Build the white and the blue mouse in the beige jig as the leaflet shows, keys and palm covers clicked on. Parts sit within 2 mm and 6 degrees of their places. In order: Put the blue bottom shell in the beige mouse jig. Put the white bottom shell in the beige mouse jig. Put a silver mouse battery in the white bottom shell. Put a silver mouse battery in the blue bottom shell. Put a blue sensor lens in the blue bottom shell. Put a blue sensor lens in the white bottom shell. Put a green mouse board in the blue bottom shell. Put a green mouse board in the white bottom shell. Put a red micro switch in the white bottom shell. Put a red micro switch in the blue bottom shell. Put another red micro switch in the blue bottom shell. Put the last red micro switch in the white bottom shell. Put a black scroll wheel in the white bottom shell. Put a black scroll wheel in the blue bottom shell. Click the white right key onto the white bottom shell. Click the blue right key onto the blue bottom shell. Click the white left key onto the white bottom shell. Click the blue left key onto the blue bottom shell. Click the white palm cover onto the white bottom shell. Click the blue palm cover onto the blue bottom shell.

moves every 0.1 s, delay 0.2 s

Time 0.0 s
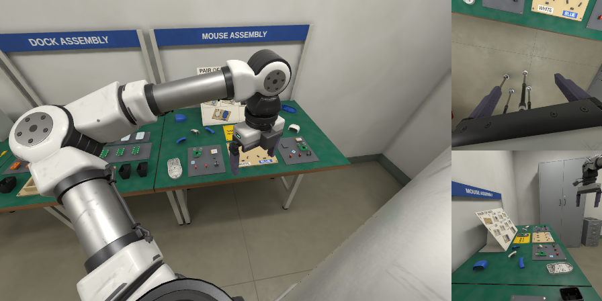C543 R516591331500600500586500552110e431548307 E468543

hold
B501499499
B503495497
B506490494
B510486491
B513481487
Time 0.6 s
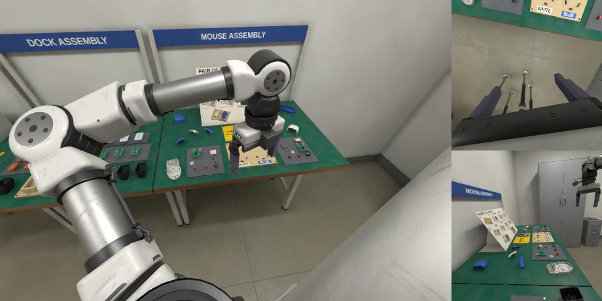C543 R516591331500600500586500552110e431549307 E468543

B515477485
B518473482
B520469480
B523465478
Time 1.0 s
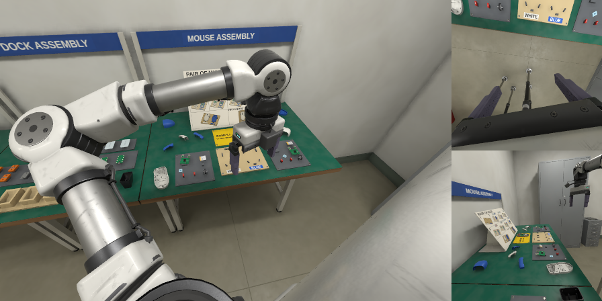C543 R516591331500600500586500552110e431549307 E468543

B524463476
B526461474
B527458473
B528457472
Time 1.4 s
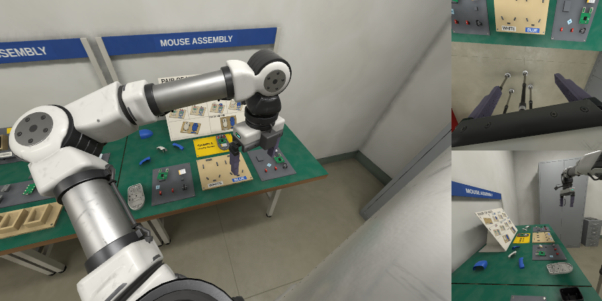C543 R516591331500600500586500552110e428548303 E468543

B528456472
B528456472
B528456472
B528457471
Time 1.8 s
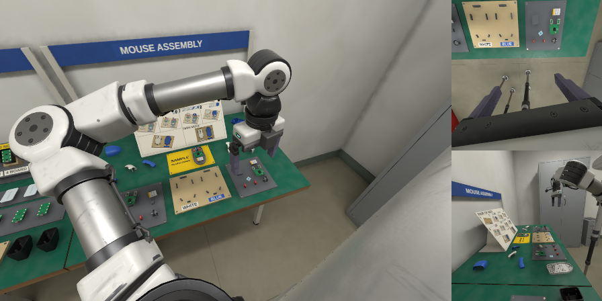C543 R516591331500600500586500552110e431548307 E468543

B527458472
B526460474
B524462476
B522465477
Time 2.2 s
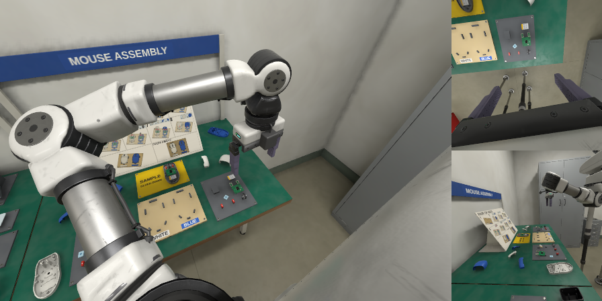C543 R516591331500600500586500552110e431548307 E468543

B521468479
B519472482
B516476484
B513480487
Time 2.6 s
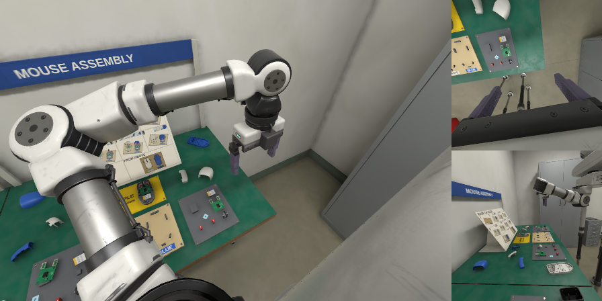C543 R516591331500600500586501552110e431548306 E468543

B510484490
B507489493
B504494496
hold
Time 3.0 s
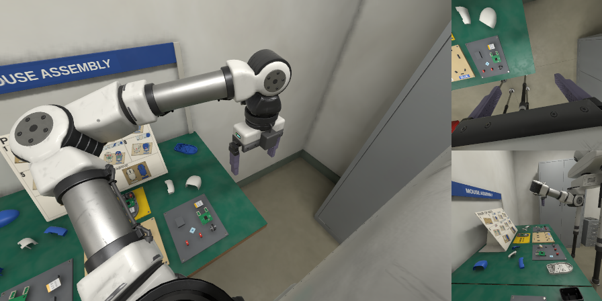C543 R516591331500600500586501552110e430548306 E468543

hold
hold
E514502
E540505
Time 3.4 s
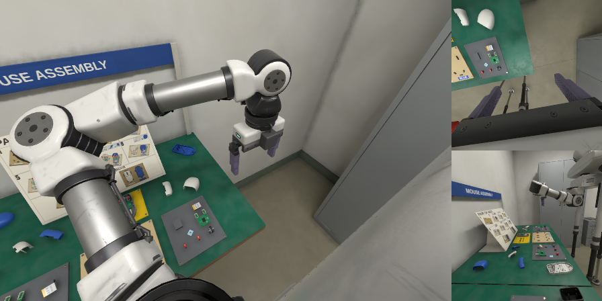C543 R516591331500600500586500552110e431548307 E468543

E574509
E604512
E620515
E619515
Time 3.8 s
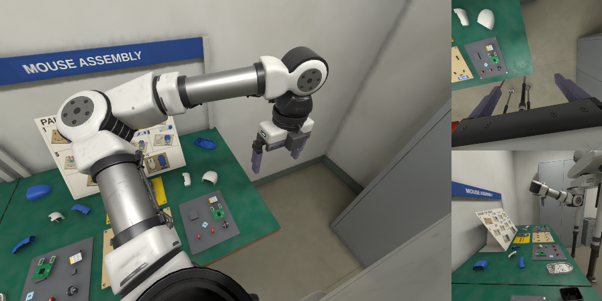C545 R535591326500600500594500534110e447548318 E479545

E601512
E568508
hold
hold
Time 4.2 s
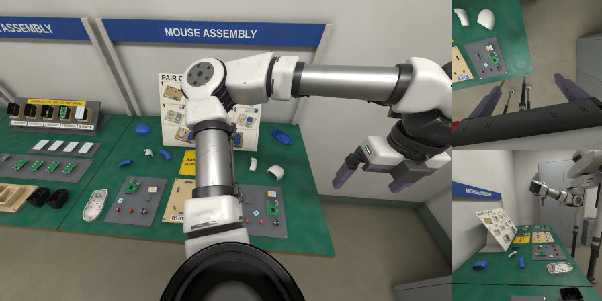C548 R578589295500600500599500483110e497547332 E509548

hold
hold
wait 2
R500506514500499500470
R501513530500498500500
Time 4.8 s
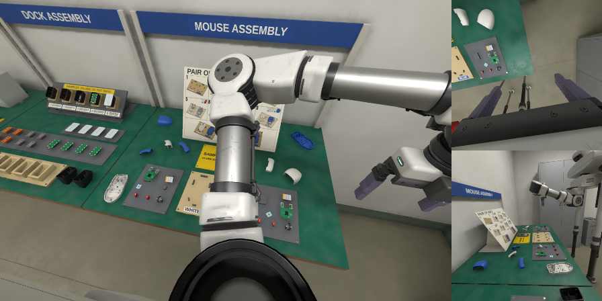C549 R581589291500600500598500478110e503547332 E512549

R502519545500495500500
R502523554500493500500
R503526559500491500500
R503526562501489500500
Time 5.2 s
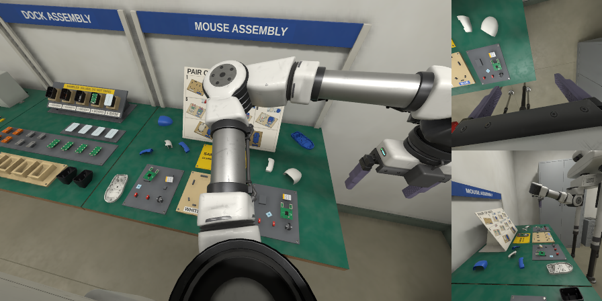C549 R582594302499600500598500482110e499551333 E512549

R503526563501487499500
R503527562501485499500
R504527562501482500500
R504527562501481500500
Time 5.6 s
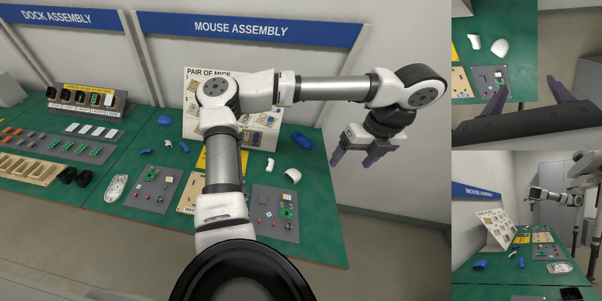C549 R583607331500600499600500500080e494560335 E512549

R504526563501482499500
R504526563501483499500
R504528562501485499500
R504529559501488500500
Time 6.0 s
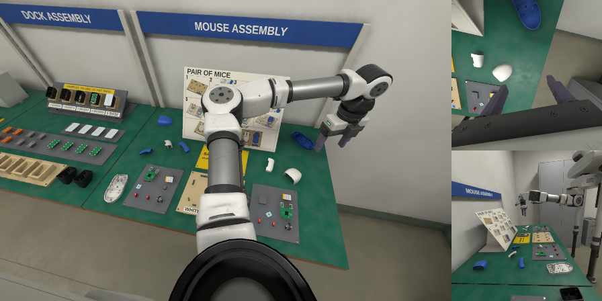C549 R585618355499600499597501524080e497565336 E512549

R504529553501491500500
R503529544501493499500
R502526532501495499500
R502521522501496500500
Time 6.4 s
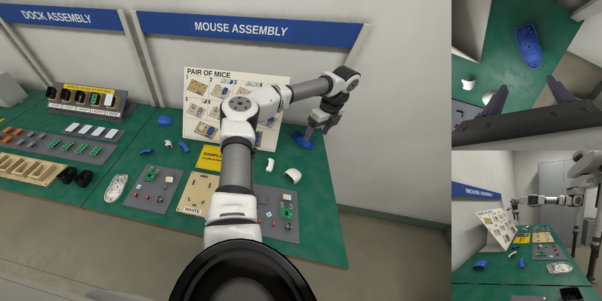C549 R586632382499600499591501542080e510573337 E512549

R502512512
hold
R501500500
hold
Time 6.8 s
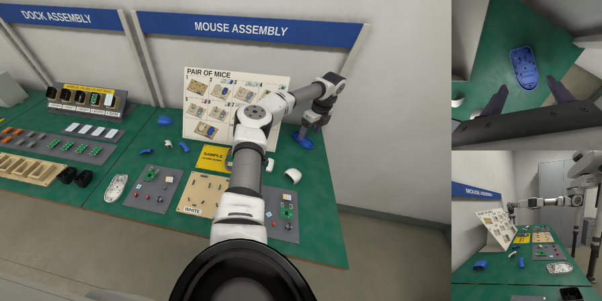C549 R587639390499600500589501546080e514577336 E512549

hold
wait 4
R501499500
hold
R501500500
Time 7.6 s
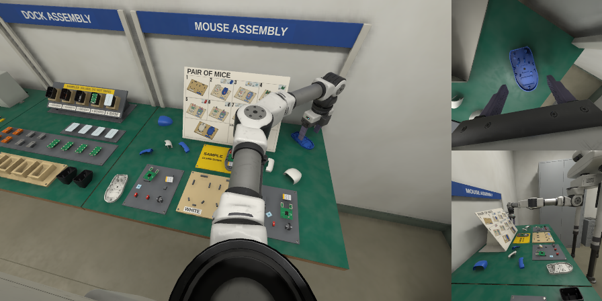C549 R587639390499600500589501546080e514577336 E512549

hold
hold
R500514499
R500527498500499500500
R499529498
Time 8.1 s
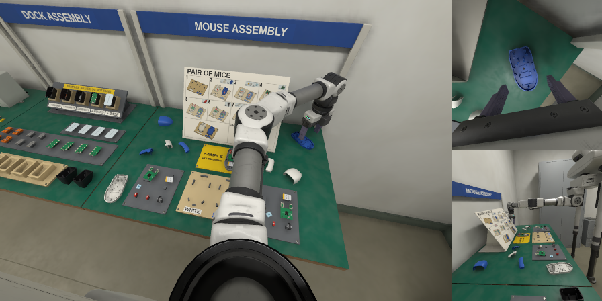C549 R588640390499600500589500546080e515578336 E512549

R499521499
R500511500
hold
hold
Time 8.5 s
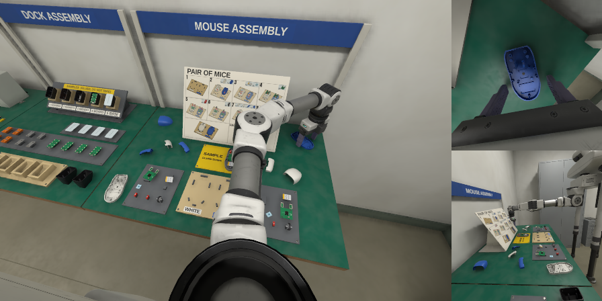C549 R587650389499600500588501547080e515582336 E512549

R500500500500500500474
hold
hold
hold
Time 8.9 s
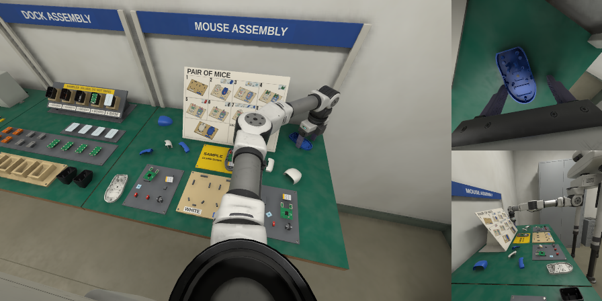C549 R587651389499600500588501547080e515582336 E512549

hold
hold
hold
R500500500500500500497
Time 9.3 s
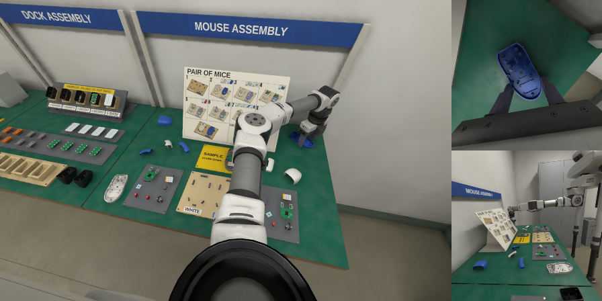C549 R587651389499600500588501547057e515582336 E512549

R500500500500500500497
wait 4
R499486500
R498472498
R491466493500501500500
R482470486500502500500
R470479478500504500500
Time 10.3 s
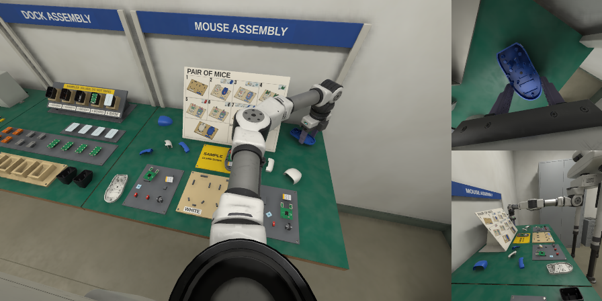C549 R586641388499600500589501546057e511577337 E512549

R461487470500505500500
R454495465499507500500
R451499462499509501500
R449501461499511501500
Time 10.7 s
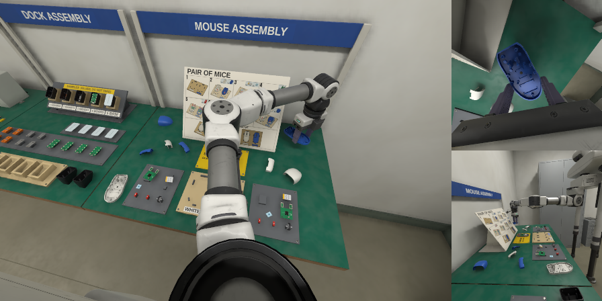C549 R570635376500600501592500540057e488573336 E512549

R449502461499513500500e442501482
R449502461499515500500e444502478
R449501461499517501500e446501474
R449501461499517501500e448501470
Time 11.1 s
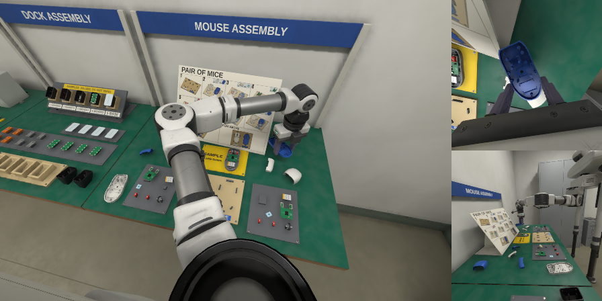C549 R551635362500600501597500524056e469572331 E512549

R449502461499517500500
R450502461499516500500
R450502461499514501500
R450503462499512501500
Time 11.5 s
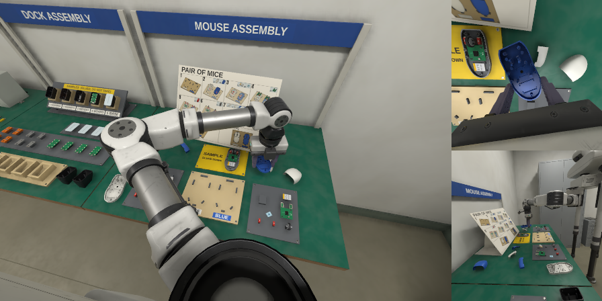C549 R529635345501600501600499499056e445572318 E512549

R451506463499510500500
R457511467499508500500
R465515473499506500500
R474517480499504500500
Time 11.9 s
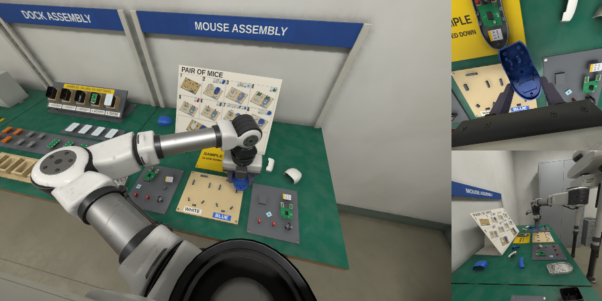C549 R506637328501600500598499482056e422573292 E512549

R482516487500502501500
R491510493500501501500
hold
hold
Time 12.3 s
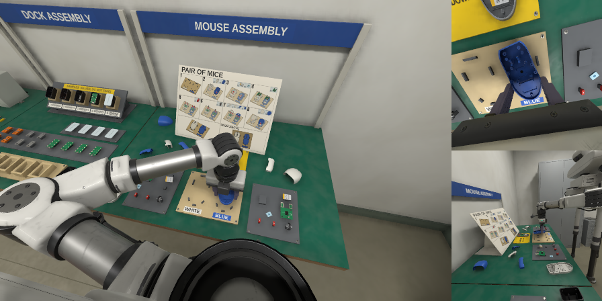C549 R498643321500600500597500478056e417576281 E512549

hold
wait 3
R499501496500509499500
R499502493500516498500
R499503495500511498500
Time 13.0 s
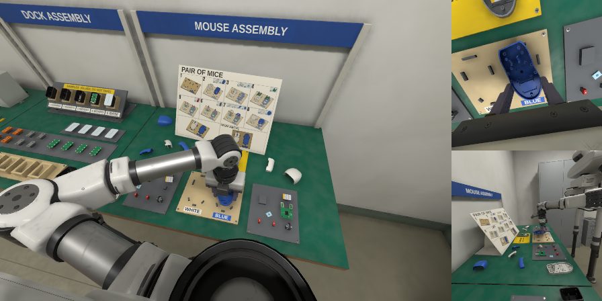C549 R498643321500600500597500476056e416576281 E512549

R500504498
R500505500
R500505501
hold
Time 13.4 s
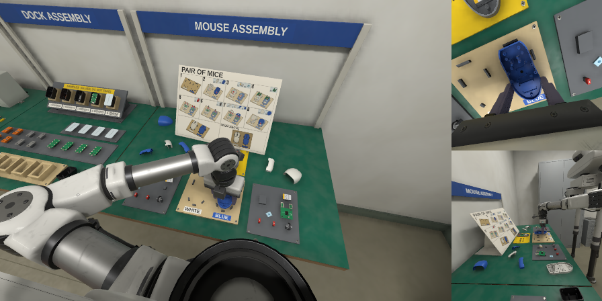C549 R497644319502600500593498463056e416577279 E512549

R501501502
R501502501501501500500
R500503500502501500500
R500504500503500500500
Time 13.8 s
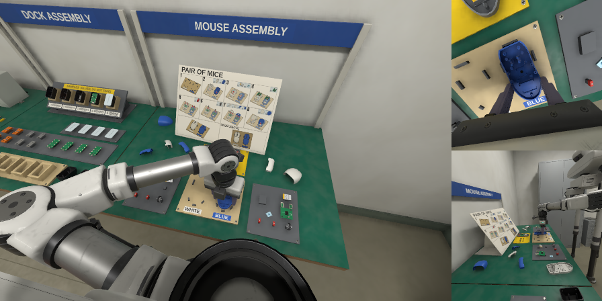C549 R498646320502600500593498463056e416577279 E512549

R500504500504499499500
hold
hold
hold
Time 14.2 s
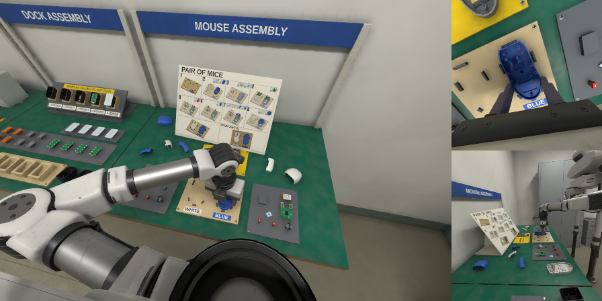C549 R498647320503600505593499463056e415578277 E512549

hold
hold
R500501500500500500512
hold
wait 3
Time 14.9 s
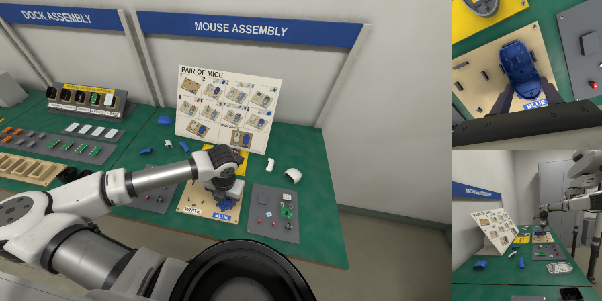C549 R498647320503600505593499463064e415578277 E512549

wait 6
R500501501
hold
hold
R500488500e499498498
R498476500500499500512
R492476499500495499500
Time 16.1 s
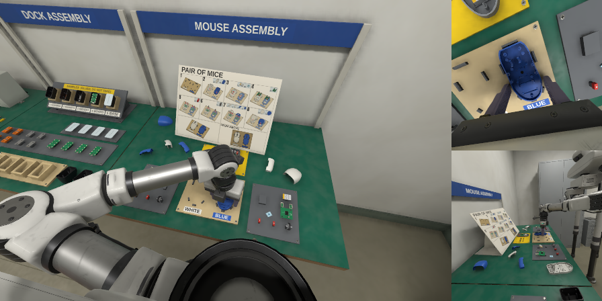C549 R498646320503600505593499463068e415579277 E512549

R484482500499488499500
R473487502499474499500
R463492504498462499500
R456496505498455498500
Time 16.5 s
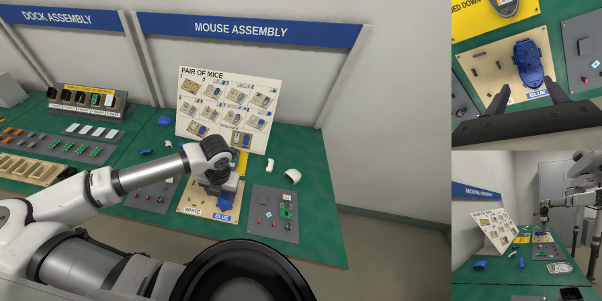C549 R491638320503600504599497484080e413575269 E512549

R452498505498453498500e495502460
R449500505498453499500
R449500505498453499500
R449500505498453499500
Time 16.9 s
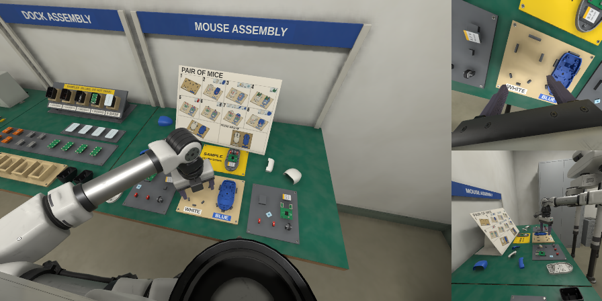C549 R470636323503600503586496550080e410574252 E512549

R449500505499453500500
R449500505499453500500
R449500505499452499500e501501484
R449500505499452499500e501502488
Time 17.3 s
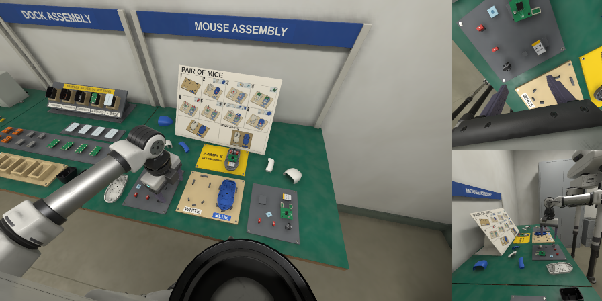C549 R451636325502600503540497591080e410573243 E512549

R450500505498453500500e500500492
R450500504498453500500
R450500505499453500500
R451501505499453500500
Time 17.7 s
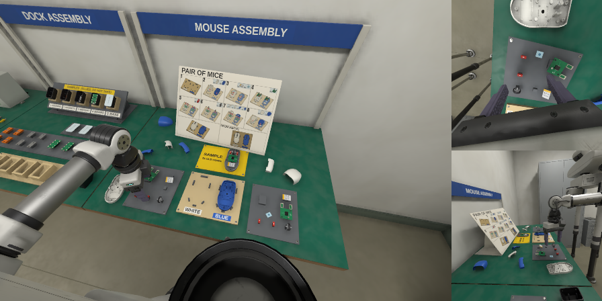C549 R426638328502600501461500592080e410574238 E512549

R454501505499453500500
R460502504499453501500
R466503503499455501500
R474505503500464501500
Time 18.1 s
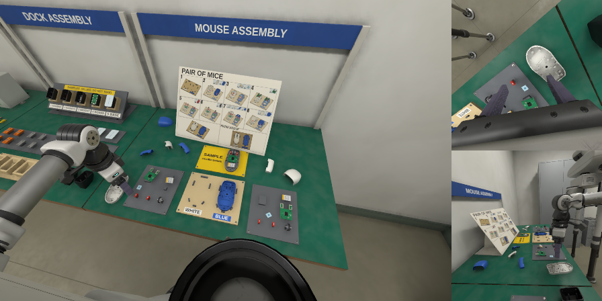C549 R406639330501600500410501544080e410574239 E512549

R482507502500475501500
R491505501500487500500
hold
hold
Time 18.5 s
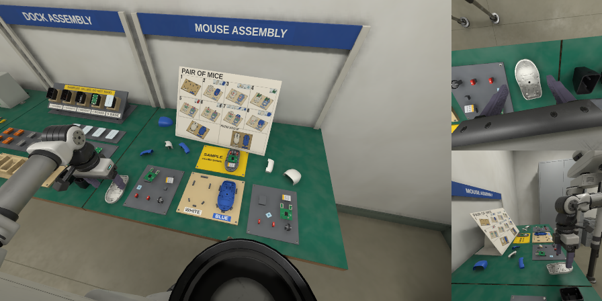C549 R398641331501600500400501507080e410574241 E512549

R500500500500500501500
hold
hold
hold
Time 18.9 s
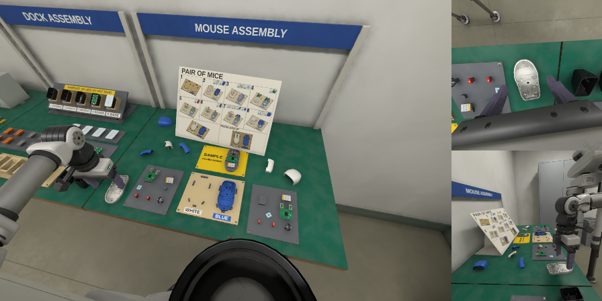C549 R398641331500600500400500505080e410574241 E512549

R500513499
R500526498499500501500
R500526499
R500519500
R500510500
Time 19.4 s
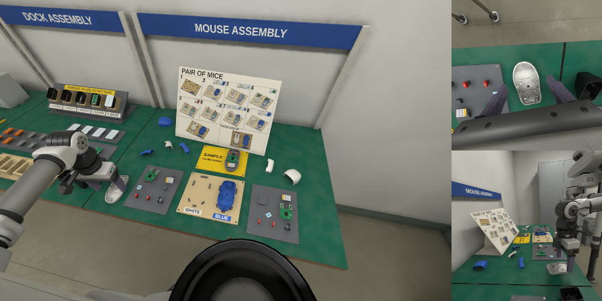C549 R398648330500600499400500505080e410578242 E512549

hold
hold
R500500500500501500474
hold
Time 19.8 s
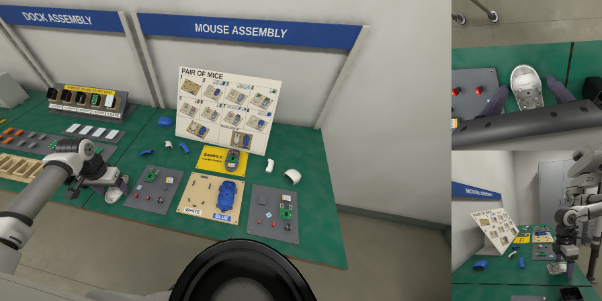C549 R398652330499600499400499505080e410579242 E512549

hold
hold
hold
hold
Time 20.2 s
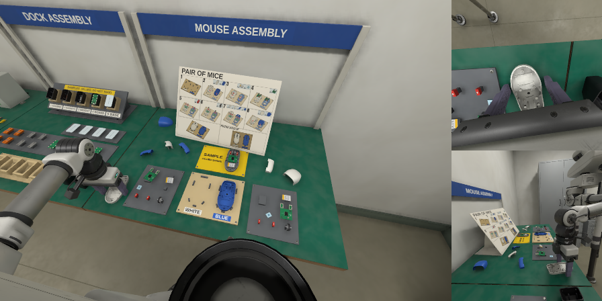C549 R398652330499600499400499506057e410579242 E512549

hold
hold
R500487500
R502475500
R512473499
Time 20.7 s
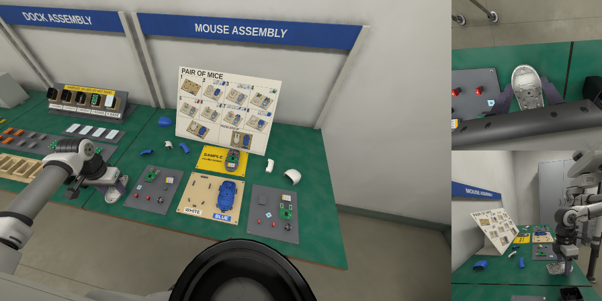C549 R398650330499600499400499506056e410578242 E512549

R525478499500501500500
R541486499500502500500
R554492499500503500500
R561497498500503499500e500499501
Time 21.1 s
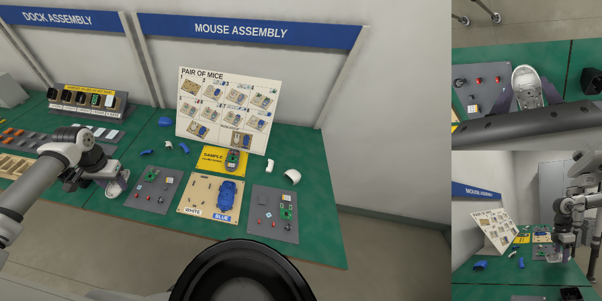C549 R408640330499600499400499508056e410572240 E512549

R564499498500504499500e500501507
R565500498500505499500e499501510
R565500498500506500500
R564500499500506500500
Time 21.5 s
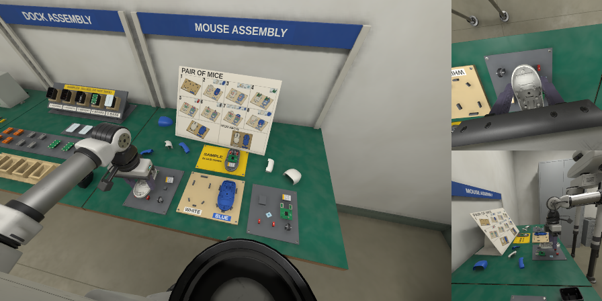C549 R436639329499600500401499514056e410571242 E512549

R563502499500505499500
R557506498500504499500
R548510498500503499500
R536512499500502499500e501511523
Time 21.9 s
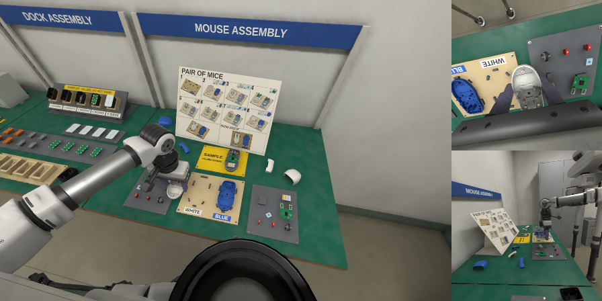C549 R462640328499600500402499521056e410571254 E512549

R525513499
R513508500
R504503500
hold
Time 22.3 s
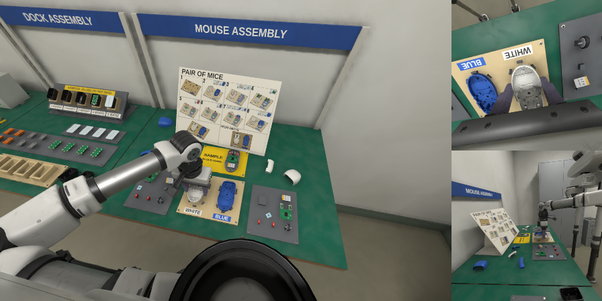C549 R474645327500600500403500523056e411575261 E512549

hold
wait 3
R500503500
R500506500500499500500
R500507500
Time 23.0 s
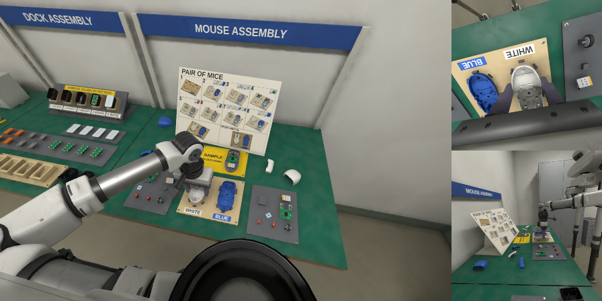C549 R474645327500600500403500523056e411576262 E512549

R500507500e499507502
R500507500
R500506500
hold
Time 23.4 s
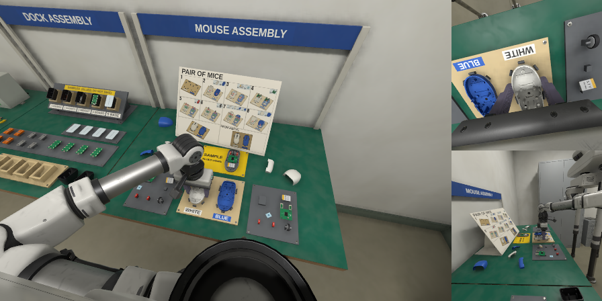C549 R474647327500600500402500522056e411576262 E512549

hold
R500501500
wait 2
R500501500500500500512
hold
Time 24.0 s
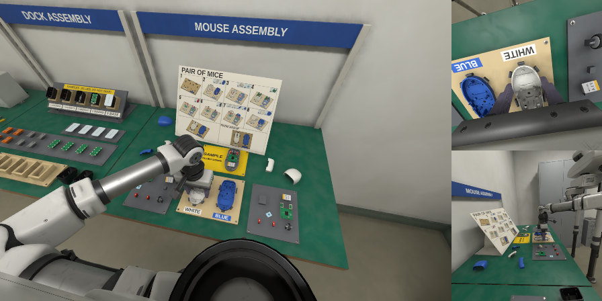C549 R474648327500600500402500522056e411577262 E512549

hold
R500500500
hold
hold
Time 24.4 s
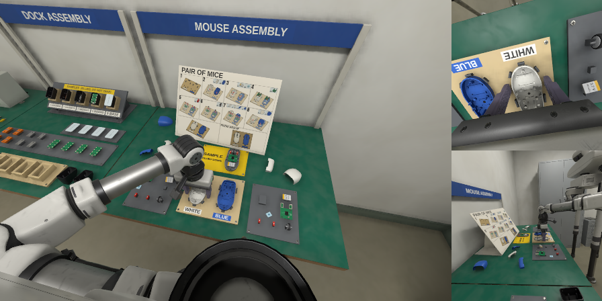C549 R474648327500600500402500522068e411577262 E512549

hold
R500485500
R500471500
R500464500
R500465500
R500478500
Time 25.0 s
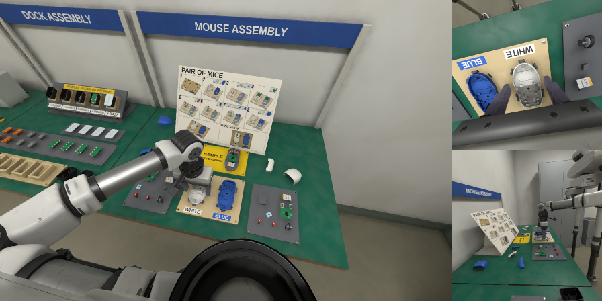C549 R474640327500600500402500522068e411571261 E512549

hold
R500500500
hold
hold
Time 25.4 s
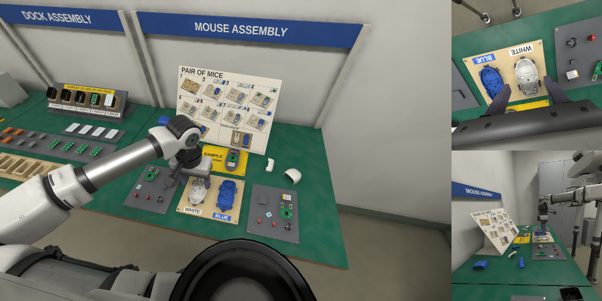C549 R474632327500600500402500522068e412568261 E512549

B499503500
B496508500
B492515499
B488522499
B485527500
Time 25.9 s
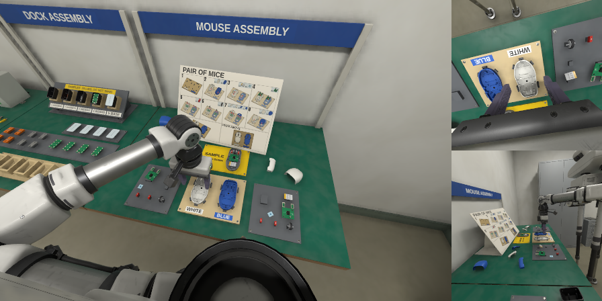C549 R474632327500600500402500522068e411568261 E512549

B483531500
B482535499
B480538499
B479540499
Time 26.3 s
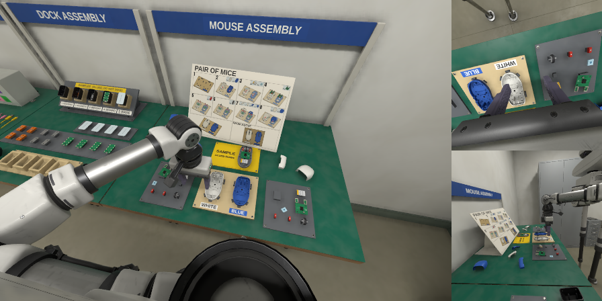C549 R474632327500600500402500522068e411568261 E512549

B478541499
B478541499
B479540500
B480538500
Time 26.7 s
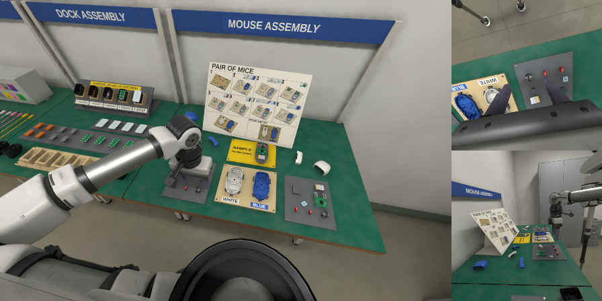C549 R474633327500600500402500522068e412568261 E512549

B482535499
B484531499
B486526500
B489521500
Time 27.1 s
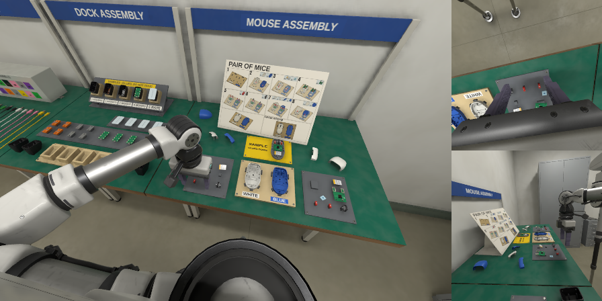C549 R474632327500600500402500522068e412568261 E512549

B492515500
B495509500
hold
hold
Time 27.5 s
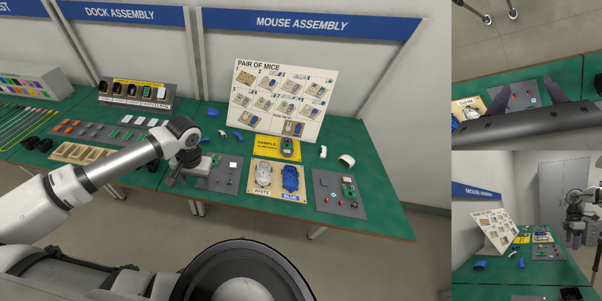C549 R474633327500600500402500522068e412568261 E512549

hold
hold
hold
R511500509502500500472
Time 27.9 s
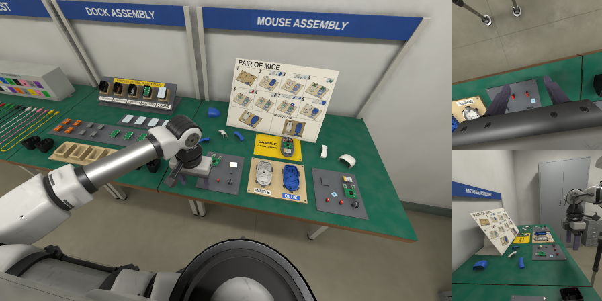C549 R474633327500600500402500522068e411568261 E512549

R523500519505499499500
R532500528510498499500
R538500533514497498500
R540502533519497497500
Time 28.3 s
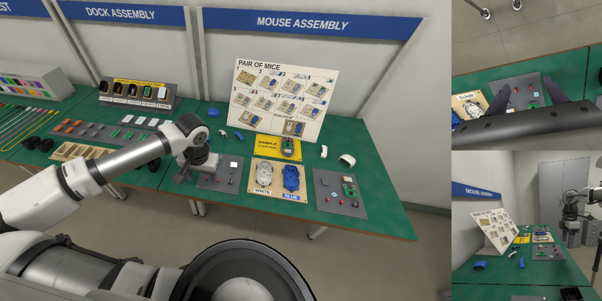C549 R482632334501600508402499520055e413569270 E512549

R537504532522497496500e507517522
R533507529520497496500e508520522
R530509525517497497500e507519522
R523512519512498498500
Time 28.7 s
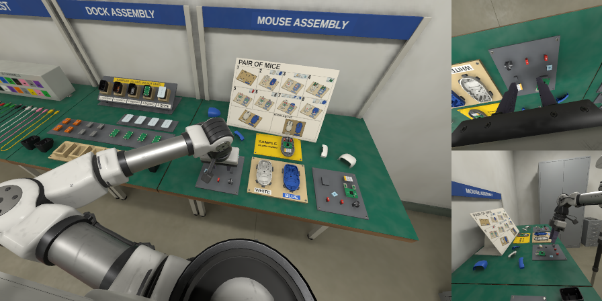C549 R498633348505594535401499515040e417574282 E512549

R517514513507499498500
R508509508504500499500
R503503503
hold
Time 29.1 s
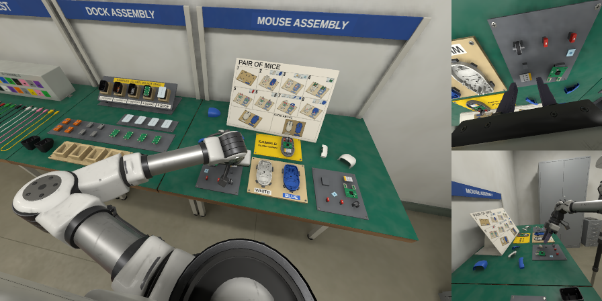C549 R506638353506589546401500513040e420579288 E512549

hold
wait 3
R500510505500499502500
R501519510499499504500
R501519511499499503500
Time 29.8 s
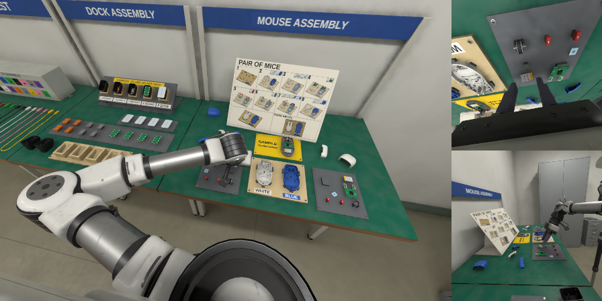C549 R506639354506588547401500514040e421581290 E512549

R500513507
R500507503
hold
hold
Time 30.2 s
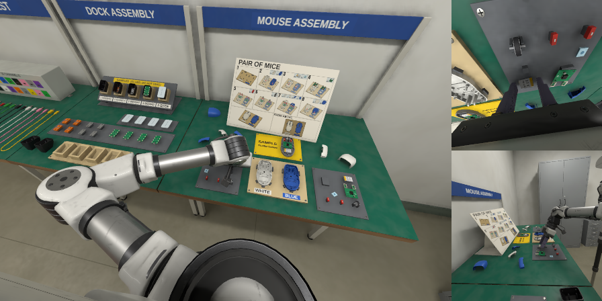C549 R507646357502589546401496512040e423583293 E512549

R500499501500500500484
hold
R500500500
hold
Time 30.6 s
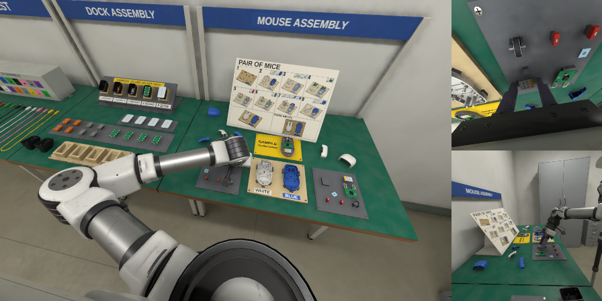C549 R507646358503589546401496512040e423583293 E512549

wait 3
R500500500500500500496
hold
hold
R500485500
R500471500
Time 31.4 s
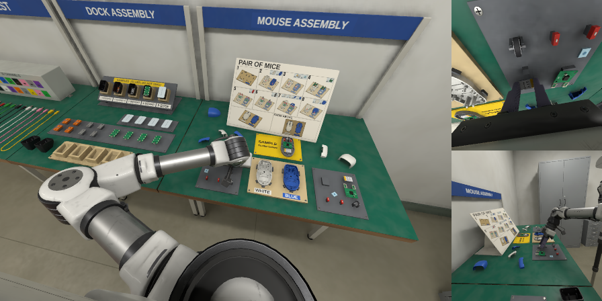C549 R507647358503589546401496512027e423583293 E512549

R503469498499500500500
R508473495498500500500
R517480490494501501500
R527488484489502501500
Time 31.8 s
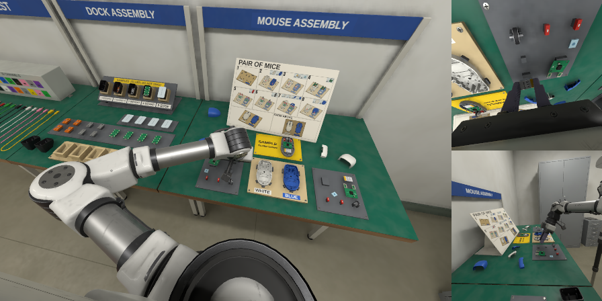C549 R507637358503589546401496512027e423578294 E512549

R535496480482503501500
R539502478478504502500
R537508478478504502500
R532514480480503501500
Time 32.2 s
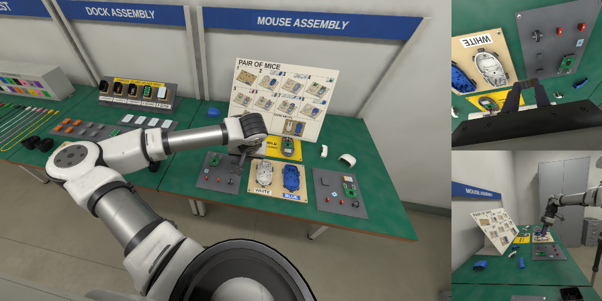C549 R517631351502595531401497515027e430573304 E512549

R525518485486502500500
R519518489492501500500
R510512493496501500500
R503504498
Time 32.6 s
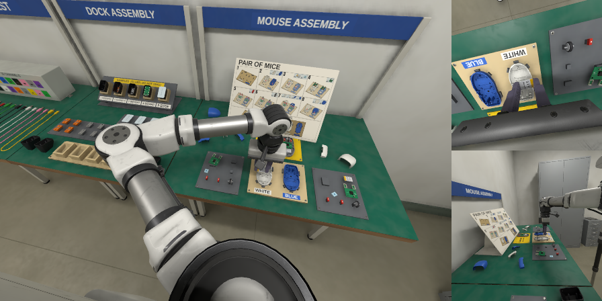C549 R532638342500600502402500521027e445577318 E512549

hold
hold
R500500500
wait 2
R500506500
R500512500
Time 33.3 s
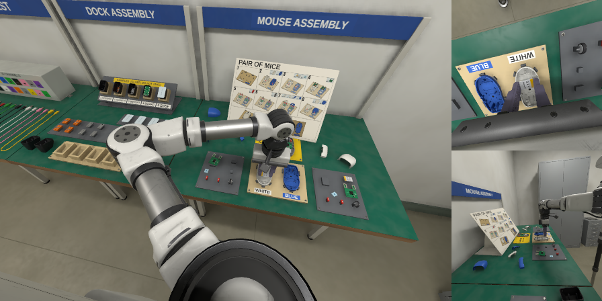C549 R534640341500600499402500522027e446577319 E512549

R500512500
R500509500
R500507500
R500505500
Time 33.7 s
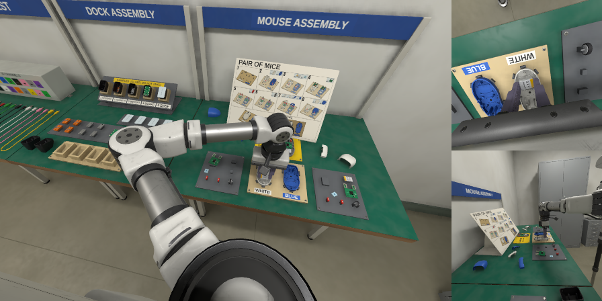C549 R534644341500600499402500522027e446579319 E512549

R500503500
hold
hold
hold
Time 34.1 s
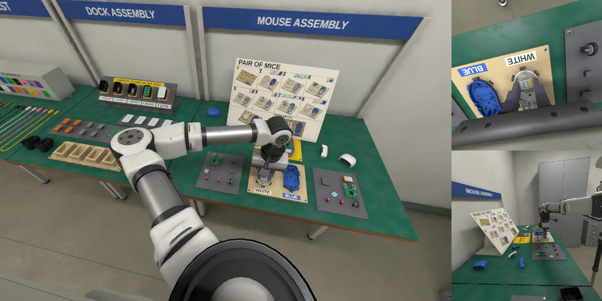C549 R534646341500600499402500522027e446580319 E512549

hold
R500500500500500500510
R500500500500500500507
hold
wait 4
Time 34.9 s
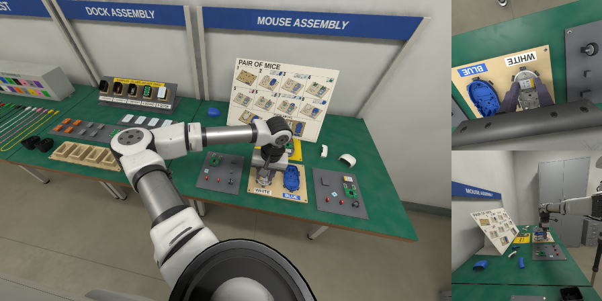C549 R534646341500600499402500522035e446580319 E512549

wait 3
R501487500
R503475500500500500506
R514474500
R526479499
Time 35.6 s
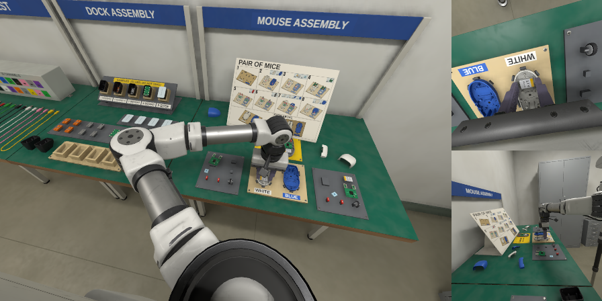C549 R534642341500600499402500522034e446577319 E512549

R542487500
R553493500e548498527
R561497499e556503527
R564499499
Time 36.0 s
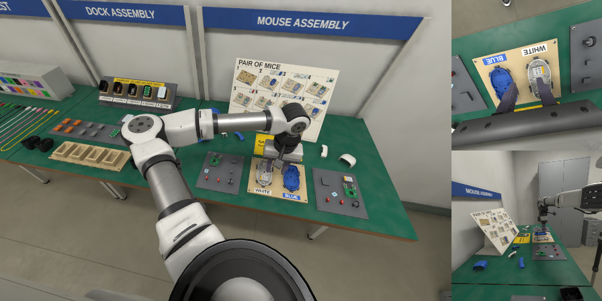C549 R548634341500600499402500522040e461574328 E512549

R565501499
R565501499
R565500499
R564500499
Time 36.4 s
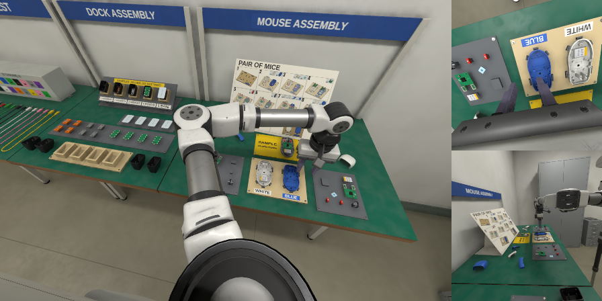C549 R572635340499600499402499522040e481575335 E512549

R558502500501500499500
R550504500
R538507500
R527509500
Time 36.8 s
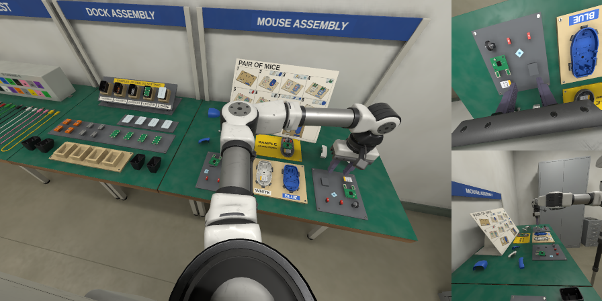C549 R598635339499600499402499522040e508575337 E512549

R514506501
hold
hold
hold
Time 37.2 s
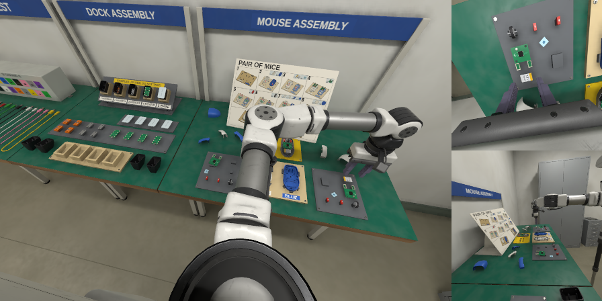C549 R611638339499600500402499522040e521576335 E512549

hold
hold
hold
R500511500
R500522500
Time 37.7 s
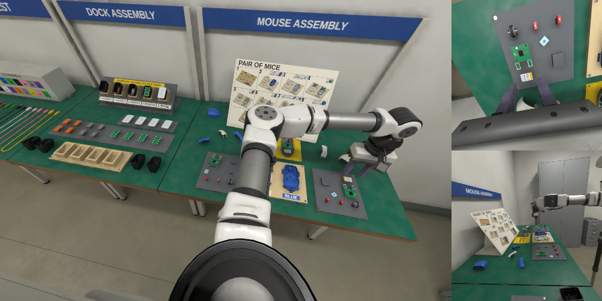C549 R611638339499600500402499522040e521576335 E512549

R500523500
R499517500
R500508500
R500502500
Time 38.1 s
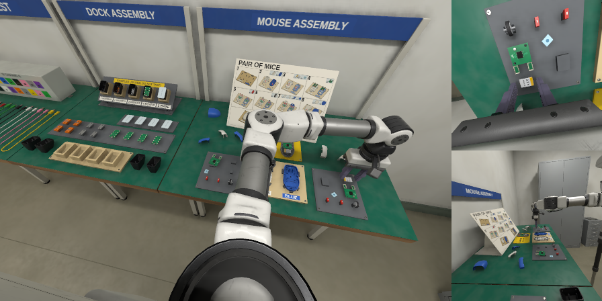C549 R611647339499600500402499522040e521580335 E512549

hold
R500500499500500500484
hold
R500500500
hold
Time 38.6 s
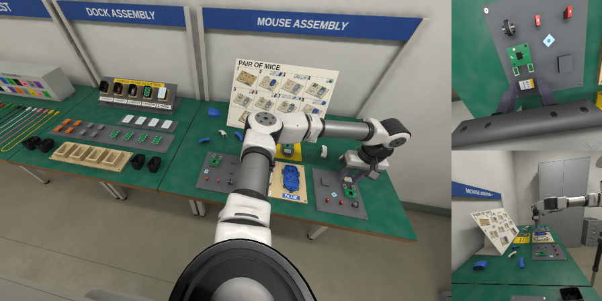C549 R611647339499600500402499522036e521581335 E512549

hold
hold
R496489500500500500496e496499501
R490479500
R480479499
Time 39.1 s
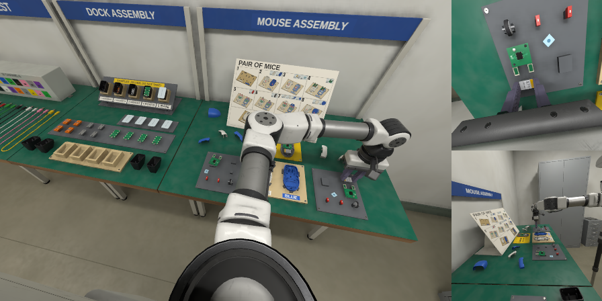C549 R610646339499600500402499522027e520580335 E512549

R468484497
R455491496
R445496496
R438499496
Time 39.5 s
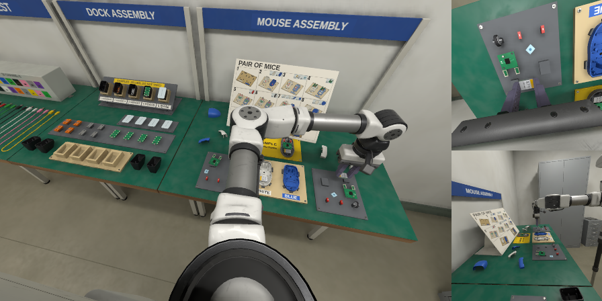C549 R597638338500600500402500522027e506577337 E512549

R436500495
R441502495
R449504496
R461507497
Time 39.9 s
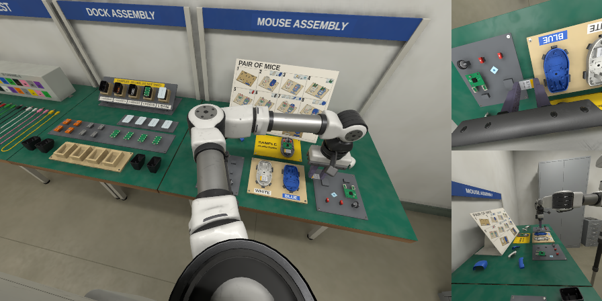C549 R571638336501600500402501522027e480576335 E512549

R472508498
R485505499
R495502500500499500500
hold
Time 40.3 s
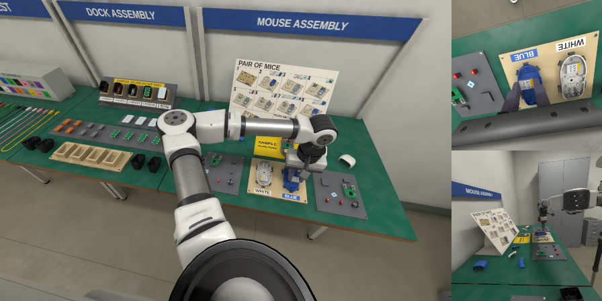C549 R558640335500600500402500522027e468577331 E512549

hold
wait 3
R500506500
R500512500500501500500
R500512500
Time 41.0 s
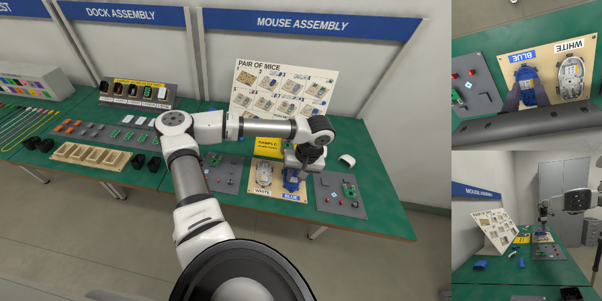C549 R558641335500600500402500521027e467577331 E512549

R500509500e501507500
R500507499e501507500
R500505500
R500503500501500500500
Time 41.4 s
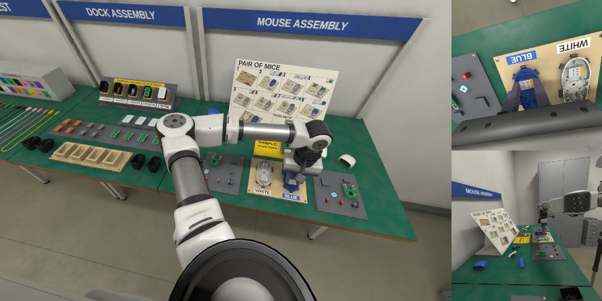C549 R558645335500600500402500522027e467579331 E512549

hold
hold
hold
hold
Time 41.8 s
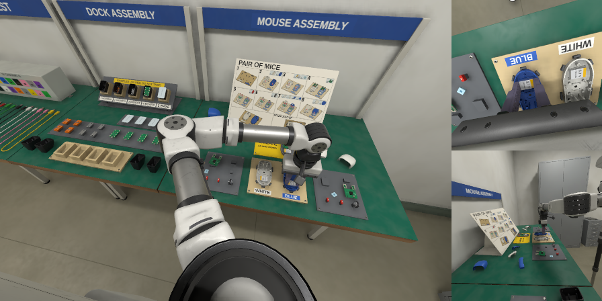C549 R558646335500600501402500522027e468580331 E512549

R500500500500500500510
R500500500500500500507
hold
hold
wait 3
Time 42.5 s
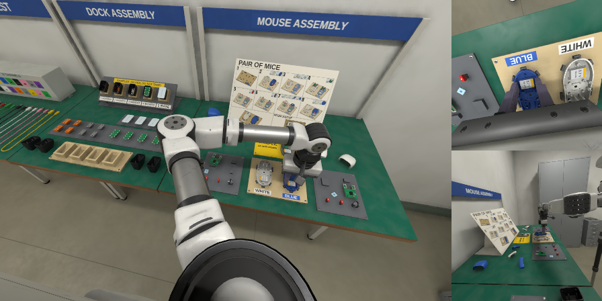C549 R558646335500600501402500522034e468580331 E512549

hold
R501489500
R502479499500502500490
R505481498500510500500
R510488497500520500500
R514492497500533501500
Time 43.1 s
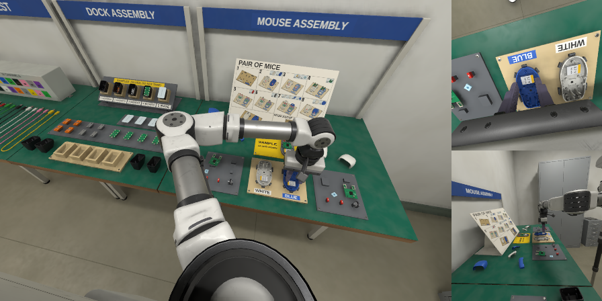C549 R559640335500600501404500528033e468577332 E512549

R518494495500543501500
R521496494500547500500
R524497494500548500500
R527498493500548500500e528503507
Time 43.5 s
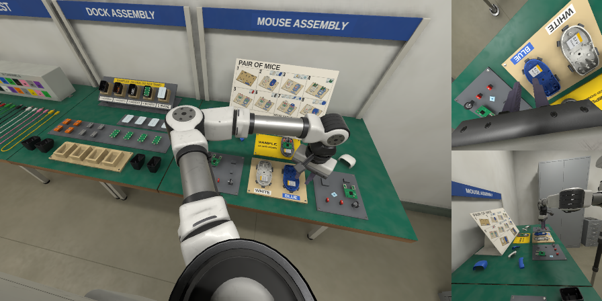C549 R567637333500600501435500576024e476575334 E512549

R530499491500548501500
R530501491500548500500
R529502492500548500500
R527502493500548500500
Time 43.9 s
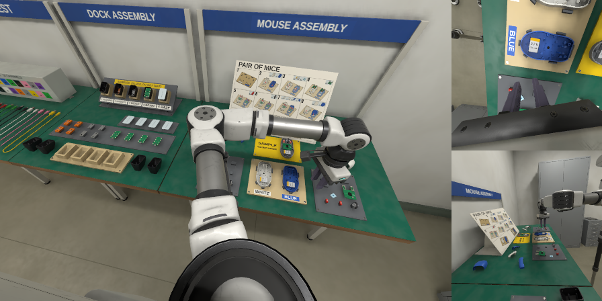C549 R579639329499600500502500600024e489577337 E512549

R525503493500548500500e525504501
R521504494500548500500
R517504495500547500500
R513504497500537500500
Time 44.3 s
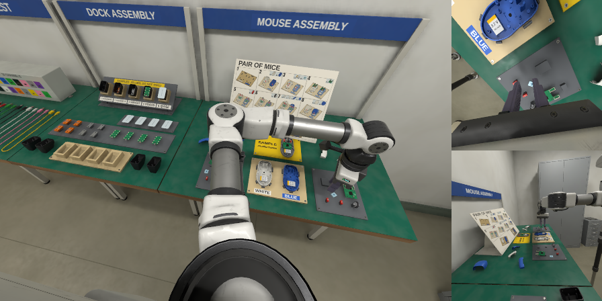C549 R588638326499600500561500579024e498575337 E512549

R510506497500526500500
R506504498500514500500
hold
hold
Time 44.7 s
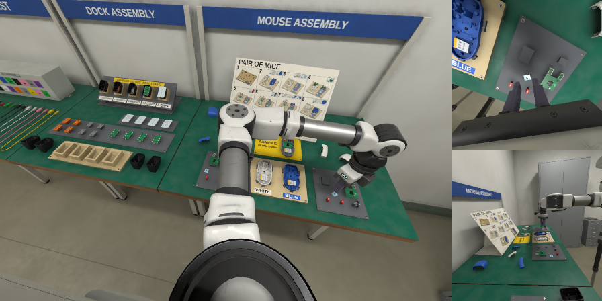C549 R594640325499600500592501540024e504576337 E512549

hold
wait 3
R500511500
R500522500
R500523500
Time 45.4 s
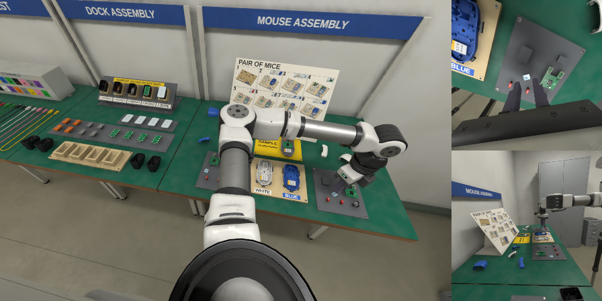C549 R594640325499600500592500540024e504577337 E512549

R500516500
R499508500
hold
R500500500
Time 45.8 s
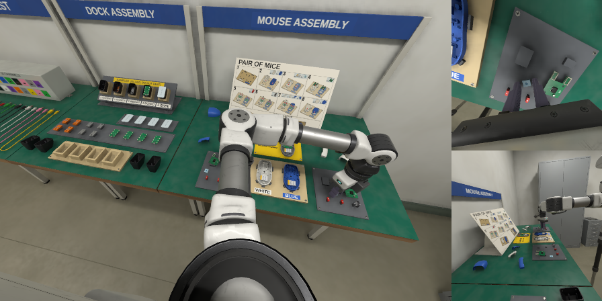C549 R594648325499600500592501540024e505581337 E512549

R501500500500500500488
hold
R500500500
hold
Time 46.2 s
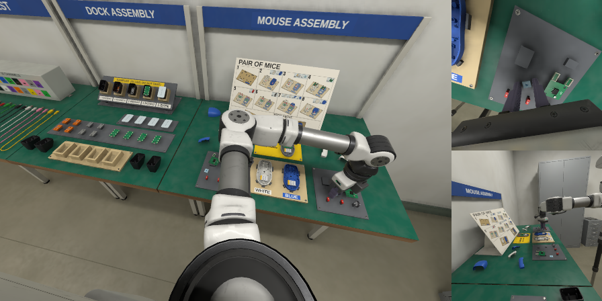C549 R594649325499600500592501540023e505581337 E512549

hold
hold
R500488500
R498477501
R492476504500498500500
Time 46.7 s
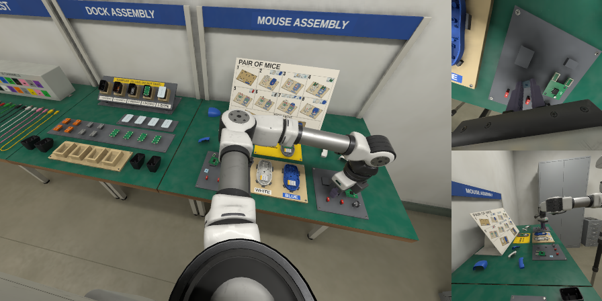C549 R594648325499600500592501540015e505580337 E512549

R485481508500495500500
R477486513500486500500
R469491516500477500500e469499499
R461496520499466500500
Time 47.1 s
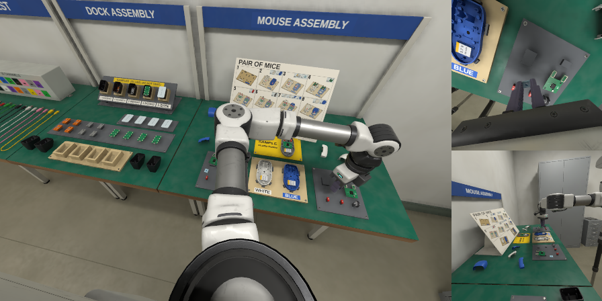C549 R589639327500600501589500545015e498575337 E512549

R455500524500459500500
R455503524500459501500
R460504521500463501500
R469508516500473500500
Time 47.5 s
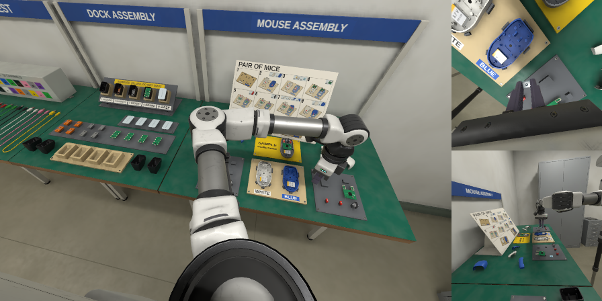C549 R572639337500600500554500584015e480578335 E512549

R478510512500484500500
R488507506500493500500
R496502502
hold
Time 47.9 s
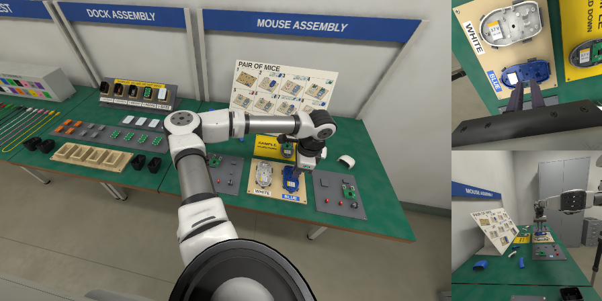C549 R560643343499600500522500598015e470579332 E512549

hold
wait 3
R500504500
R500508499
R501509499
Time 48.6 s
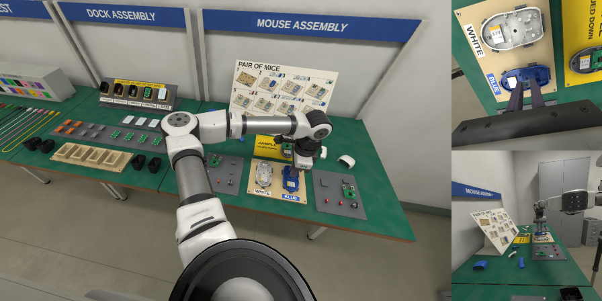C549 R560643343499600500522500598015e470579332 E512549

R501508500e500509500
R500508500e500507500
R500508500e500504500
R500506501e500503500
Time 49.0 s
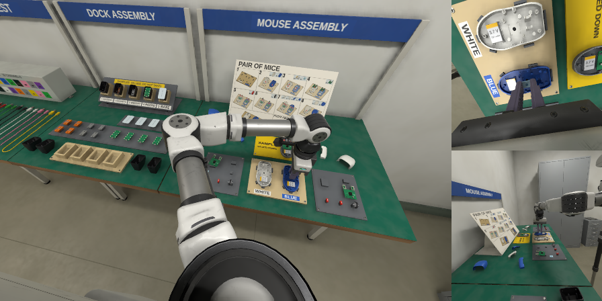C549 R560646343499600500522500598015e470581332 E512549

R500505501
R500503500
hold
hold
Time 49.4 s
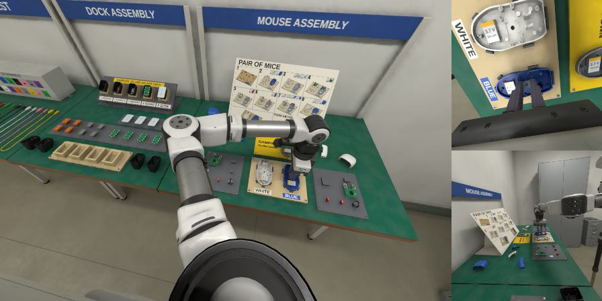C549 R560647343499600500522500598015e470581332 E512549

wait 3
R500499500500500500510
R500499500500500500503
hold
hold
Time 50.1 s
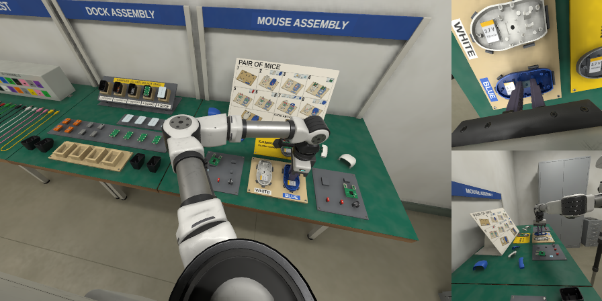C549 R560647343499600500522500598017e470581332 E512549

hold
hold
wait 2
R500498500
R500495499
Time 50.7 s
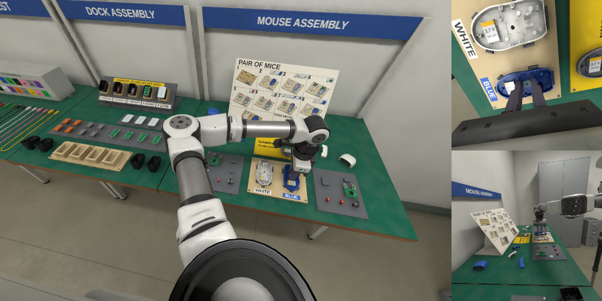C549 R560647343499600500522500598018e470581332 E512549

R499486499
R495478500500500500506
R482478502
R468483503
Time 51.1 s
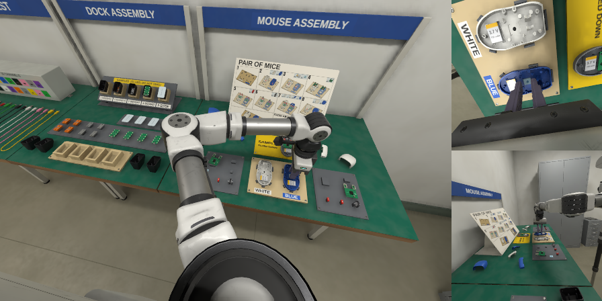C549 R559641343499600500522500598018e469578332 E512549

R453490505
R442496505
R436499505500501500500
R435500505
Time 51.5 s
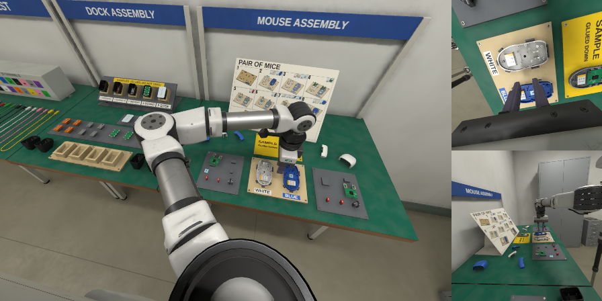C549 R540636345500600500522500598024e452575323 E512549

R435500506499502500500e456504460
R435500506
R435501506500501501500
R436501505500501501500
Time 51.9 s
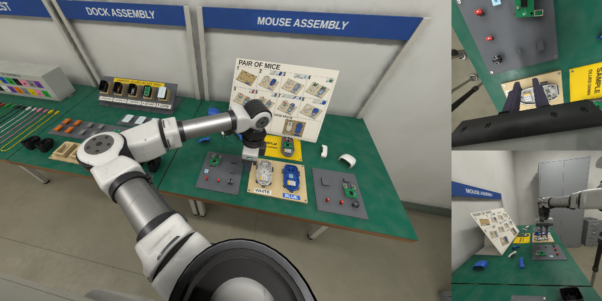C549 R512637348501600500524500597024e432576306 E512549

R442502505
R450504505
R462508504
R473509502500501500500
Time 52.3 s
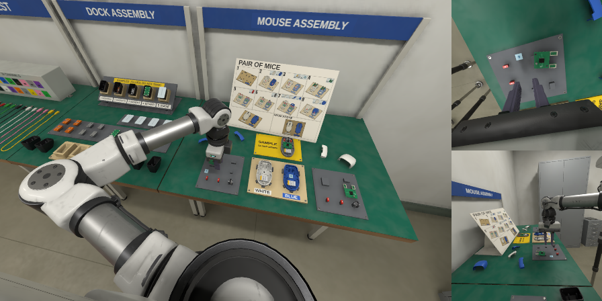C549 R487638351500600500525500597024e420576289 E512549

R485506501
R495502501500500501500
hold
hold
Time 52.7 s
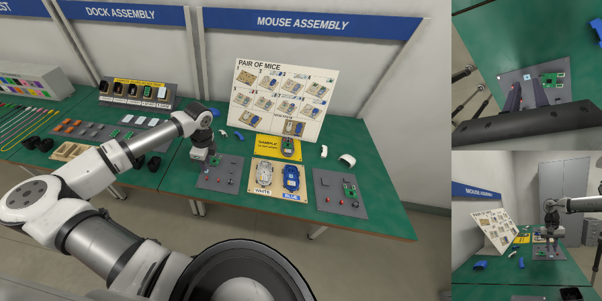C549 R479640351500600499526501597024e418577285 E512549

hold
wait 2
R500511500
R500521499500501500500
R500522499
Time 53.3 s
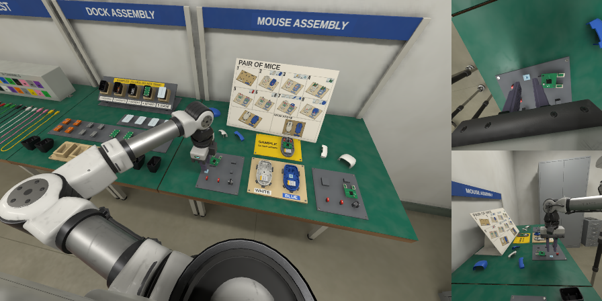C549 R479642352500600499526501597024e418578285 E512549

R500516500
R500508500
hold
hold
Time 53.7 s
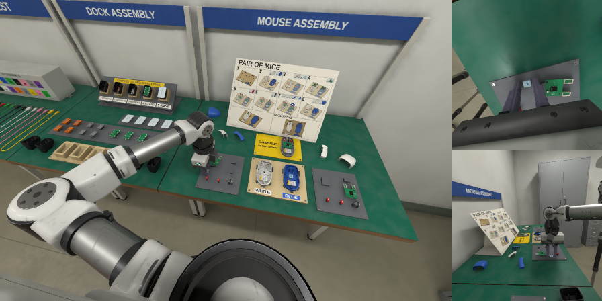C549 R480649351500600499527501596024e418581285 E512549

R500500500500500500488
hold
hold
hold
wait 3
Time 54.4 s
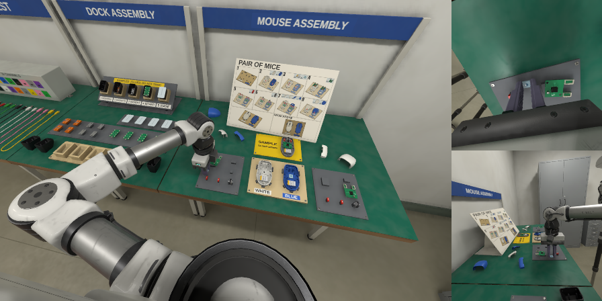C549 R480649351500600499527501596015e418581285 E512549

R500500500500500500497
R500500500500500500497
R500500500500500500497
R500500500500500500497
R500500500500500500497
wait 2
R501488500e500499500
R503477500e500492501
R510475499
R519480499
R531486499500499500500
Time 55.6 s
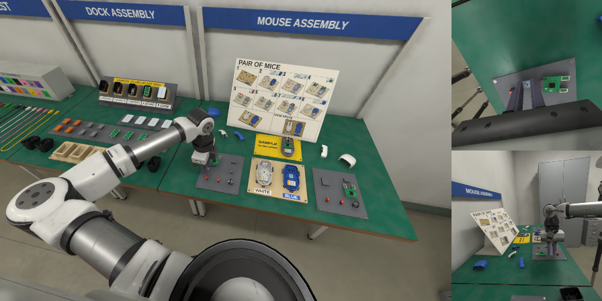C549 R480644351500600500526501596015e419579285 E512549

R542491499
R552496499500499500500
R559499499500498500500
R562501498
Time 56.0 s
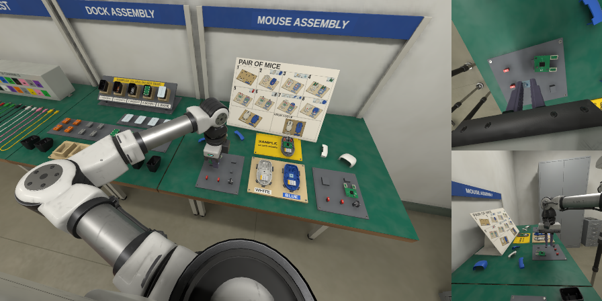C549 R493637351499600500526500597015e423575293 E512549

R560501498500499499500e535506540
R554503499500499499500
R547505499
R535508499500499500500
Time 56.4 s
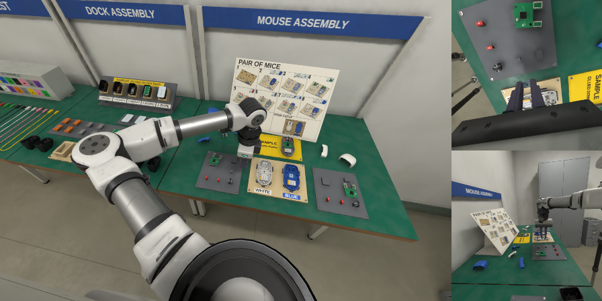C549 R521638349499600499523501597015e441577315 E512549

R525509499
R513506499
R504502500
R500500500
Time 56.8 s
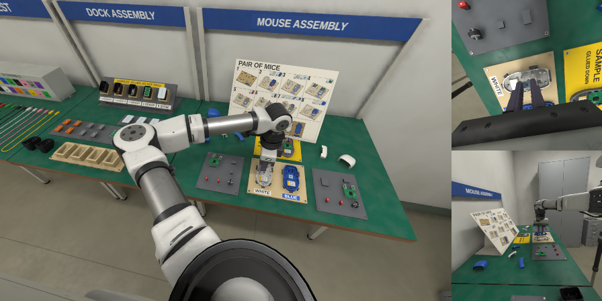C549 R535642349499600499522501597015e450579322 E512549

hold
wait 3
R500504500
R500508499500499500500
R500509499
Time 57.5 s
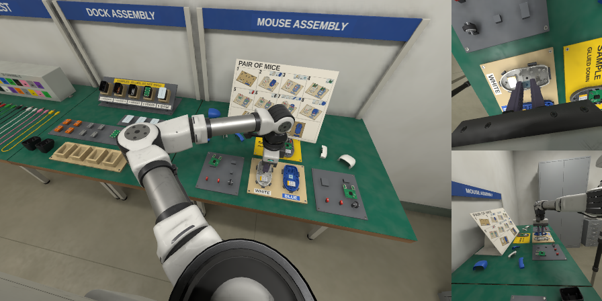C549 R536642349499600499522501597015e450579322 E512549

R500508500
R500508501
R500508500
R500507500
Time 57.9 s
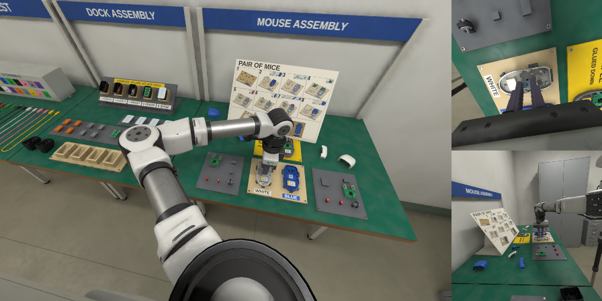C549 R536646349499600499521501598015e450581322 E512549

R500505501
R500503501
R500501500
R500500500500500500497
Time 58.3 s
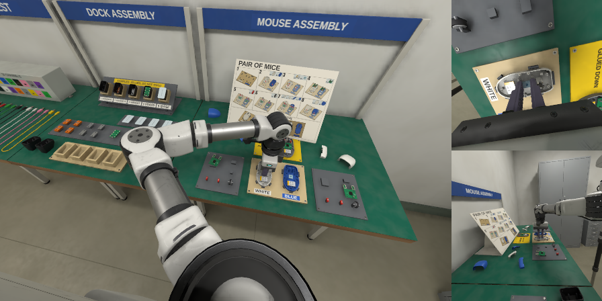C549 R536648349499600499521501598015e450582322 E512549

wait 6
R500499500500500500510
R500499500500500500503
R500499500
hold
hold
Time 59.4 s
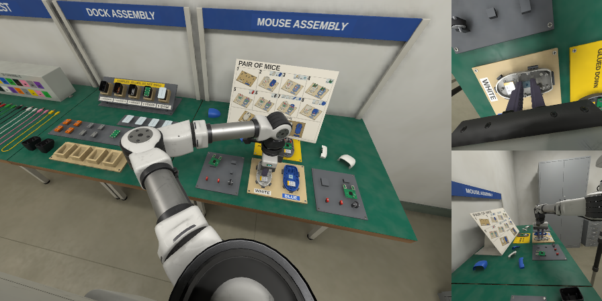C549 R536648349499600499521501598015e450582322 E512549

hold
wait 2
R500498499
R500494499
R501485499
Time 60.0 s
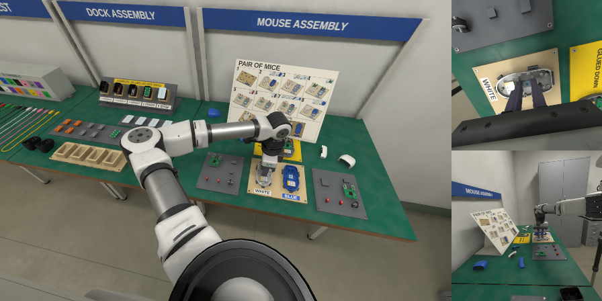C549 R536648349499600499521501598018e450581322 E512549

R504477499500501500500
R515477496500505500500
R527481492500509500500
R542488487500517500500e532498519
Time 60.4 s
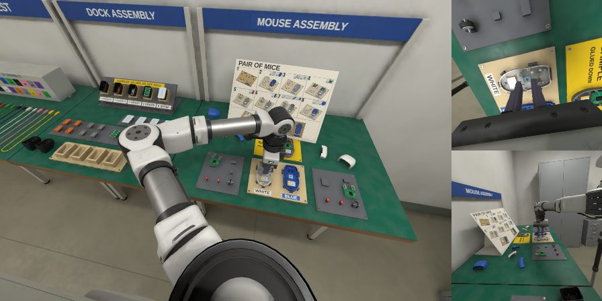C549 R537641348499600500523501597018e452577323 E512549

R552494484500526500500
R558498482500534500500
R559499482500541500500
R560500481500545500500
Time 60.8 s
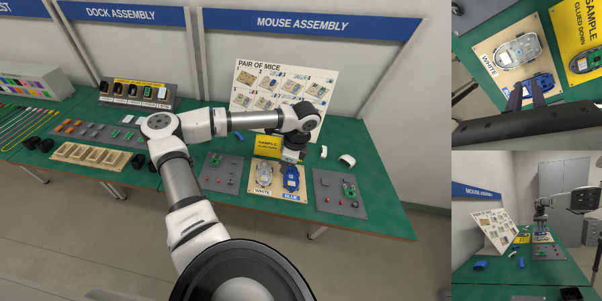C549 R556636342499600500551501586018e469576332 E512549

R560501481500546500500
R560501482500545499500
R558501482500543499500
R552502484500536499500e551505500
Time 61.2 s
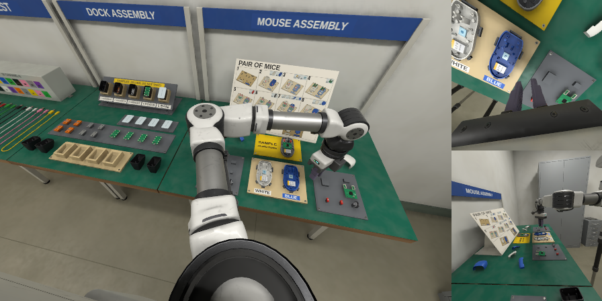C549 R579636335499600500590501543018e489576337 E512549

R545504486500528500500e546505497
R535506489500519500500e534506497
R525507492500511499500
R513505496500505499500
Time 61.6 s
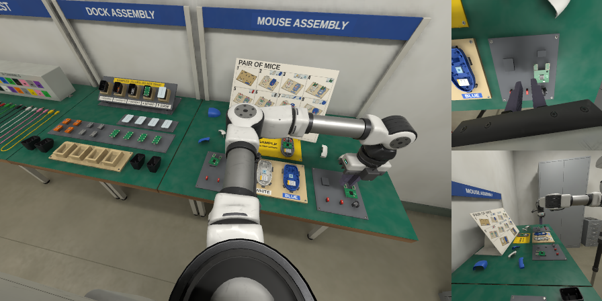C549 R603636327498600500599502486018e515576336 E512549

hold
hold
hold
hold
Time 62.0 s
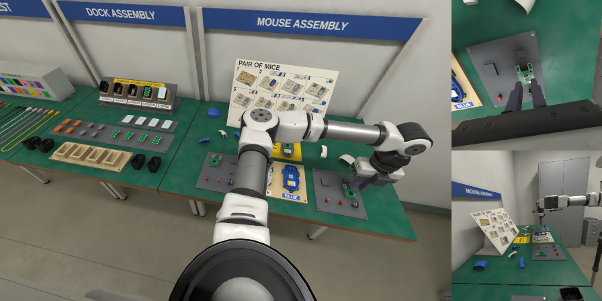C549 R608639325499600500598501479018e518578336 E512549

hold
hold
R500510500
R500520500
R500521500
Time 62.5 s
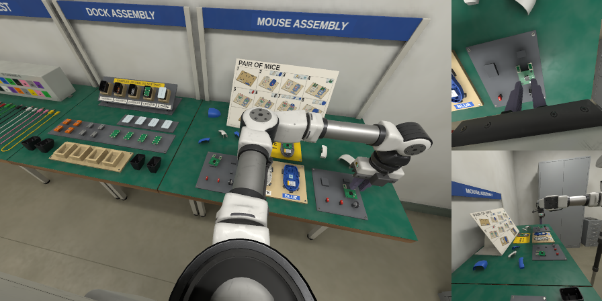C549 R608641325499600500598501479018e518579336 E512549

R500515500
R500508500
R500503500
hold
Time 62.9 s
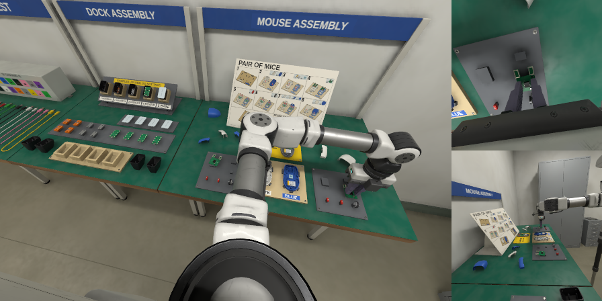C549 R608648325499600500598501479018e518582335 E512549

R500500500500500500490
R500499500
hold
hold
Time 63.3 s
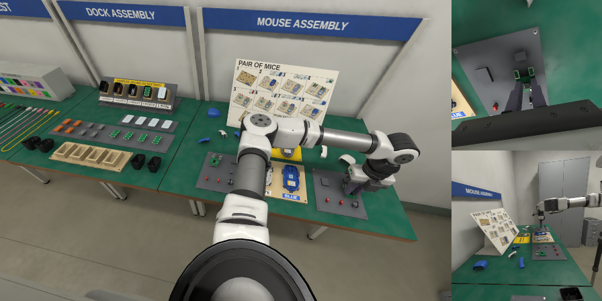C549 R608648325499600500598501479011e518582335 E512549

hold
hold
R499488500500500500497
R497477501
R487476505
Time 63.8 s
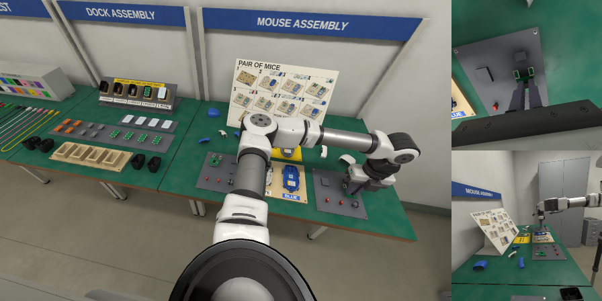C549 R608647325499600500598501479009e518582335 E512549

R474483510
R459490516
R448495520
R441498522
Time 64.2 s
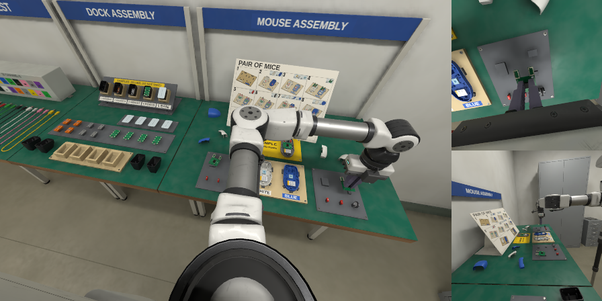C549 R597638330499600500598501479009e507577337 E512549

R439500522
R443503521
R450506518500501501500e455506490
R462509514
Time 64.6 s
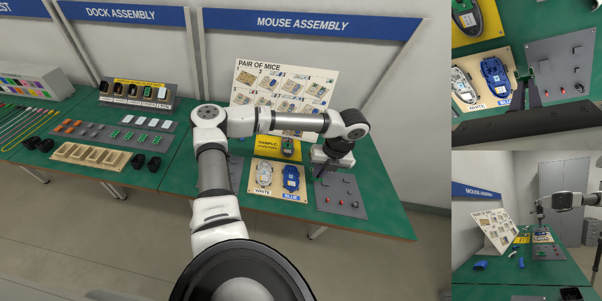C549 R572638339500600500598500480009e481576335 E512549

R474511510
R486507505
hold
R500500500
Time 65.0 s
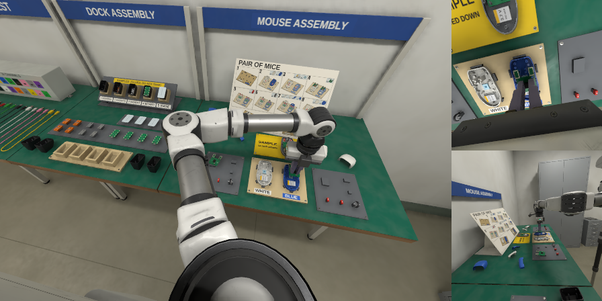C549 R560641344499600500598501479009e471579332 E512549

hold
hold
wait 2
R501506501
R501511501500501500500
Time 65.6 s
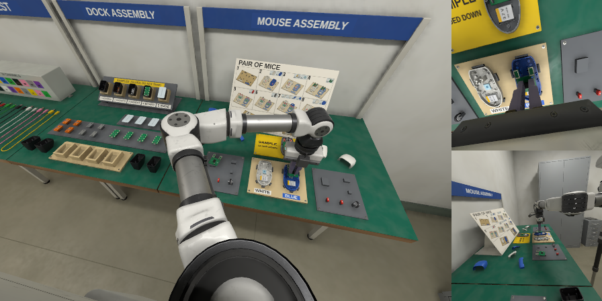C549 R560641344499600500598501479009e470579332 E512549

R500511501
R500509500
R500507500
R500506500
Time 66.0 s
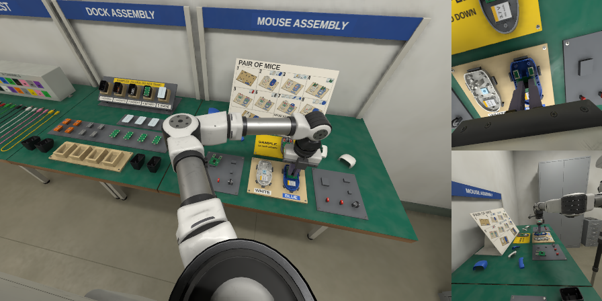C549 R560645344499600500597501478009e471581332 E512549

hold
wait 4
R500501500500500500506
hold
hold
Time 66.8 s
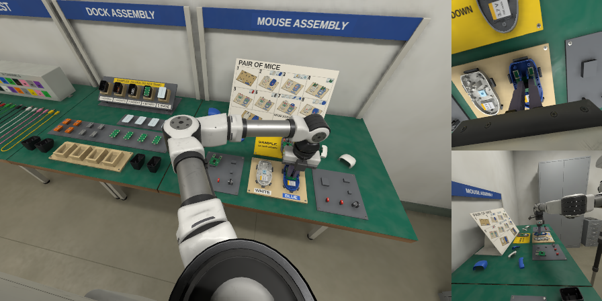C549 R560647344499600500597501478009e471581332 E512549

hold
hold
hold
R499488500
R497477501500500500503
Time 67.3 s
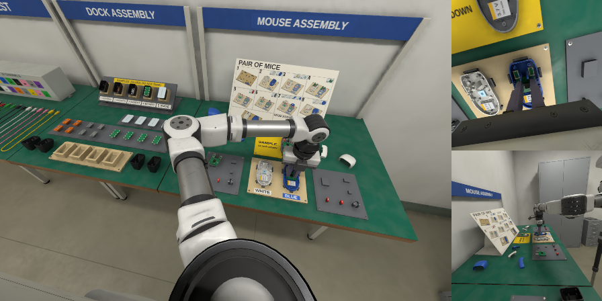C549 R560647344499600500597501478015e471582332 E512549

R487475503
R474481506500501500500
R460488510500503500500
R449493512500504500500
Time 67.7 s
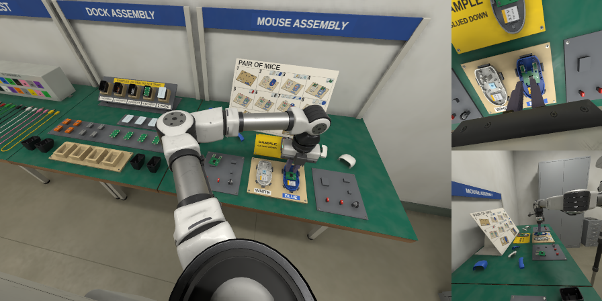C549 R554638346499600500597501477017e465577330 E512549

R443497514500504500500
R440499514500505500500e456504470
R439500515500506500500
R438500514499507501500
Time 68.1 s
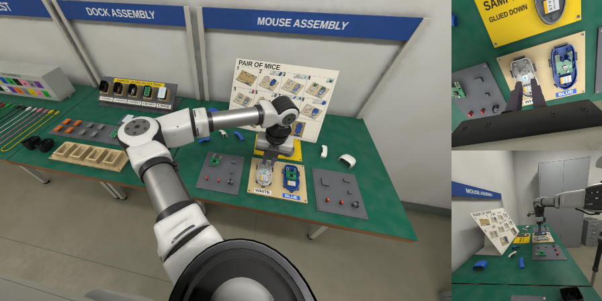C549 R531636352500600500596500471018e446576319 E512549

R439501514500507501500
R441501514500506500500
R446502513500505500500
R453504511
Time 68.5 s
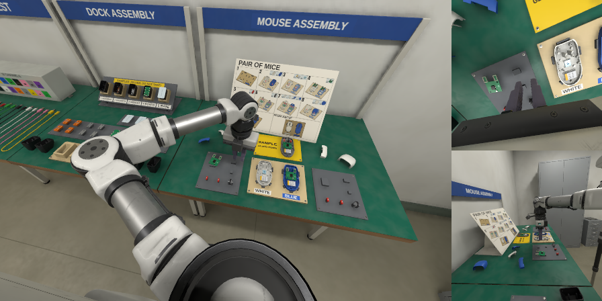C549 R504636358500600500592500461018e431577305 E512549

R464506509500502501500
R475507506
R487506503500501500500
hold
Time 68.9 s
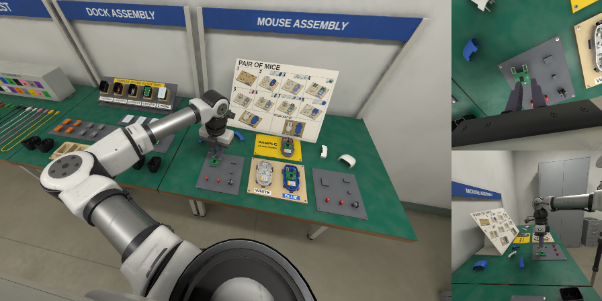C549 R488638362500600499591500458018e425577297 E512549

hold
hold
hold
hold
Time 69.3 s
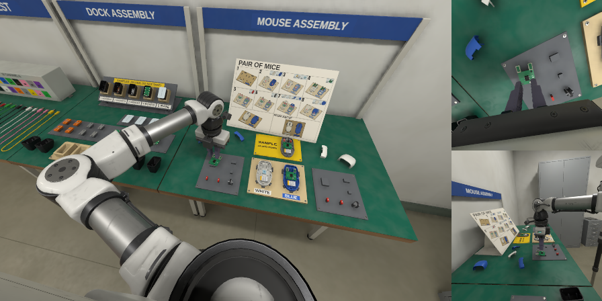C549 R487639362500600499591500458018e425578297 E512549

hold
R500510500
R500519500
R501520500
R500515500
R500508500
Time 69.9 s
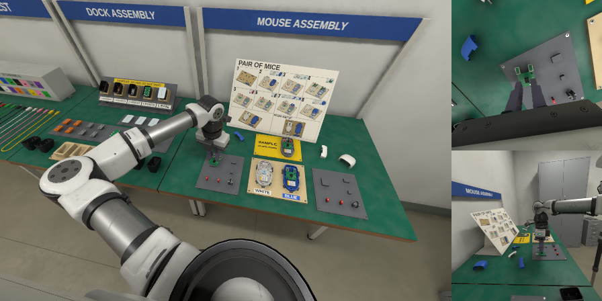C549 R487644362500600499591500458018e425581297 E512549

hold
hold
R500500500500500500490
hold
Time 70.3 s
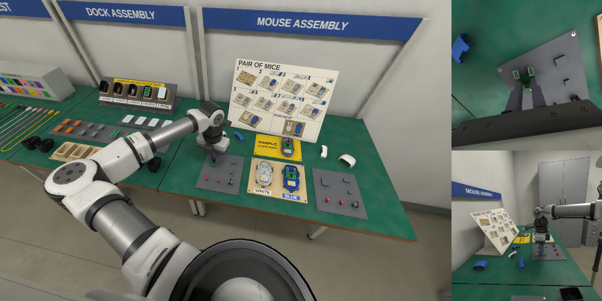C549 R487647362500600499591500458018e425582297 E512549

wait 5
R500500500500500500497
hold
hold
R504489499e501497502
R509478498e502492504
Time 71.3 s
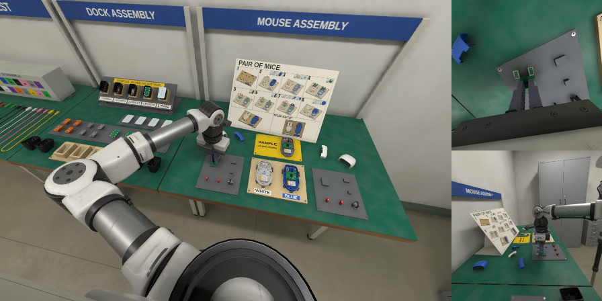C549 R487647362500600499591500458009e425582297 E512549

R517477496500498500500e505490508
R526483493500496500500e508493512
R538490490500495500500
R548495488500493500500
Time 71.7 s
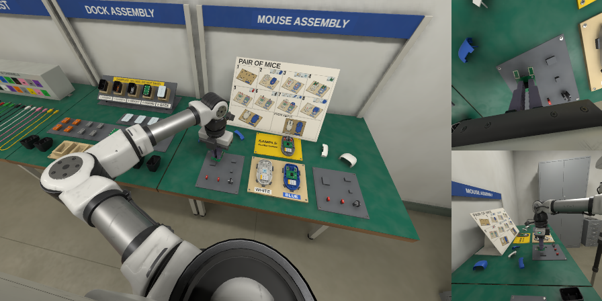C549 R493639361500600500591500460009e427577300 E512549

R556498486500492500500
R560500485500491500500
R557503485500492500500
R550505487500494500500
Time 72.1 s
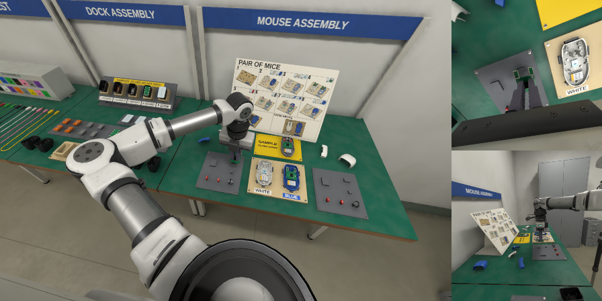C549 R514637355500600500595500469009e438576312 E512549

R538508490500496499500e524507520
R526509493e517509513
R513506497500499499500e510506506
R504502499
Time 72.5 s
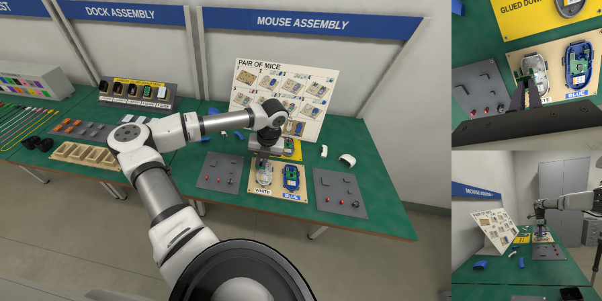C549 R532639350499600500597501477009e447577320 E512549

hold
hold
hold
hold
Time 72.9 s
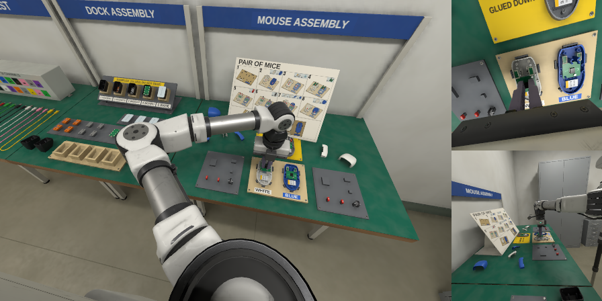C549 R535640349500600500598500478009e449578321 E512549

hold
R501506500
R501511500
R500511500
R499508501
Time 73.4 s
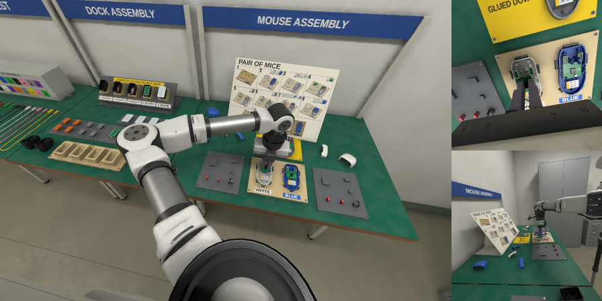C549 R536642349500600500598500478009e449579322 E512549

R499507501
R500506500
hold
hold
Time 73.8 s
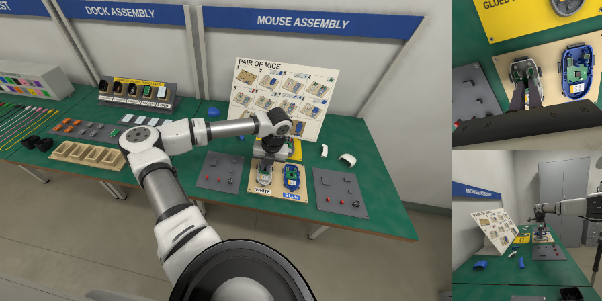C549 R536645349500600500598500478009e449581321 E512549

hold
hold
R500501500
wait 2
R500501500499500501506
hold
R500501500500500500500
hold
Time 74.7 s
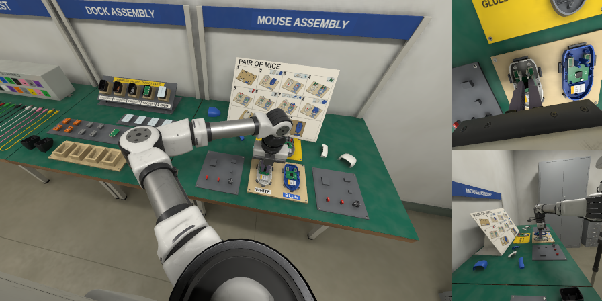C549 R536646349499600499598500478009e450581322 E512549

hold
hold
R500489500
R497478500
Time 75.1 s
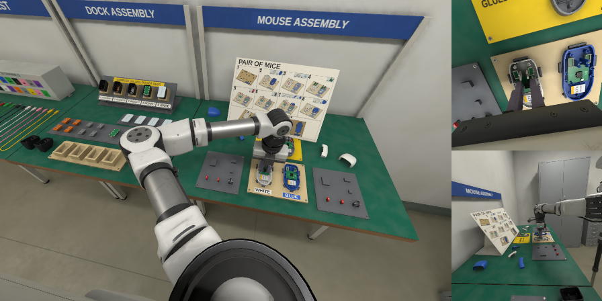C549 R536646349500600499598500478015e450581322 E512549

R489477498
R479483496
R466489495
R455493493
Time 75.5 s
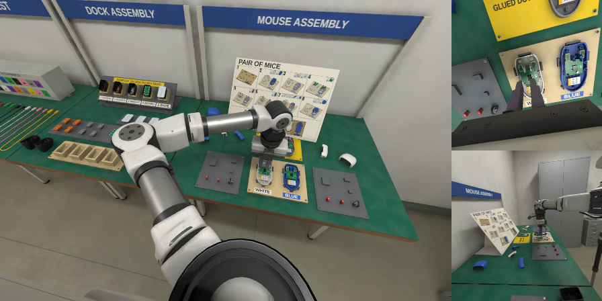C549 R531637349500600500598500478015e445576319 E512549

R447497492
R444500491e462503457
R447502491e467504457
R454504492e474504462
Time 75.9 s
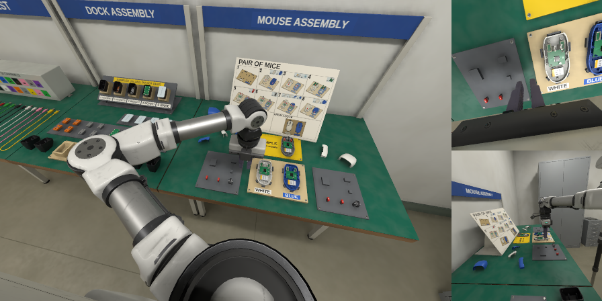C549 R509636346500600500598500478015e429577303 E512549

R465507494e482504471
R476507497
R487505498
hold
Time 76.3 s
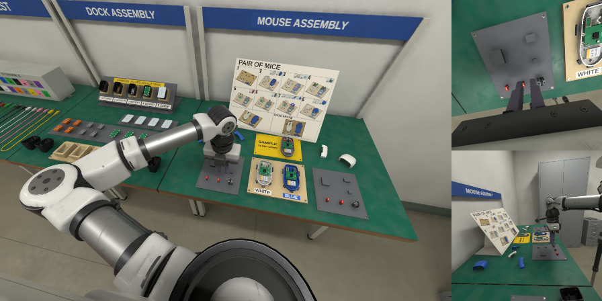C549 R493638343500600500598500478015e421578289 E512549

hold
hold
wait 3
R500509500
R500518500
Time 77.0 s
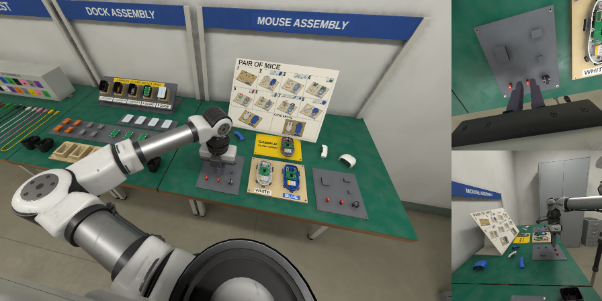C549 R492639343500600499598500478015e420578289 E512549

R500518501
R500513501
R500507500
hold
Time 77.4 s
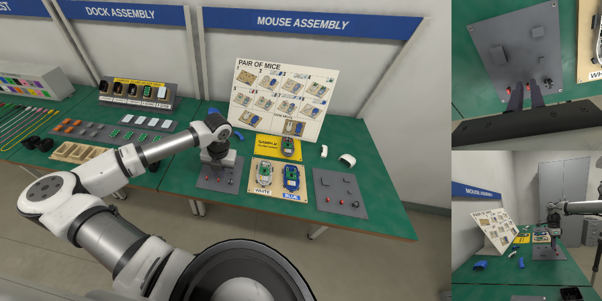C549 R492645343500600499598500478015e420581289 E512549

hold
R500500500500500500491
hold
hold
hold
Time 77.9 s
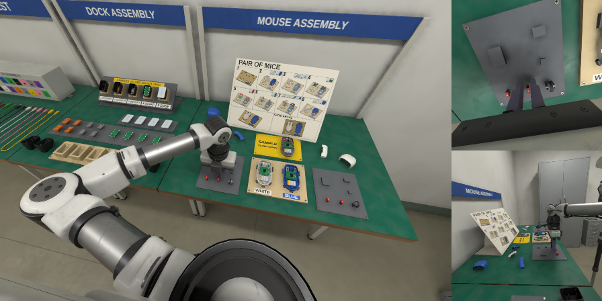C549 R492646343500600499598500478015e420582289 E512549

hold
hold
R502488501
R506478502
R516478505
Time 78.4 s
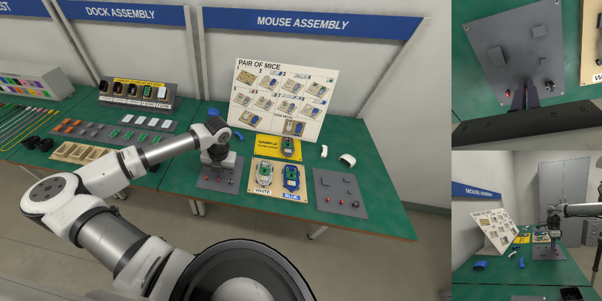C549 R492646343500600499598500478005e420581289 E512549

R527484509
R541490513
R551495516
R558498519e540502548
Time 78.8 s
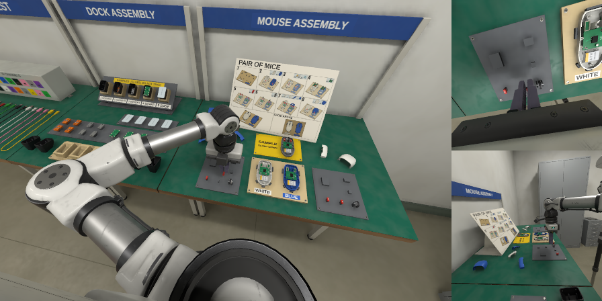C549 R501637346500600499598500478005e427577300 E512549

R561501520501499500500e546505547
R557503518
R549505515
R537508512
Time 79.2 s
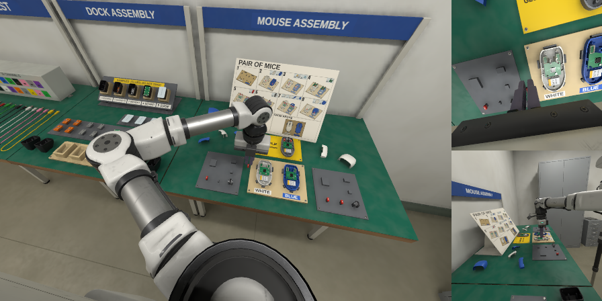C549 R526637354499600499598501479005e446577319 E512549

R526510509
R513507504
R504502501
hold
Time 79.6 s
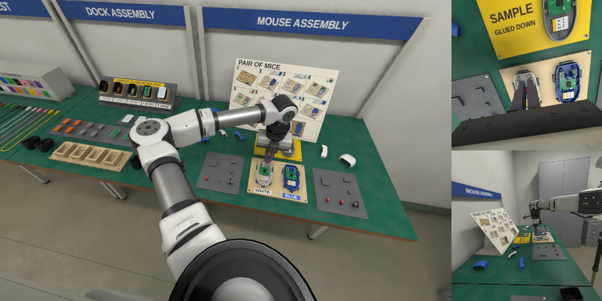C549 R541641358499600500598501479005e457579326 E512549

hold
hold
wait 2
R500505501
R499509501
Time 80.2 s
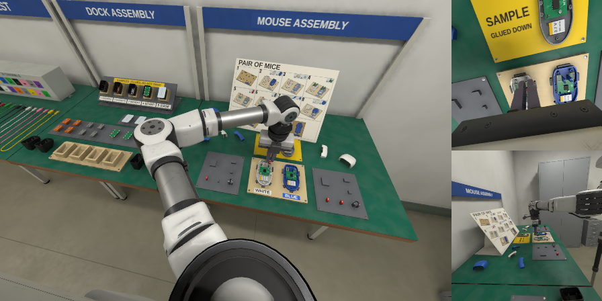C549 R541641358499600500598501479005e457579326 E512549

R500510501
R500508500
R500507499
R500506499
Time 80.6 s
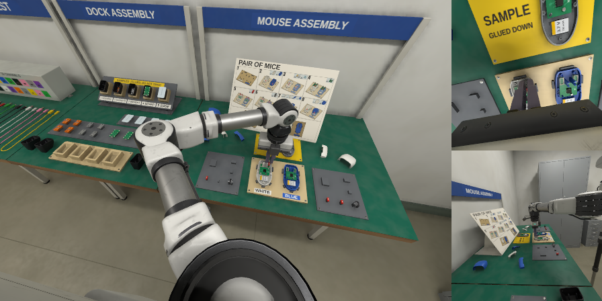C549 R541644358499600500598501479005e457581326 E512549

hold
R500501500
hold
hold
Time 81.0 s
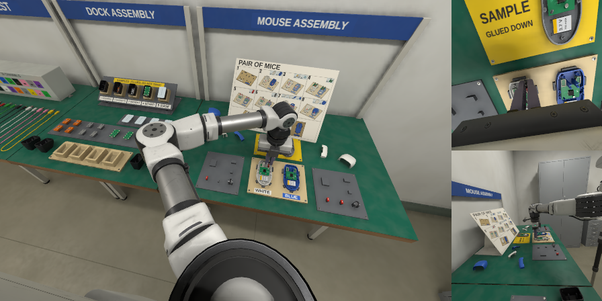C549 R541646358499600500598501479005e457581326 E512549

hold
R500501500500500500510
R500501500500500500509
hold
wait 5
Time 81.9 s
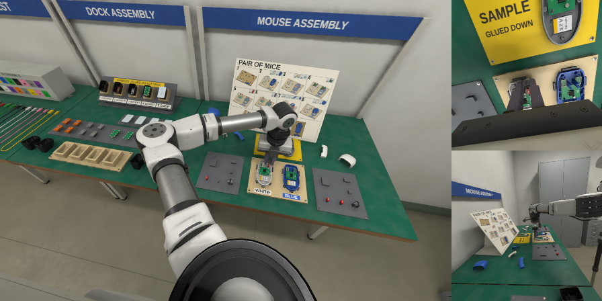C549 R541646358499600500598501479014e457582326 E512549

R500497501
R500492501
R502486499
R505481496
R513482490
R522486484
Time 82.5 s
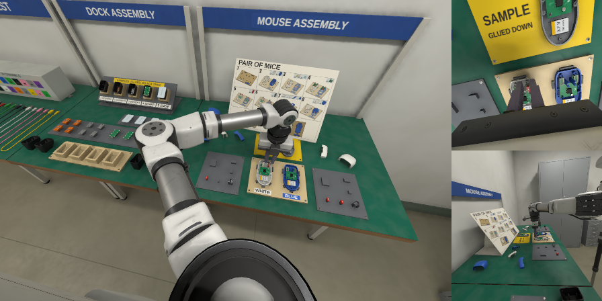C549 R542642358499600500598501479014e457579326 E512549

R531492476
R538496470
R543498466e534503514
R545500464
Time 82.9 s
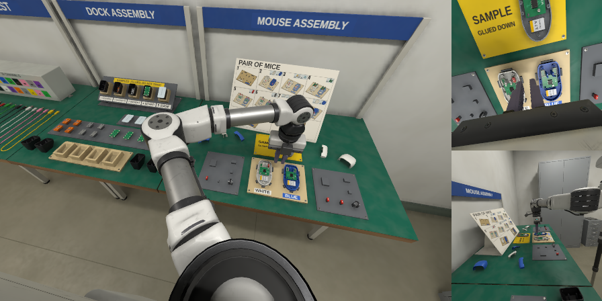C549 R552637350499600500598501479014e466576330 E512549

R546501464
R544501466
R539502470500501499500
R533504474
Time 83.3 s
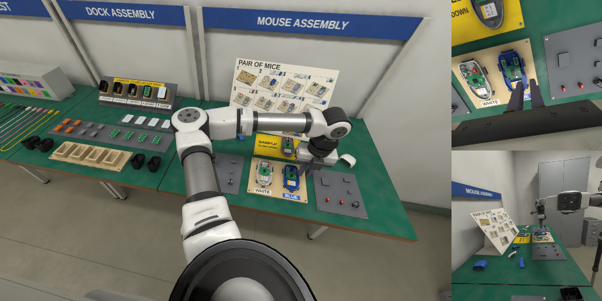C549 R571636334499600500598501479014e484577336 E512549

R525506480
R518507486
R510505493
R503502497
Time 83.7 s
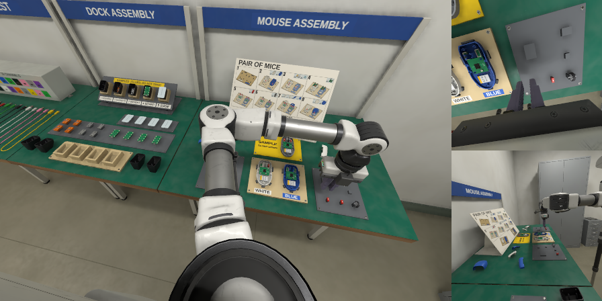C549 R584638324499600500598501478014e496578337 E512549

hold
hold
hold
hold
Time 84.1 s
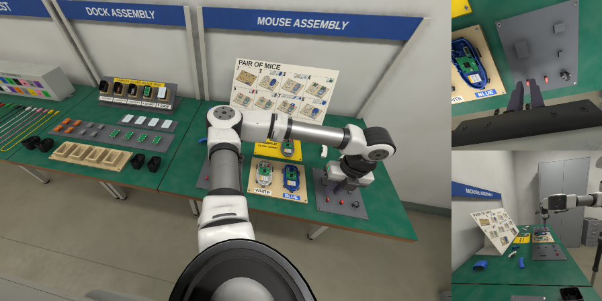C549 R586639322500600500598500478014e496578337 E512549

hold
R500509501
R500518501
R500518500
R500513500
R500507500
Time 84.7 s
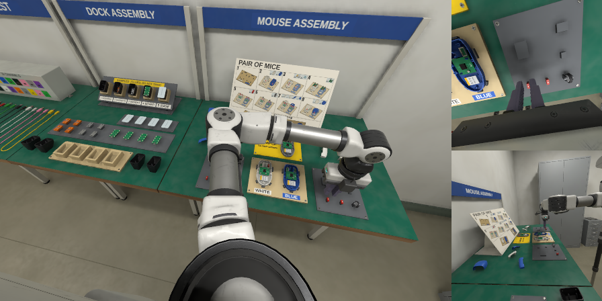C549 R586644322500600500598500478014e496581337 E512549

hold
hold
R500500500500500500492
hold
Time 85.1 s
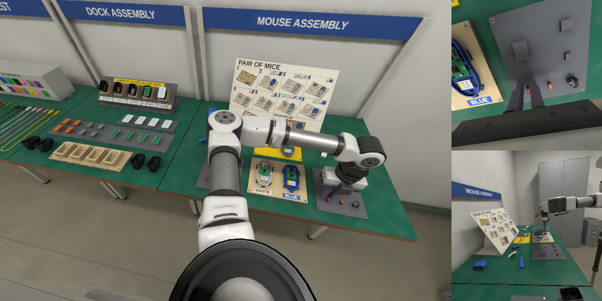C549 R586647322500600500598500478014e496581337 E512549

hold
hold
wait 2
R498489502
R495480506
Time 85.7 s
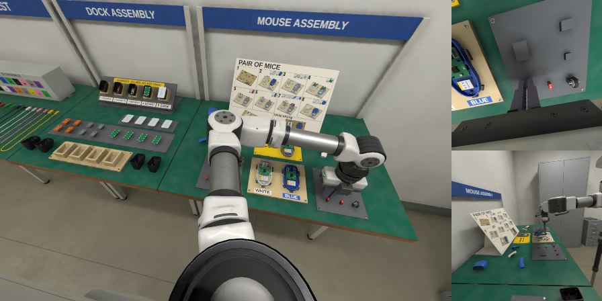C549 R586647322500600500598500478005e497582337 E512549

R489479512e488492500
R484484518e483495499
R479489524e478497498
R474493530
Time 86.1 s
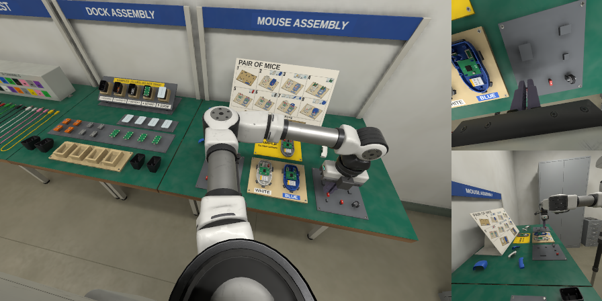C549 R582639326500600500598500478005e491578337 E512549

R470498535500501500500
R467500538
R467503537
R471505533
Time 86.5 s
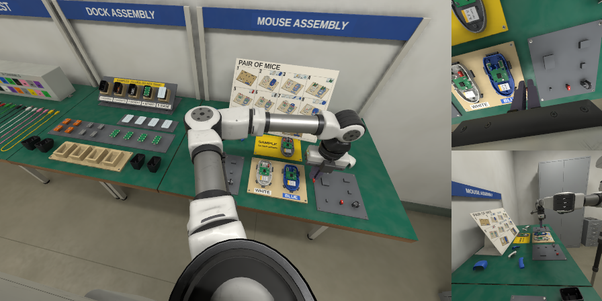C549 R573637338500600500597500477005e482578336 E512549

R478508525
R484509517
R492507509
R498502503
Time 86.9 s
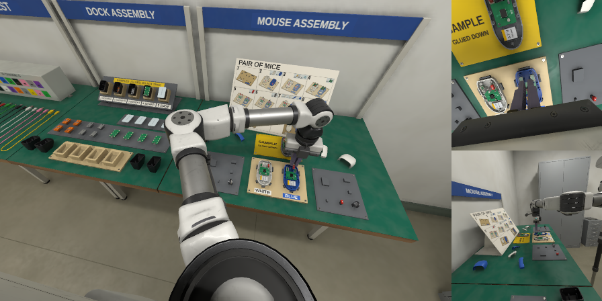C549 R560640353500600500597500477005e471579332 E512549

hold
hold
R500500500
hold
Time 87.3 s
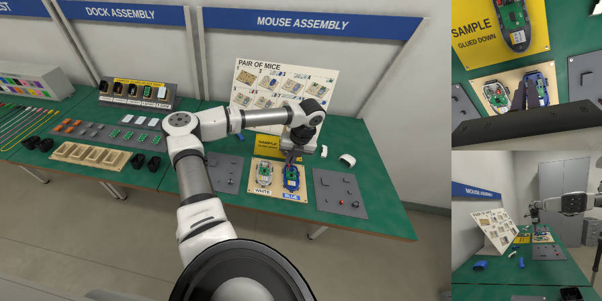C549 R559641354500600500597500477005e471579332 E512549

hold
R501505500
R501509501500499500500
R500510501
R500508500
R500507500
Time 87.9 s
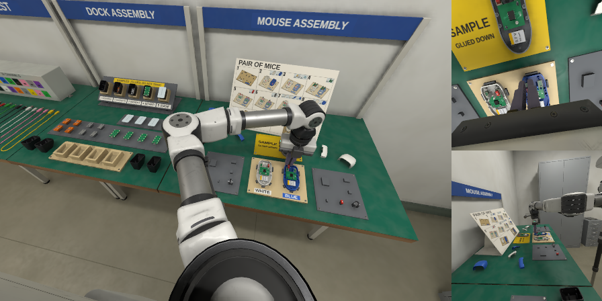C549 R559643354500600500598500478005e471580332 E512549

R500506499
hold
hold
hold
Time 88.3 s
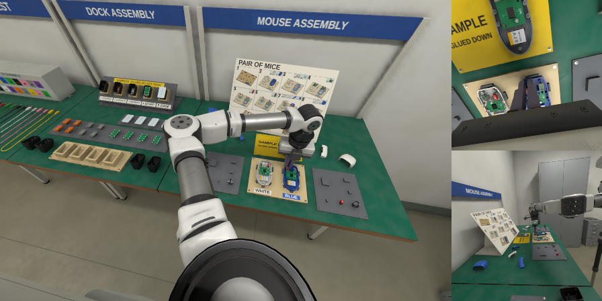C549 R559646354500600500598500478005e471581332 E512549

hold
hold
R500500500500500500510
R500500500500500500509
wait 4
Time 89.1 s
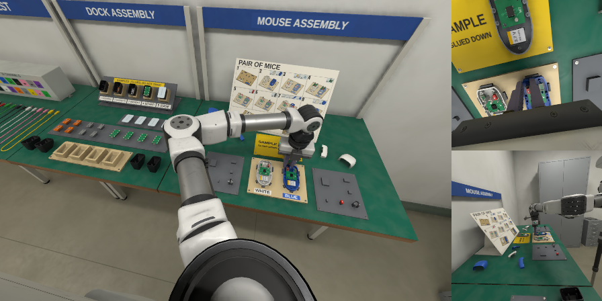C549 R559646354500600500598500478014e471581332 E512549

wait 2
R500497501
R501493500
R503485498
R506480495
R513482488
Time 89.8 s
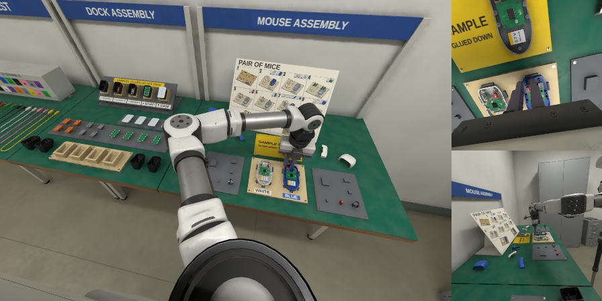C549 R559644354500600500598500478014e471581332 E512549

R523487479
R533493470
R541496464e537502509
R546499460
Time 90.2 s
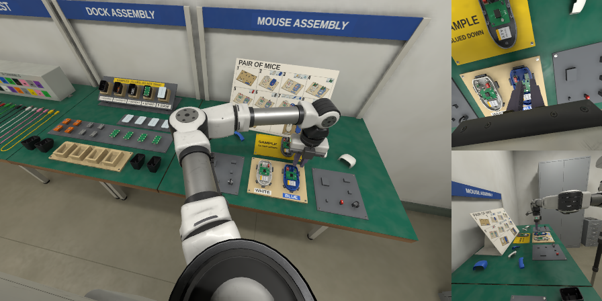C549 R569637346500600500598500478014e479576335 E512549

R546501459
R542502462
R537503467
R529506475
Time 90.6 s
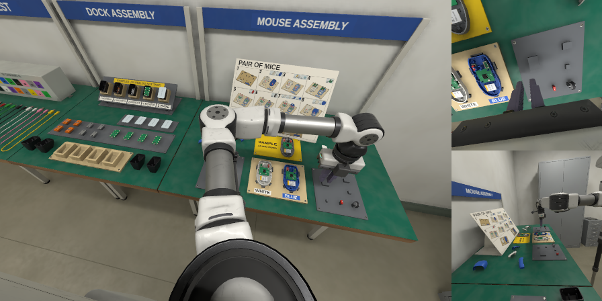C549 R585637330499600500598501478014e493577337 E512549

R520508482
R510506491
hold
R500500500
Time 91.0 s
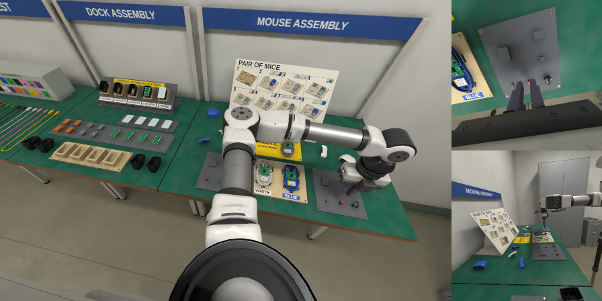C549 R596640320499600501598501478014e508578337 E512549

hold
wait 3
R500509500
R500518500
R500518500
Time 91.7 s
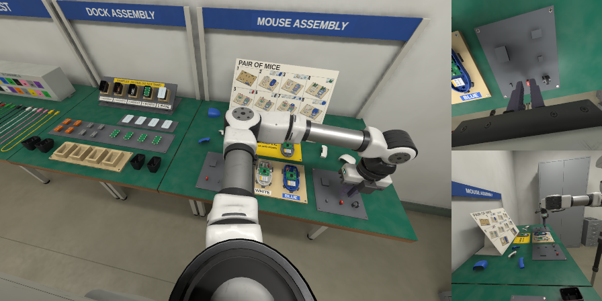C549 R597641320500600500598501478014e508579337 E512549

R500513500
R500507499
hold
hold
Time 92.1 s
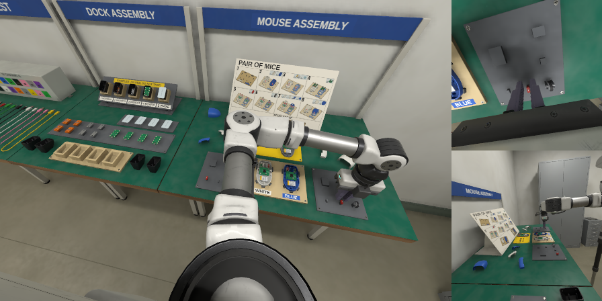C549 R596647320499600500598501478014e508582337 E512549

R500500500500500500492
hold
hold
hold
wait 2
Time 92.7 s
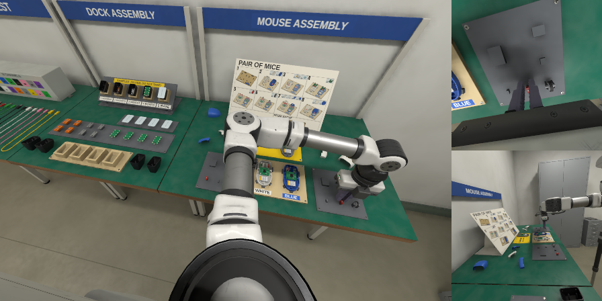C549 R597647320499600500598501478005e508582337 E512549

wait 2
R499489501
R497479503
R491479509
R484484517
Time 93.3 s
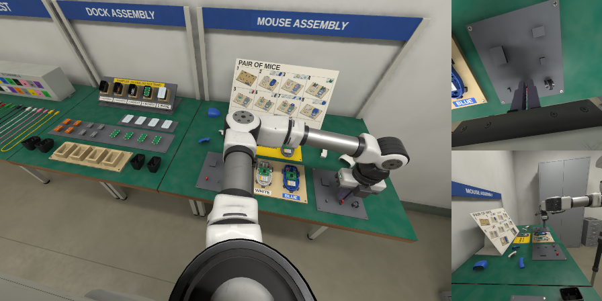C549 R596643320500600500598500478005e507580337 E512549

R475489526
R468494533e466501500
R462498539500499501500
R459501541
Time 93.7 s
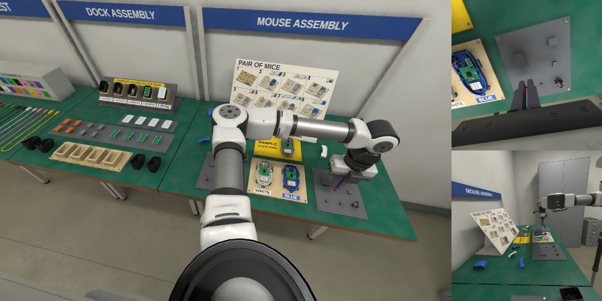C549 R586638331500600500598500478005e496577337 E512549

R462503539500499500500
R467505534
R474508526
R482509519
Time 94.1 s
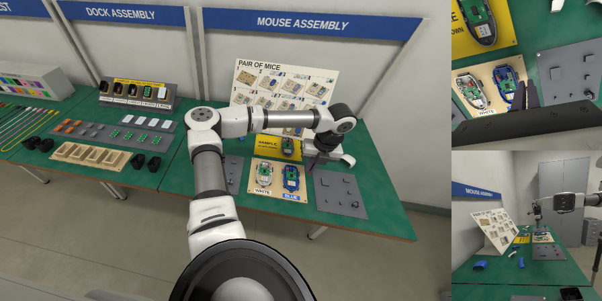C549 R570639347500600500598500479005e481578335 E512549

R491506509
R497502503
R500500500
hold
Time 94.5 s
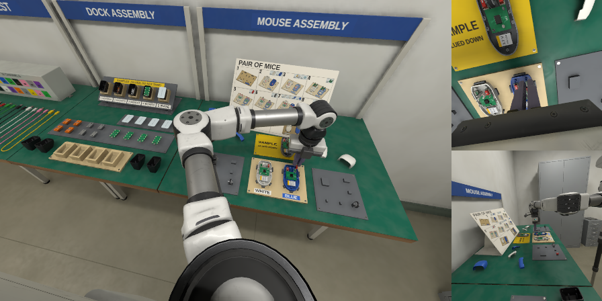C549 R565641353499600500598501479005e477579334 E512549

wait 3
R500505500500499500500
R500509500
R500510500
R500508500
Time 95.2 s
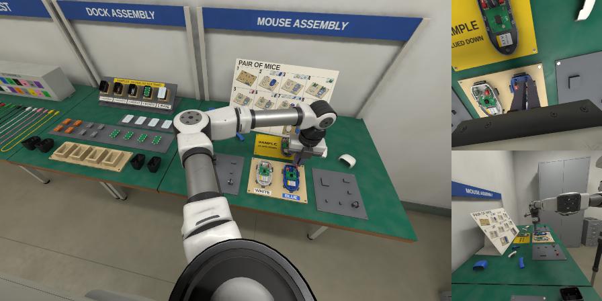C549 R565643352499600500598501480005e477580334 E512549

R500510500
R500507500
R500503499
hold
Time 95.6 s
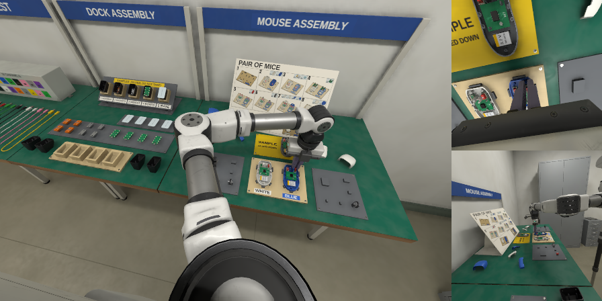C549 R565646352499600500598501480005e477581334 E512549

hold
hold
hold
R500501500500500500510
R500501500500500500509
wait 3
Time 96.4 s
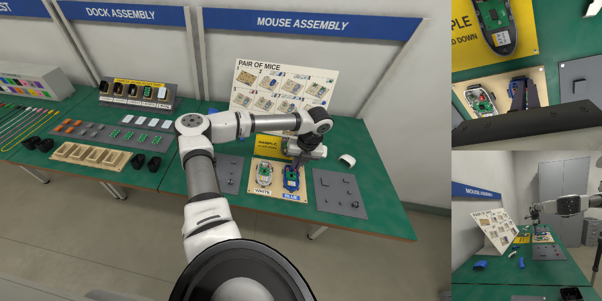C549 R565646352499600500598501480005e477581334 E512549

R500500500
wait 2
R500497501
R500492501
R496484500
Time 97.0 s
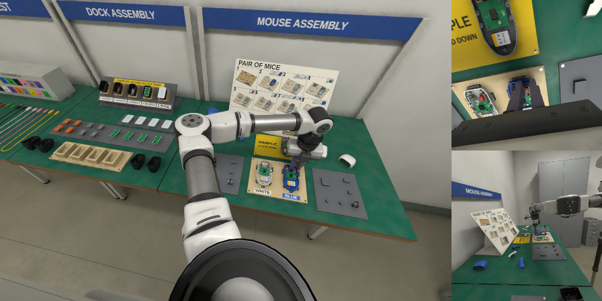C549 R565647352499600500598501480014e477582334 E512549

R489479499
R474481498
R458487496
R445493495e449500478
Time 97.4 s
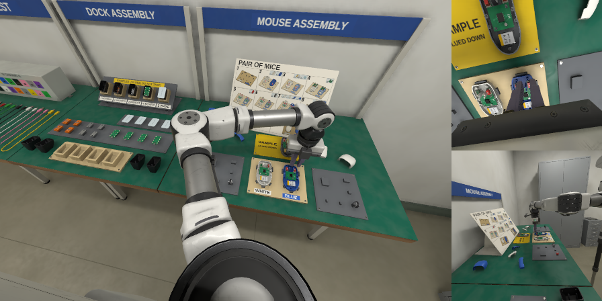C549 R562639352499600500598501480014e472577333 E512549

R438497494
R436500493
R436500493500501501500
R435500494
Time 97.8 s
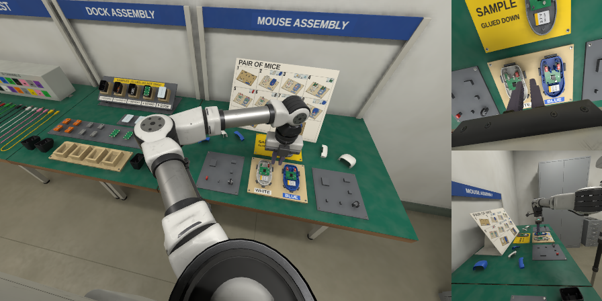C549 R541636351500600500598500480014e454577325 E512549

R435500494499501500500
R436500494499501500500
R437500494
R443502494
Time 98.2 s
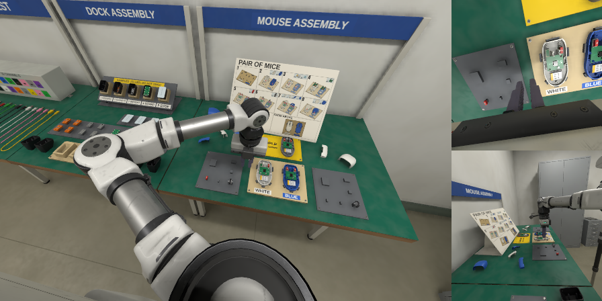C549 R513636348500600500598500479014e433576307 E512549

R450504495e479506462
R462506496e486507472
R473508498
R486506499
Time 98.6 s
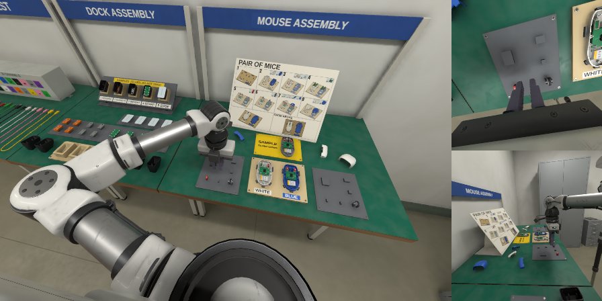C549 R487637346500600500598500478014e418578284 E512549

R495502499
hold
hold
hold
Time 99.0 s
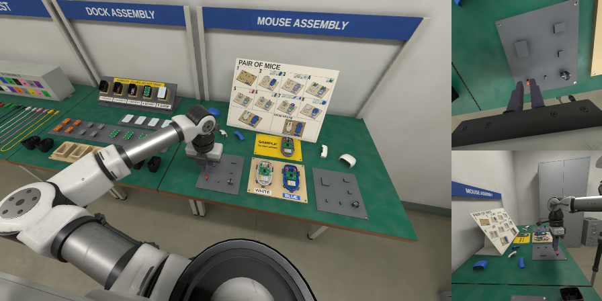C549 R481639345500600500598500478014e417578282 E512549

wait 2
R500509501
R500518501
R501519500
R501513500500501500500
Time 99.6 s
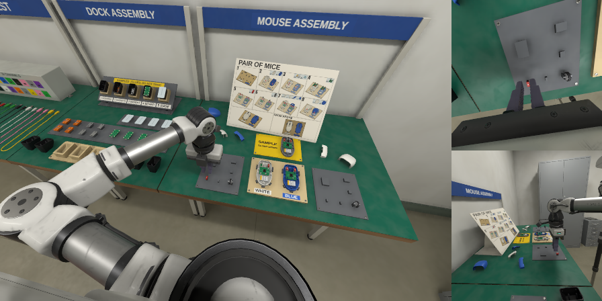C549 R481643346500600500598500478014e417580282 E512549

R500507500
hold
hold
R500499500500500500492
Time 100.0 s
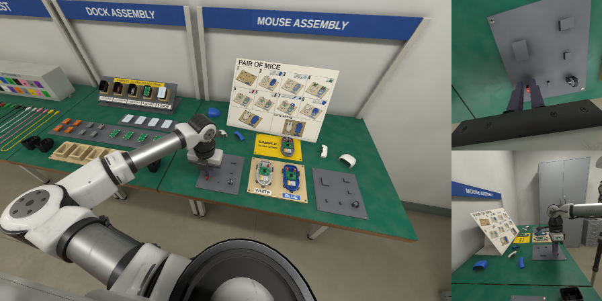C549 R481646345500600500597500477014e417582282 E512549

hold
R500500500
hold
hold
hold
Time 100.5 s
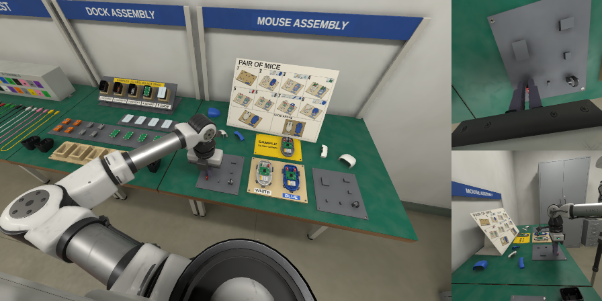C549 R481646345500600500597500477005e417582282 E512549

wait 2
R503490501
R507480502
R514479504
R522483506
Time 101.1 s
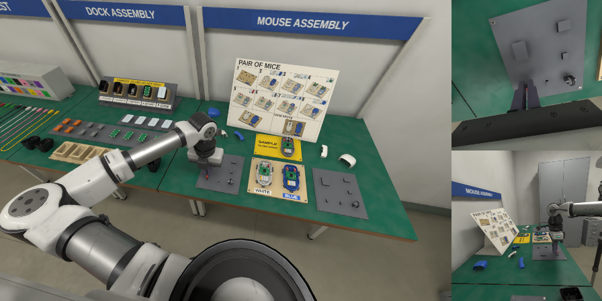C549 R483642346500600500597500477005e418580283 E512549

R531489509
R539493511500501500500
R548497514
R553499515e533501545
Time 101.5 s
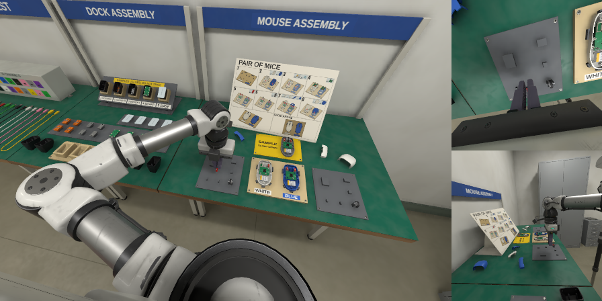C549 R496637349499600499597500477005e424576295 E512549

R555501515e536504544
R554501515e537503539
R549503514501501500500e536502534
R542506512
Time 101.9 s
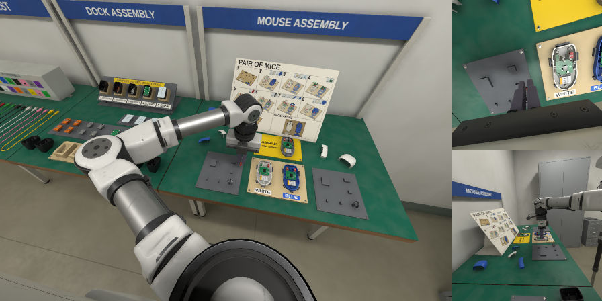C549 R519637356499600499597501477005e439577313 E512549

R532507509
R522509506
R511506503
R504502501
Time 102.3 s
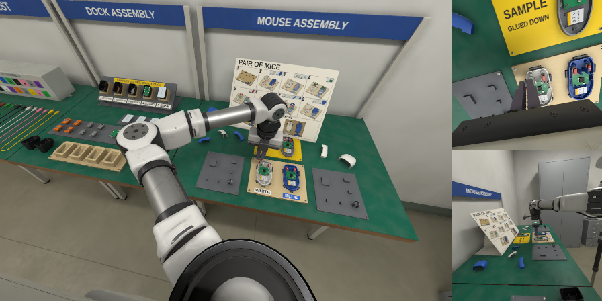C549 R533640359499600500597501476005e451578323 E512549

hold
hold
R499500500
hold
hold
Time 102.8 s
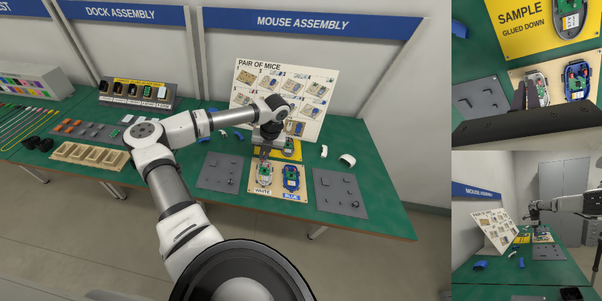C549 R534640360499600500597501476005e452579323 E512549

hold
R500505500
R499509501500499500500
R499510501
R499508500
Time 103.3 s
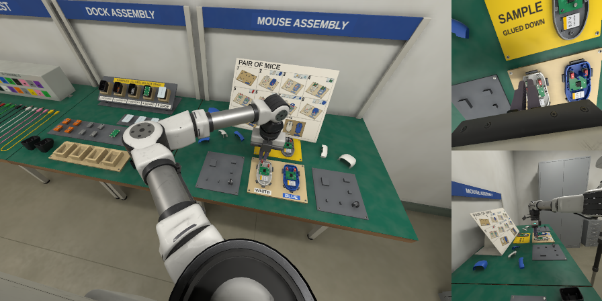C549 R534641360499600500597501476005e452579323 E512549

R500507499
R500506499
hold
hold
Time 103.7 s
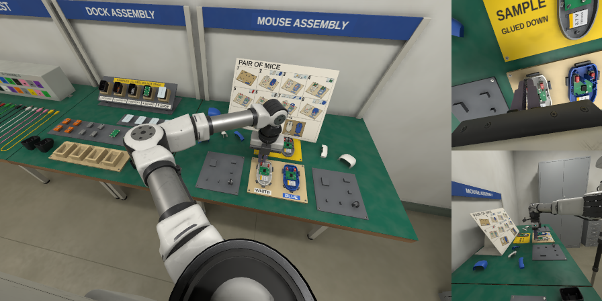C549 R534645360499600500597501477005e452581323 E512549

hold
R500503500
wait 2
R500496500
R500490500
R500491500
R500496500
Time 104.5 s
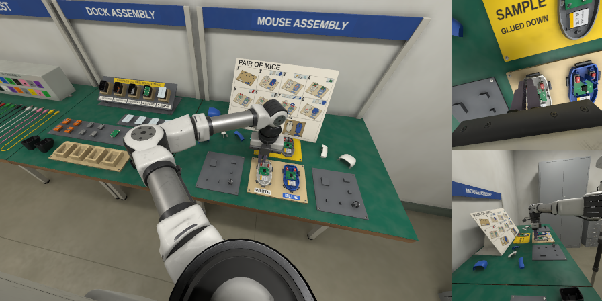C549 R534644360499600500597501477005e452580323 E512549

hold
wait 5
R501500500
R501501500
R501503500
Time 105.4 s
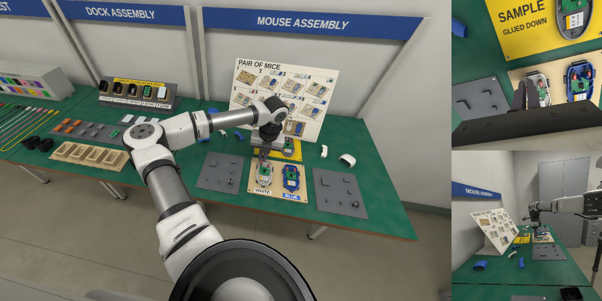C549 R534642360499600500597501477005e452579323 E512549

R500505500
R499507500
R499507499
R500506499
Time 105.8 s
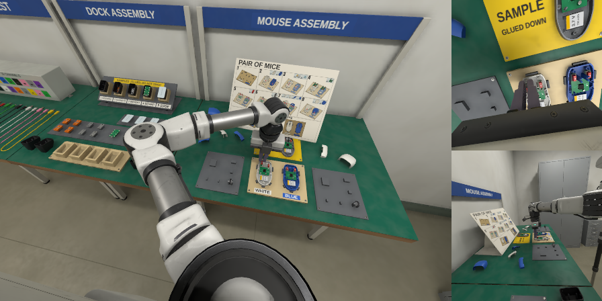C549 R534643360499600500597501476005e452580323 E512549

hold
R500501500
hold
hold
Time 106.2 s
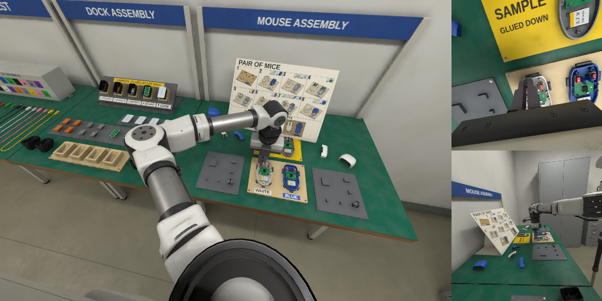C549 R534646359499600500597501477005e452581323 E512549

hold
R500501500500500500510
R500501500500500500509
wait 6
R500496501
R500492501
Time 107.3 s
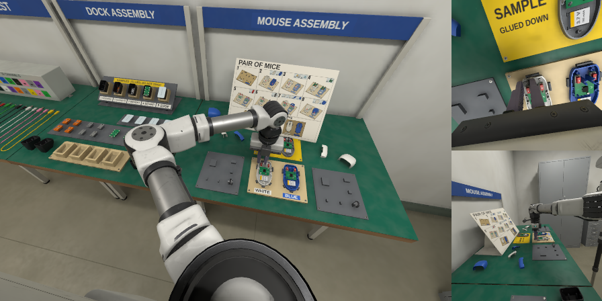C549 R534646359499600500597501477014e452581323 E512549

R499486499
R496482497500500500514
R489483493
R483486488
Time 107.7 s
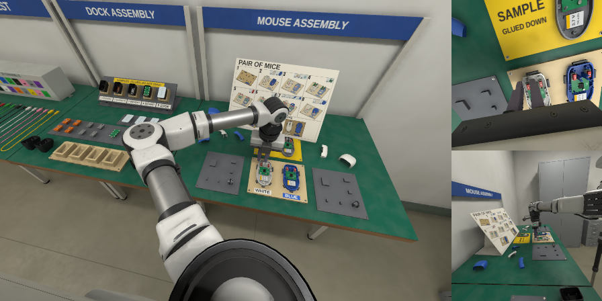C549 R533640359499600500597501477014e451578323 E512549

R475490483
R469494478e471501476
R464497473499499500500
R461500471
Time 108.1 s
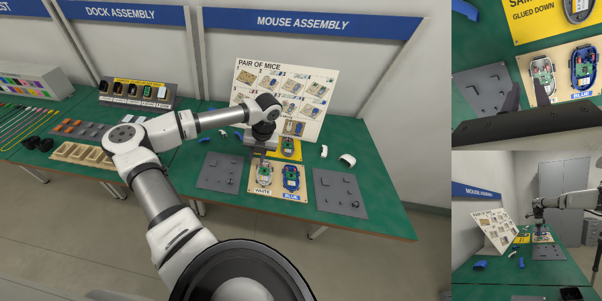C549 R523636352499600500597501477028e441576315 E512549

R463502473
R468504477500499500500
R475507482
R482508487
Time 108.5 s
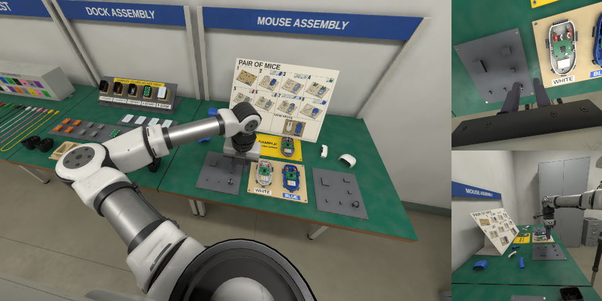C549 R508636341500600500598500478028e427577300 E512549

R490505493
hold
hold
hold
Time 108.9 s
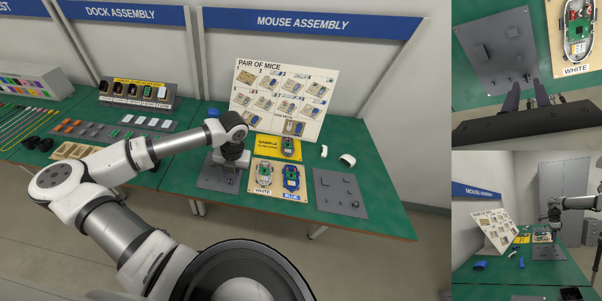C549 R503638337500600500598500478028e423578294 E512549

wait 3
R500510500
R500519500
R500520500
R500514500
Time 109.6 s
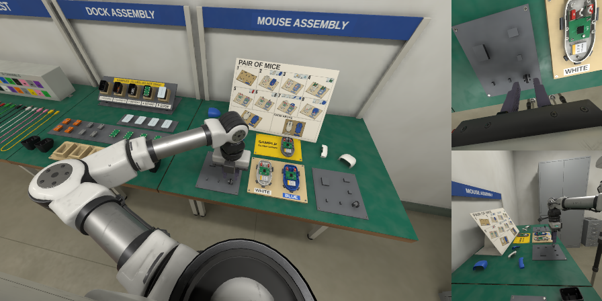C549 R502640337500600500598500478028e423579294 E512549

R500507500500501500500
hold
hold
R500500500500500500487
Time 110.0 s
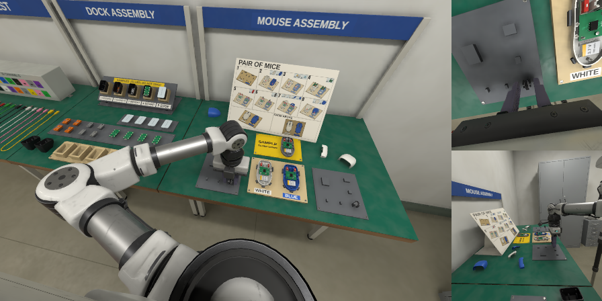C549 R503646337500600500597500477028e423581294 E512549

hold
hold
hold
hold
hold
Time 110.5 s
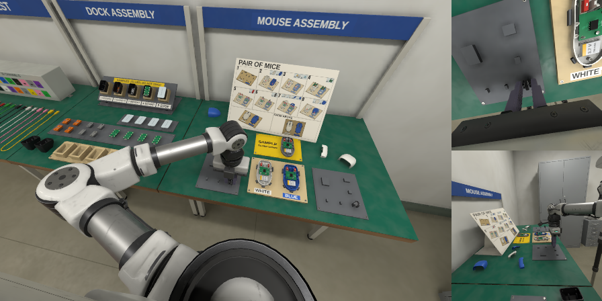C549 R503646337500600500597500477019e423581294 E512549

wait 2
R500489500
R502479501
R508478504
R515483508
R524488513
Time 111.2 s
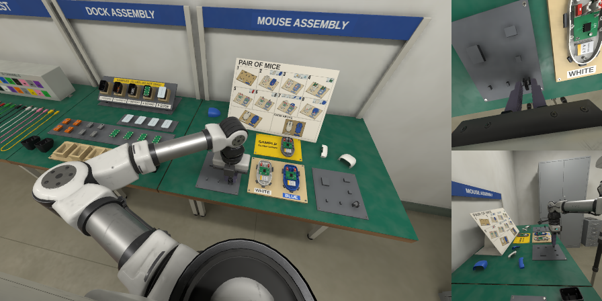C549 R503640338500600500597500477018e424578296 E512549

R532492517e525500533
R541496521
R546500524
R544503523
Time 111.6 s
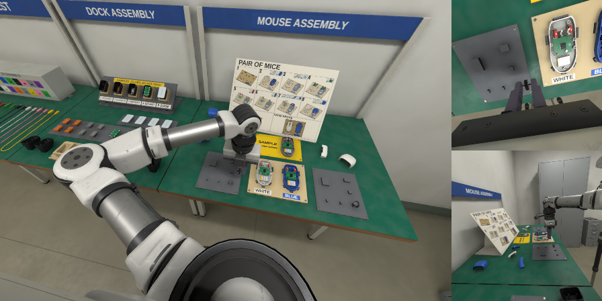C549 R513636343499600499597501477018e431577305 E512549

R538505521
R530508516
R521509511
R511506506
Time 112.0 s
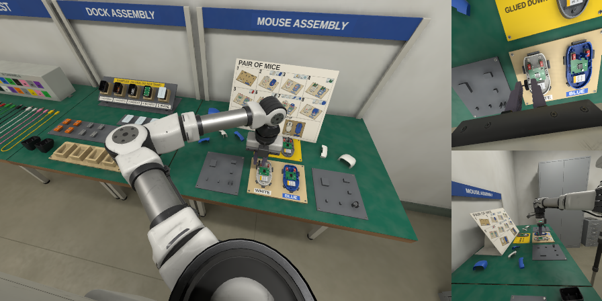C549 R533638353499600499597501477018e450578322 E512549

hold
hold
hold
hold
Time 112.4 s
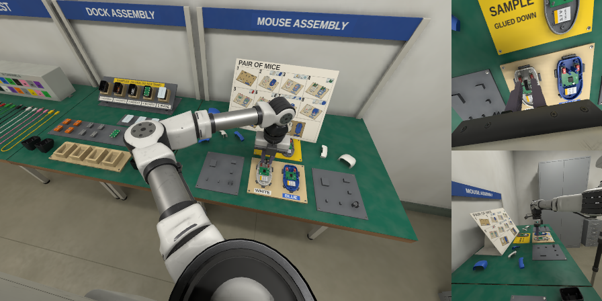C549 R537640355499600500597501477018e452579324 E512549

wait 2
R500504500500499500500
R499508500
R499509500
R500507500
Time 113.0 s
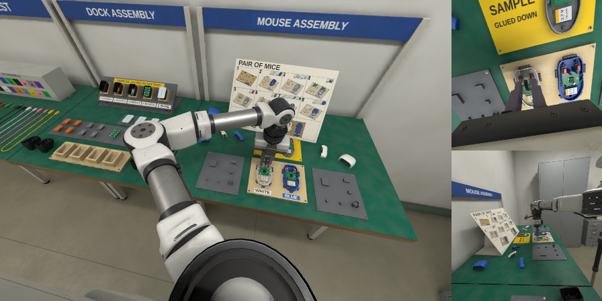C549 R537642355499600500598501478018e452579323 E512549

R500506500
R500506500
hold
hold
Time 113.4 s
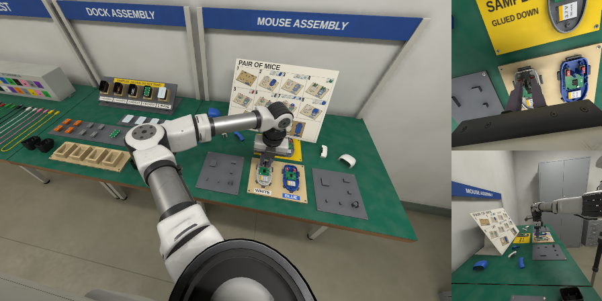C549 R537645355499600500598501478018e452581323 E512549

hold
hold
hold
R500501500500500500510
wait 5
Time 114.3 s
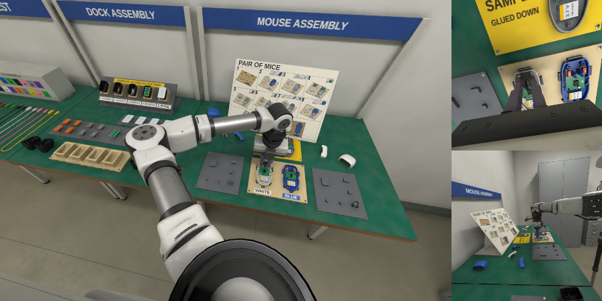C549 R537645355499600500598501478028e452581323 E512549

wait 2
R501488499
R505478497
R516478491
R529484484
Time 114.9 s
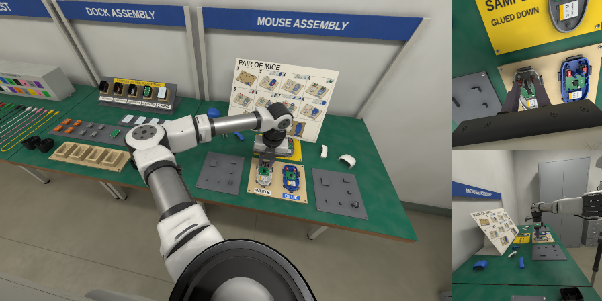C549 R537641355499600500598501478028e453578324 E512549

R543491477e531498517
R552496471e542500520
R556499468e548502520
R557500468
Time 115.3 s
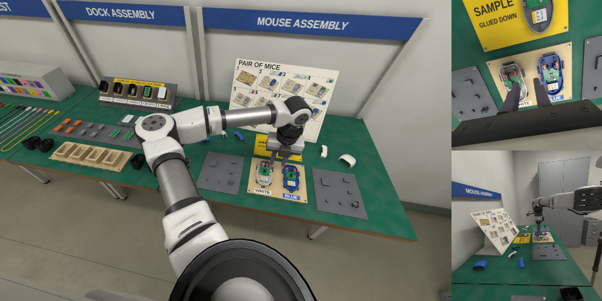C549 R551635347499600500598501478028e465576330 E512549

R557500468
R557501467
R557500468
R556501469
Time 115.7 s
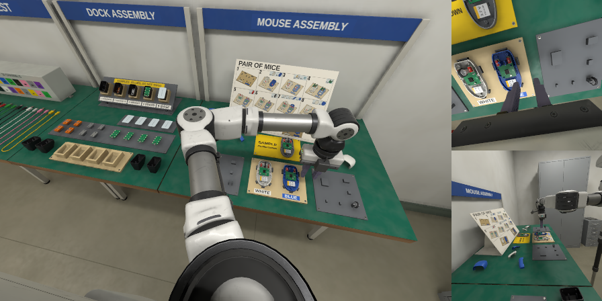C549 R576636332499600500598501478028e489577337 E512549

R550503472
R543505475500500499500
R534508481
R524509487
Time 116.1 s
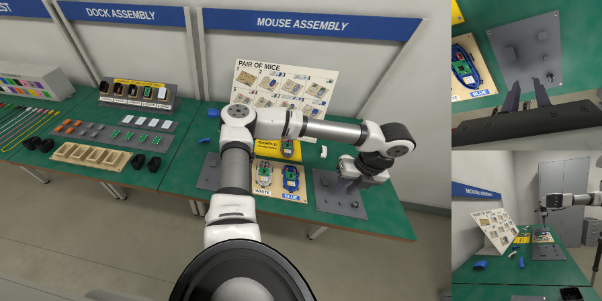C549 R598637319498600500598502478028e512577337 E512549

R512506494
R503502498
hold
R500500500
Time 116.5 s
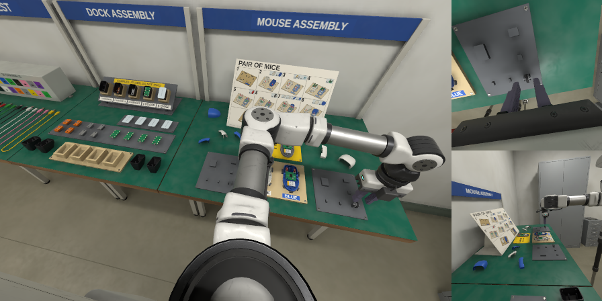C549 R607640314499600500598501478028e519578335 E512549

hold
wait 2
R500510500
R500519500e499514500
R500519500
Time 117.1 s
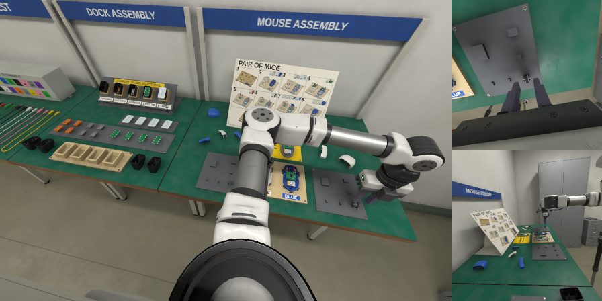C549 R607640314499600500598501478028e519579335 E512549

R500514500
R500507500
hold
R500500500
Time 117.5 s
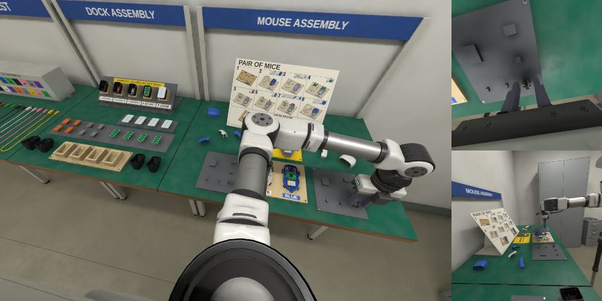C549 R607647314499600500598501478028e519582335 E512549

R500500500500500500487
hold
hold
hold
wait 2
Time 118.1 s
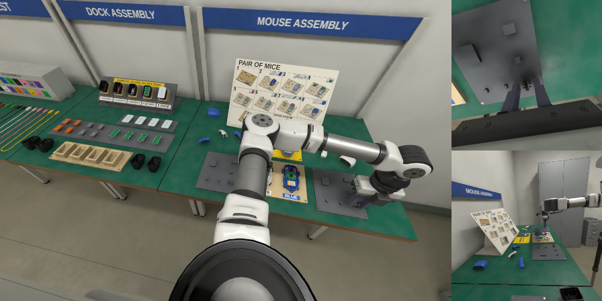C549 R607647314499600500598501478019e519582335 E512549

hold
R500500500500500500497
R500500500500500500497
R500500500500500500497
R500500500500500500497
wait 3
R499489500
R497478502
R490477507
R482482514
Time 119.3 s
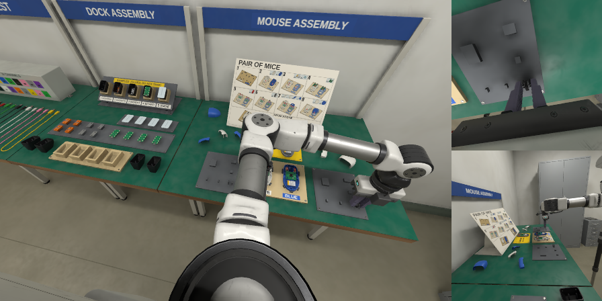C549 R607644314499600500598501478018e518580335 E512549

R472488522
R463493528
R456496533
R452499536
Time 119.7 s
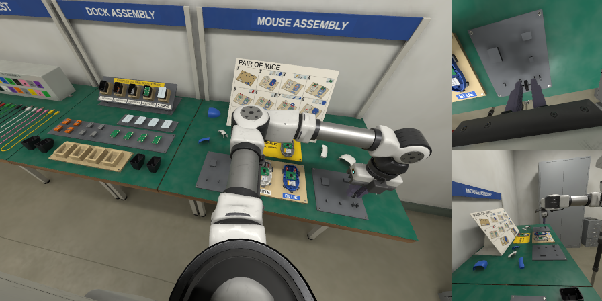C549 R599637320499600500598501478018e510577337 E512549

R451501537
R452501536
R457503532
R463505528e469506493
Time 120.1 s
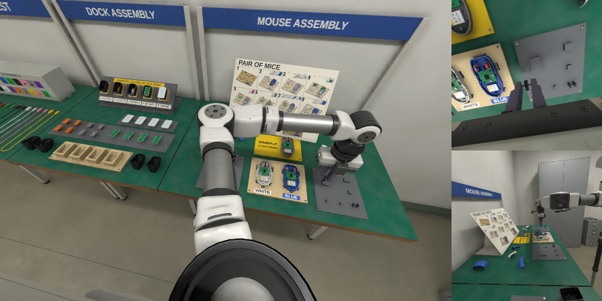C549 R577636337500600500598500478018e484576336 E512549

R472508522
R481509515
R490506507
hold
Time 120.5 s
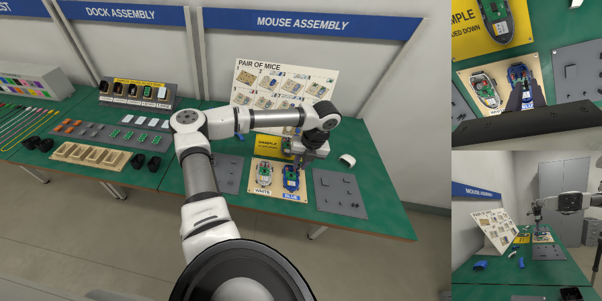C549 R563639348499600500598500478018e473579333 E512549

R500501500
hold
R500500500
hold
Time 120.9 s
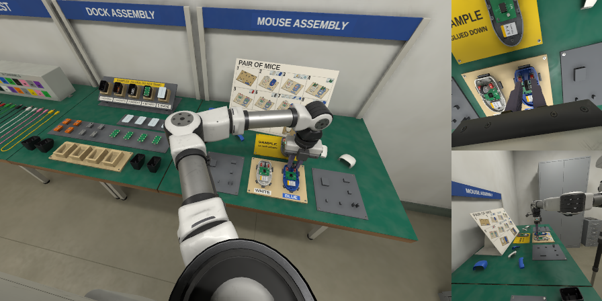C549 R561640350499600500598501478018e472579333 E512549

hold
R500504500500499500500
R499507500
R499508500500499501500
R500508500
R501507500
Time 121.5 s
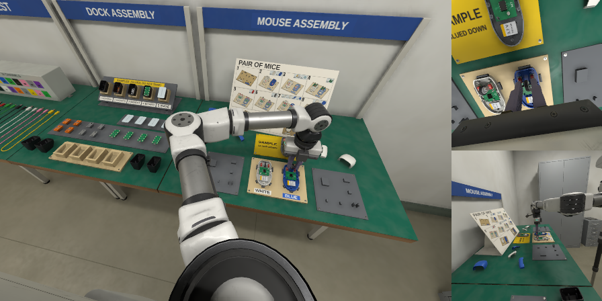C549 R561642350499600500598501479018e472580333 E512549

R500506500
hold
hold
hold
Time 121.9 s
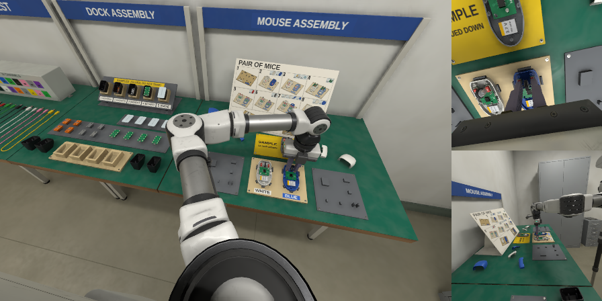C549 R561645350498600500598502480018e473581333 E512549

hold
hold
R500501500500500500510
hold
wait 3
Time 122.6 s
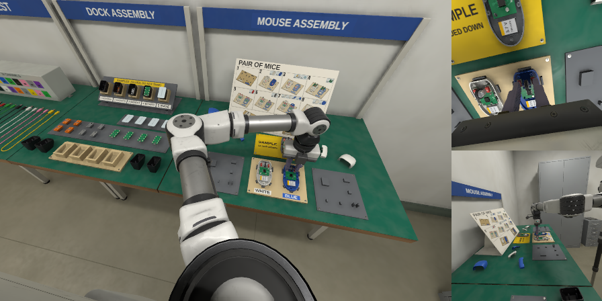C549 R561645350498600500598501480028e473581333 E512549

hold
R500489500
R497479502500499500538
R489478509500495501500
R479483518500488501500
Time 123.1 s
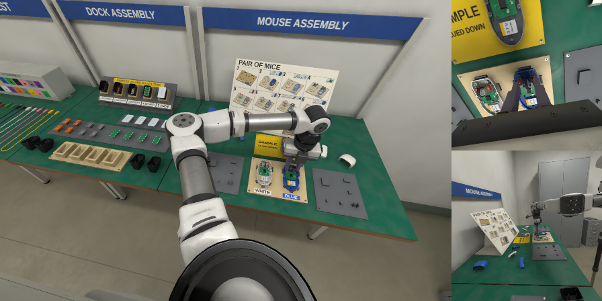C549 R560641350498600500598501480028e472579333 E512549

R469490527500477501500
R460495534500467502500
R456498538500459503500
R454499539501456503500
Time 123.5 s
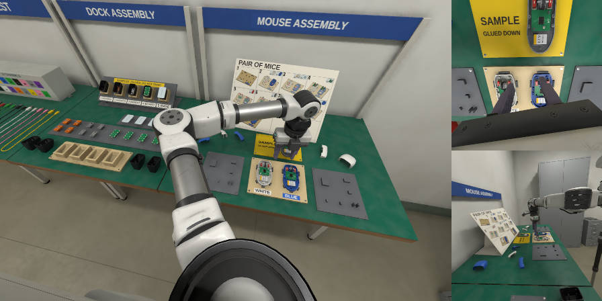C549 R548636361496600499599504512065e465575330 E512549

R454500539502455503500
R453500539502455504500e489499494
R454500539502455504500e493500496
R454500539503455504500e496501498
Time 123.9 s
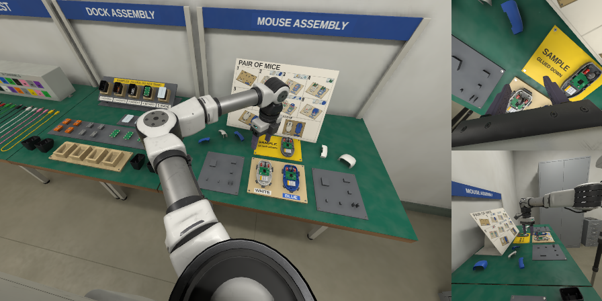C549 R528635378492600497569507572066e459574327 E512549

R454501538504455504500e499500500
R456502537504455504500
R461504534504458505500
R467507529504463505500
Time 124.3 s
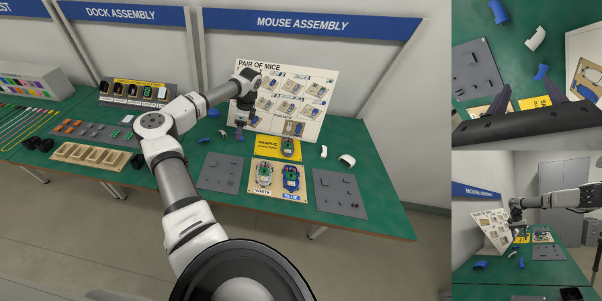C549 R511636393489599496516506598066e458574327 E512549

R476510521503473503500
R483510515502484502500
R492507508501493501500
hold
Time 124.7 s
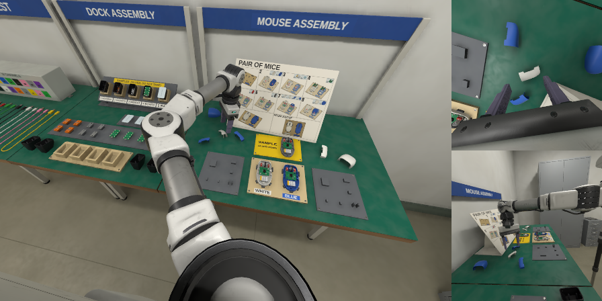C549 R498639404486599494468501595066e461575328 E512549

R500500500501500500500
hold
hold
hold
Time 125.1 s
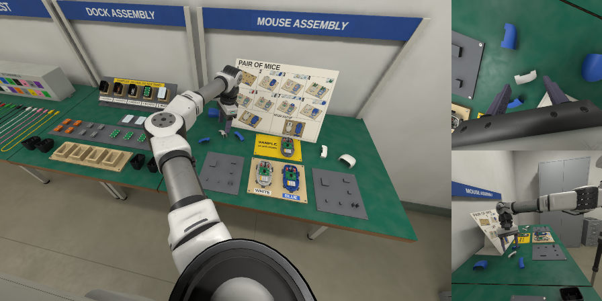C549 R496640406486599494464500593066e462576329 E512549

hold
R498513499500501500500
R497525498500502500500
R497525499
R498518499
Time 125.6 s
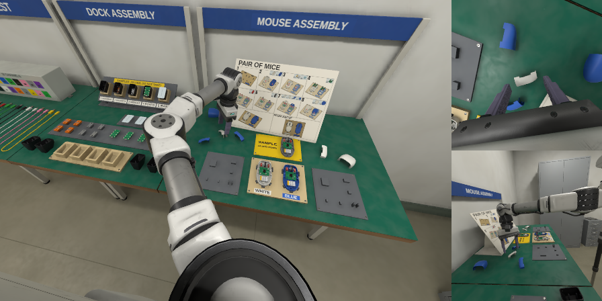C549 R495646405486599495465500594066e461579329 E512549

R499510499
hold
hold
R500500500500500500480
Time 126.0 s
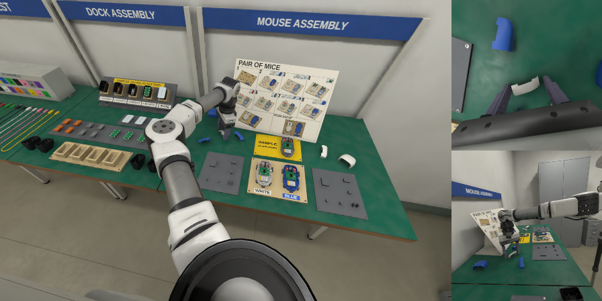C549 R495651405486599495466500594066e461581328 E512549

hold
hold
hold
hold
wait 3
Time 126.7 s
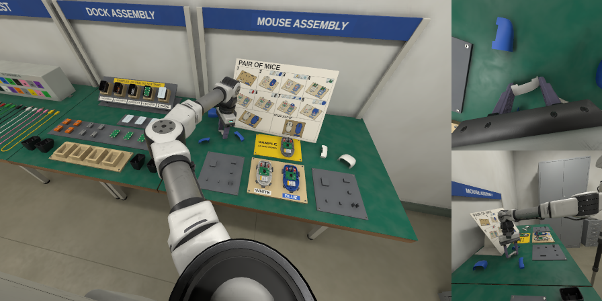C549 R495651405486599495466500594049e461581328 E512549

R500486500
R501474499
R504470496500501500500
R509474490500502500500
R517480481500504500500
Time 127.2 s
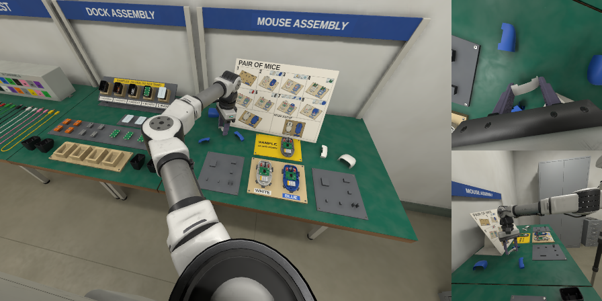C549 R496642404486599495466500594049e460577328 E512549

R526487470500507500500
R535493462500511500500
R539497457499514500500
R541499455499517499500
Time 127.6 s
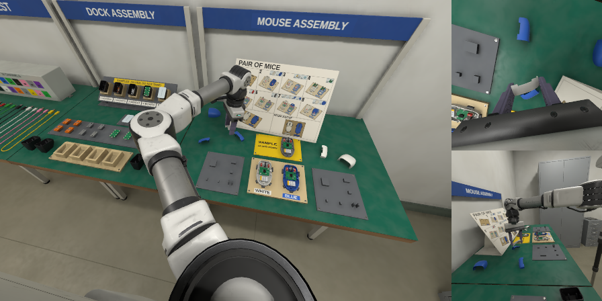C549 R506636392485599497476499597049e456572325 E512549

R542500454499519499500
R542501454499519500500e505502503
R541502456499517500500
R536504460500514500500
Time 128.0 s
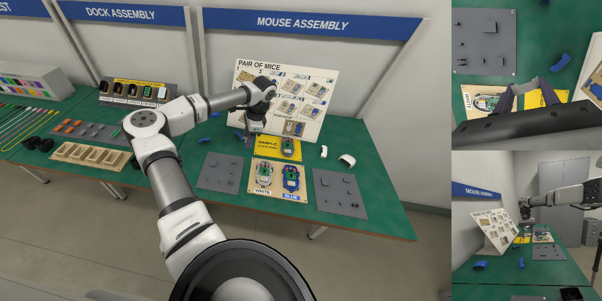C549 R524635372485599500503500600049e455571325 E512549

R531505466500511500500
R524507474499507500500
R517509481499504500500
R509507490
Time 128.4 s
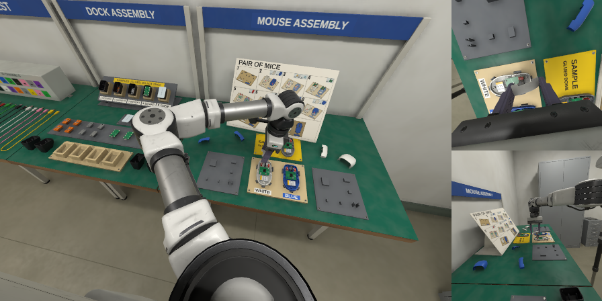C549 R537637357485599503520500598049e460572327 E512549

hold
hold
hold
hold
hold
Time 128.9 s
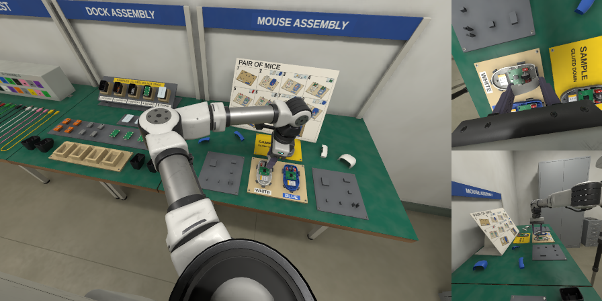C549 R539638355486599503521501598049e461572328 E512549

hold
R501504500
R501508500
R501510500
R500510500500500500493
R500509500
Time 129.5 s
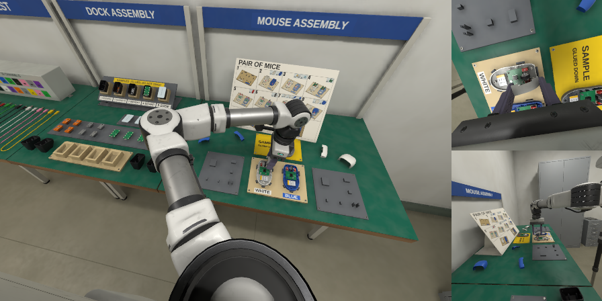C549 R540641354486599502521501598049e461574328 E512549

R499507500
R499506500500500500504
R499505500
hold
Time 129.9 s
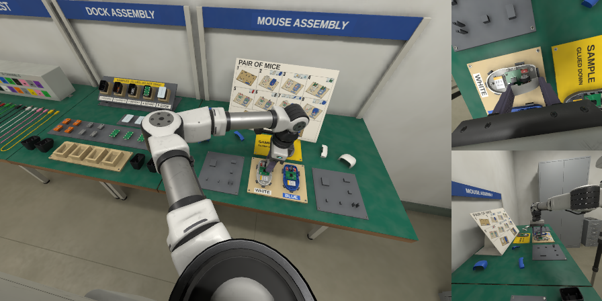C549 R539644354486599503521501598049e461575328 E512549

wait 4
R500503500
R500505500
R500507500
R500507500
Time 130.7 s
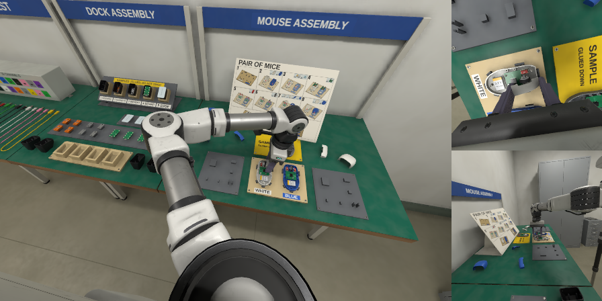C549 R539645355486599503521500598048e461576328 E512549

R500508500
hold
hold
hold
hold
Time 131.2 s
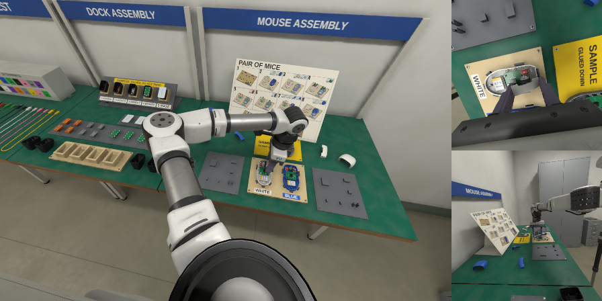C548 R540645355485599503521500598048e461576329 E512549

hold
hold
R500502500
R500498500
R500498500
R500498500
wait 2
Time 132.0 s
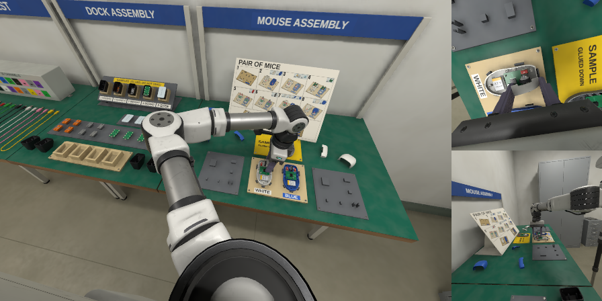C549 R539645355486599502521501598048e461575328 E512549

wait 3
R500501500500501500500
R500502499
R501502499
R501501500500500500510
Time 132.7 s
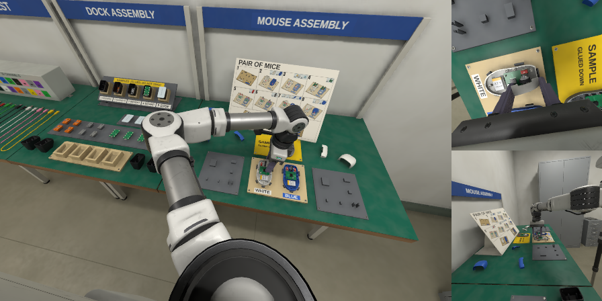C549 R539645354486599503522501598048e461576328 E512549

R500500500500500500504
hold
hold
hold
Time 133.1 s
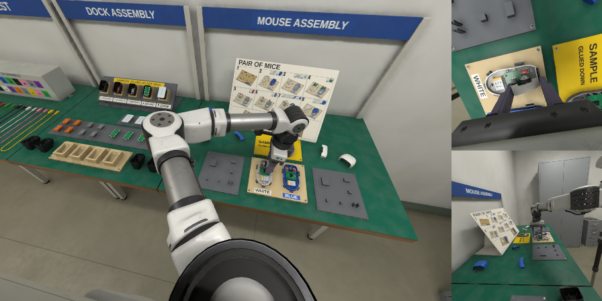C549 R540645354486599503522501598058e461576328 E512549

hold
hold
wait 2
R500487500
R498475501500500500514e497490498
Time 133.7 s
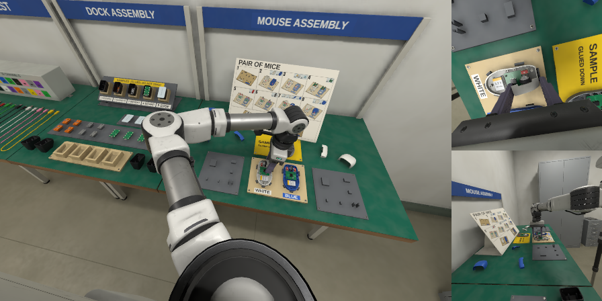C549 R540645354486599503522501598052e461576328 E512549

R490473506500497500500e491489495
R480480512500491499500e486492492
R465488521501481498500e478495487
R454494527501472498500e472500483
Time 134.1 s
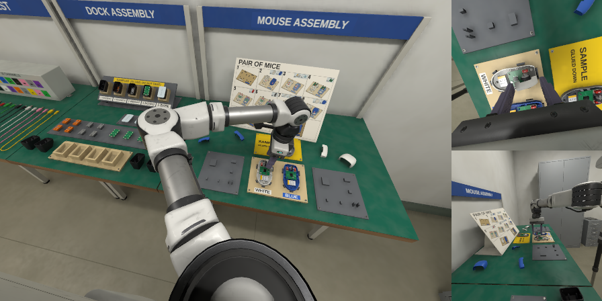C549 R537636356486599502519500598052e458571326 E512549

R447497531501462497500
R445499533501455497500
R444500533500452498500
R444501533499451499500
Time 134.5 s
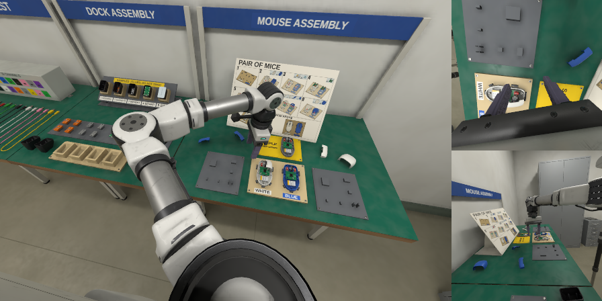C549 R517634368490599498471499596066e446572319 E512549

R444502533499451500500
R445502532498452501500
R450505529498457501500
R458509525498464502500
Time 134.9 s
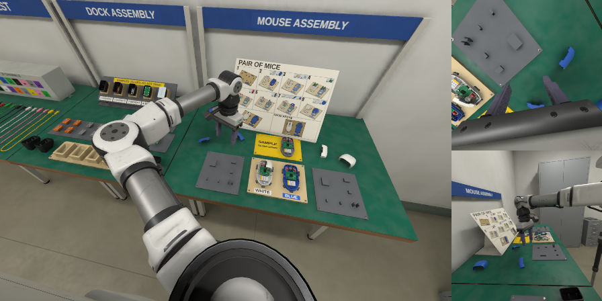C549 R492634383495599490414501551066e442573316 E512549

R469512519498475502500
R479513513499485502500
R489509507
R497503502
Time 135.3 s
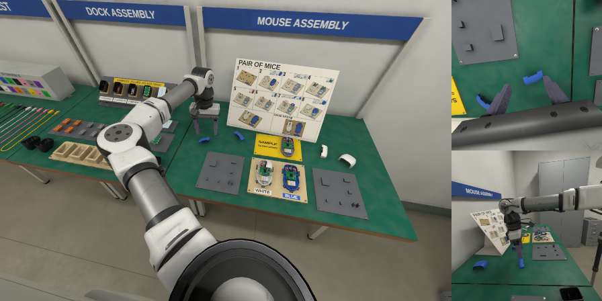C549 R476638393499599485400500506066e444575317 E512549

R501500500501500500500
hold
R500500500500500500500
hold
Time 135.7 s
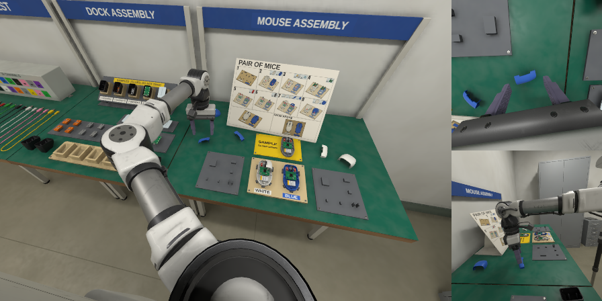C549 R474640394499599486400499502066e444576317 E512549

hold
hold
R501513498500501500500
R501525497
R500526497
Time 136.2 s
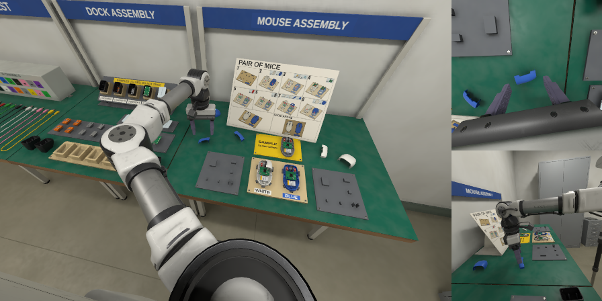C549 R474642394499599485400499503066e444577318 E512549

R500518498e499513499
R500510498
hold
hold
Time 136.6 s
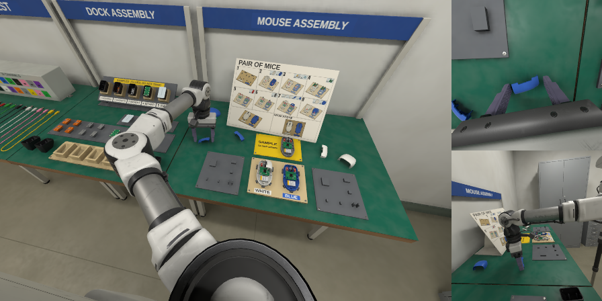C549 R474650393498599485400499503066e443582317 E512549

R500499500500500500480
hold
hold
hold
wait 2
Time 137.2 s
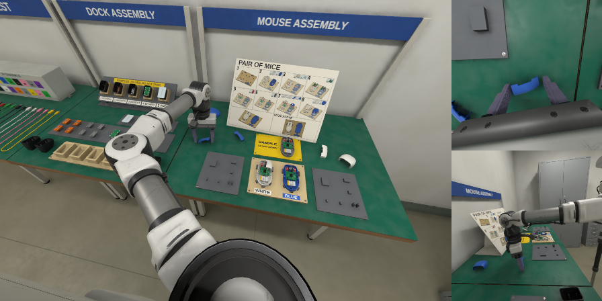C549 R474650392498599485400499503057e443582317 E512549

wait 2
R501486500
R503472499500501500500
R509466495500503500500
R518469491500506500500
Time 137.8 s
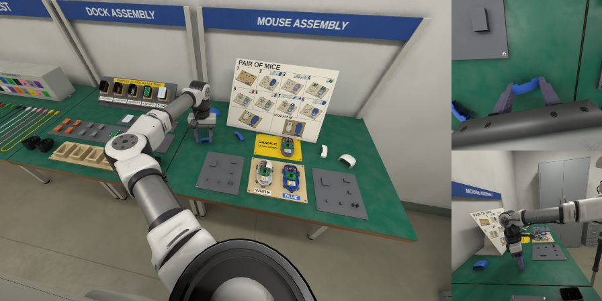C549 R475646392499599485400499503049e443579317 E512549

R531477486501512499500
R542486480501517499500
R550494476502523499500
R556498474502528499500
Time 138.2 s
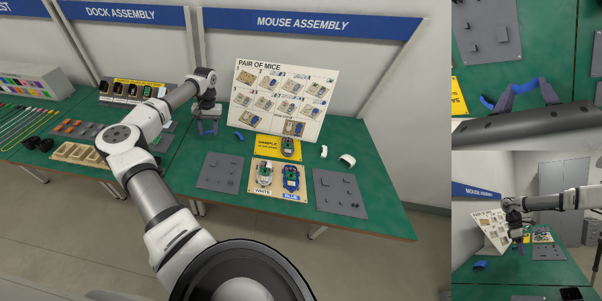C549 R484635388497599487401500517049e442573316 E512549

R557500473501534499500
R557500474501539499500
R558500474501543500500
R558500473501545501500
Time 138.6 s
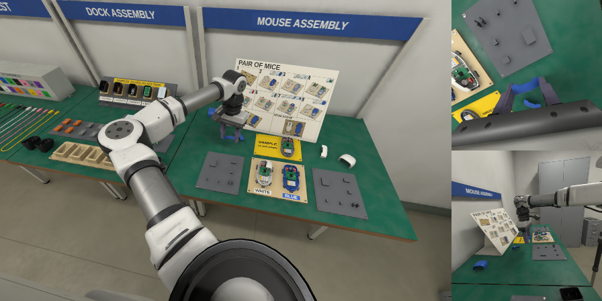C549 R508633376494599492419500559049e447572320 E512549

R557501473500543501500e529500518
R557501473499540501500e533503519
R557500473499534502500
R555501474499528502500
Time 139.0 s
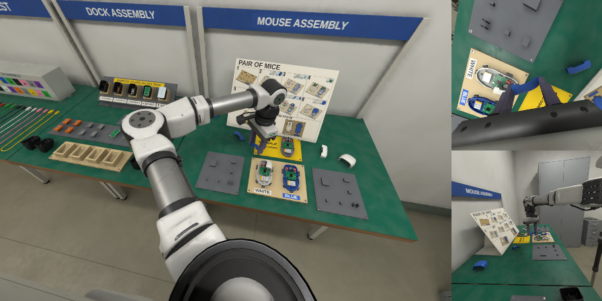C549 R533633364489599498471499596049e460571327 E512549

R549505476499523502500
R542508480500518501500
R533510485500512500500
R523511490499506500500
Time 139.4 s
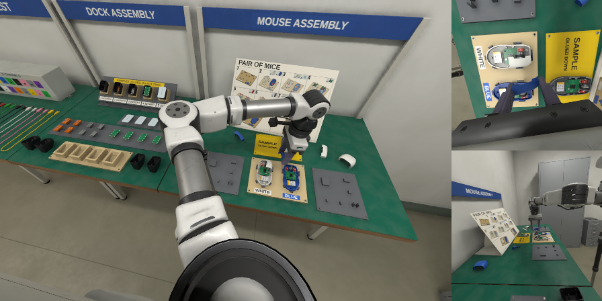C549 R555635353486599502512500599049e477572334 E512549

R511508495499503500500
R503503498500501500500
hold
hold
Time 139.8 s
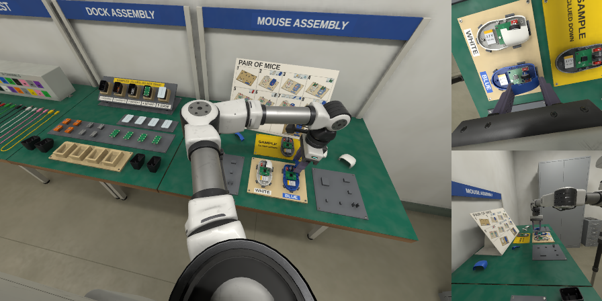C549 R563638349485599503521500598049e482573335 E512549

hold
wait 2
R501504500
R501508500500499500500
R501510500
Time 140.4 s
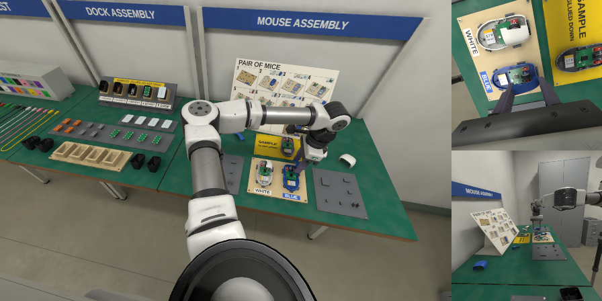C549 R564638349486599503521500598049e482573335 E512549

R500510500500500500493
R499509500
R499507500
R500506500500500500504
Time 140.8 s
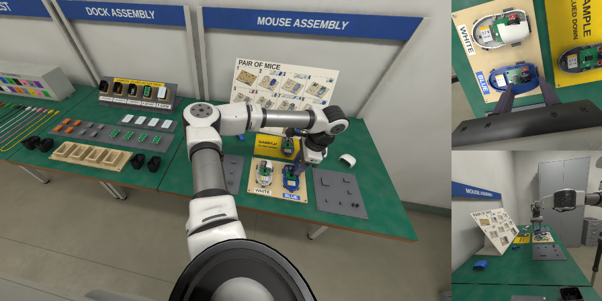C549 R564643349486599503521500598049e483575336 E512549

R500505500
hold
hold
hold
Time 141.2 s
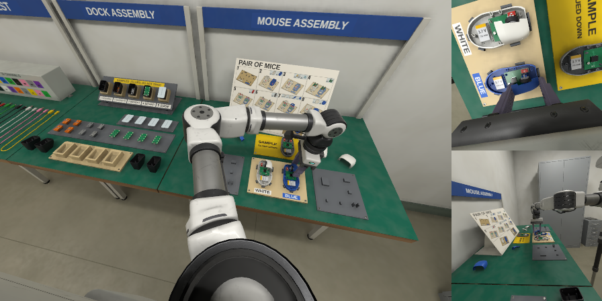C549 R564645349486599503521500598048e483576336 E512549

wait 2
R500503500
R500505500
R500507500
R500507500
hold
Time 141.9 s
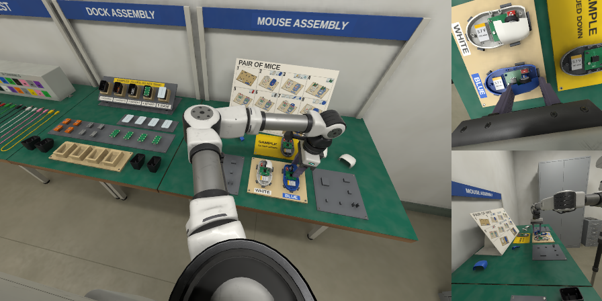C549 R564645349486599503521500598048e483577336 E512549

R500508500
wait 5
R500503500
R500498500
R500498500
hold
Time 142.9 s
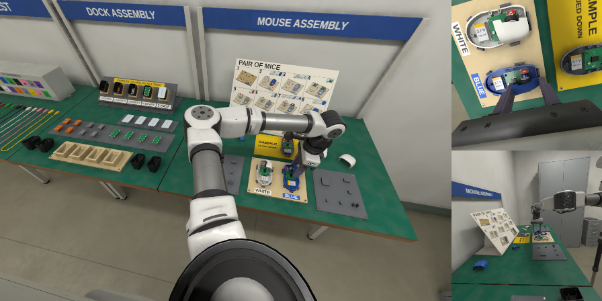C549 R564645349486599503521500598048e483576336 E512549

hold
hold
hold
hold
hold
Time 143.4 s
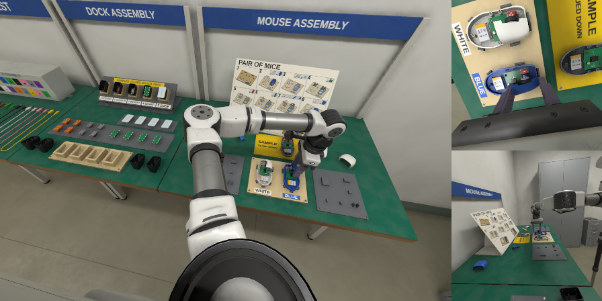C549 R564645349486599503521500598048e483576336 E512549

R500501500500501500500
R501502500
R501502500500501500500
R500501500500501500510
R500501500500500500504
hold
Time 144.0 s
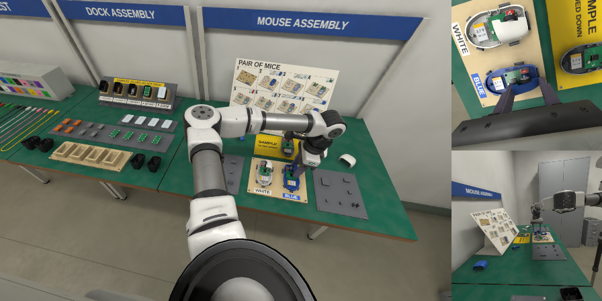C549 R564645349486599503522500598048e483576336 E512549

hold
hold
hold
hold
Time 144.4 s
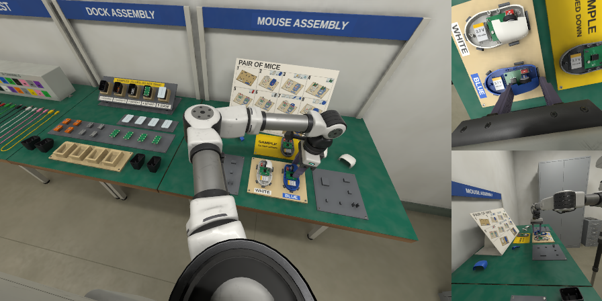C549 R564645349486599503522500598052e483576336 E512549

hold
R500487500
R502475501500500500514
R509474506e508490501
R518480511500501500500e519494503
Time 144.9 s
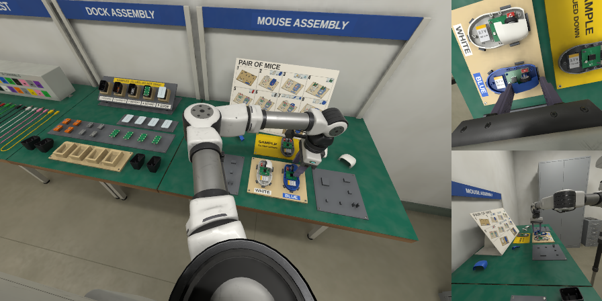C549 R564642349486599503522500598052e483575336 E512549

R531488520500502500500e534498505
R542493527500503500500
R550498531500503500500
R553502533500504500500
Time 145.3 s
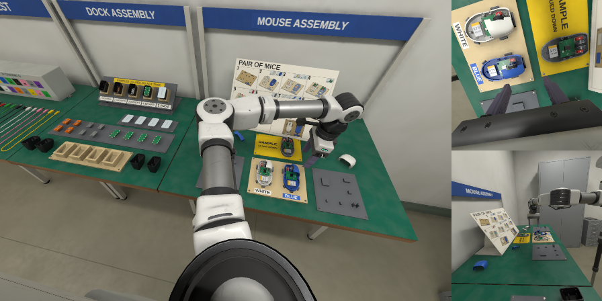C549 R577635357485599503524500597066e497573337 E512549

R550506531500504500500
R543510528501504500500
R532513522
R522513515501501499500
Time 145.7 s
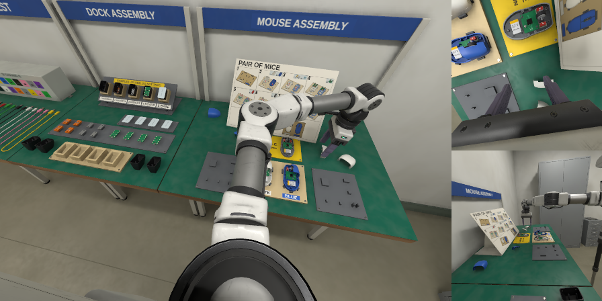C549 R598637370485599503529502596066e522574335 E512549

R511509508501501499500
R504504503
hold
hold
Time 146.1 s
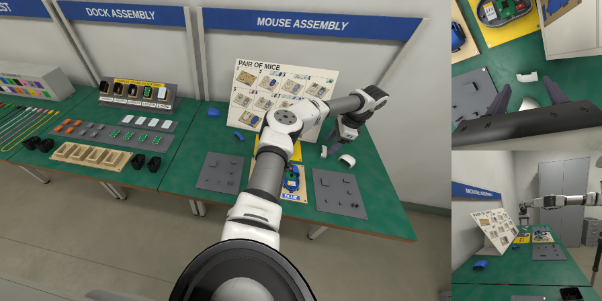C549 R604641374485599504531501595066e531577332 E512549

hold
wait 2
R498512500
R497524501
R497526501
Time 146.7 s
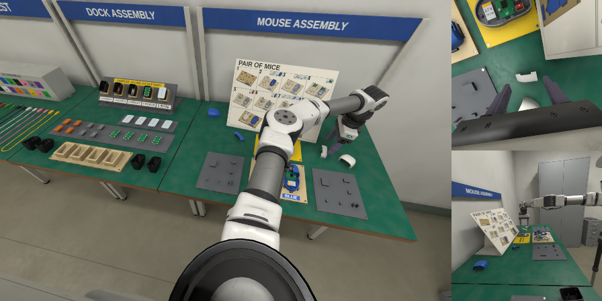C549 R604641374486599505531500595066e531577332 E512549

R498519500
R499510500500499500500
hold
hold
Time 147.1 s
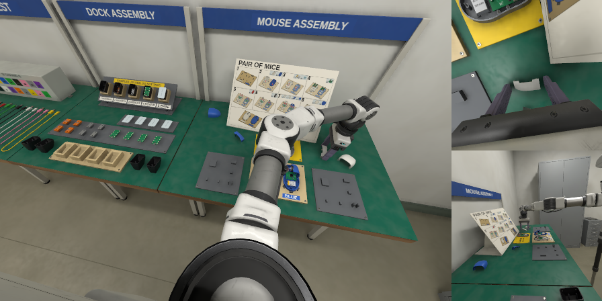C549 R602651374485599504530500595066e530582332 E512549

R500500500500500500480
hold
hold
hold
hold
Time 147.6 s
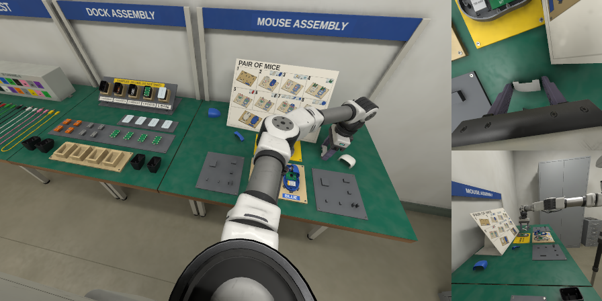C549 R602651374485599504530500595049e530582332 E512549

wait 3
R499486500
R498472500500499500500
R493469498501494499500
R488474496501486498500
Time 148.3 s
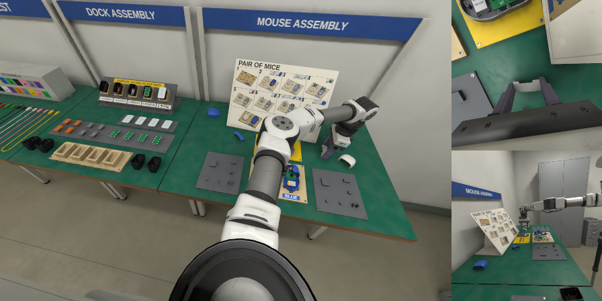C549 R602647374485599504530500595049e529579332 E512549

R482480496502472497500
R478486494503460496500
R472491492504453495500
R467494491503451495500
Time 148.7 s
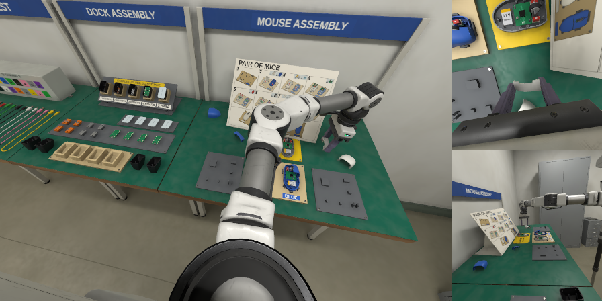C549 R596637373488599503499497600049e518574336 E512549

R462497490502451495500e449505503
R460499489501451495500e448505500
R458500488500450495500e448503497
R457499488500450495500e449502494
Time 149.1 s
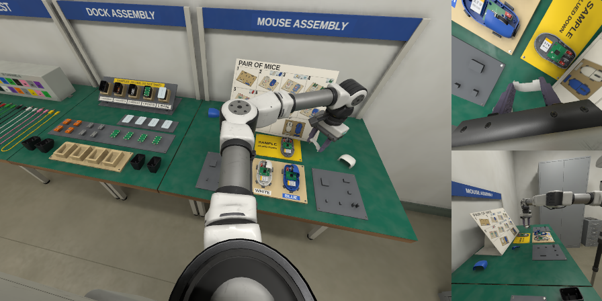C549 R582634369494600502433495574049e497574337 E512549

R457500488499451496500e448503490
R457501488498451496500e452505488
R457501488497451496500
R458501488496451496500
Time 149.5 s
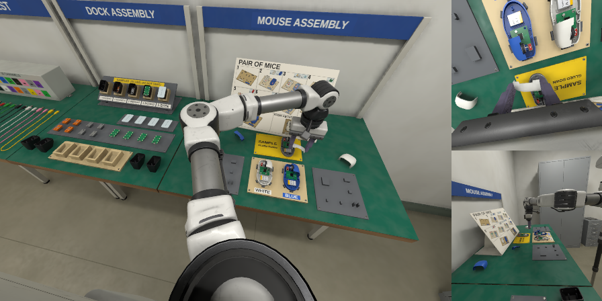C549 R563633364501600500400501509049e474575333 E512549

R460502489495451497500
R464502490495451497500
R469504491494451497500
R475505492494453497500
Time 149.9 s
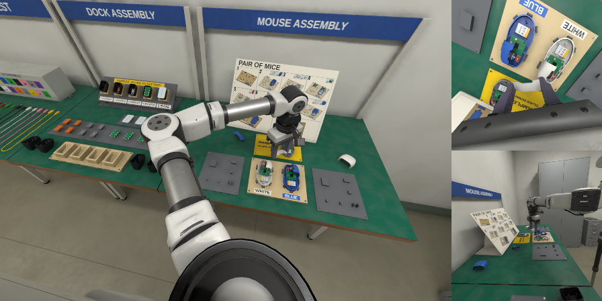C549 R547634359507600498415505448049e459577327 E512549

R481507494495462498500e479509485
R485507496496473499500
R492504499497486500500
R498501500
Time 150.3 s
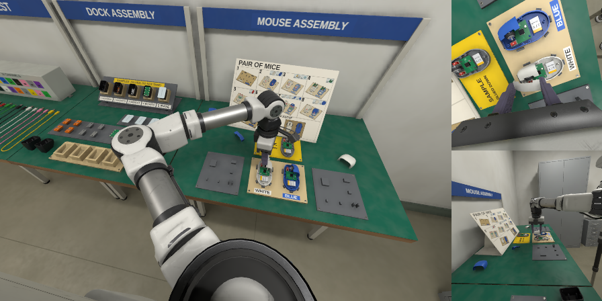C549 R536636356513599497466502406049e446580319 E512549

hold
hold
hold
hold
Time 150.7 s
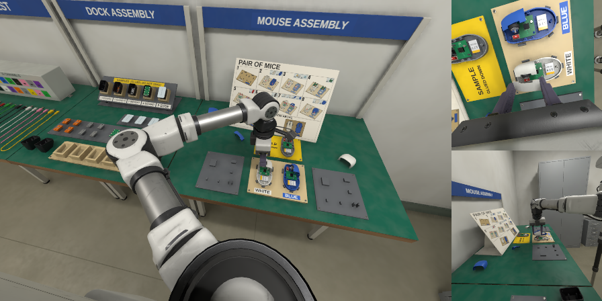C549 R534637356513599496478499402049e445580318 E512549

hold
R499506500
R499511500
R499513500
R500513500500500500493
R500511500
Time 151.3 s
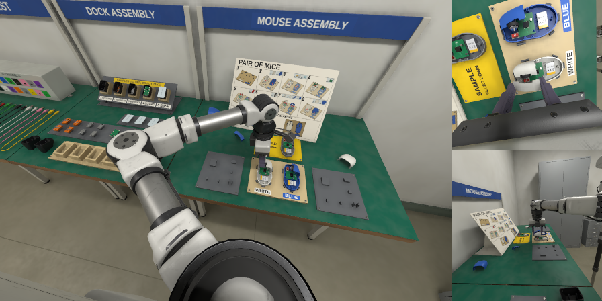C549 R534640356513599496478499402049e445582318 E512549

R501508500
R501506500500500500504
R501505500
hold
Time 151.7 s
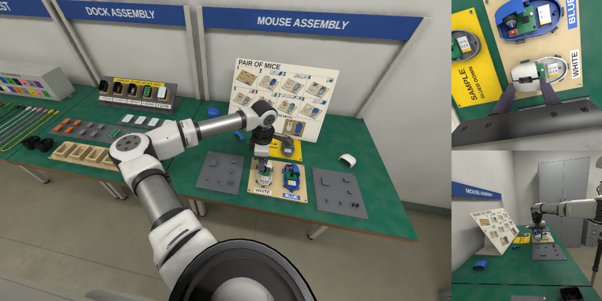C549 R534644356513599496478499402049e445584318 E512549

hold
hold
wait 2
R500503500
R500505500
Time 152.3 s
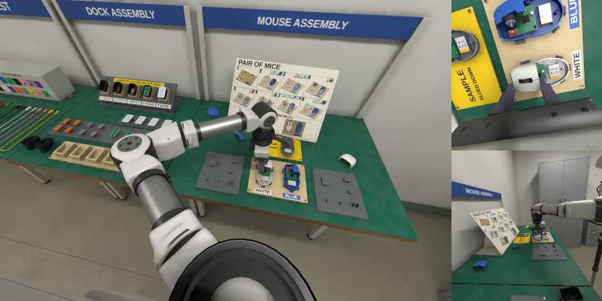C549 R534645356513599496478499402049e445584318 E512549

R500507500
R500508500500500500500
hold
hold
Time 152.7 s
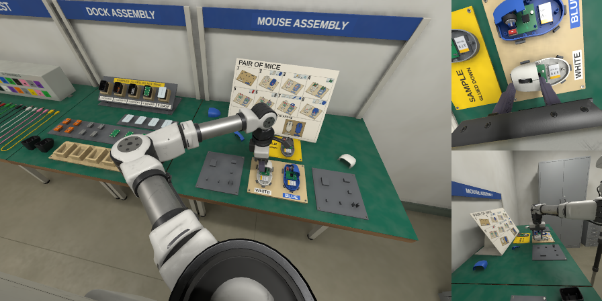C548 R534645356514599497478500402049e445585318 E512549

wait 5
R500503500
R500498500
hold
R500498500
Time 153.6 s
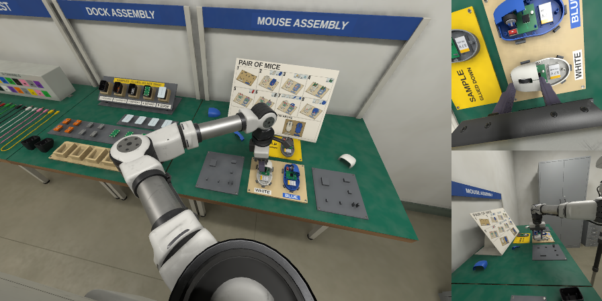C549 R534645356513599497478500402048e445584318 E512549

hold
hold
hold
hold
hold
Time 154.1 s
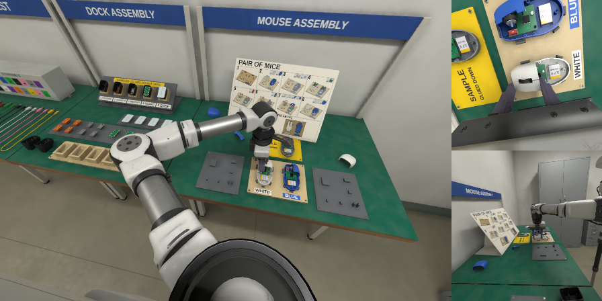C549 R534645356513599496478499402048e445584318 E512549

R500502500
R500503500
hold
R499501500500501500510
R499501499500501500504
hold
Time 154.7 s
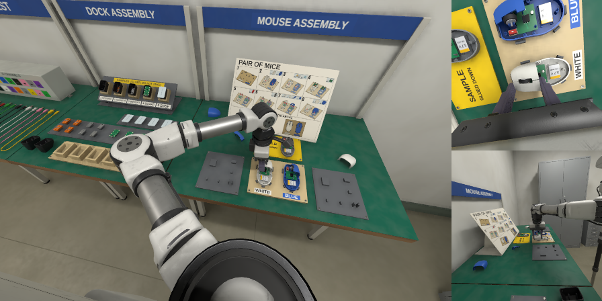C549 R534645356513599497478500402048e445584318 E512549

R500501500
hold
hold
hold
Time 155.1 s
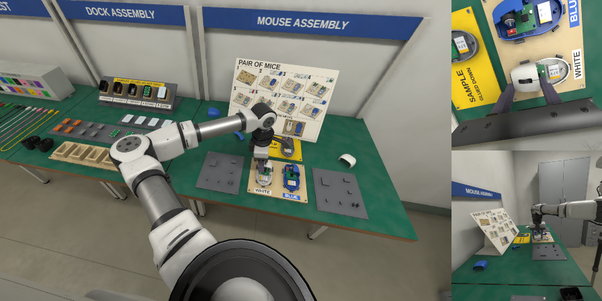C549 R534645356513599497477500403052e445584318 E512549

hold
hold
hold
hold
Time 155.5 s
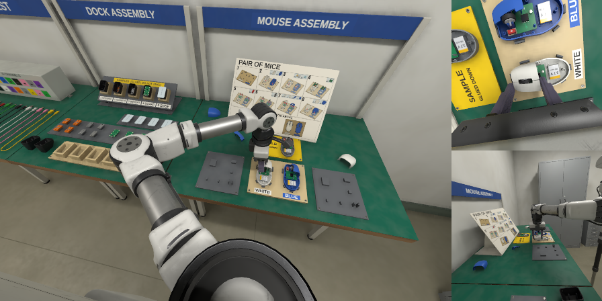C549 R534645356513599496477500403052e445584318 E512549

R500487500
R499475501500501500514
R498475505501506501500
R495482511501513501500
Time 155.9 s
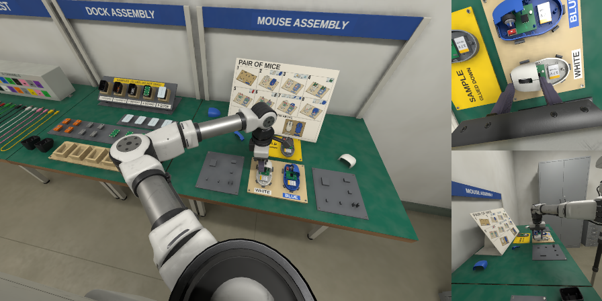C549 R534642356513599496477500403052e444582318 E512549

R492488519502528502500
R489492526503541503500
R486495533502547503500
R483498539502549503500
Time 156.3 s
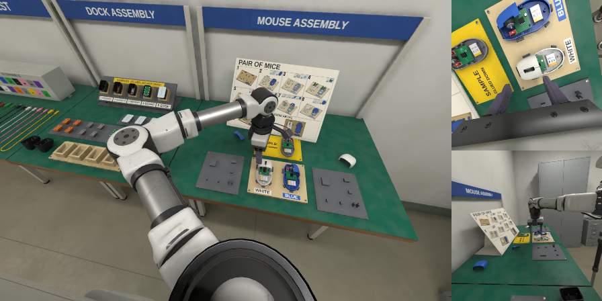C549 R531634362509599495449501414066e447577320 E512549

R482500543501550502500
R481501544500550502500
R482503542500550502500
R483505539499550502500
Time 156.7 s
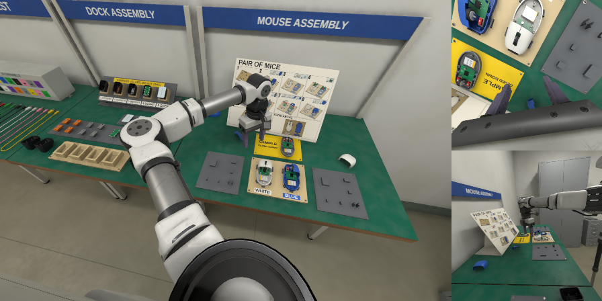C549 R525634377503600493408500462066e453576324 E512549

R486507533497550502500
R488509527497549501500
R491511521497540501500
R494511515497528500500
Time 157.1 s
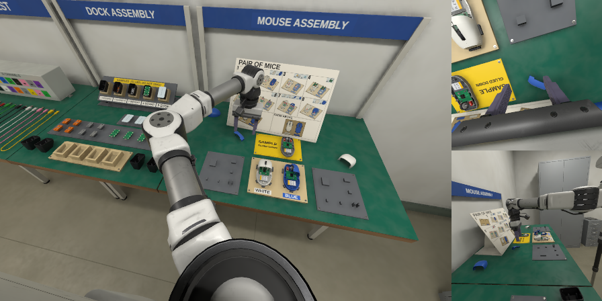C549 R518636393494599490406498535066e464575329 E512549

R497507507499515500500
hold
hold
hold
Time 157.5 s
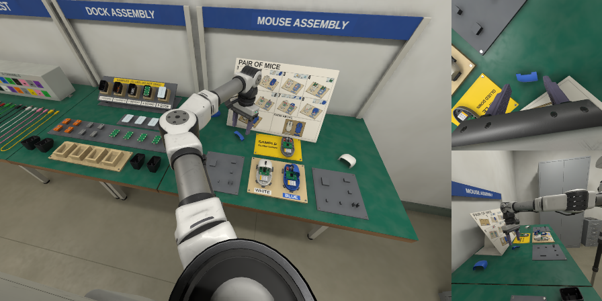C549 R515640400489599490431500572066e469577332 E512549

hold
R500500501
hold
hold
hold
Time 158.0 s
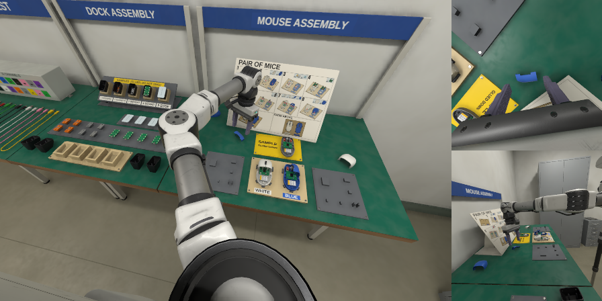C549 R515640400489599490430500572066e469577332 E512549

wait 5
R499513498
R499525497
R498525497
R498518498
R499510499
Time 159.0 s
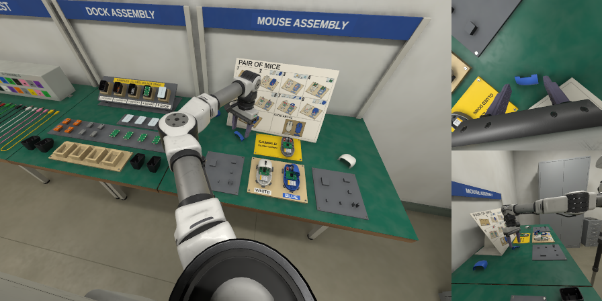C549 R515646399489599490430500572066e469580331 E512549

hold
hold
R500499500500500500480
hold
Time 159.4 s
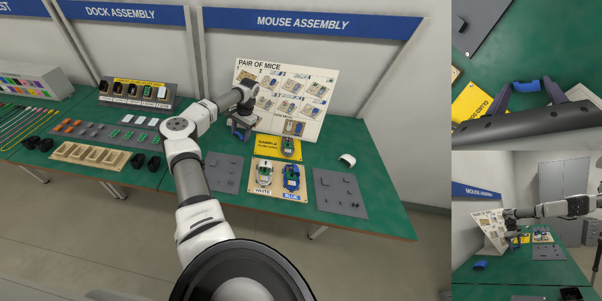C549 R514650399489599490430500572066e468582331 E512549

R500500500
hold
hold
hold
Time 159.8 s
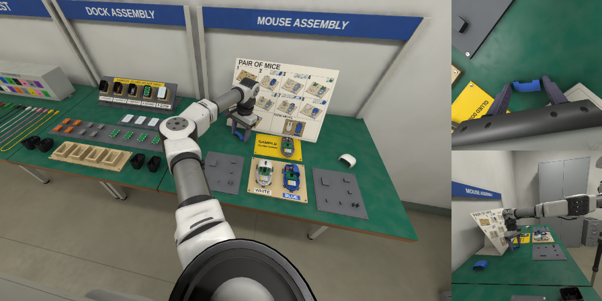C549 R514650399489599490430500572057e468582331 E512549

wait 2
R500487499
R501474498500498500500
R505468495502489500500e495489499
R510471490503477500500
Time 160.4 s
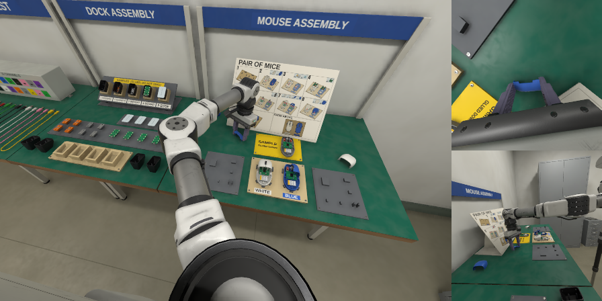C549 R514646399489599490430500572049e468579331 E512549

R517478482503465499500
R524484474503457499500
R530491467503453499500
R536496462503452498500
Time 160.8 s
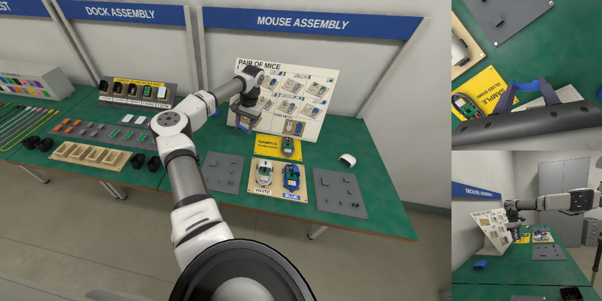C549 R520635393494599491408497539049e463576329 E512549

R539499457501452498500
R541500455500452498500
R542501454499452498500e501506501
R541502455498453497500
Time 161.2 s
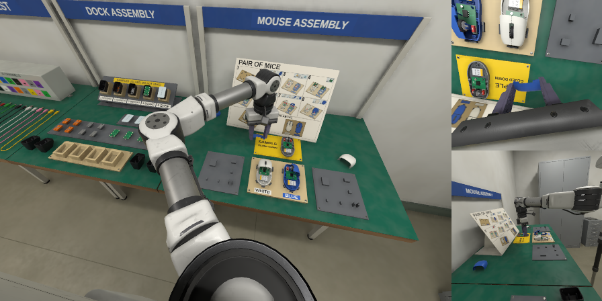C549 R536633375501600494405499469049e460576328 E512549

R537503460497453496500
R532505466497454497500
R525508474497463498500
R517509482497474498500
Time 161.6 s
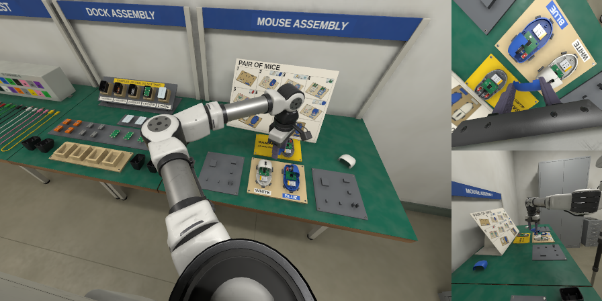C549 R552635357509599496448501415049e462578329 E512549

R508506490498486498500
R503502497
hold
hold
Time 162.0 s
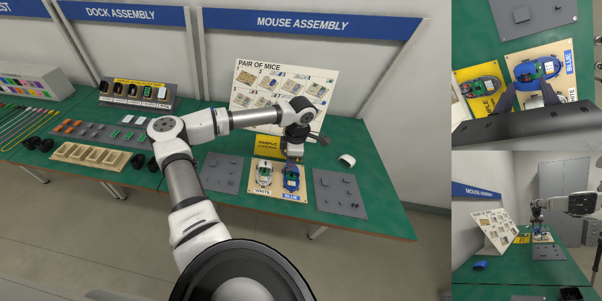C549 R558637350513599496478499402049e463580329 E512549

hold
hold
hold
R499506500
R499511500
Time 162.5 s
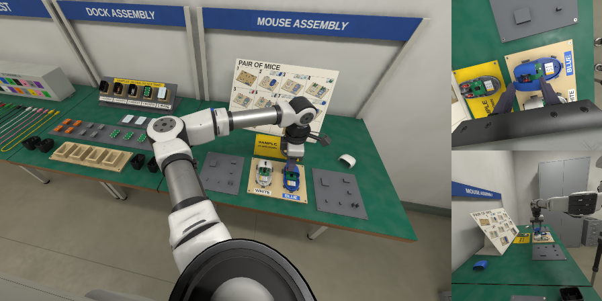C549 R558637350513599496478499403049e463580329 E512549

R499513500
R500512501500500500493
R501511500
R501509500
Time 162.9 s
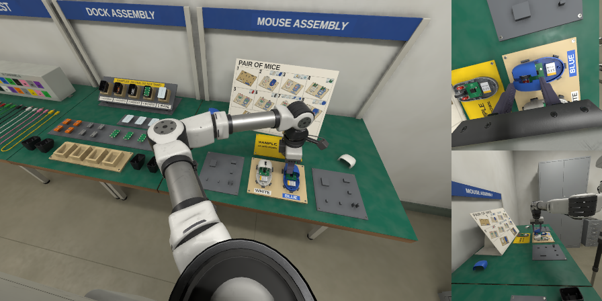C549 R558642350513599496478499403049e463582329 E512549

R501506500500500500504
R500504500
hold
R500501500
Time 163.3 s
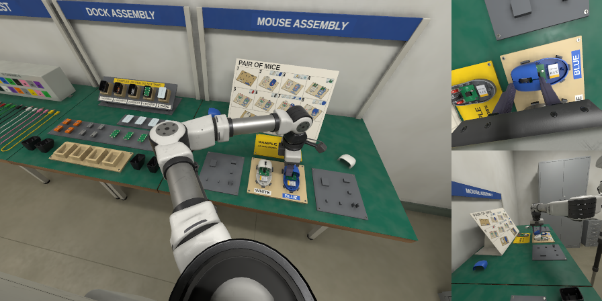C549 R558645350513599496478499403049e463584329 E512549

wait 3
R500503500
R500505500
R500507500
R500508500
hold
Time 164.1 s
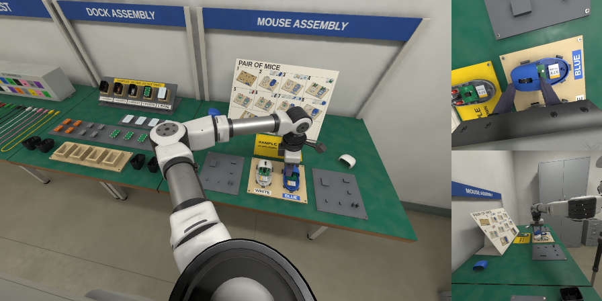C549 R558646350513599496478499403049e463584329 E512549

hold
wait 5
R500503499
R500499499
R500498499
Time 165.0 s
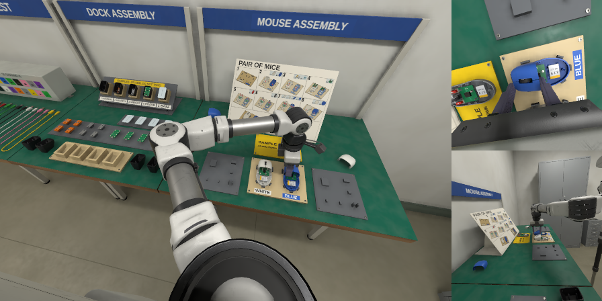C549 R559646351514599497478500403048e463584329 E512549

R500498500
hold
hold
hold
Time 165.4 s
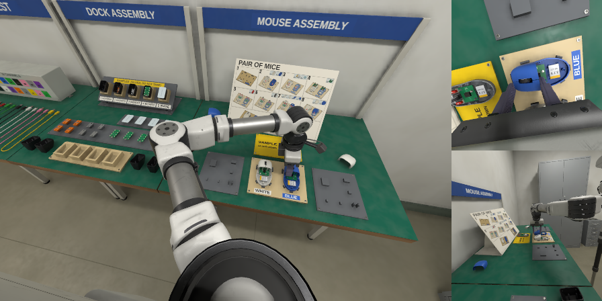C549 R558645350513599496478499403048e463584329 E512549

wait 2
R500501500
R499503499
hold
R500501500500500500510
R500501500500500500504
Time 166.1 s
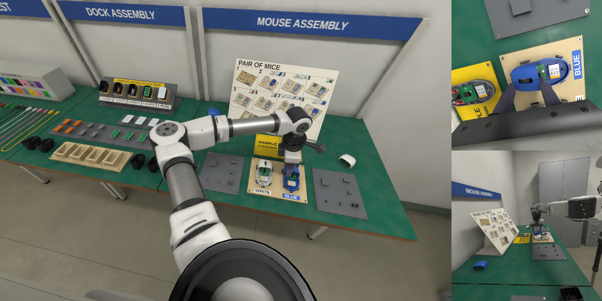C549 R558646350513599496478499403048e463584329 E512549

hold
hold
hold
hold
hold
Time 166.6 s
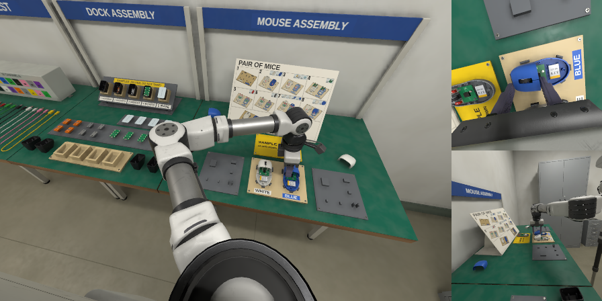C549 R558646350513599496478499403052e463584329 E512549

hold
R500488500
R501476500500501500500e501492501
R506475501501504500500
R514481503502510501524
R525487505503523501500
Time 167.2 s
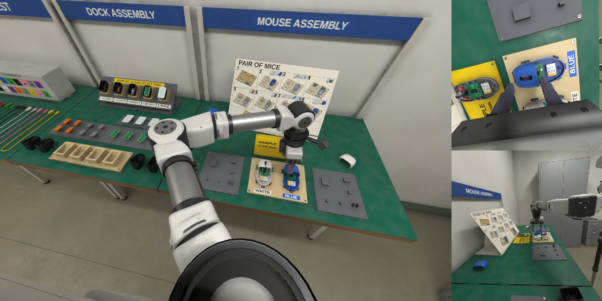C549 R559638350513599497475500403052e464581330 E512549

R534492507505536501500
R542496509505543501500
R548498510505546502500
R550500510505547502500
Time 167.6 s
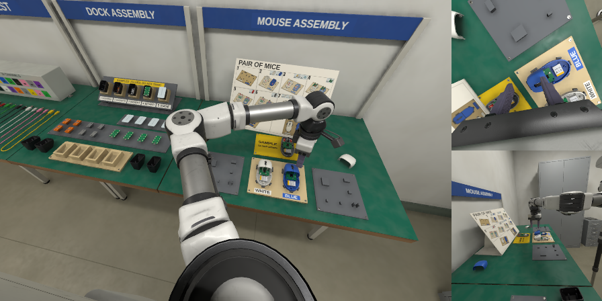C549 R570634353511599497440504420062e473578333 E512549

R551500510505547501500
R551500510505546501500
R550501510505546501500
R549502510504547502500
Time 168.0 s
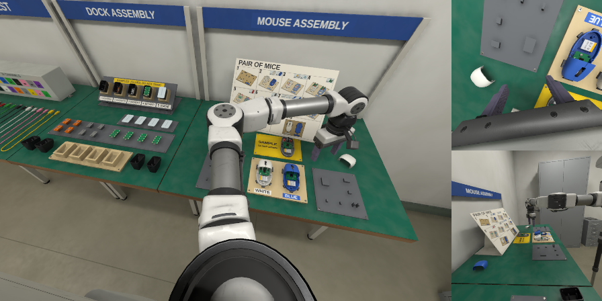C549 R595634357505600498401505486076e504576337 E512549

R546504510503547502500
R540506509503547502500
R533509508502545502500
R524511506502536501500
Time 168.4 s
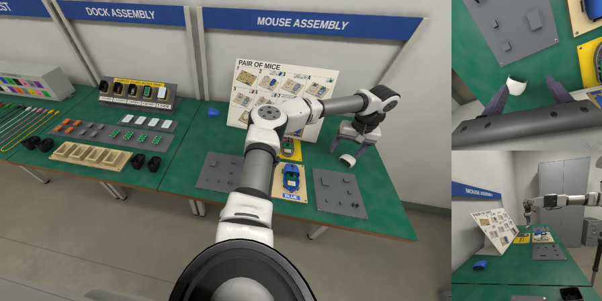C549 R614636361501600499416501554076e528576333 E512549

R517511504501525501500
R508507503501513500500
hold
hold
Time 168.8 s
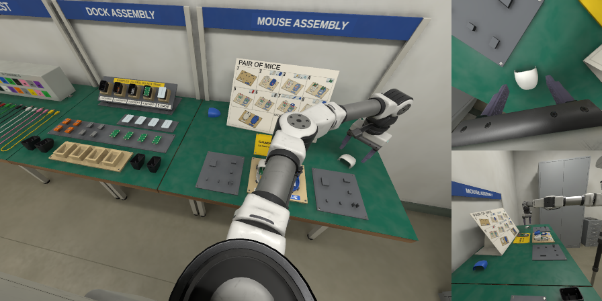C549 R622640362499600500444499583076e539578329 E512549

hold
hold
R501500500
hold
hold
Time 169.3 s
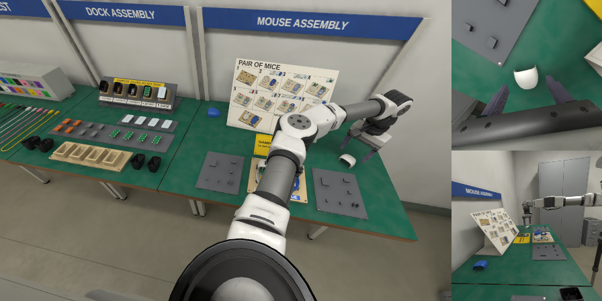C549 R622640363499600500444499583076e539578329 E512549

hold
R500513500
R500526500500499500500
R500527500
R500519500
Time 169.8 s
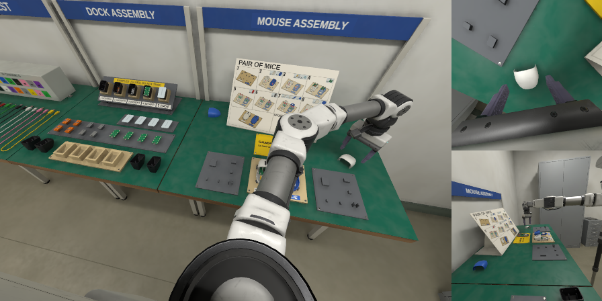C549 R623643363499600500443499582076e539580329 E512549

R500510500
hold
hold
R500499500500500500477
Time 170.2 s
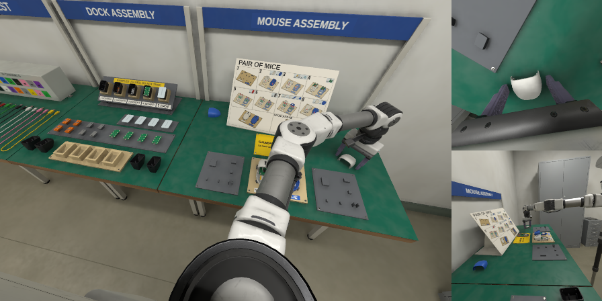C549 R622650363499600500443499582076e540583328 E512549

hold
hold
hold
hold
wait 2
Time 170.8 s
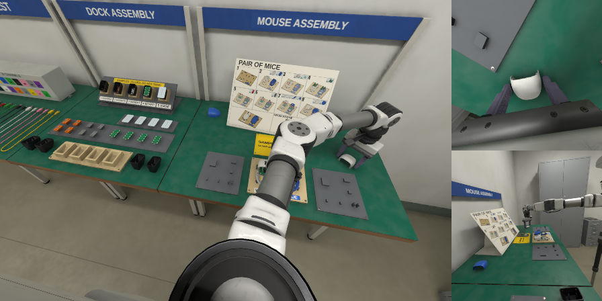C549 R622650363499600500443499582057e540583328 E512549

hold
R499486500500500500497
R496471499500502500500
R488466498500509500500
R478470495500518500500
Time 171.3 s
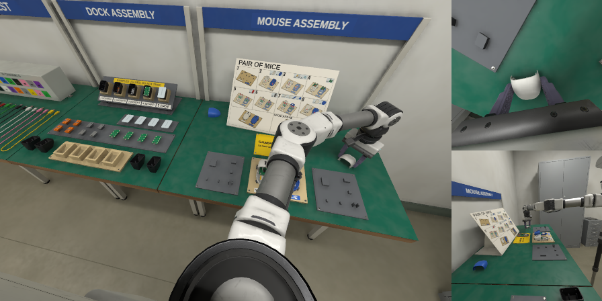C549 R622648363499600500443499582056e539582328 E512549

R464479492500530501500
R452487489500540501500e445495515
R442494487499547500500e435500513
R437499486499550500500e431501508
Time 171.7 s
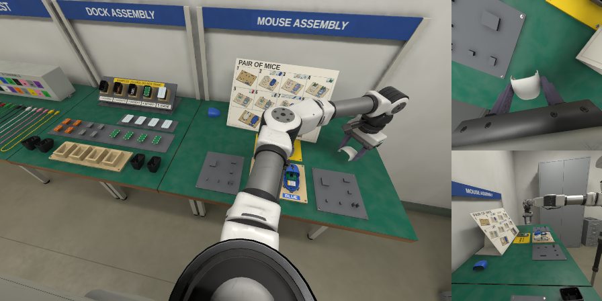C549 R613635361499600501467499594055e527575333 E512549

R436500485499550501500e433502503
R436500485499550501500
R436500485499550501500
R434502485499550501500
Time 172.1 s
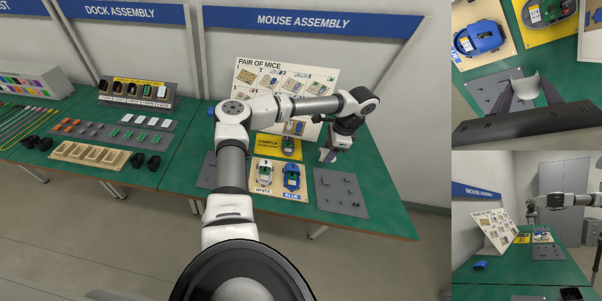C549 R587633355499600501537500593055e498575337 E512549

R435501485499550500500
R437501485499550500500
R443503487500547501500
R450506489500541501500
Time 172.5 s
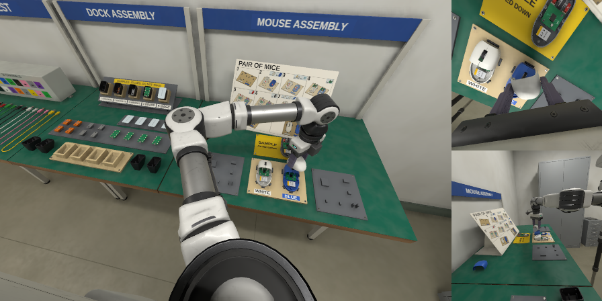C549 R559634349500600500590500543055e470576332 E512549

R461509491499529501500
R473510494499518501500e477508485
R486506497
R496502499500502500500
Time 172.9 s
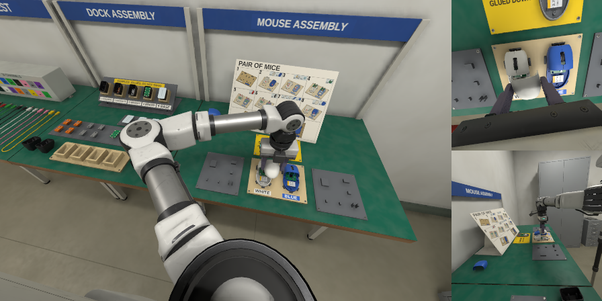C549 R537637344500600500598500482055e448578321 E512549

hold
hold
hold
hold
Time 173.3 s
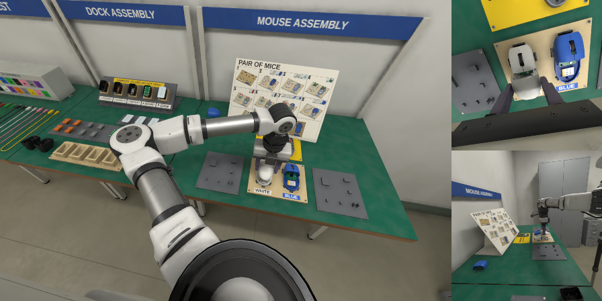C549 R534637343500600500598500478055e447578320 E512549

hold
R499505499
R499510498
R499513498
R500512499
R500510501
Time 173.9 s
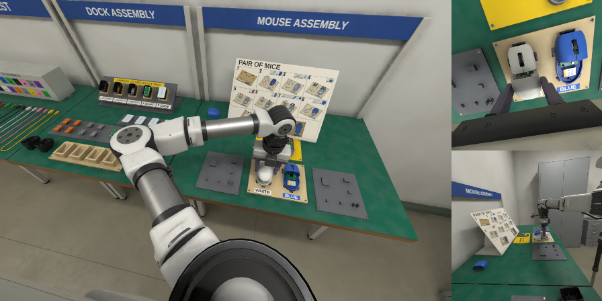C549 R534640343500600500598500478056e446580319 E512549

R500508502
R500507501
R500505500500501500505
hold
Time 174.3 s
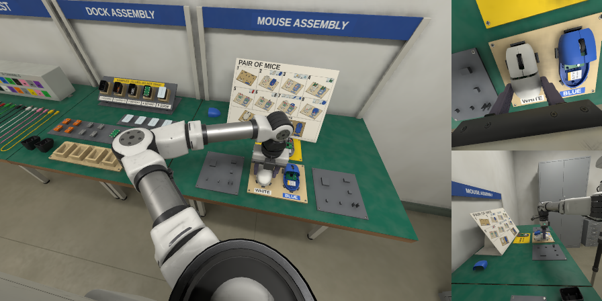C549 R534644343500600500598500478057e447581320 E512549

R500501500
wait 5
R500501500500500500490
hold
hold
hold
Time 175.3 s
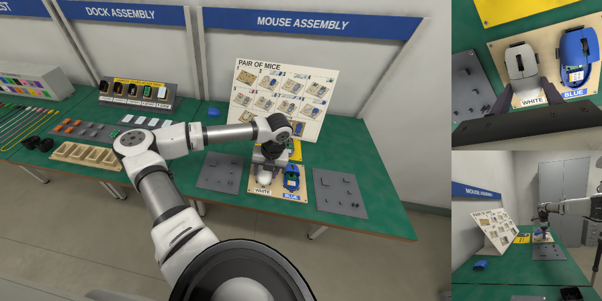C549 R534645343500600500597500477057e447582320 E512549

R500502500
R500504500
R500506500
R500507500
R500509500
R500511500
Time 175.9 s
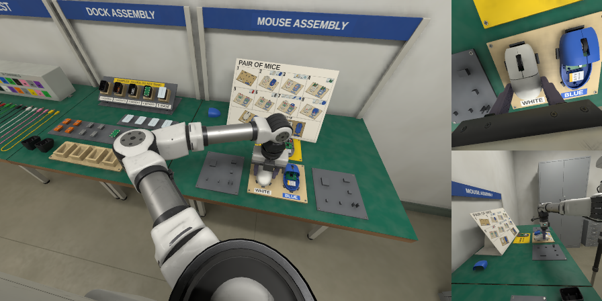C549 R534645343500600500597500477057e447582320 E512549

R500511500
hold
hold
hold
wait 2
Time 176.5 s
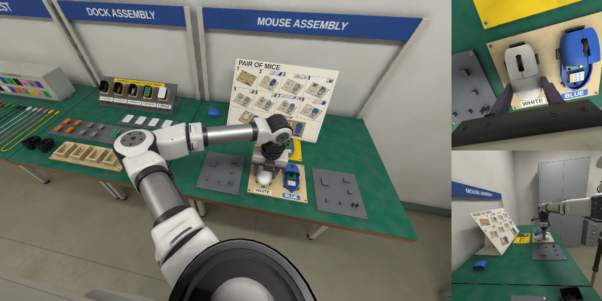C548 R534645344500600501597500477057e447582320 E512549

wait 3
R500504500
R500498500
R500497500
hold
hold
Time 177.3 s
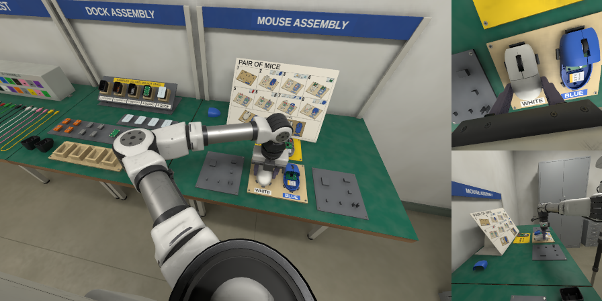C549 R534644343500600500597500477057e447581320 E512549

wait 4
R500501500500499500500
R500503500
hold
R500501500500500500513
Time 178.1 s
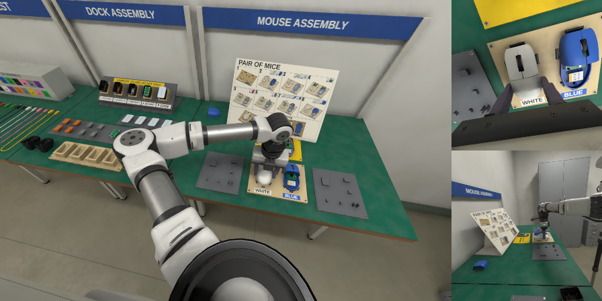C549 R534645343500600500598500478057e447582320 E512549

R500500500
hold
hold
hold
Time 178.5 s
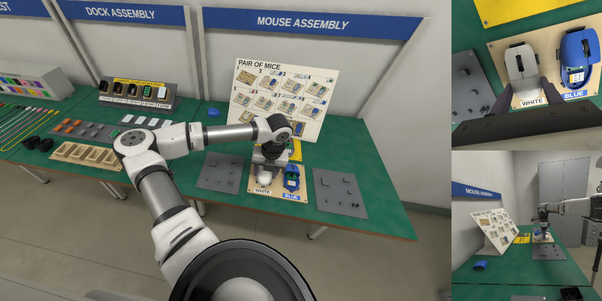C549 R534645343500600500598500478068e447582320 E512549

hold
R500489500
R500477500
R500471500
R500472500e500489500
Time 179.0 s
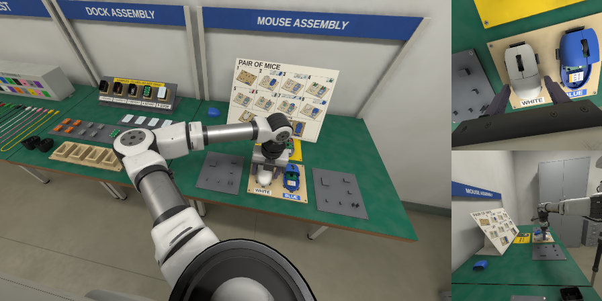C549 R534642343500600500598500478070e447579320 E512549

R500483500
hold
hold
R500500500 B501500500
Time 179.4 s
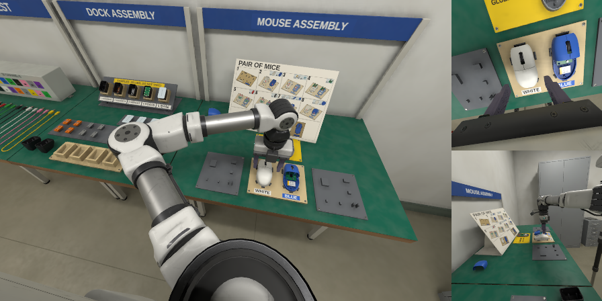C549 R534633343500600500598500478070e447577320 E512549

B508504500
B520511501
B533519502
B542525503
B547528503
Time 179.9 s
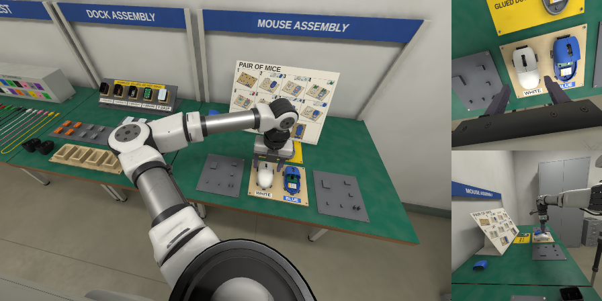C548 R534633344500600500598500478070e446577321 E512549

B546528503
B540524502
B530518502
B518510501
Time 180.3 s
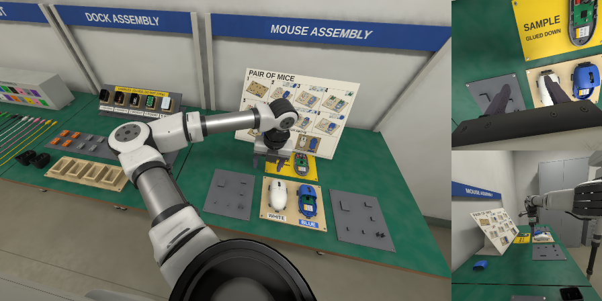C549 R534633343500600500598500478070e446577321 E512549

hold
hold
hold
hold
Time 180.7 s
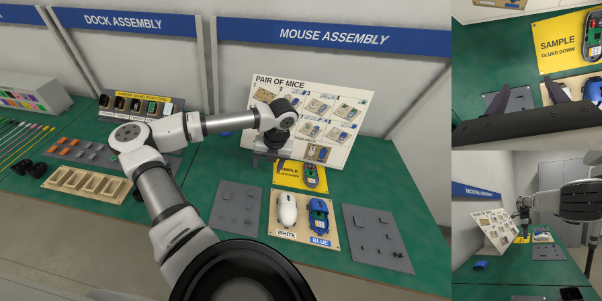C549 R534633343500600500598500478070e447577319 E512549

hold
hold
hold
R489501502500490500506
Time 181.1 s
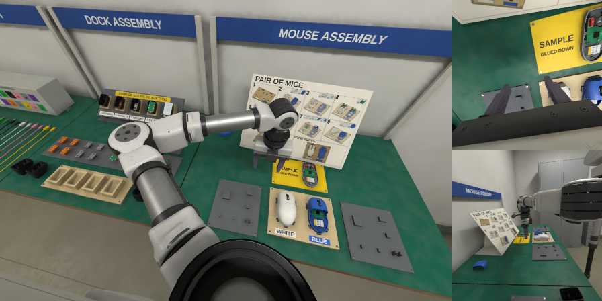C549 R534633343500600500598500478070e447577320 E512549

R477503505500477500500
R466504507500465500500
R460504508500456500500
R455505509500451500500
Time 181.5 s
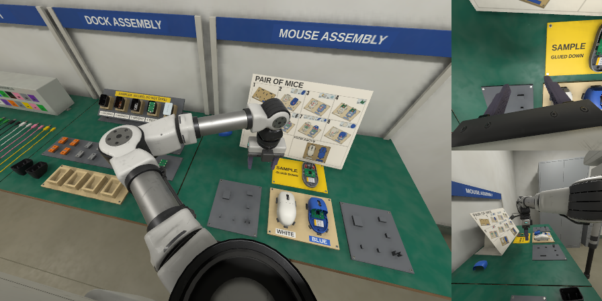C549 R526634345500600500600500509070e440577315 E512549

R452505511500450500500e473505471
R456505513500450500500
R462505515500452500500
R470505516500457500500
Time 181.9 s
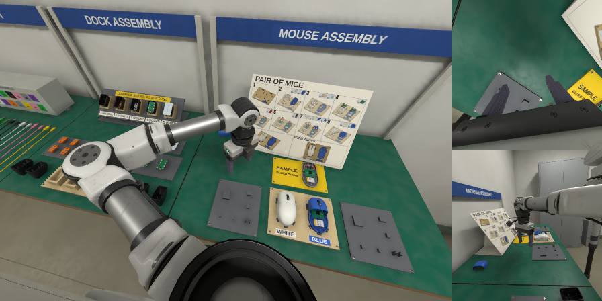C549 R506636350500600500567500574076e429578303 E512549

R477505517500464500500
R485504520500478500500
R493504523500491500500
R503505528
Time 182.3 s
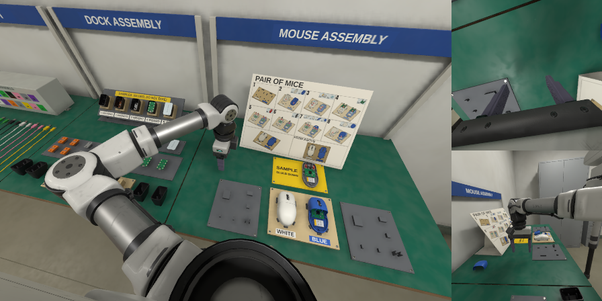C549 R496638358500600499521501598076e427579299 E512549

R511507532
R516513535e524508528
R516520535e525514526
R513522528
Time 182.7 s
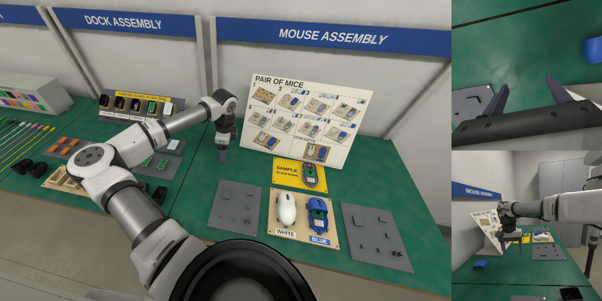C549 R498641369500600499519501598076e432579306 E512549

R509520518
R510513507
R514503500
R515499496
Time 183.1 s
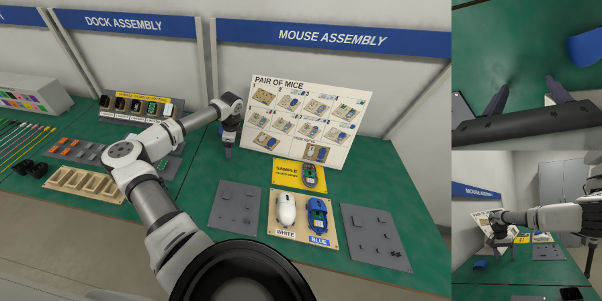C549 R504651380500600499520501598076e442586315 E512549

R515499494
R514500493
R513500493
R514500492
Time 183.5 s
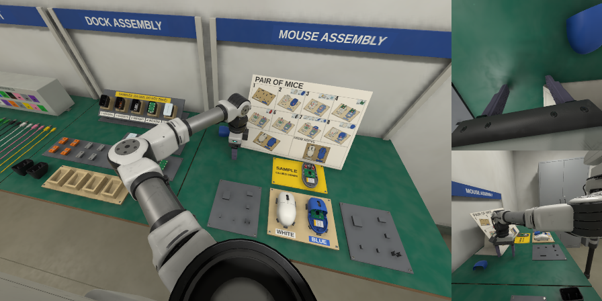C549 R511651377500600499519501598076e444586317 E512549

R515500491
R515500492
R513500493
R508500495
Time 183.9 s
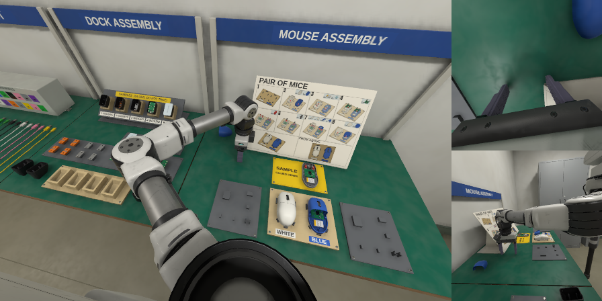C549 R516651374499600500519500598076e445586318 E512549

hold
hold
hold
hold
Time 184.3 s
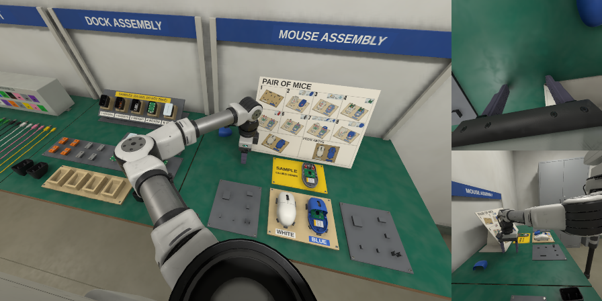C549 R518651373500600500519500598076e446586319 E512549

R486494503
R471487506500499500500
R461482508
R459481510500499500500
R463483513500498500500
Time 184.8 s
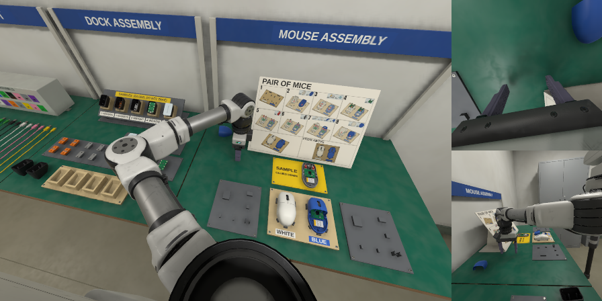C549 R510647374500600500519500598076e443584316 E512549

R469486516500497500500
R477490520500497501500
R483493525500497501500
R492496531500497500500e515501514
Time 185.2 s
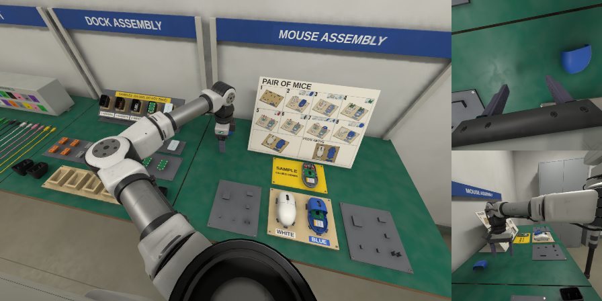C549 R495640381500600500515500599076e437580312 E512549

R499499536500498500500
R505503540500498500500
R509504542
R509505537501499501500
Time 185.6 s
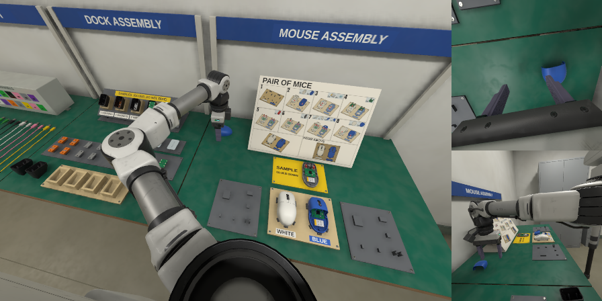C549 R493638397500600499511501599076e447579320 E512549

R508504529
R504502516
hold
hold
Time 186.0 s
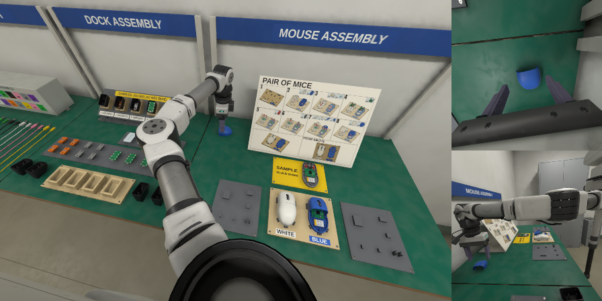C549 R496640409499600499510501599076e458579327 E512549

hold
R501500500
hold
hold
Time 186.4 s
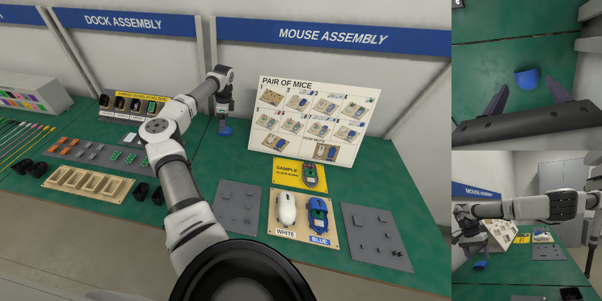C549 R496640409499600499510501599076e459579327 E512549

hold
R500513501500499500500
R501525501
R501527500
R500520500
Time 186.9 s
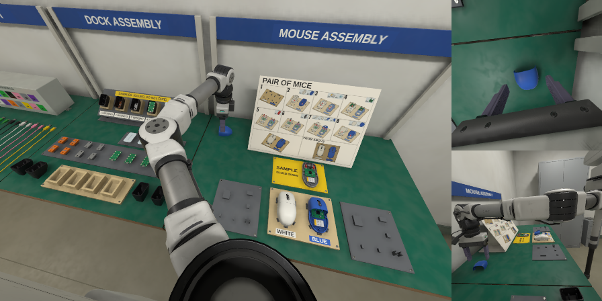C549 R496644410499600499510501600076e460581328 E512549

R500510500
R500503500
hold
R500500500500500500477
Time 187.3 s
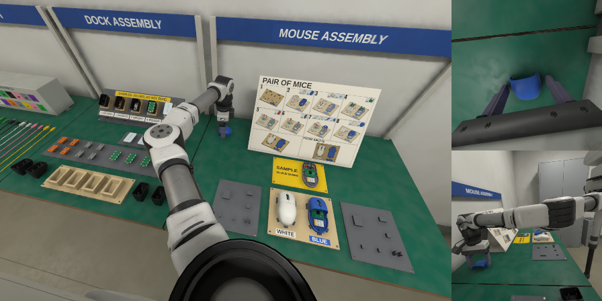C549 R497651409499600499510501600076e460584328 E512549

hold
hold
hold
hold
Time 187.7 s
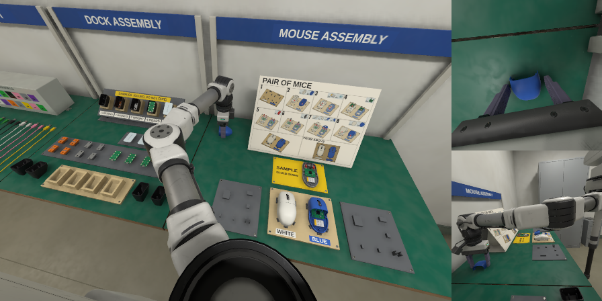C549 R497651409499600500510501600057e460584328 E512549

hold
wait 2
R499485499
R498470497500501500500
R494464488500506500500
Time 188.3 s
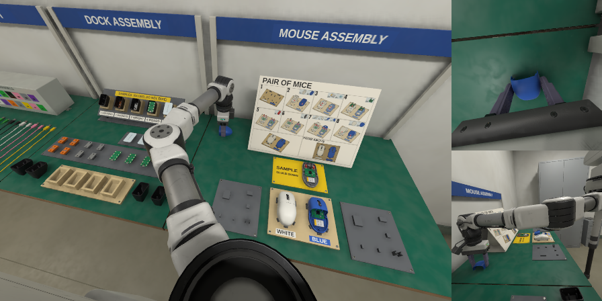C549 R497650409499600499510501600055e460583327 E512549

R489467476500514500500
R484477463500524500500
R482488453499534500500
R491496448499542500500
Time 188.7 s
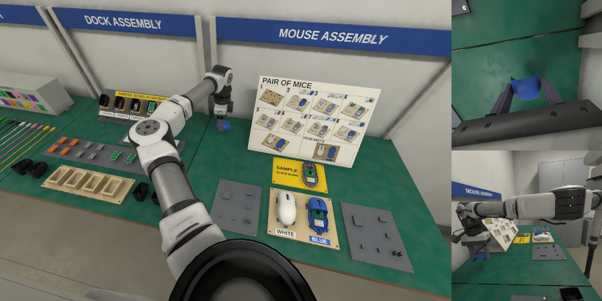C549 R494637404499600500520500598055e453577324 E512549

R505500447499547500500e468505470
R521501446499549500500
R532501447499549500500
R540500450499548500500
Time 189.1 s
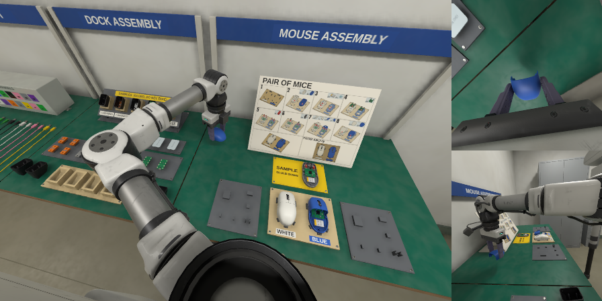C549 R492634380499600500577500564055e434577309 E512549

R546500453499546499500
R549500455499539499500
R549500456499530500500
R549500457500518500500
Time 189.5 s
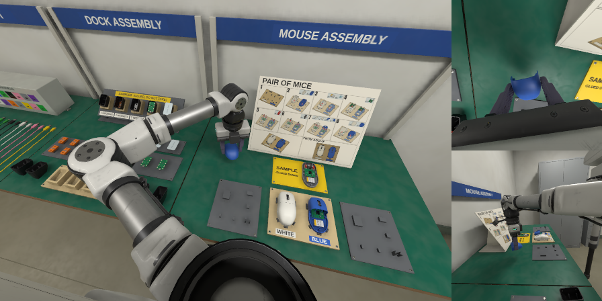C549 R509634359500600500600500500055e434577309 E512549

R549500457500509500500
R549500457e526504524
R549500457499501499500e531503525
R549500457e539501527
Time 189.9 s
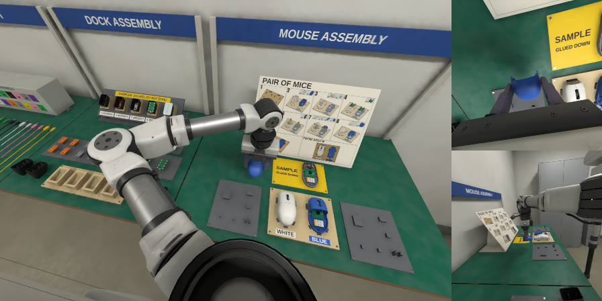C549 R530634340500600501597501476055e444576318 E512549

R548499457
R548500457
R547502458
R543503463
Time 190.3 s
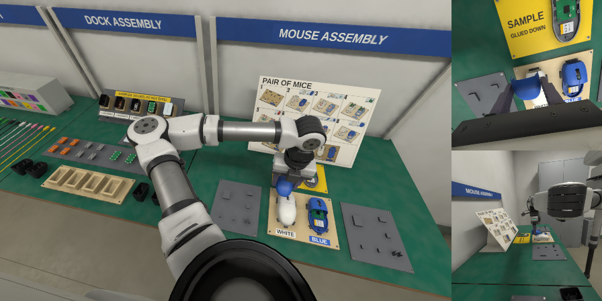C549 R551633321500600500597500476055e463576329 E512549

R536505468
R528508475
R520509482
R510506491
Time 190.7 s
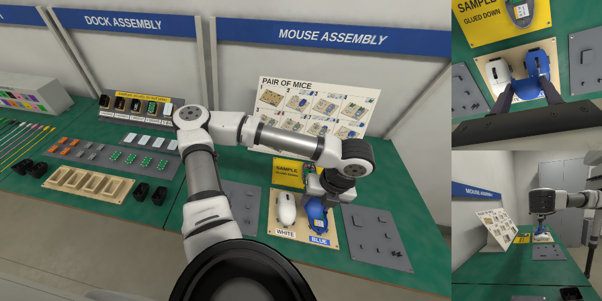C549 R568635305500600500597500476055e484576336 E512549

hold
hold
hold
R500500500
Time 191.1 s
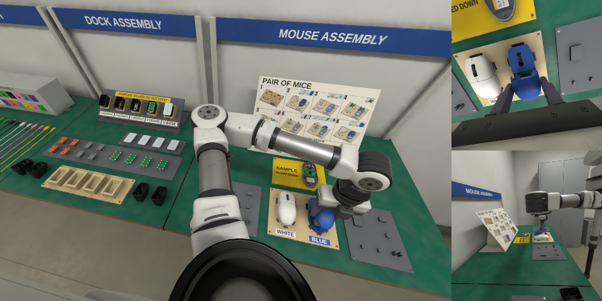C549 R571637302500600500597500476055e487577336 E512549

hold
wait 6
R499506500e500506500
R499511499500499500500e501508501
R499513499
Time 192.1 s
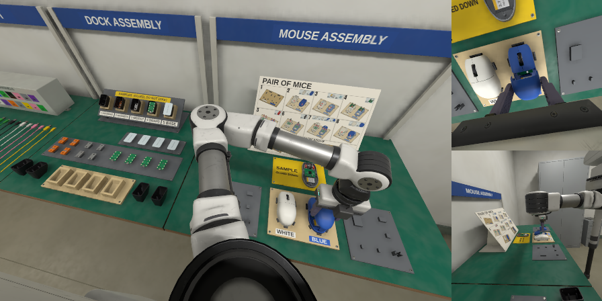C549 R571637302501600500597499476055e487577336 E512549

R500512500
R500511501
R500509501
R500506501500500500506
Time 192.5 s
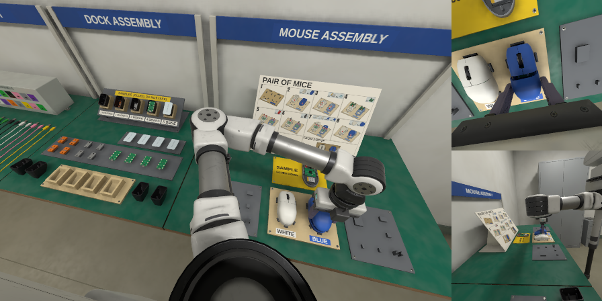C549 R571643302501600500597499477056e487580336 E512549

R500504501
R500503500
hold
hold
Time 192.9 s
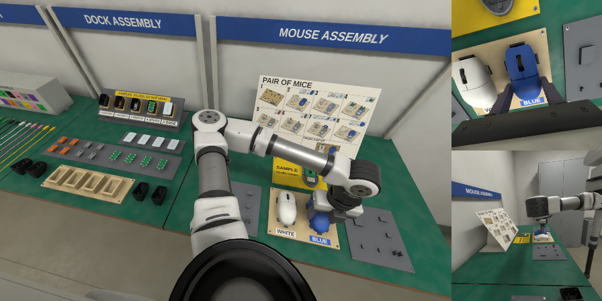C549 R571645302501600500597499477057e487580336 E512549

hold
hold
R500501500500500500490
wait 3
R500502500
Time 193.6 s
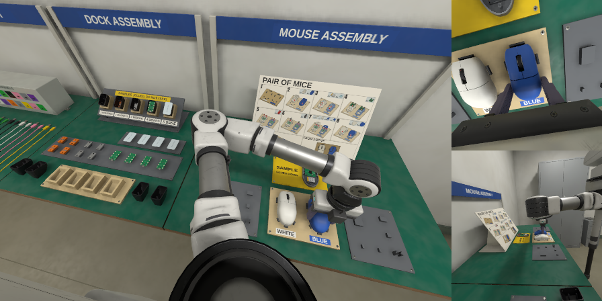C549 R571645302501600500597499477057e487580336 E512549

R500504500
R500505500
R500507500
R500509500
R500510500
R500511500
hold
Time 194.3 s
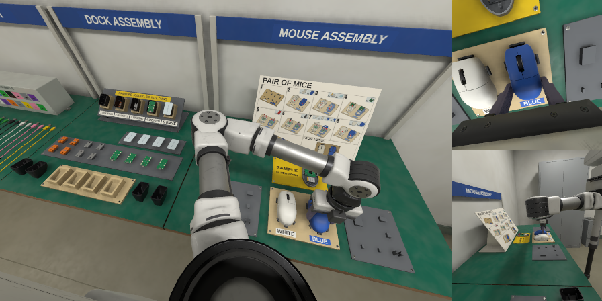C549 R571645302501600500597499477057e487581337 E512549

hold
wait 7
R500504500
R500499500
R500498500
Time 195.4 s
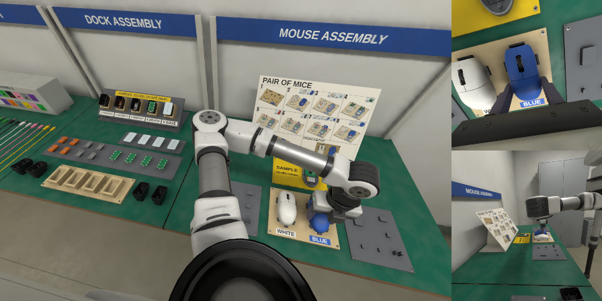C548 R571645302501600501597499477057e487581337 E512549

hold
hold
hold
hold
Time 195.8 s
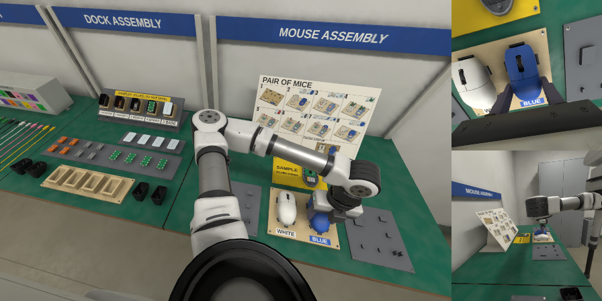C549 R571645302500600500597500477057e487580336 E512549

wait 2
R500501500
R500502501
hold
R500500500500500500513
hold
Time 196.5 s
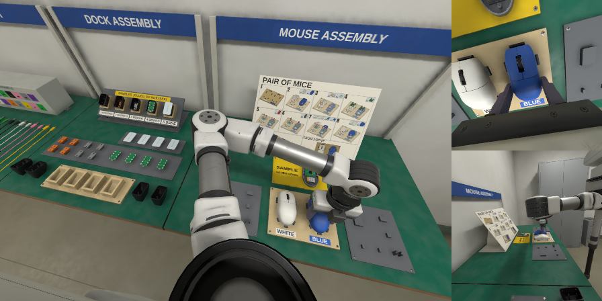C549 R571645302501600500597499477057e487580336 E512549

hold
hold
hold
hold
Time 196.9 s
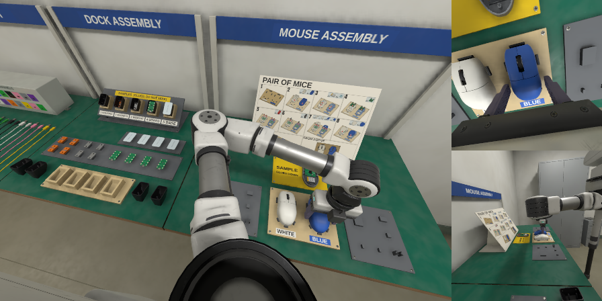C549 R571645302500600500597500477070e487580336 E512549

R500486500
R500471500
R499465500
R498467499e501487499
R496470496
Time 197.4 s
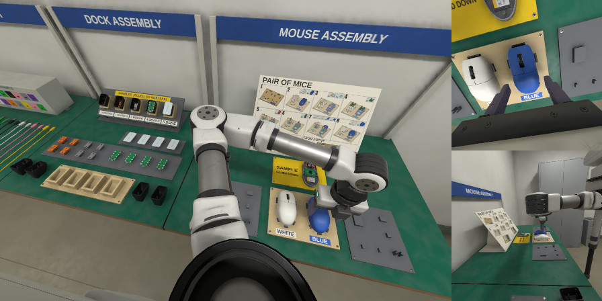C549 R571637302501600500597499477070e487577336 E512549

R492472493
R487474490
R485475487
R483479486
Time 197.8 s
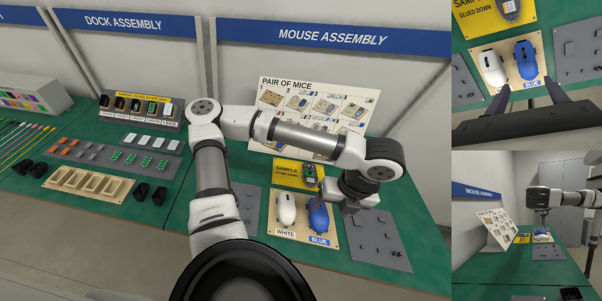C549 R568623300501600500597499477070e484570336 E512549

R484484487
R490492492
R497498497
hold
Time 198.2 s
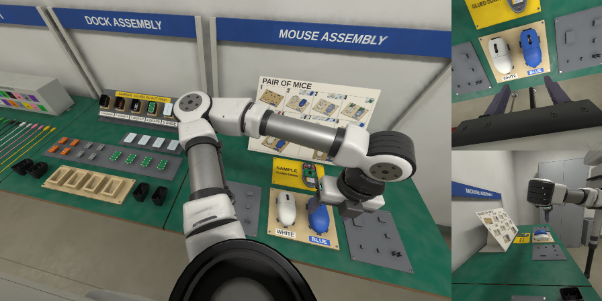C549 R562616295501600500597499477070e480567334 E512549

hold
hold
hold
hold
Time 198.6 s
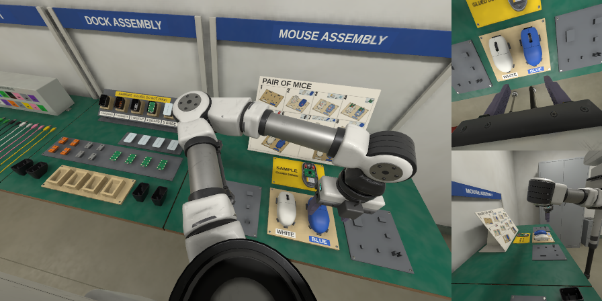C549 R562616294501600500597499477070e481567334 E512549

hold
hold
hold
hold
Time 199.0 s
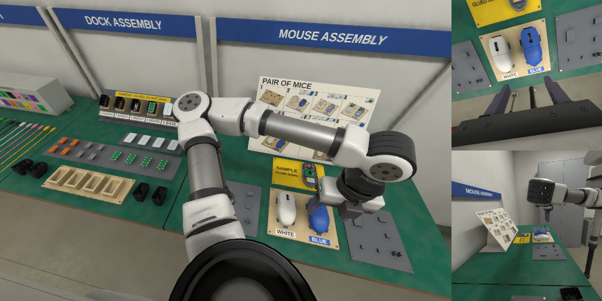C549 R562616294501600500597499477070e481567334 E512549

hold
hold
hold
hold
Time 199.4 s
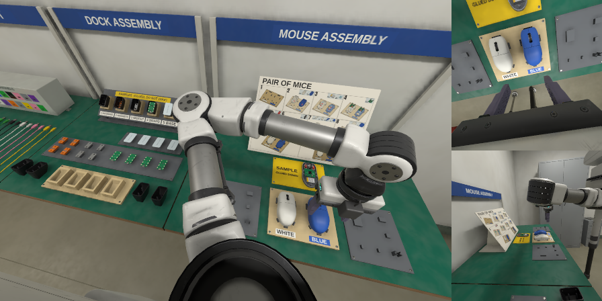C549 R562616294501600500597499477070e481567334 E512549

done
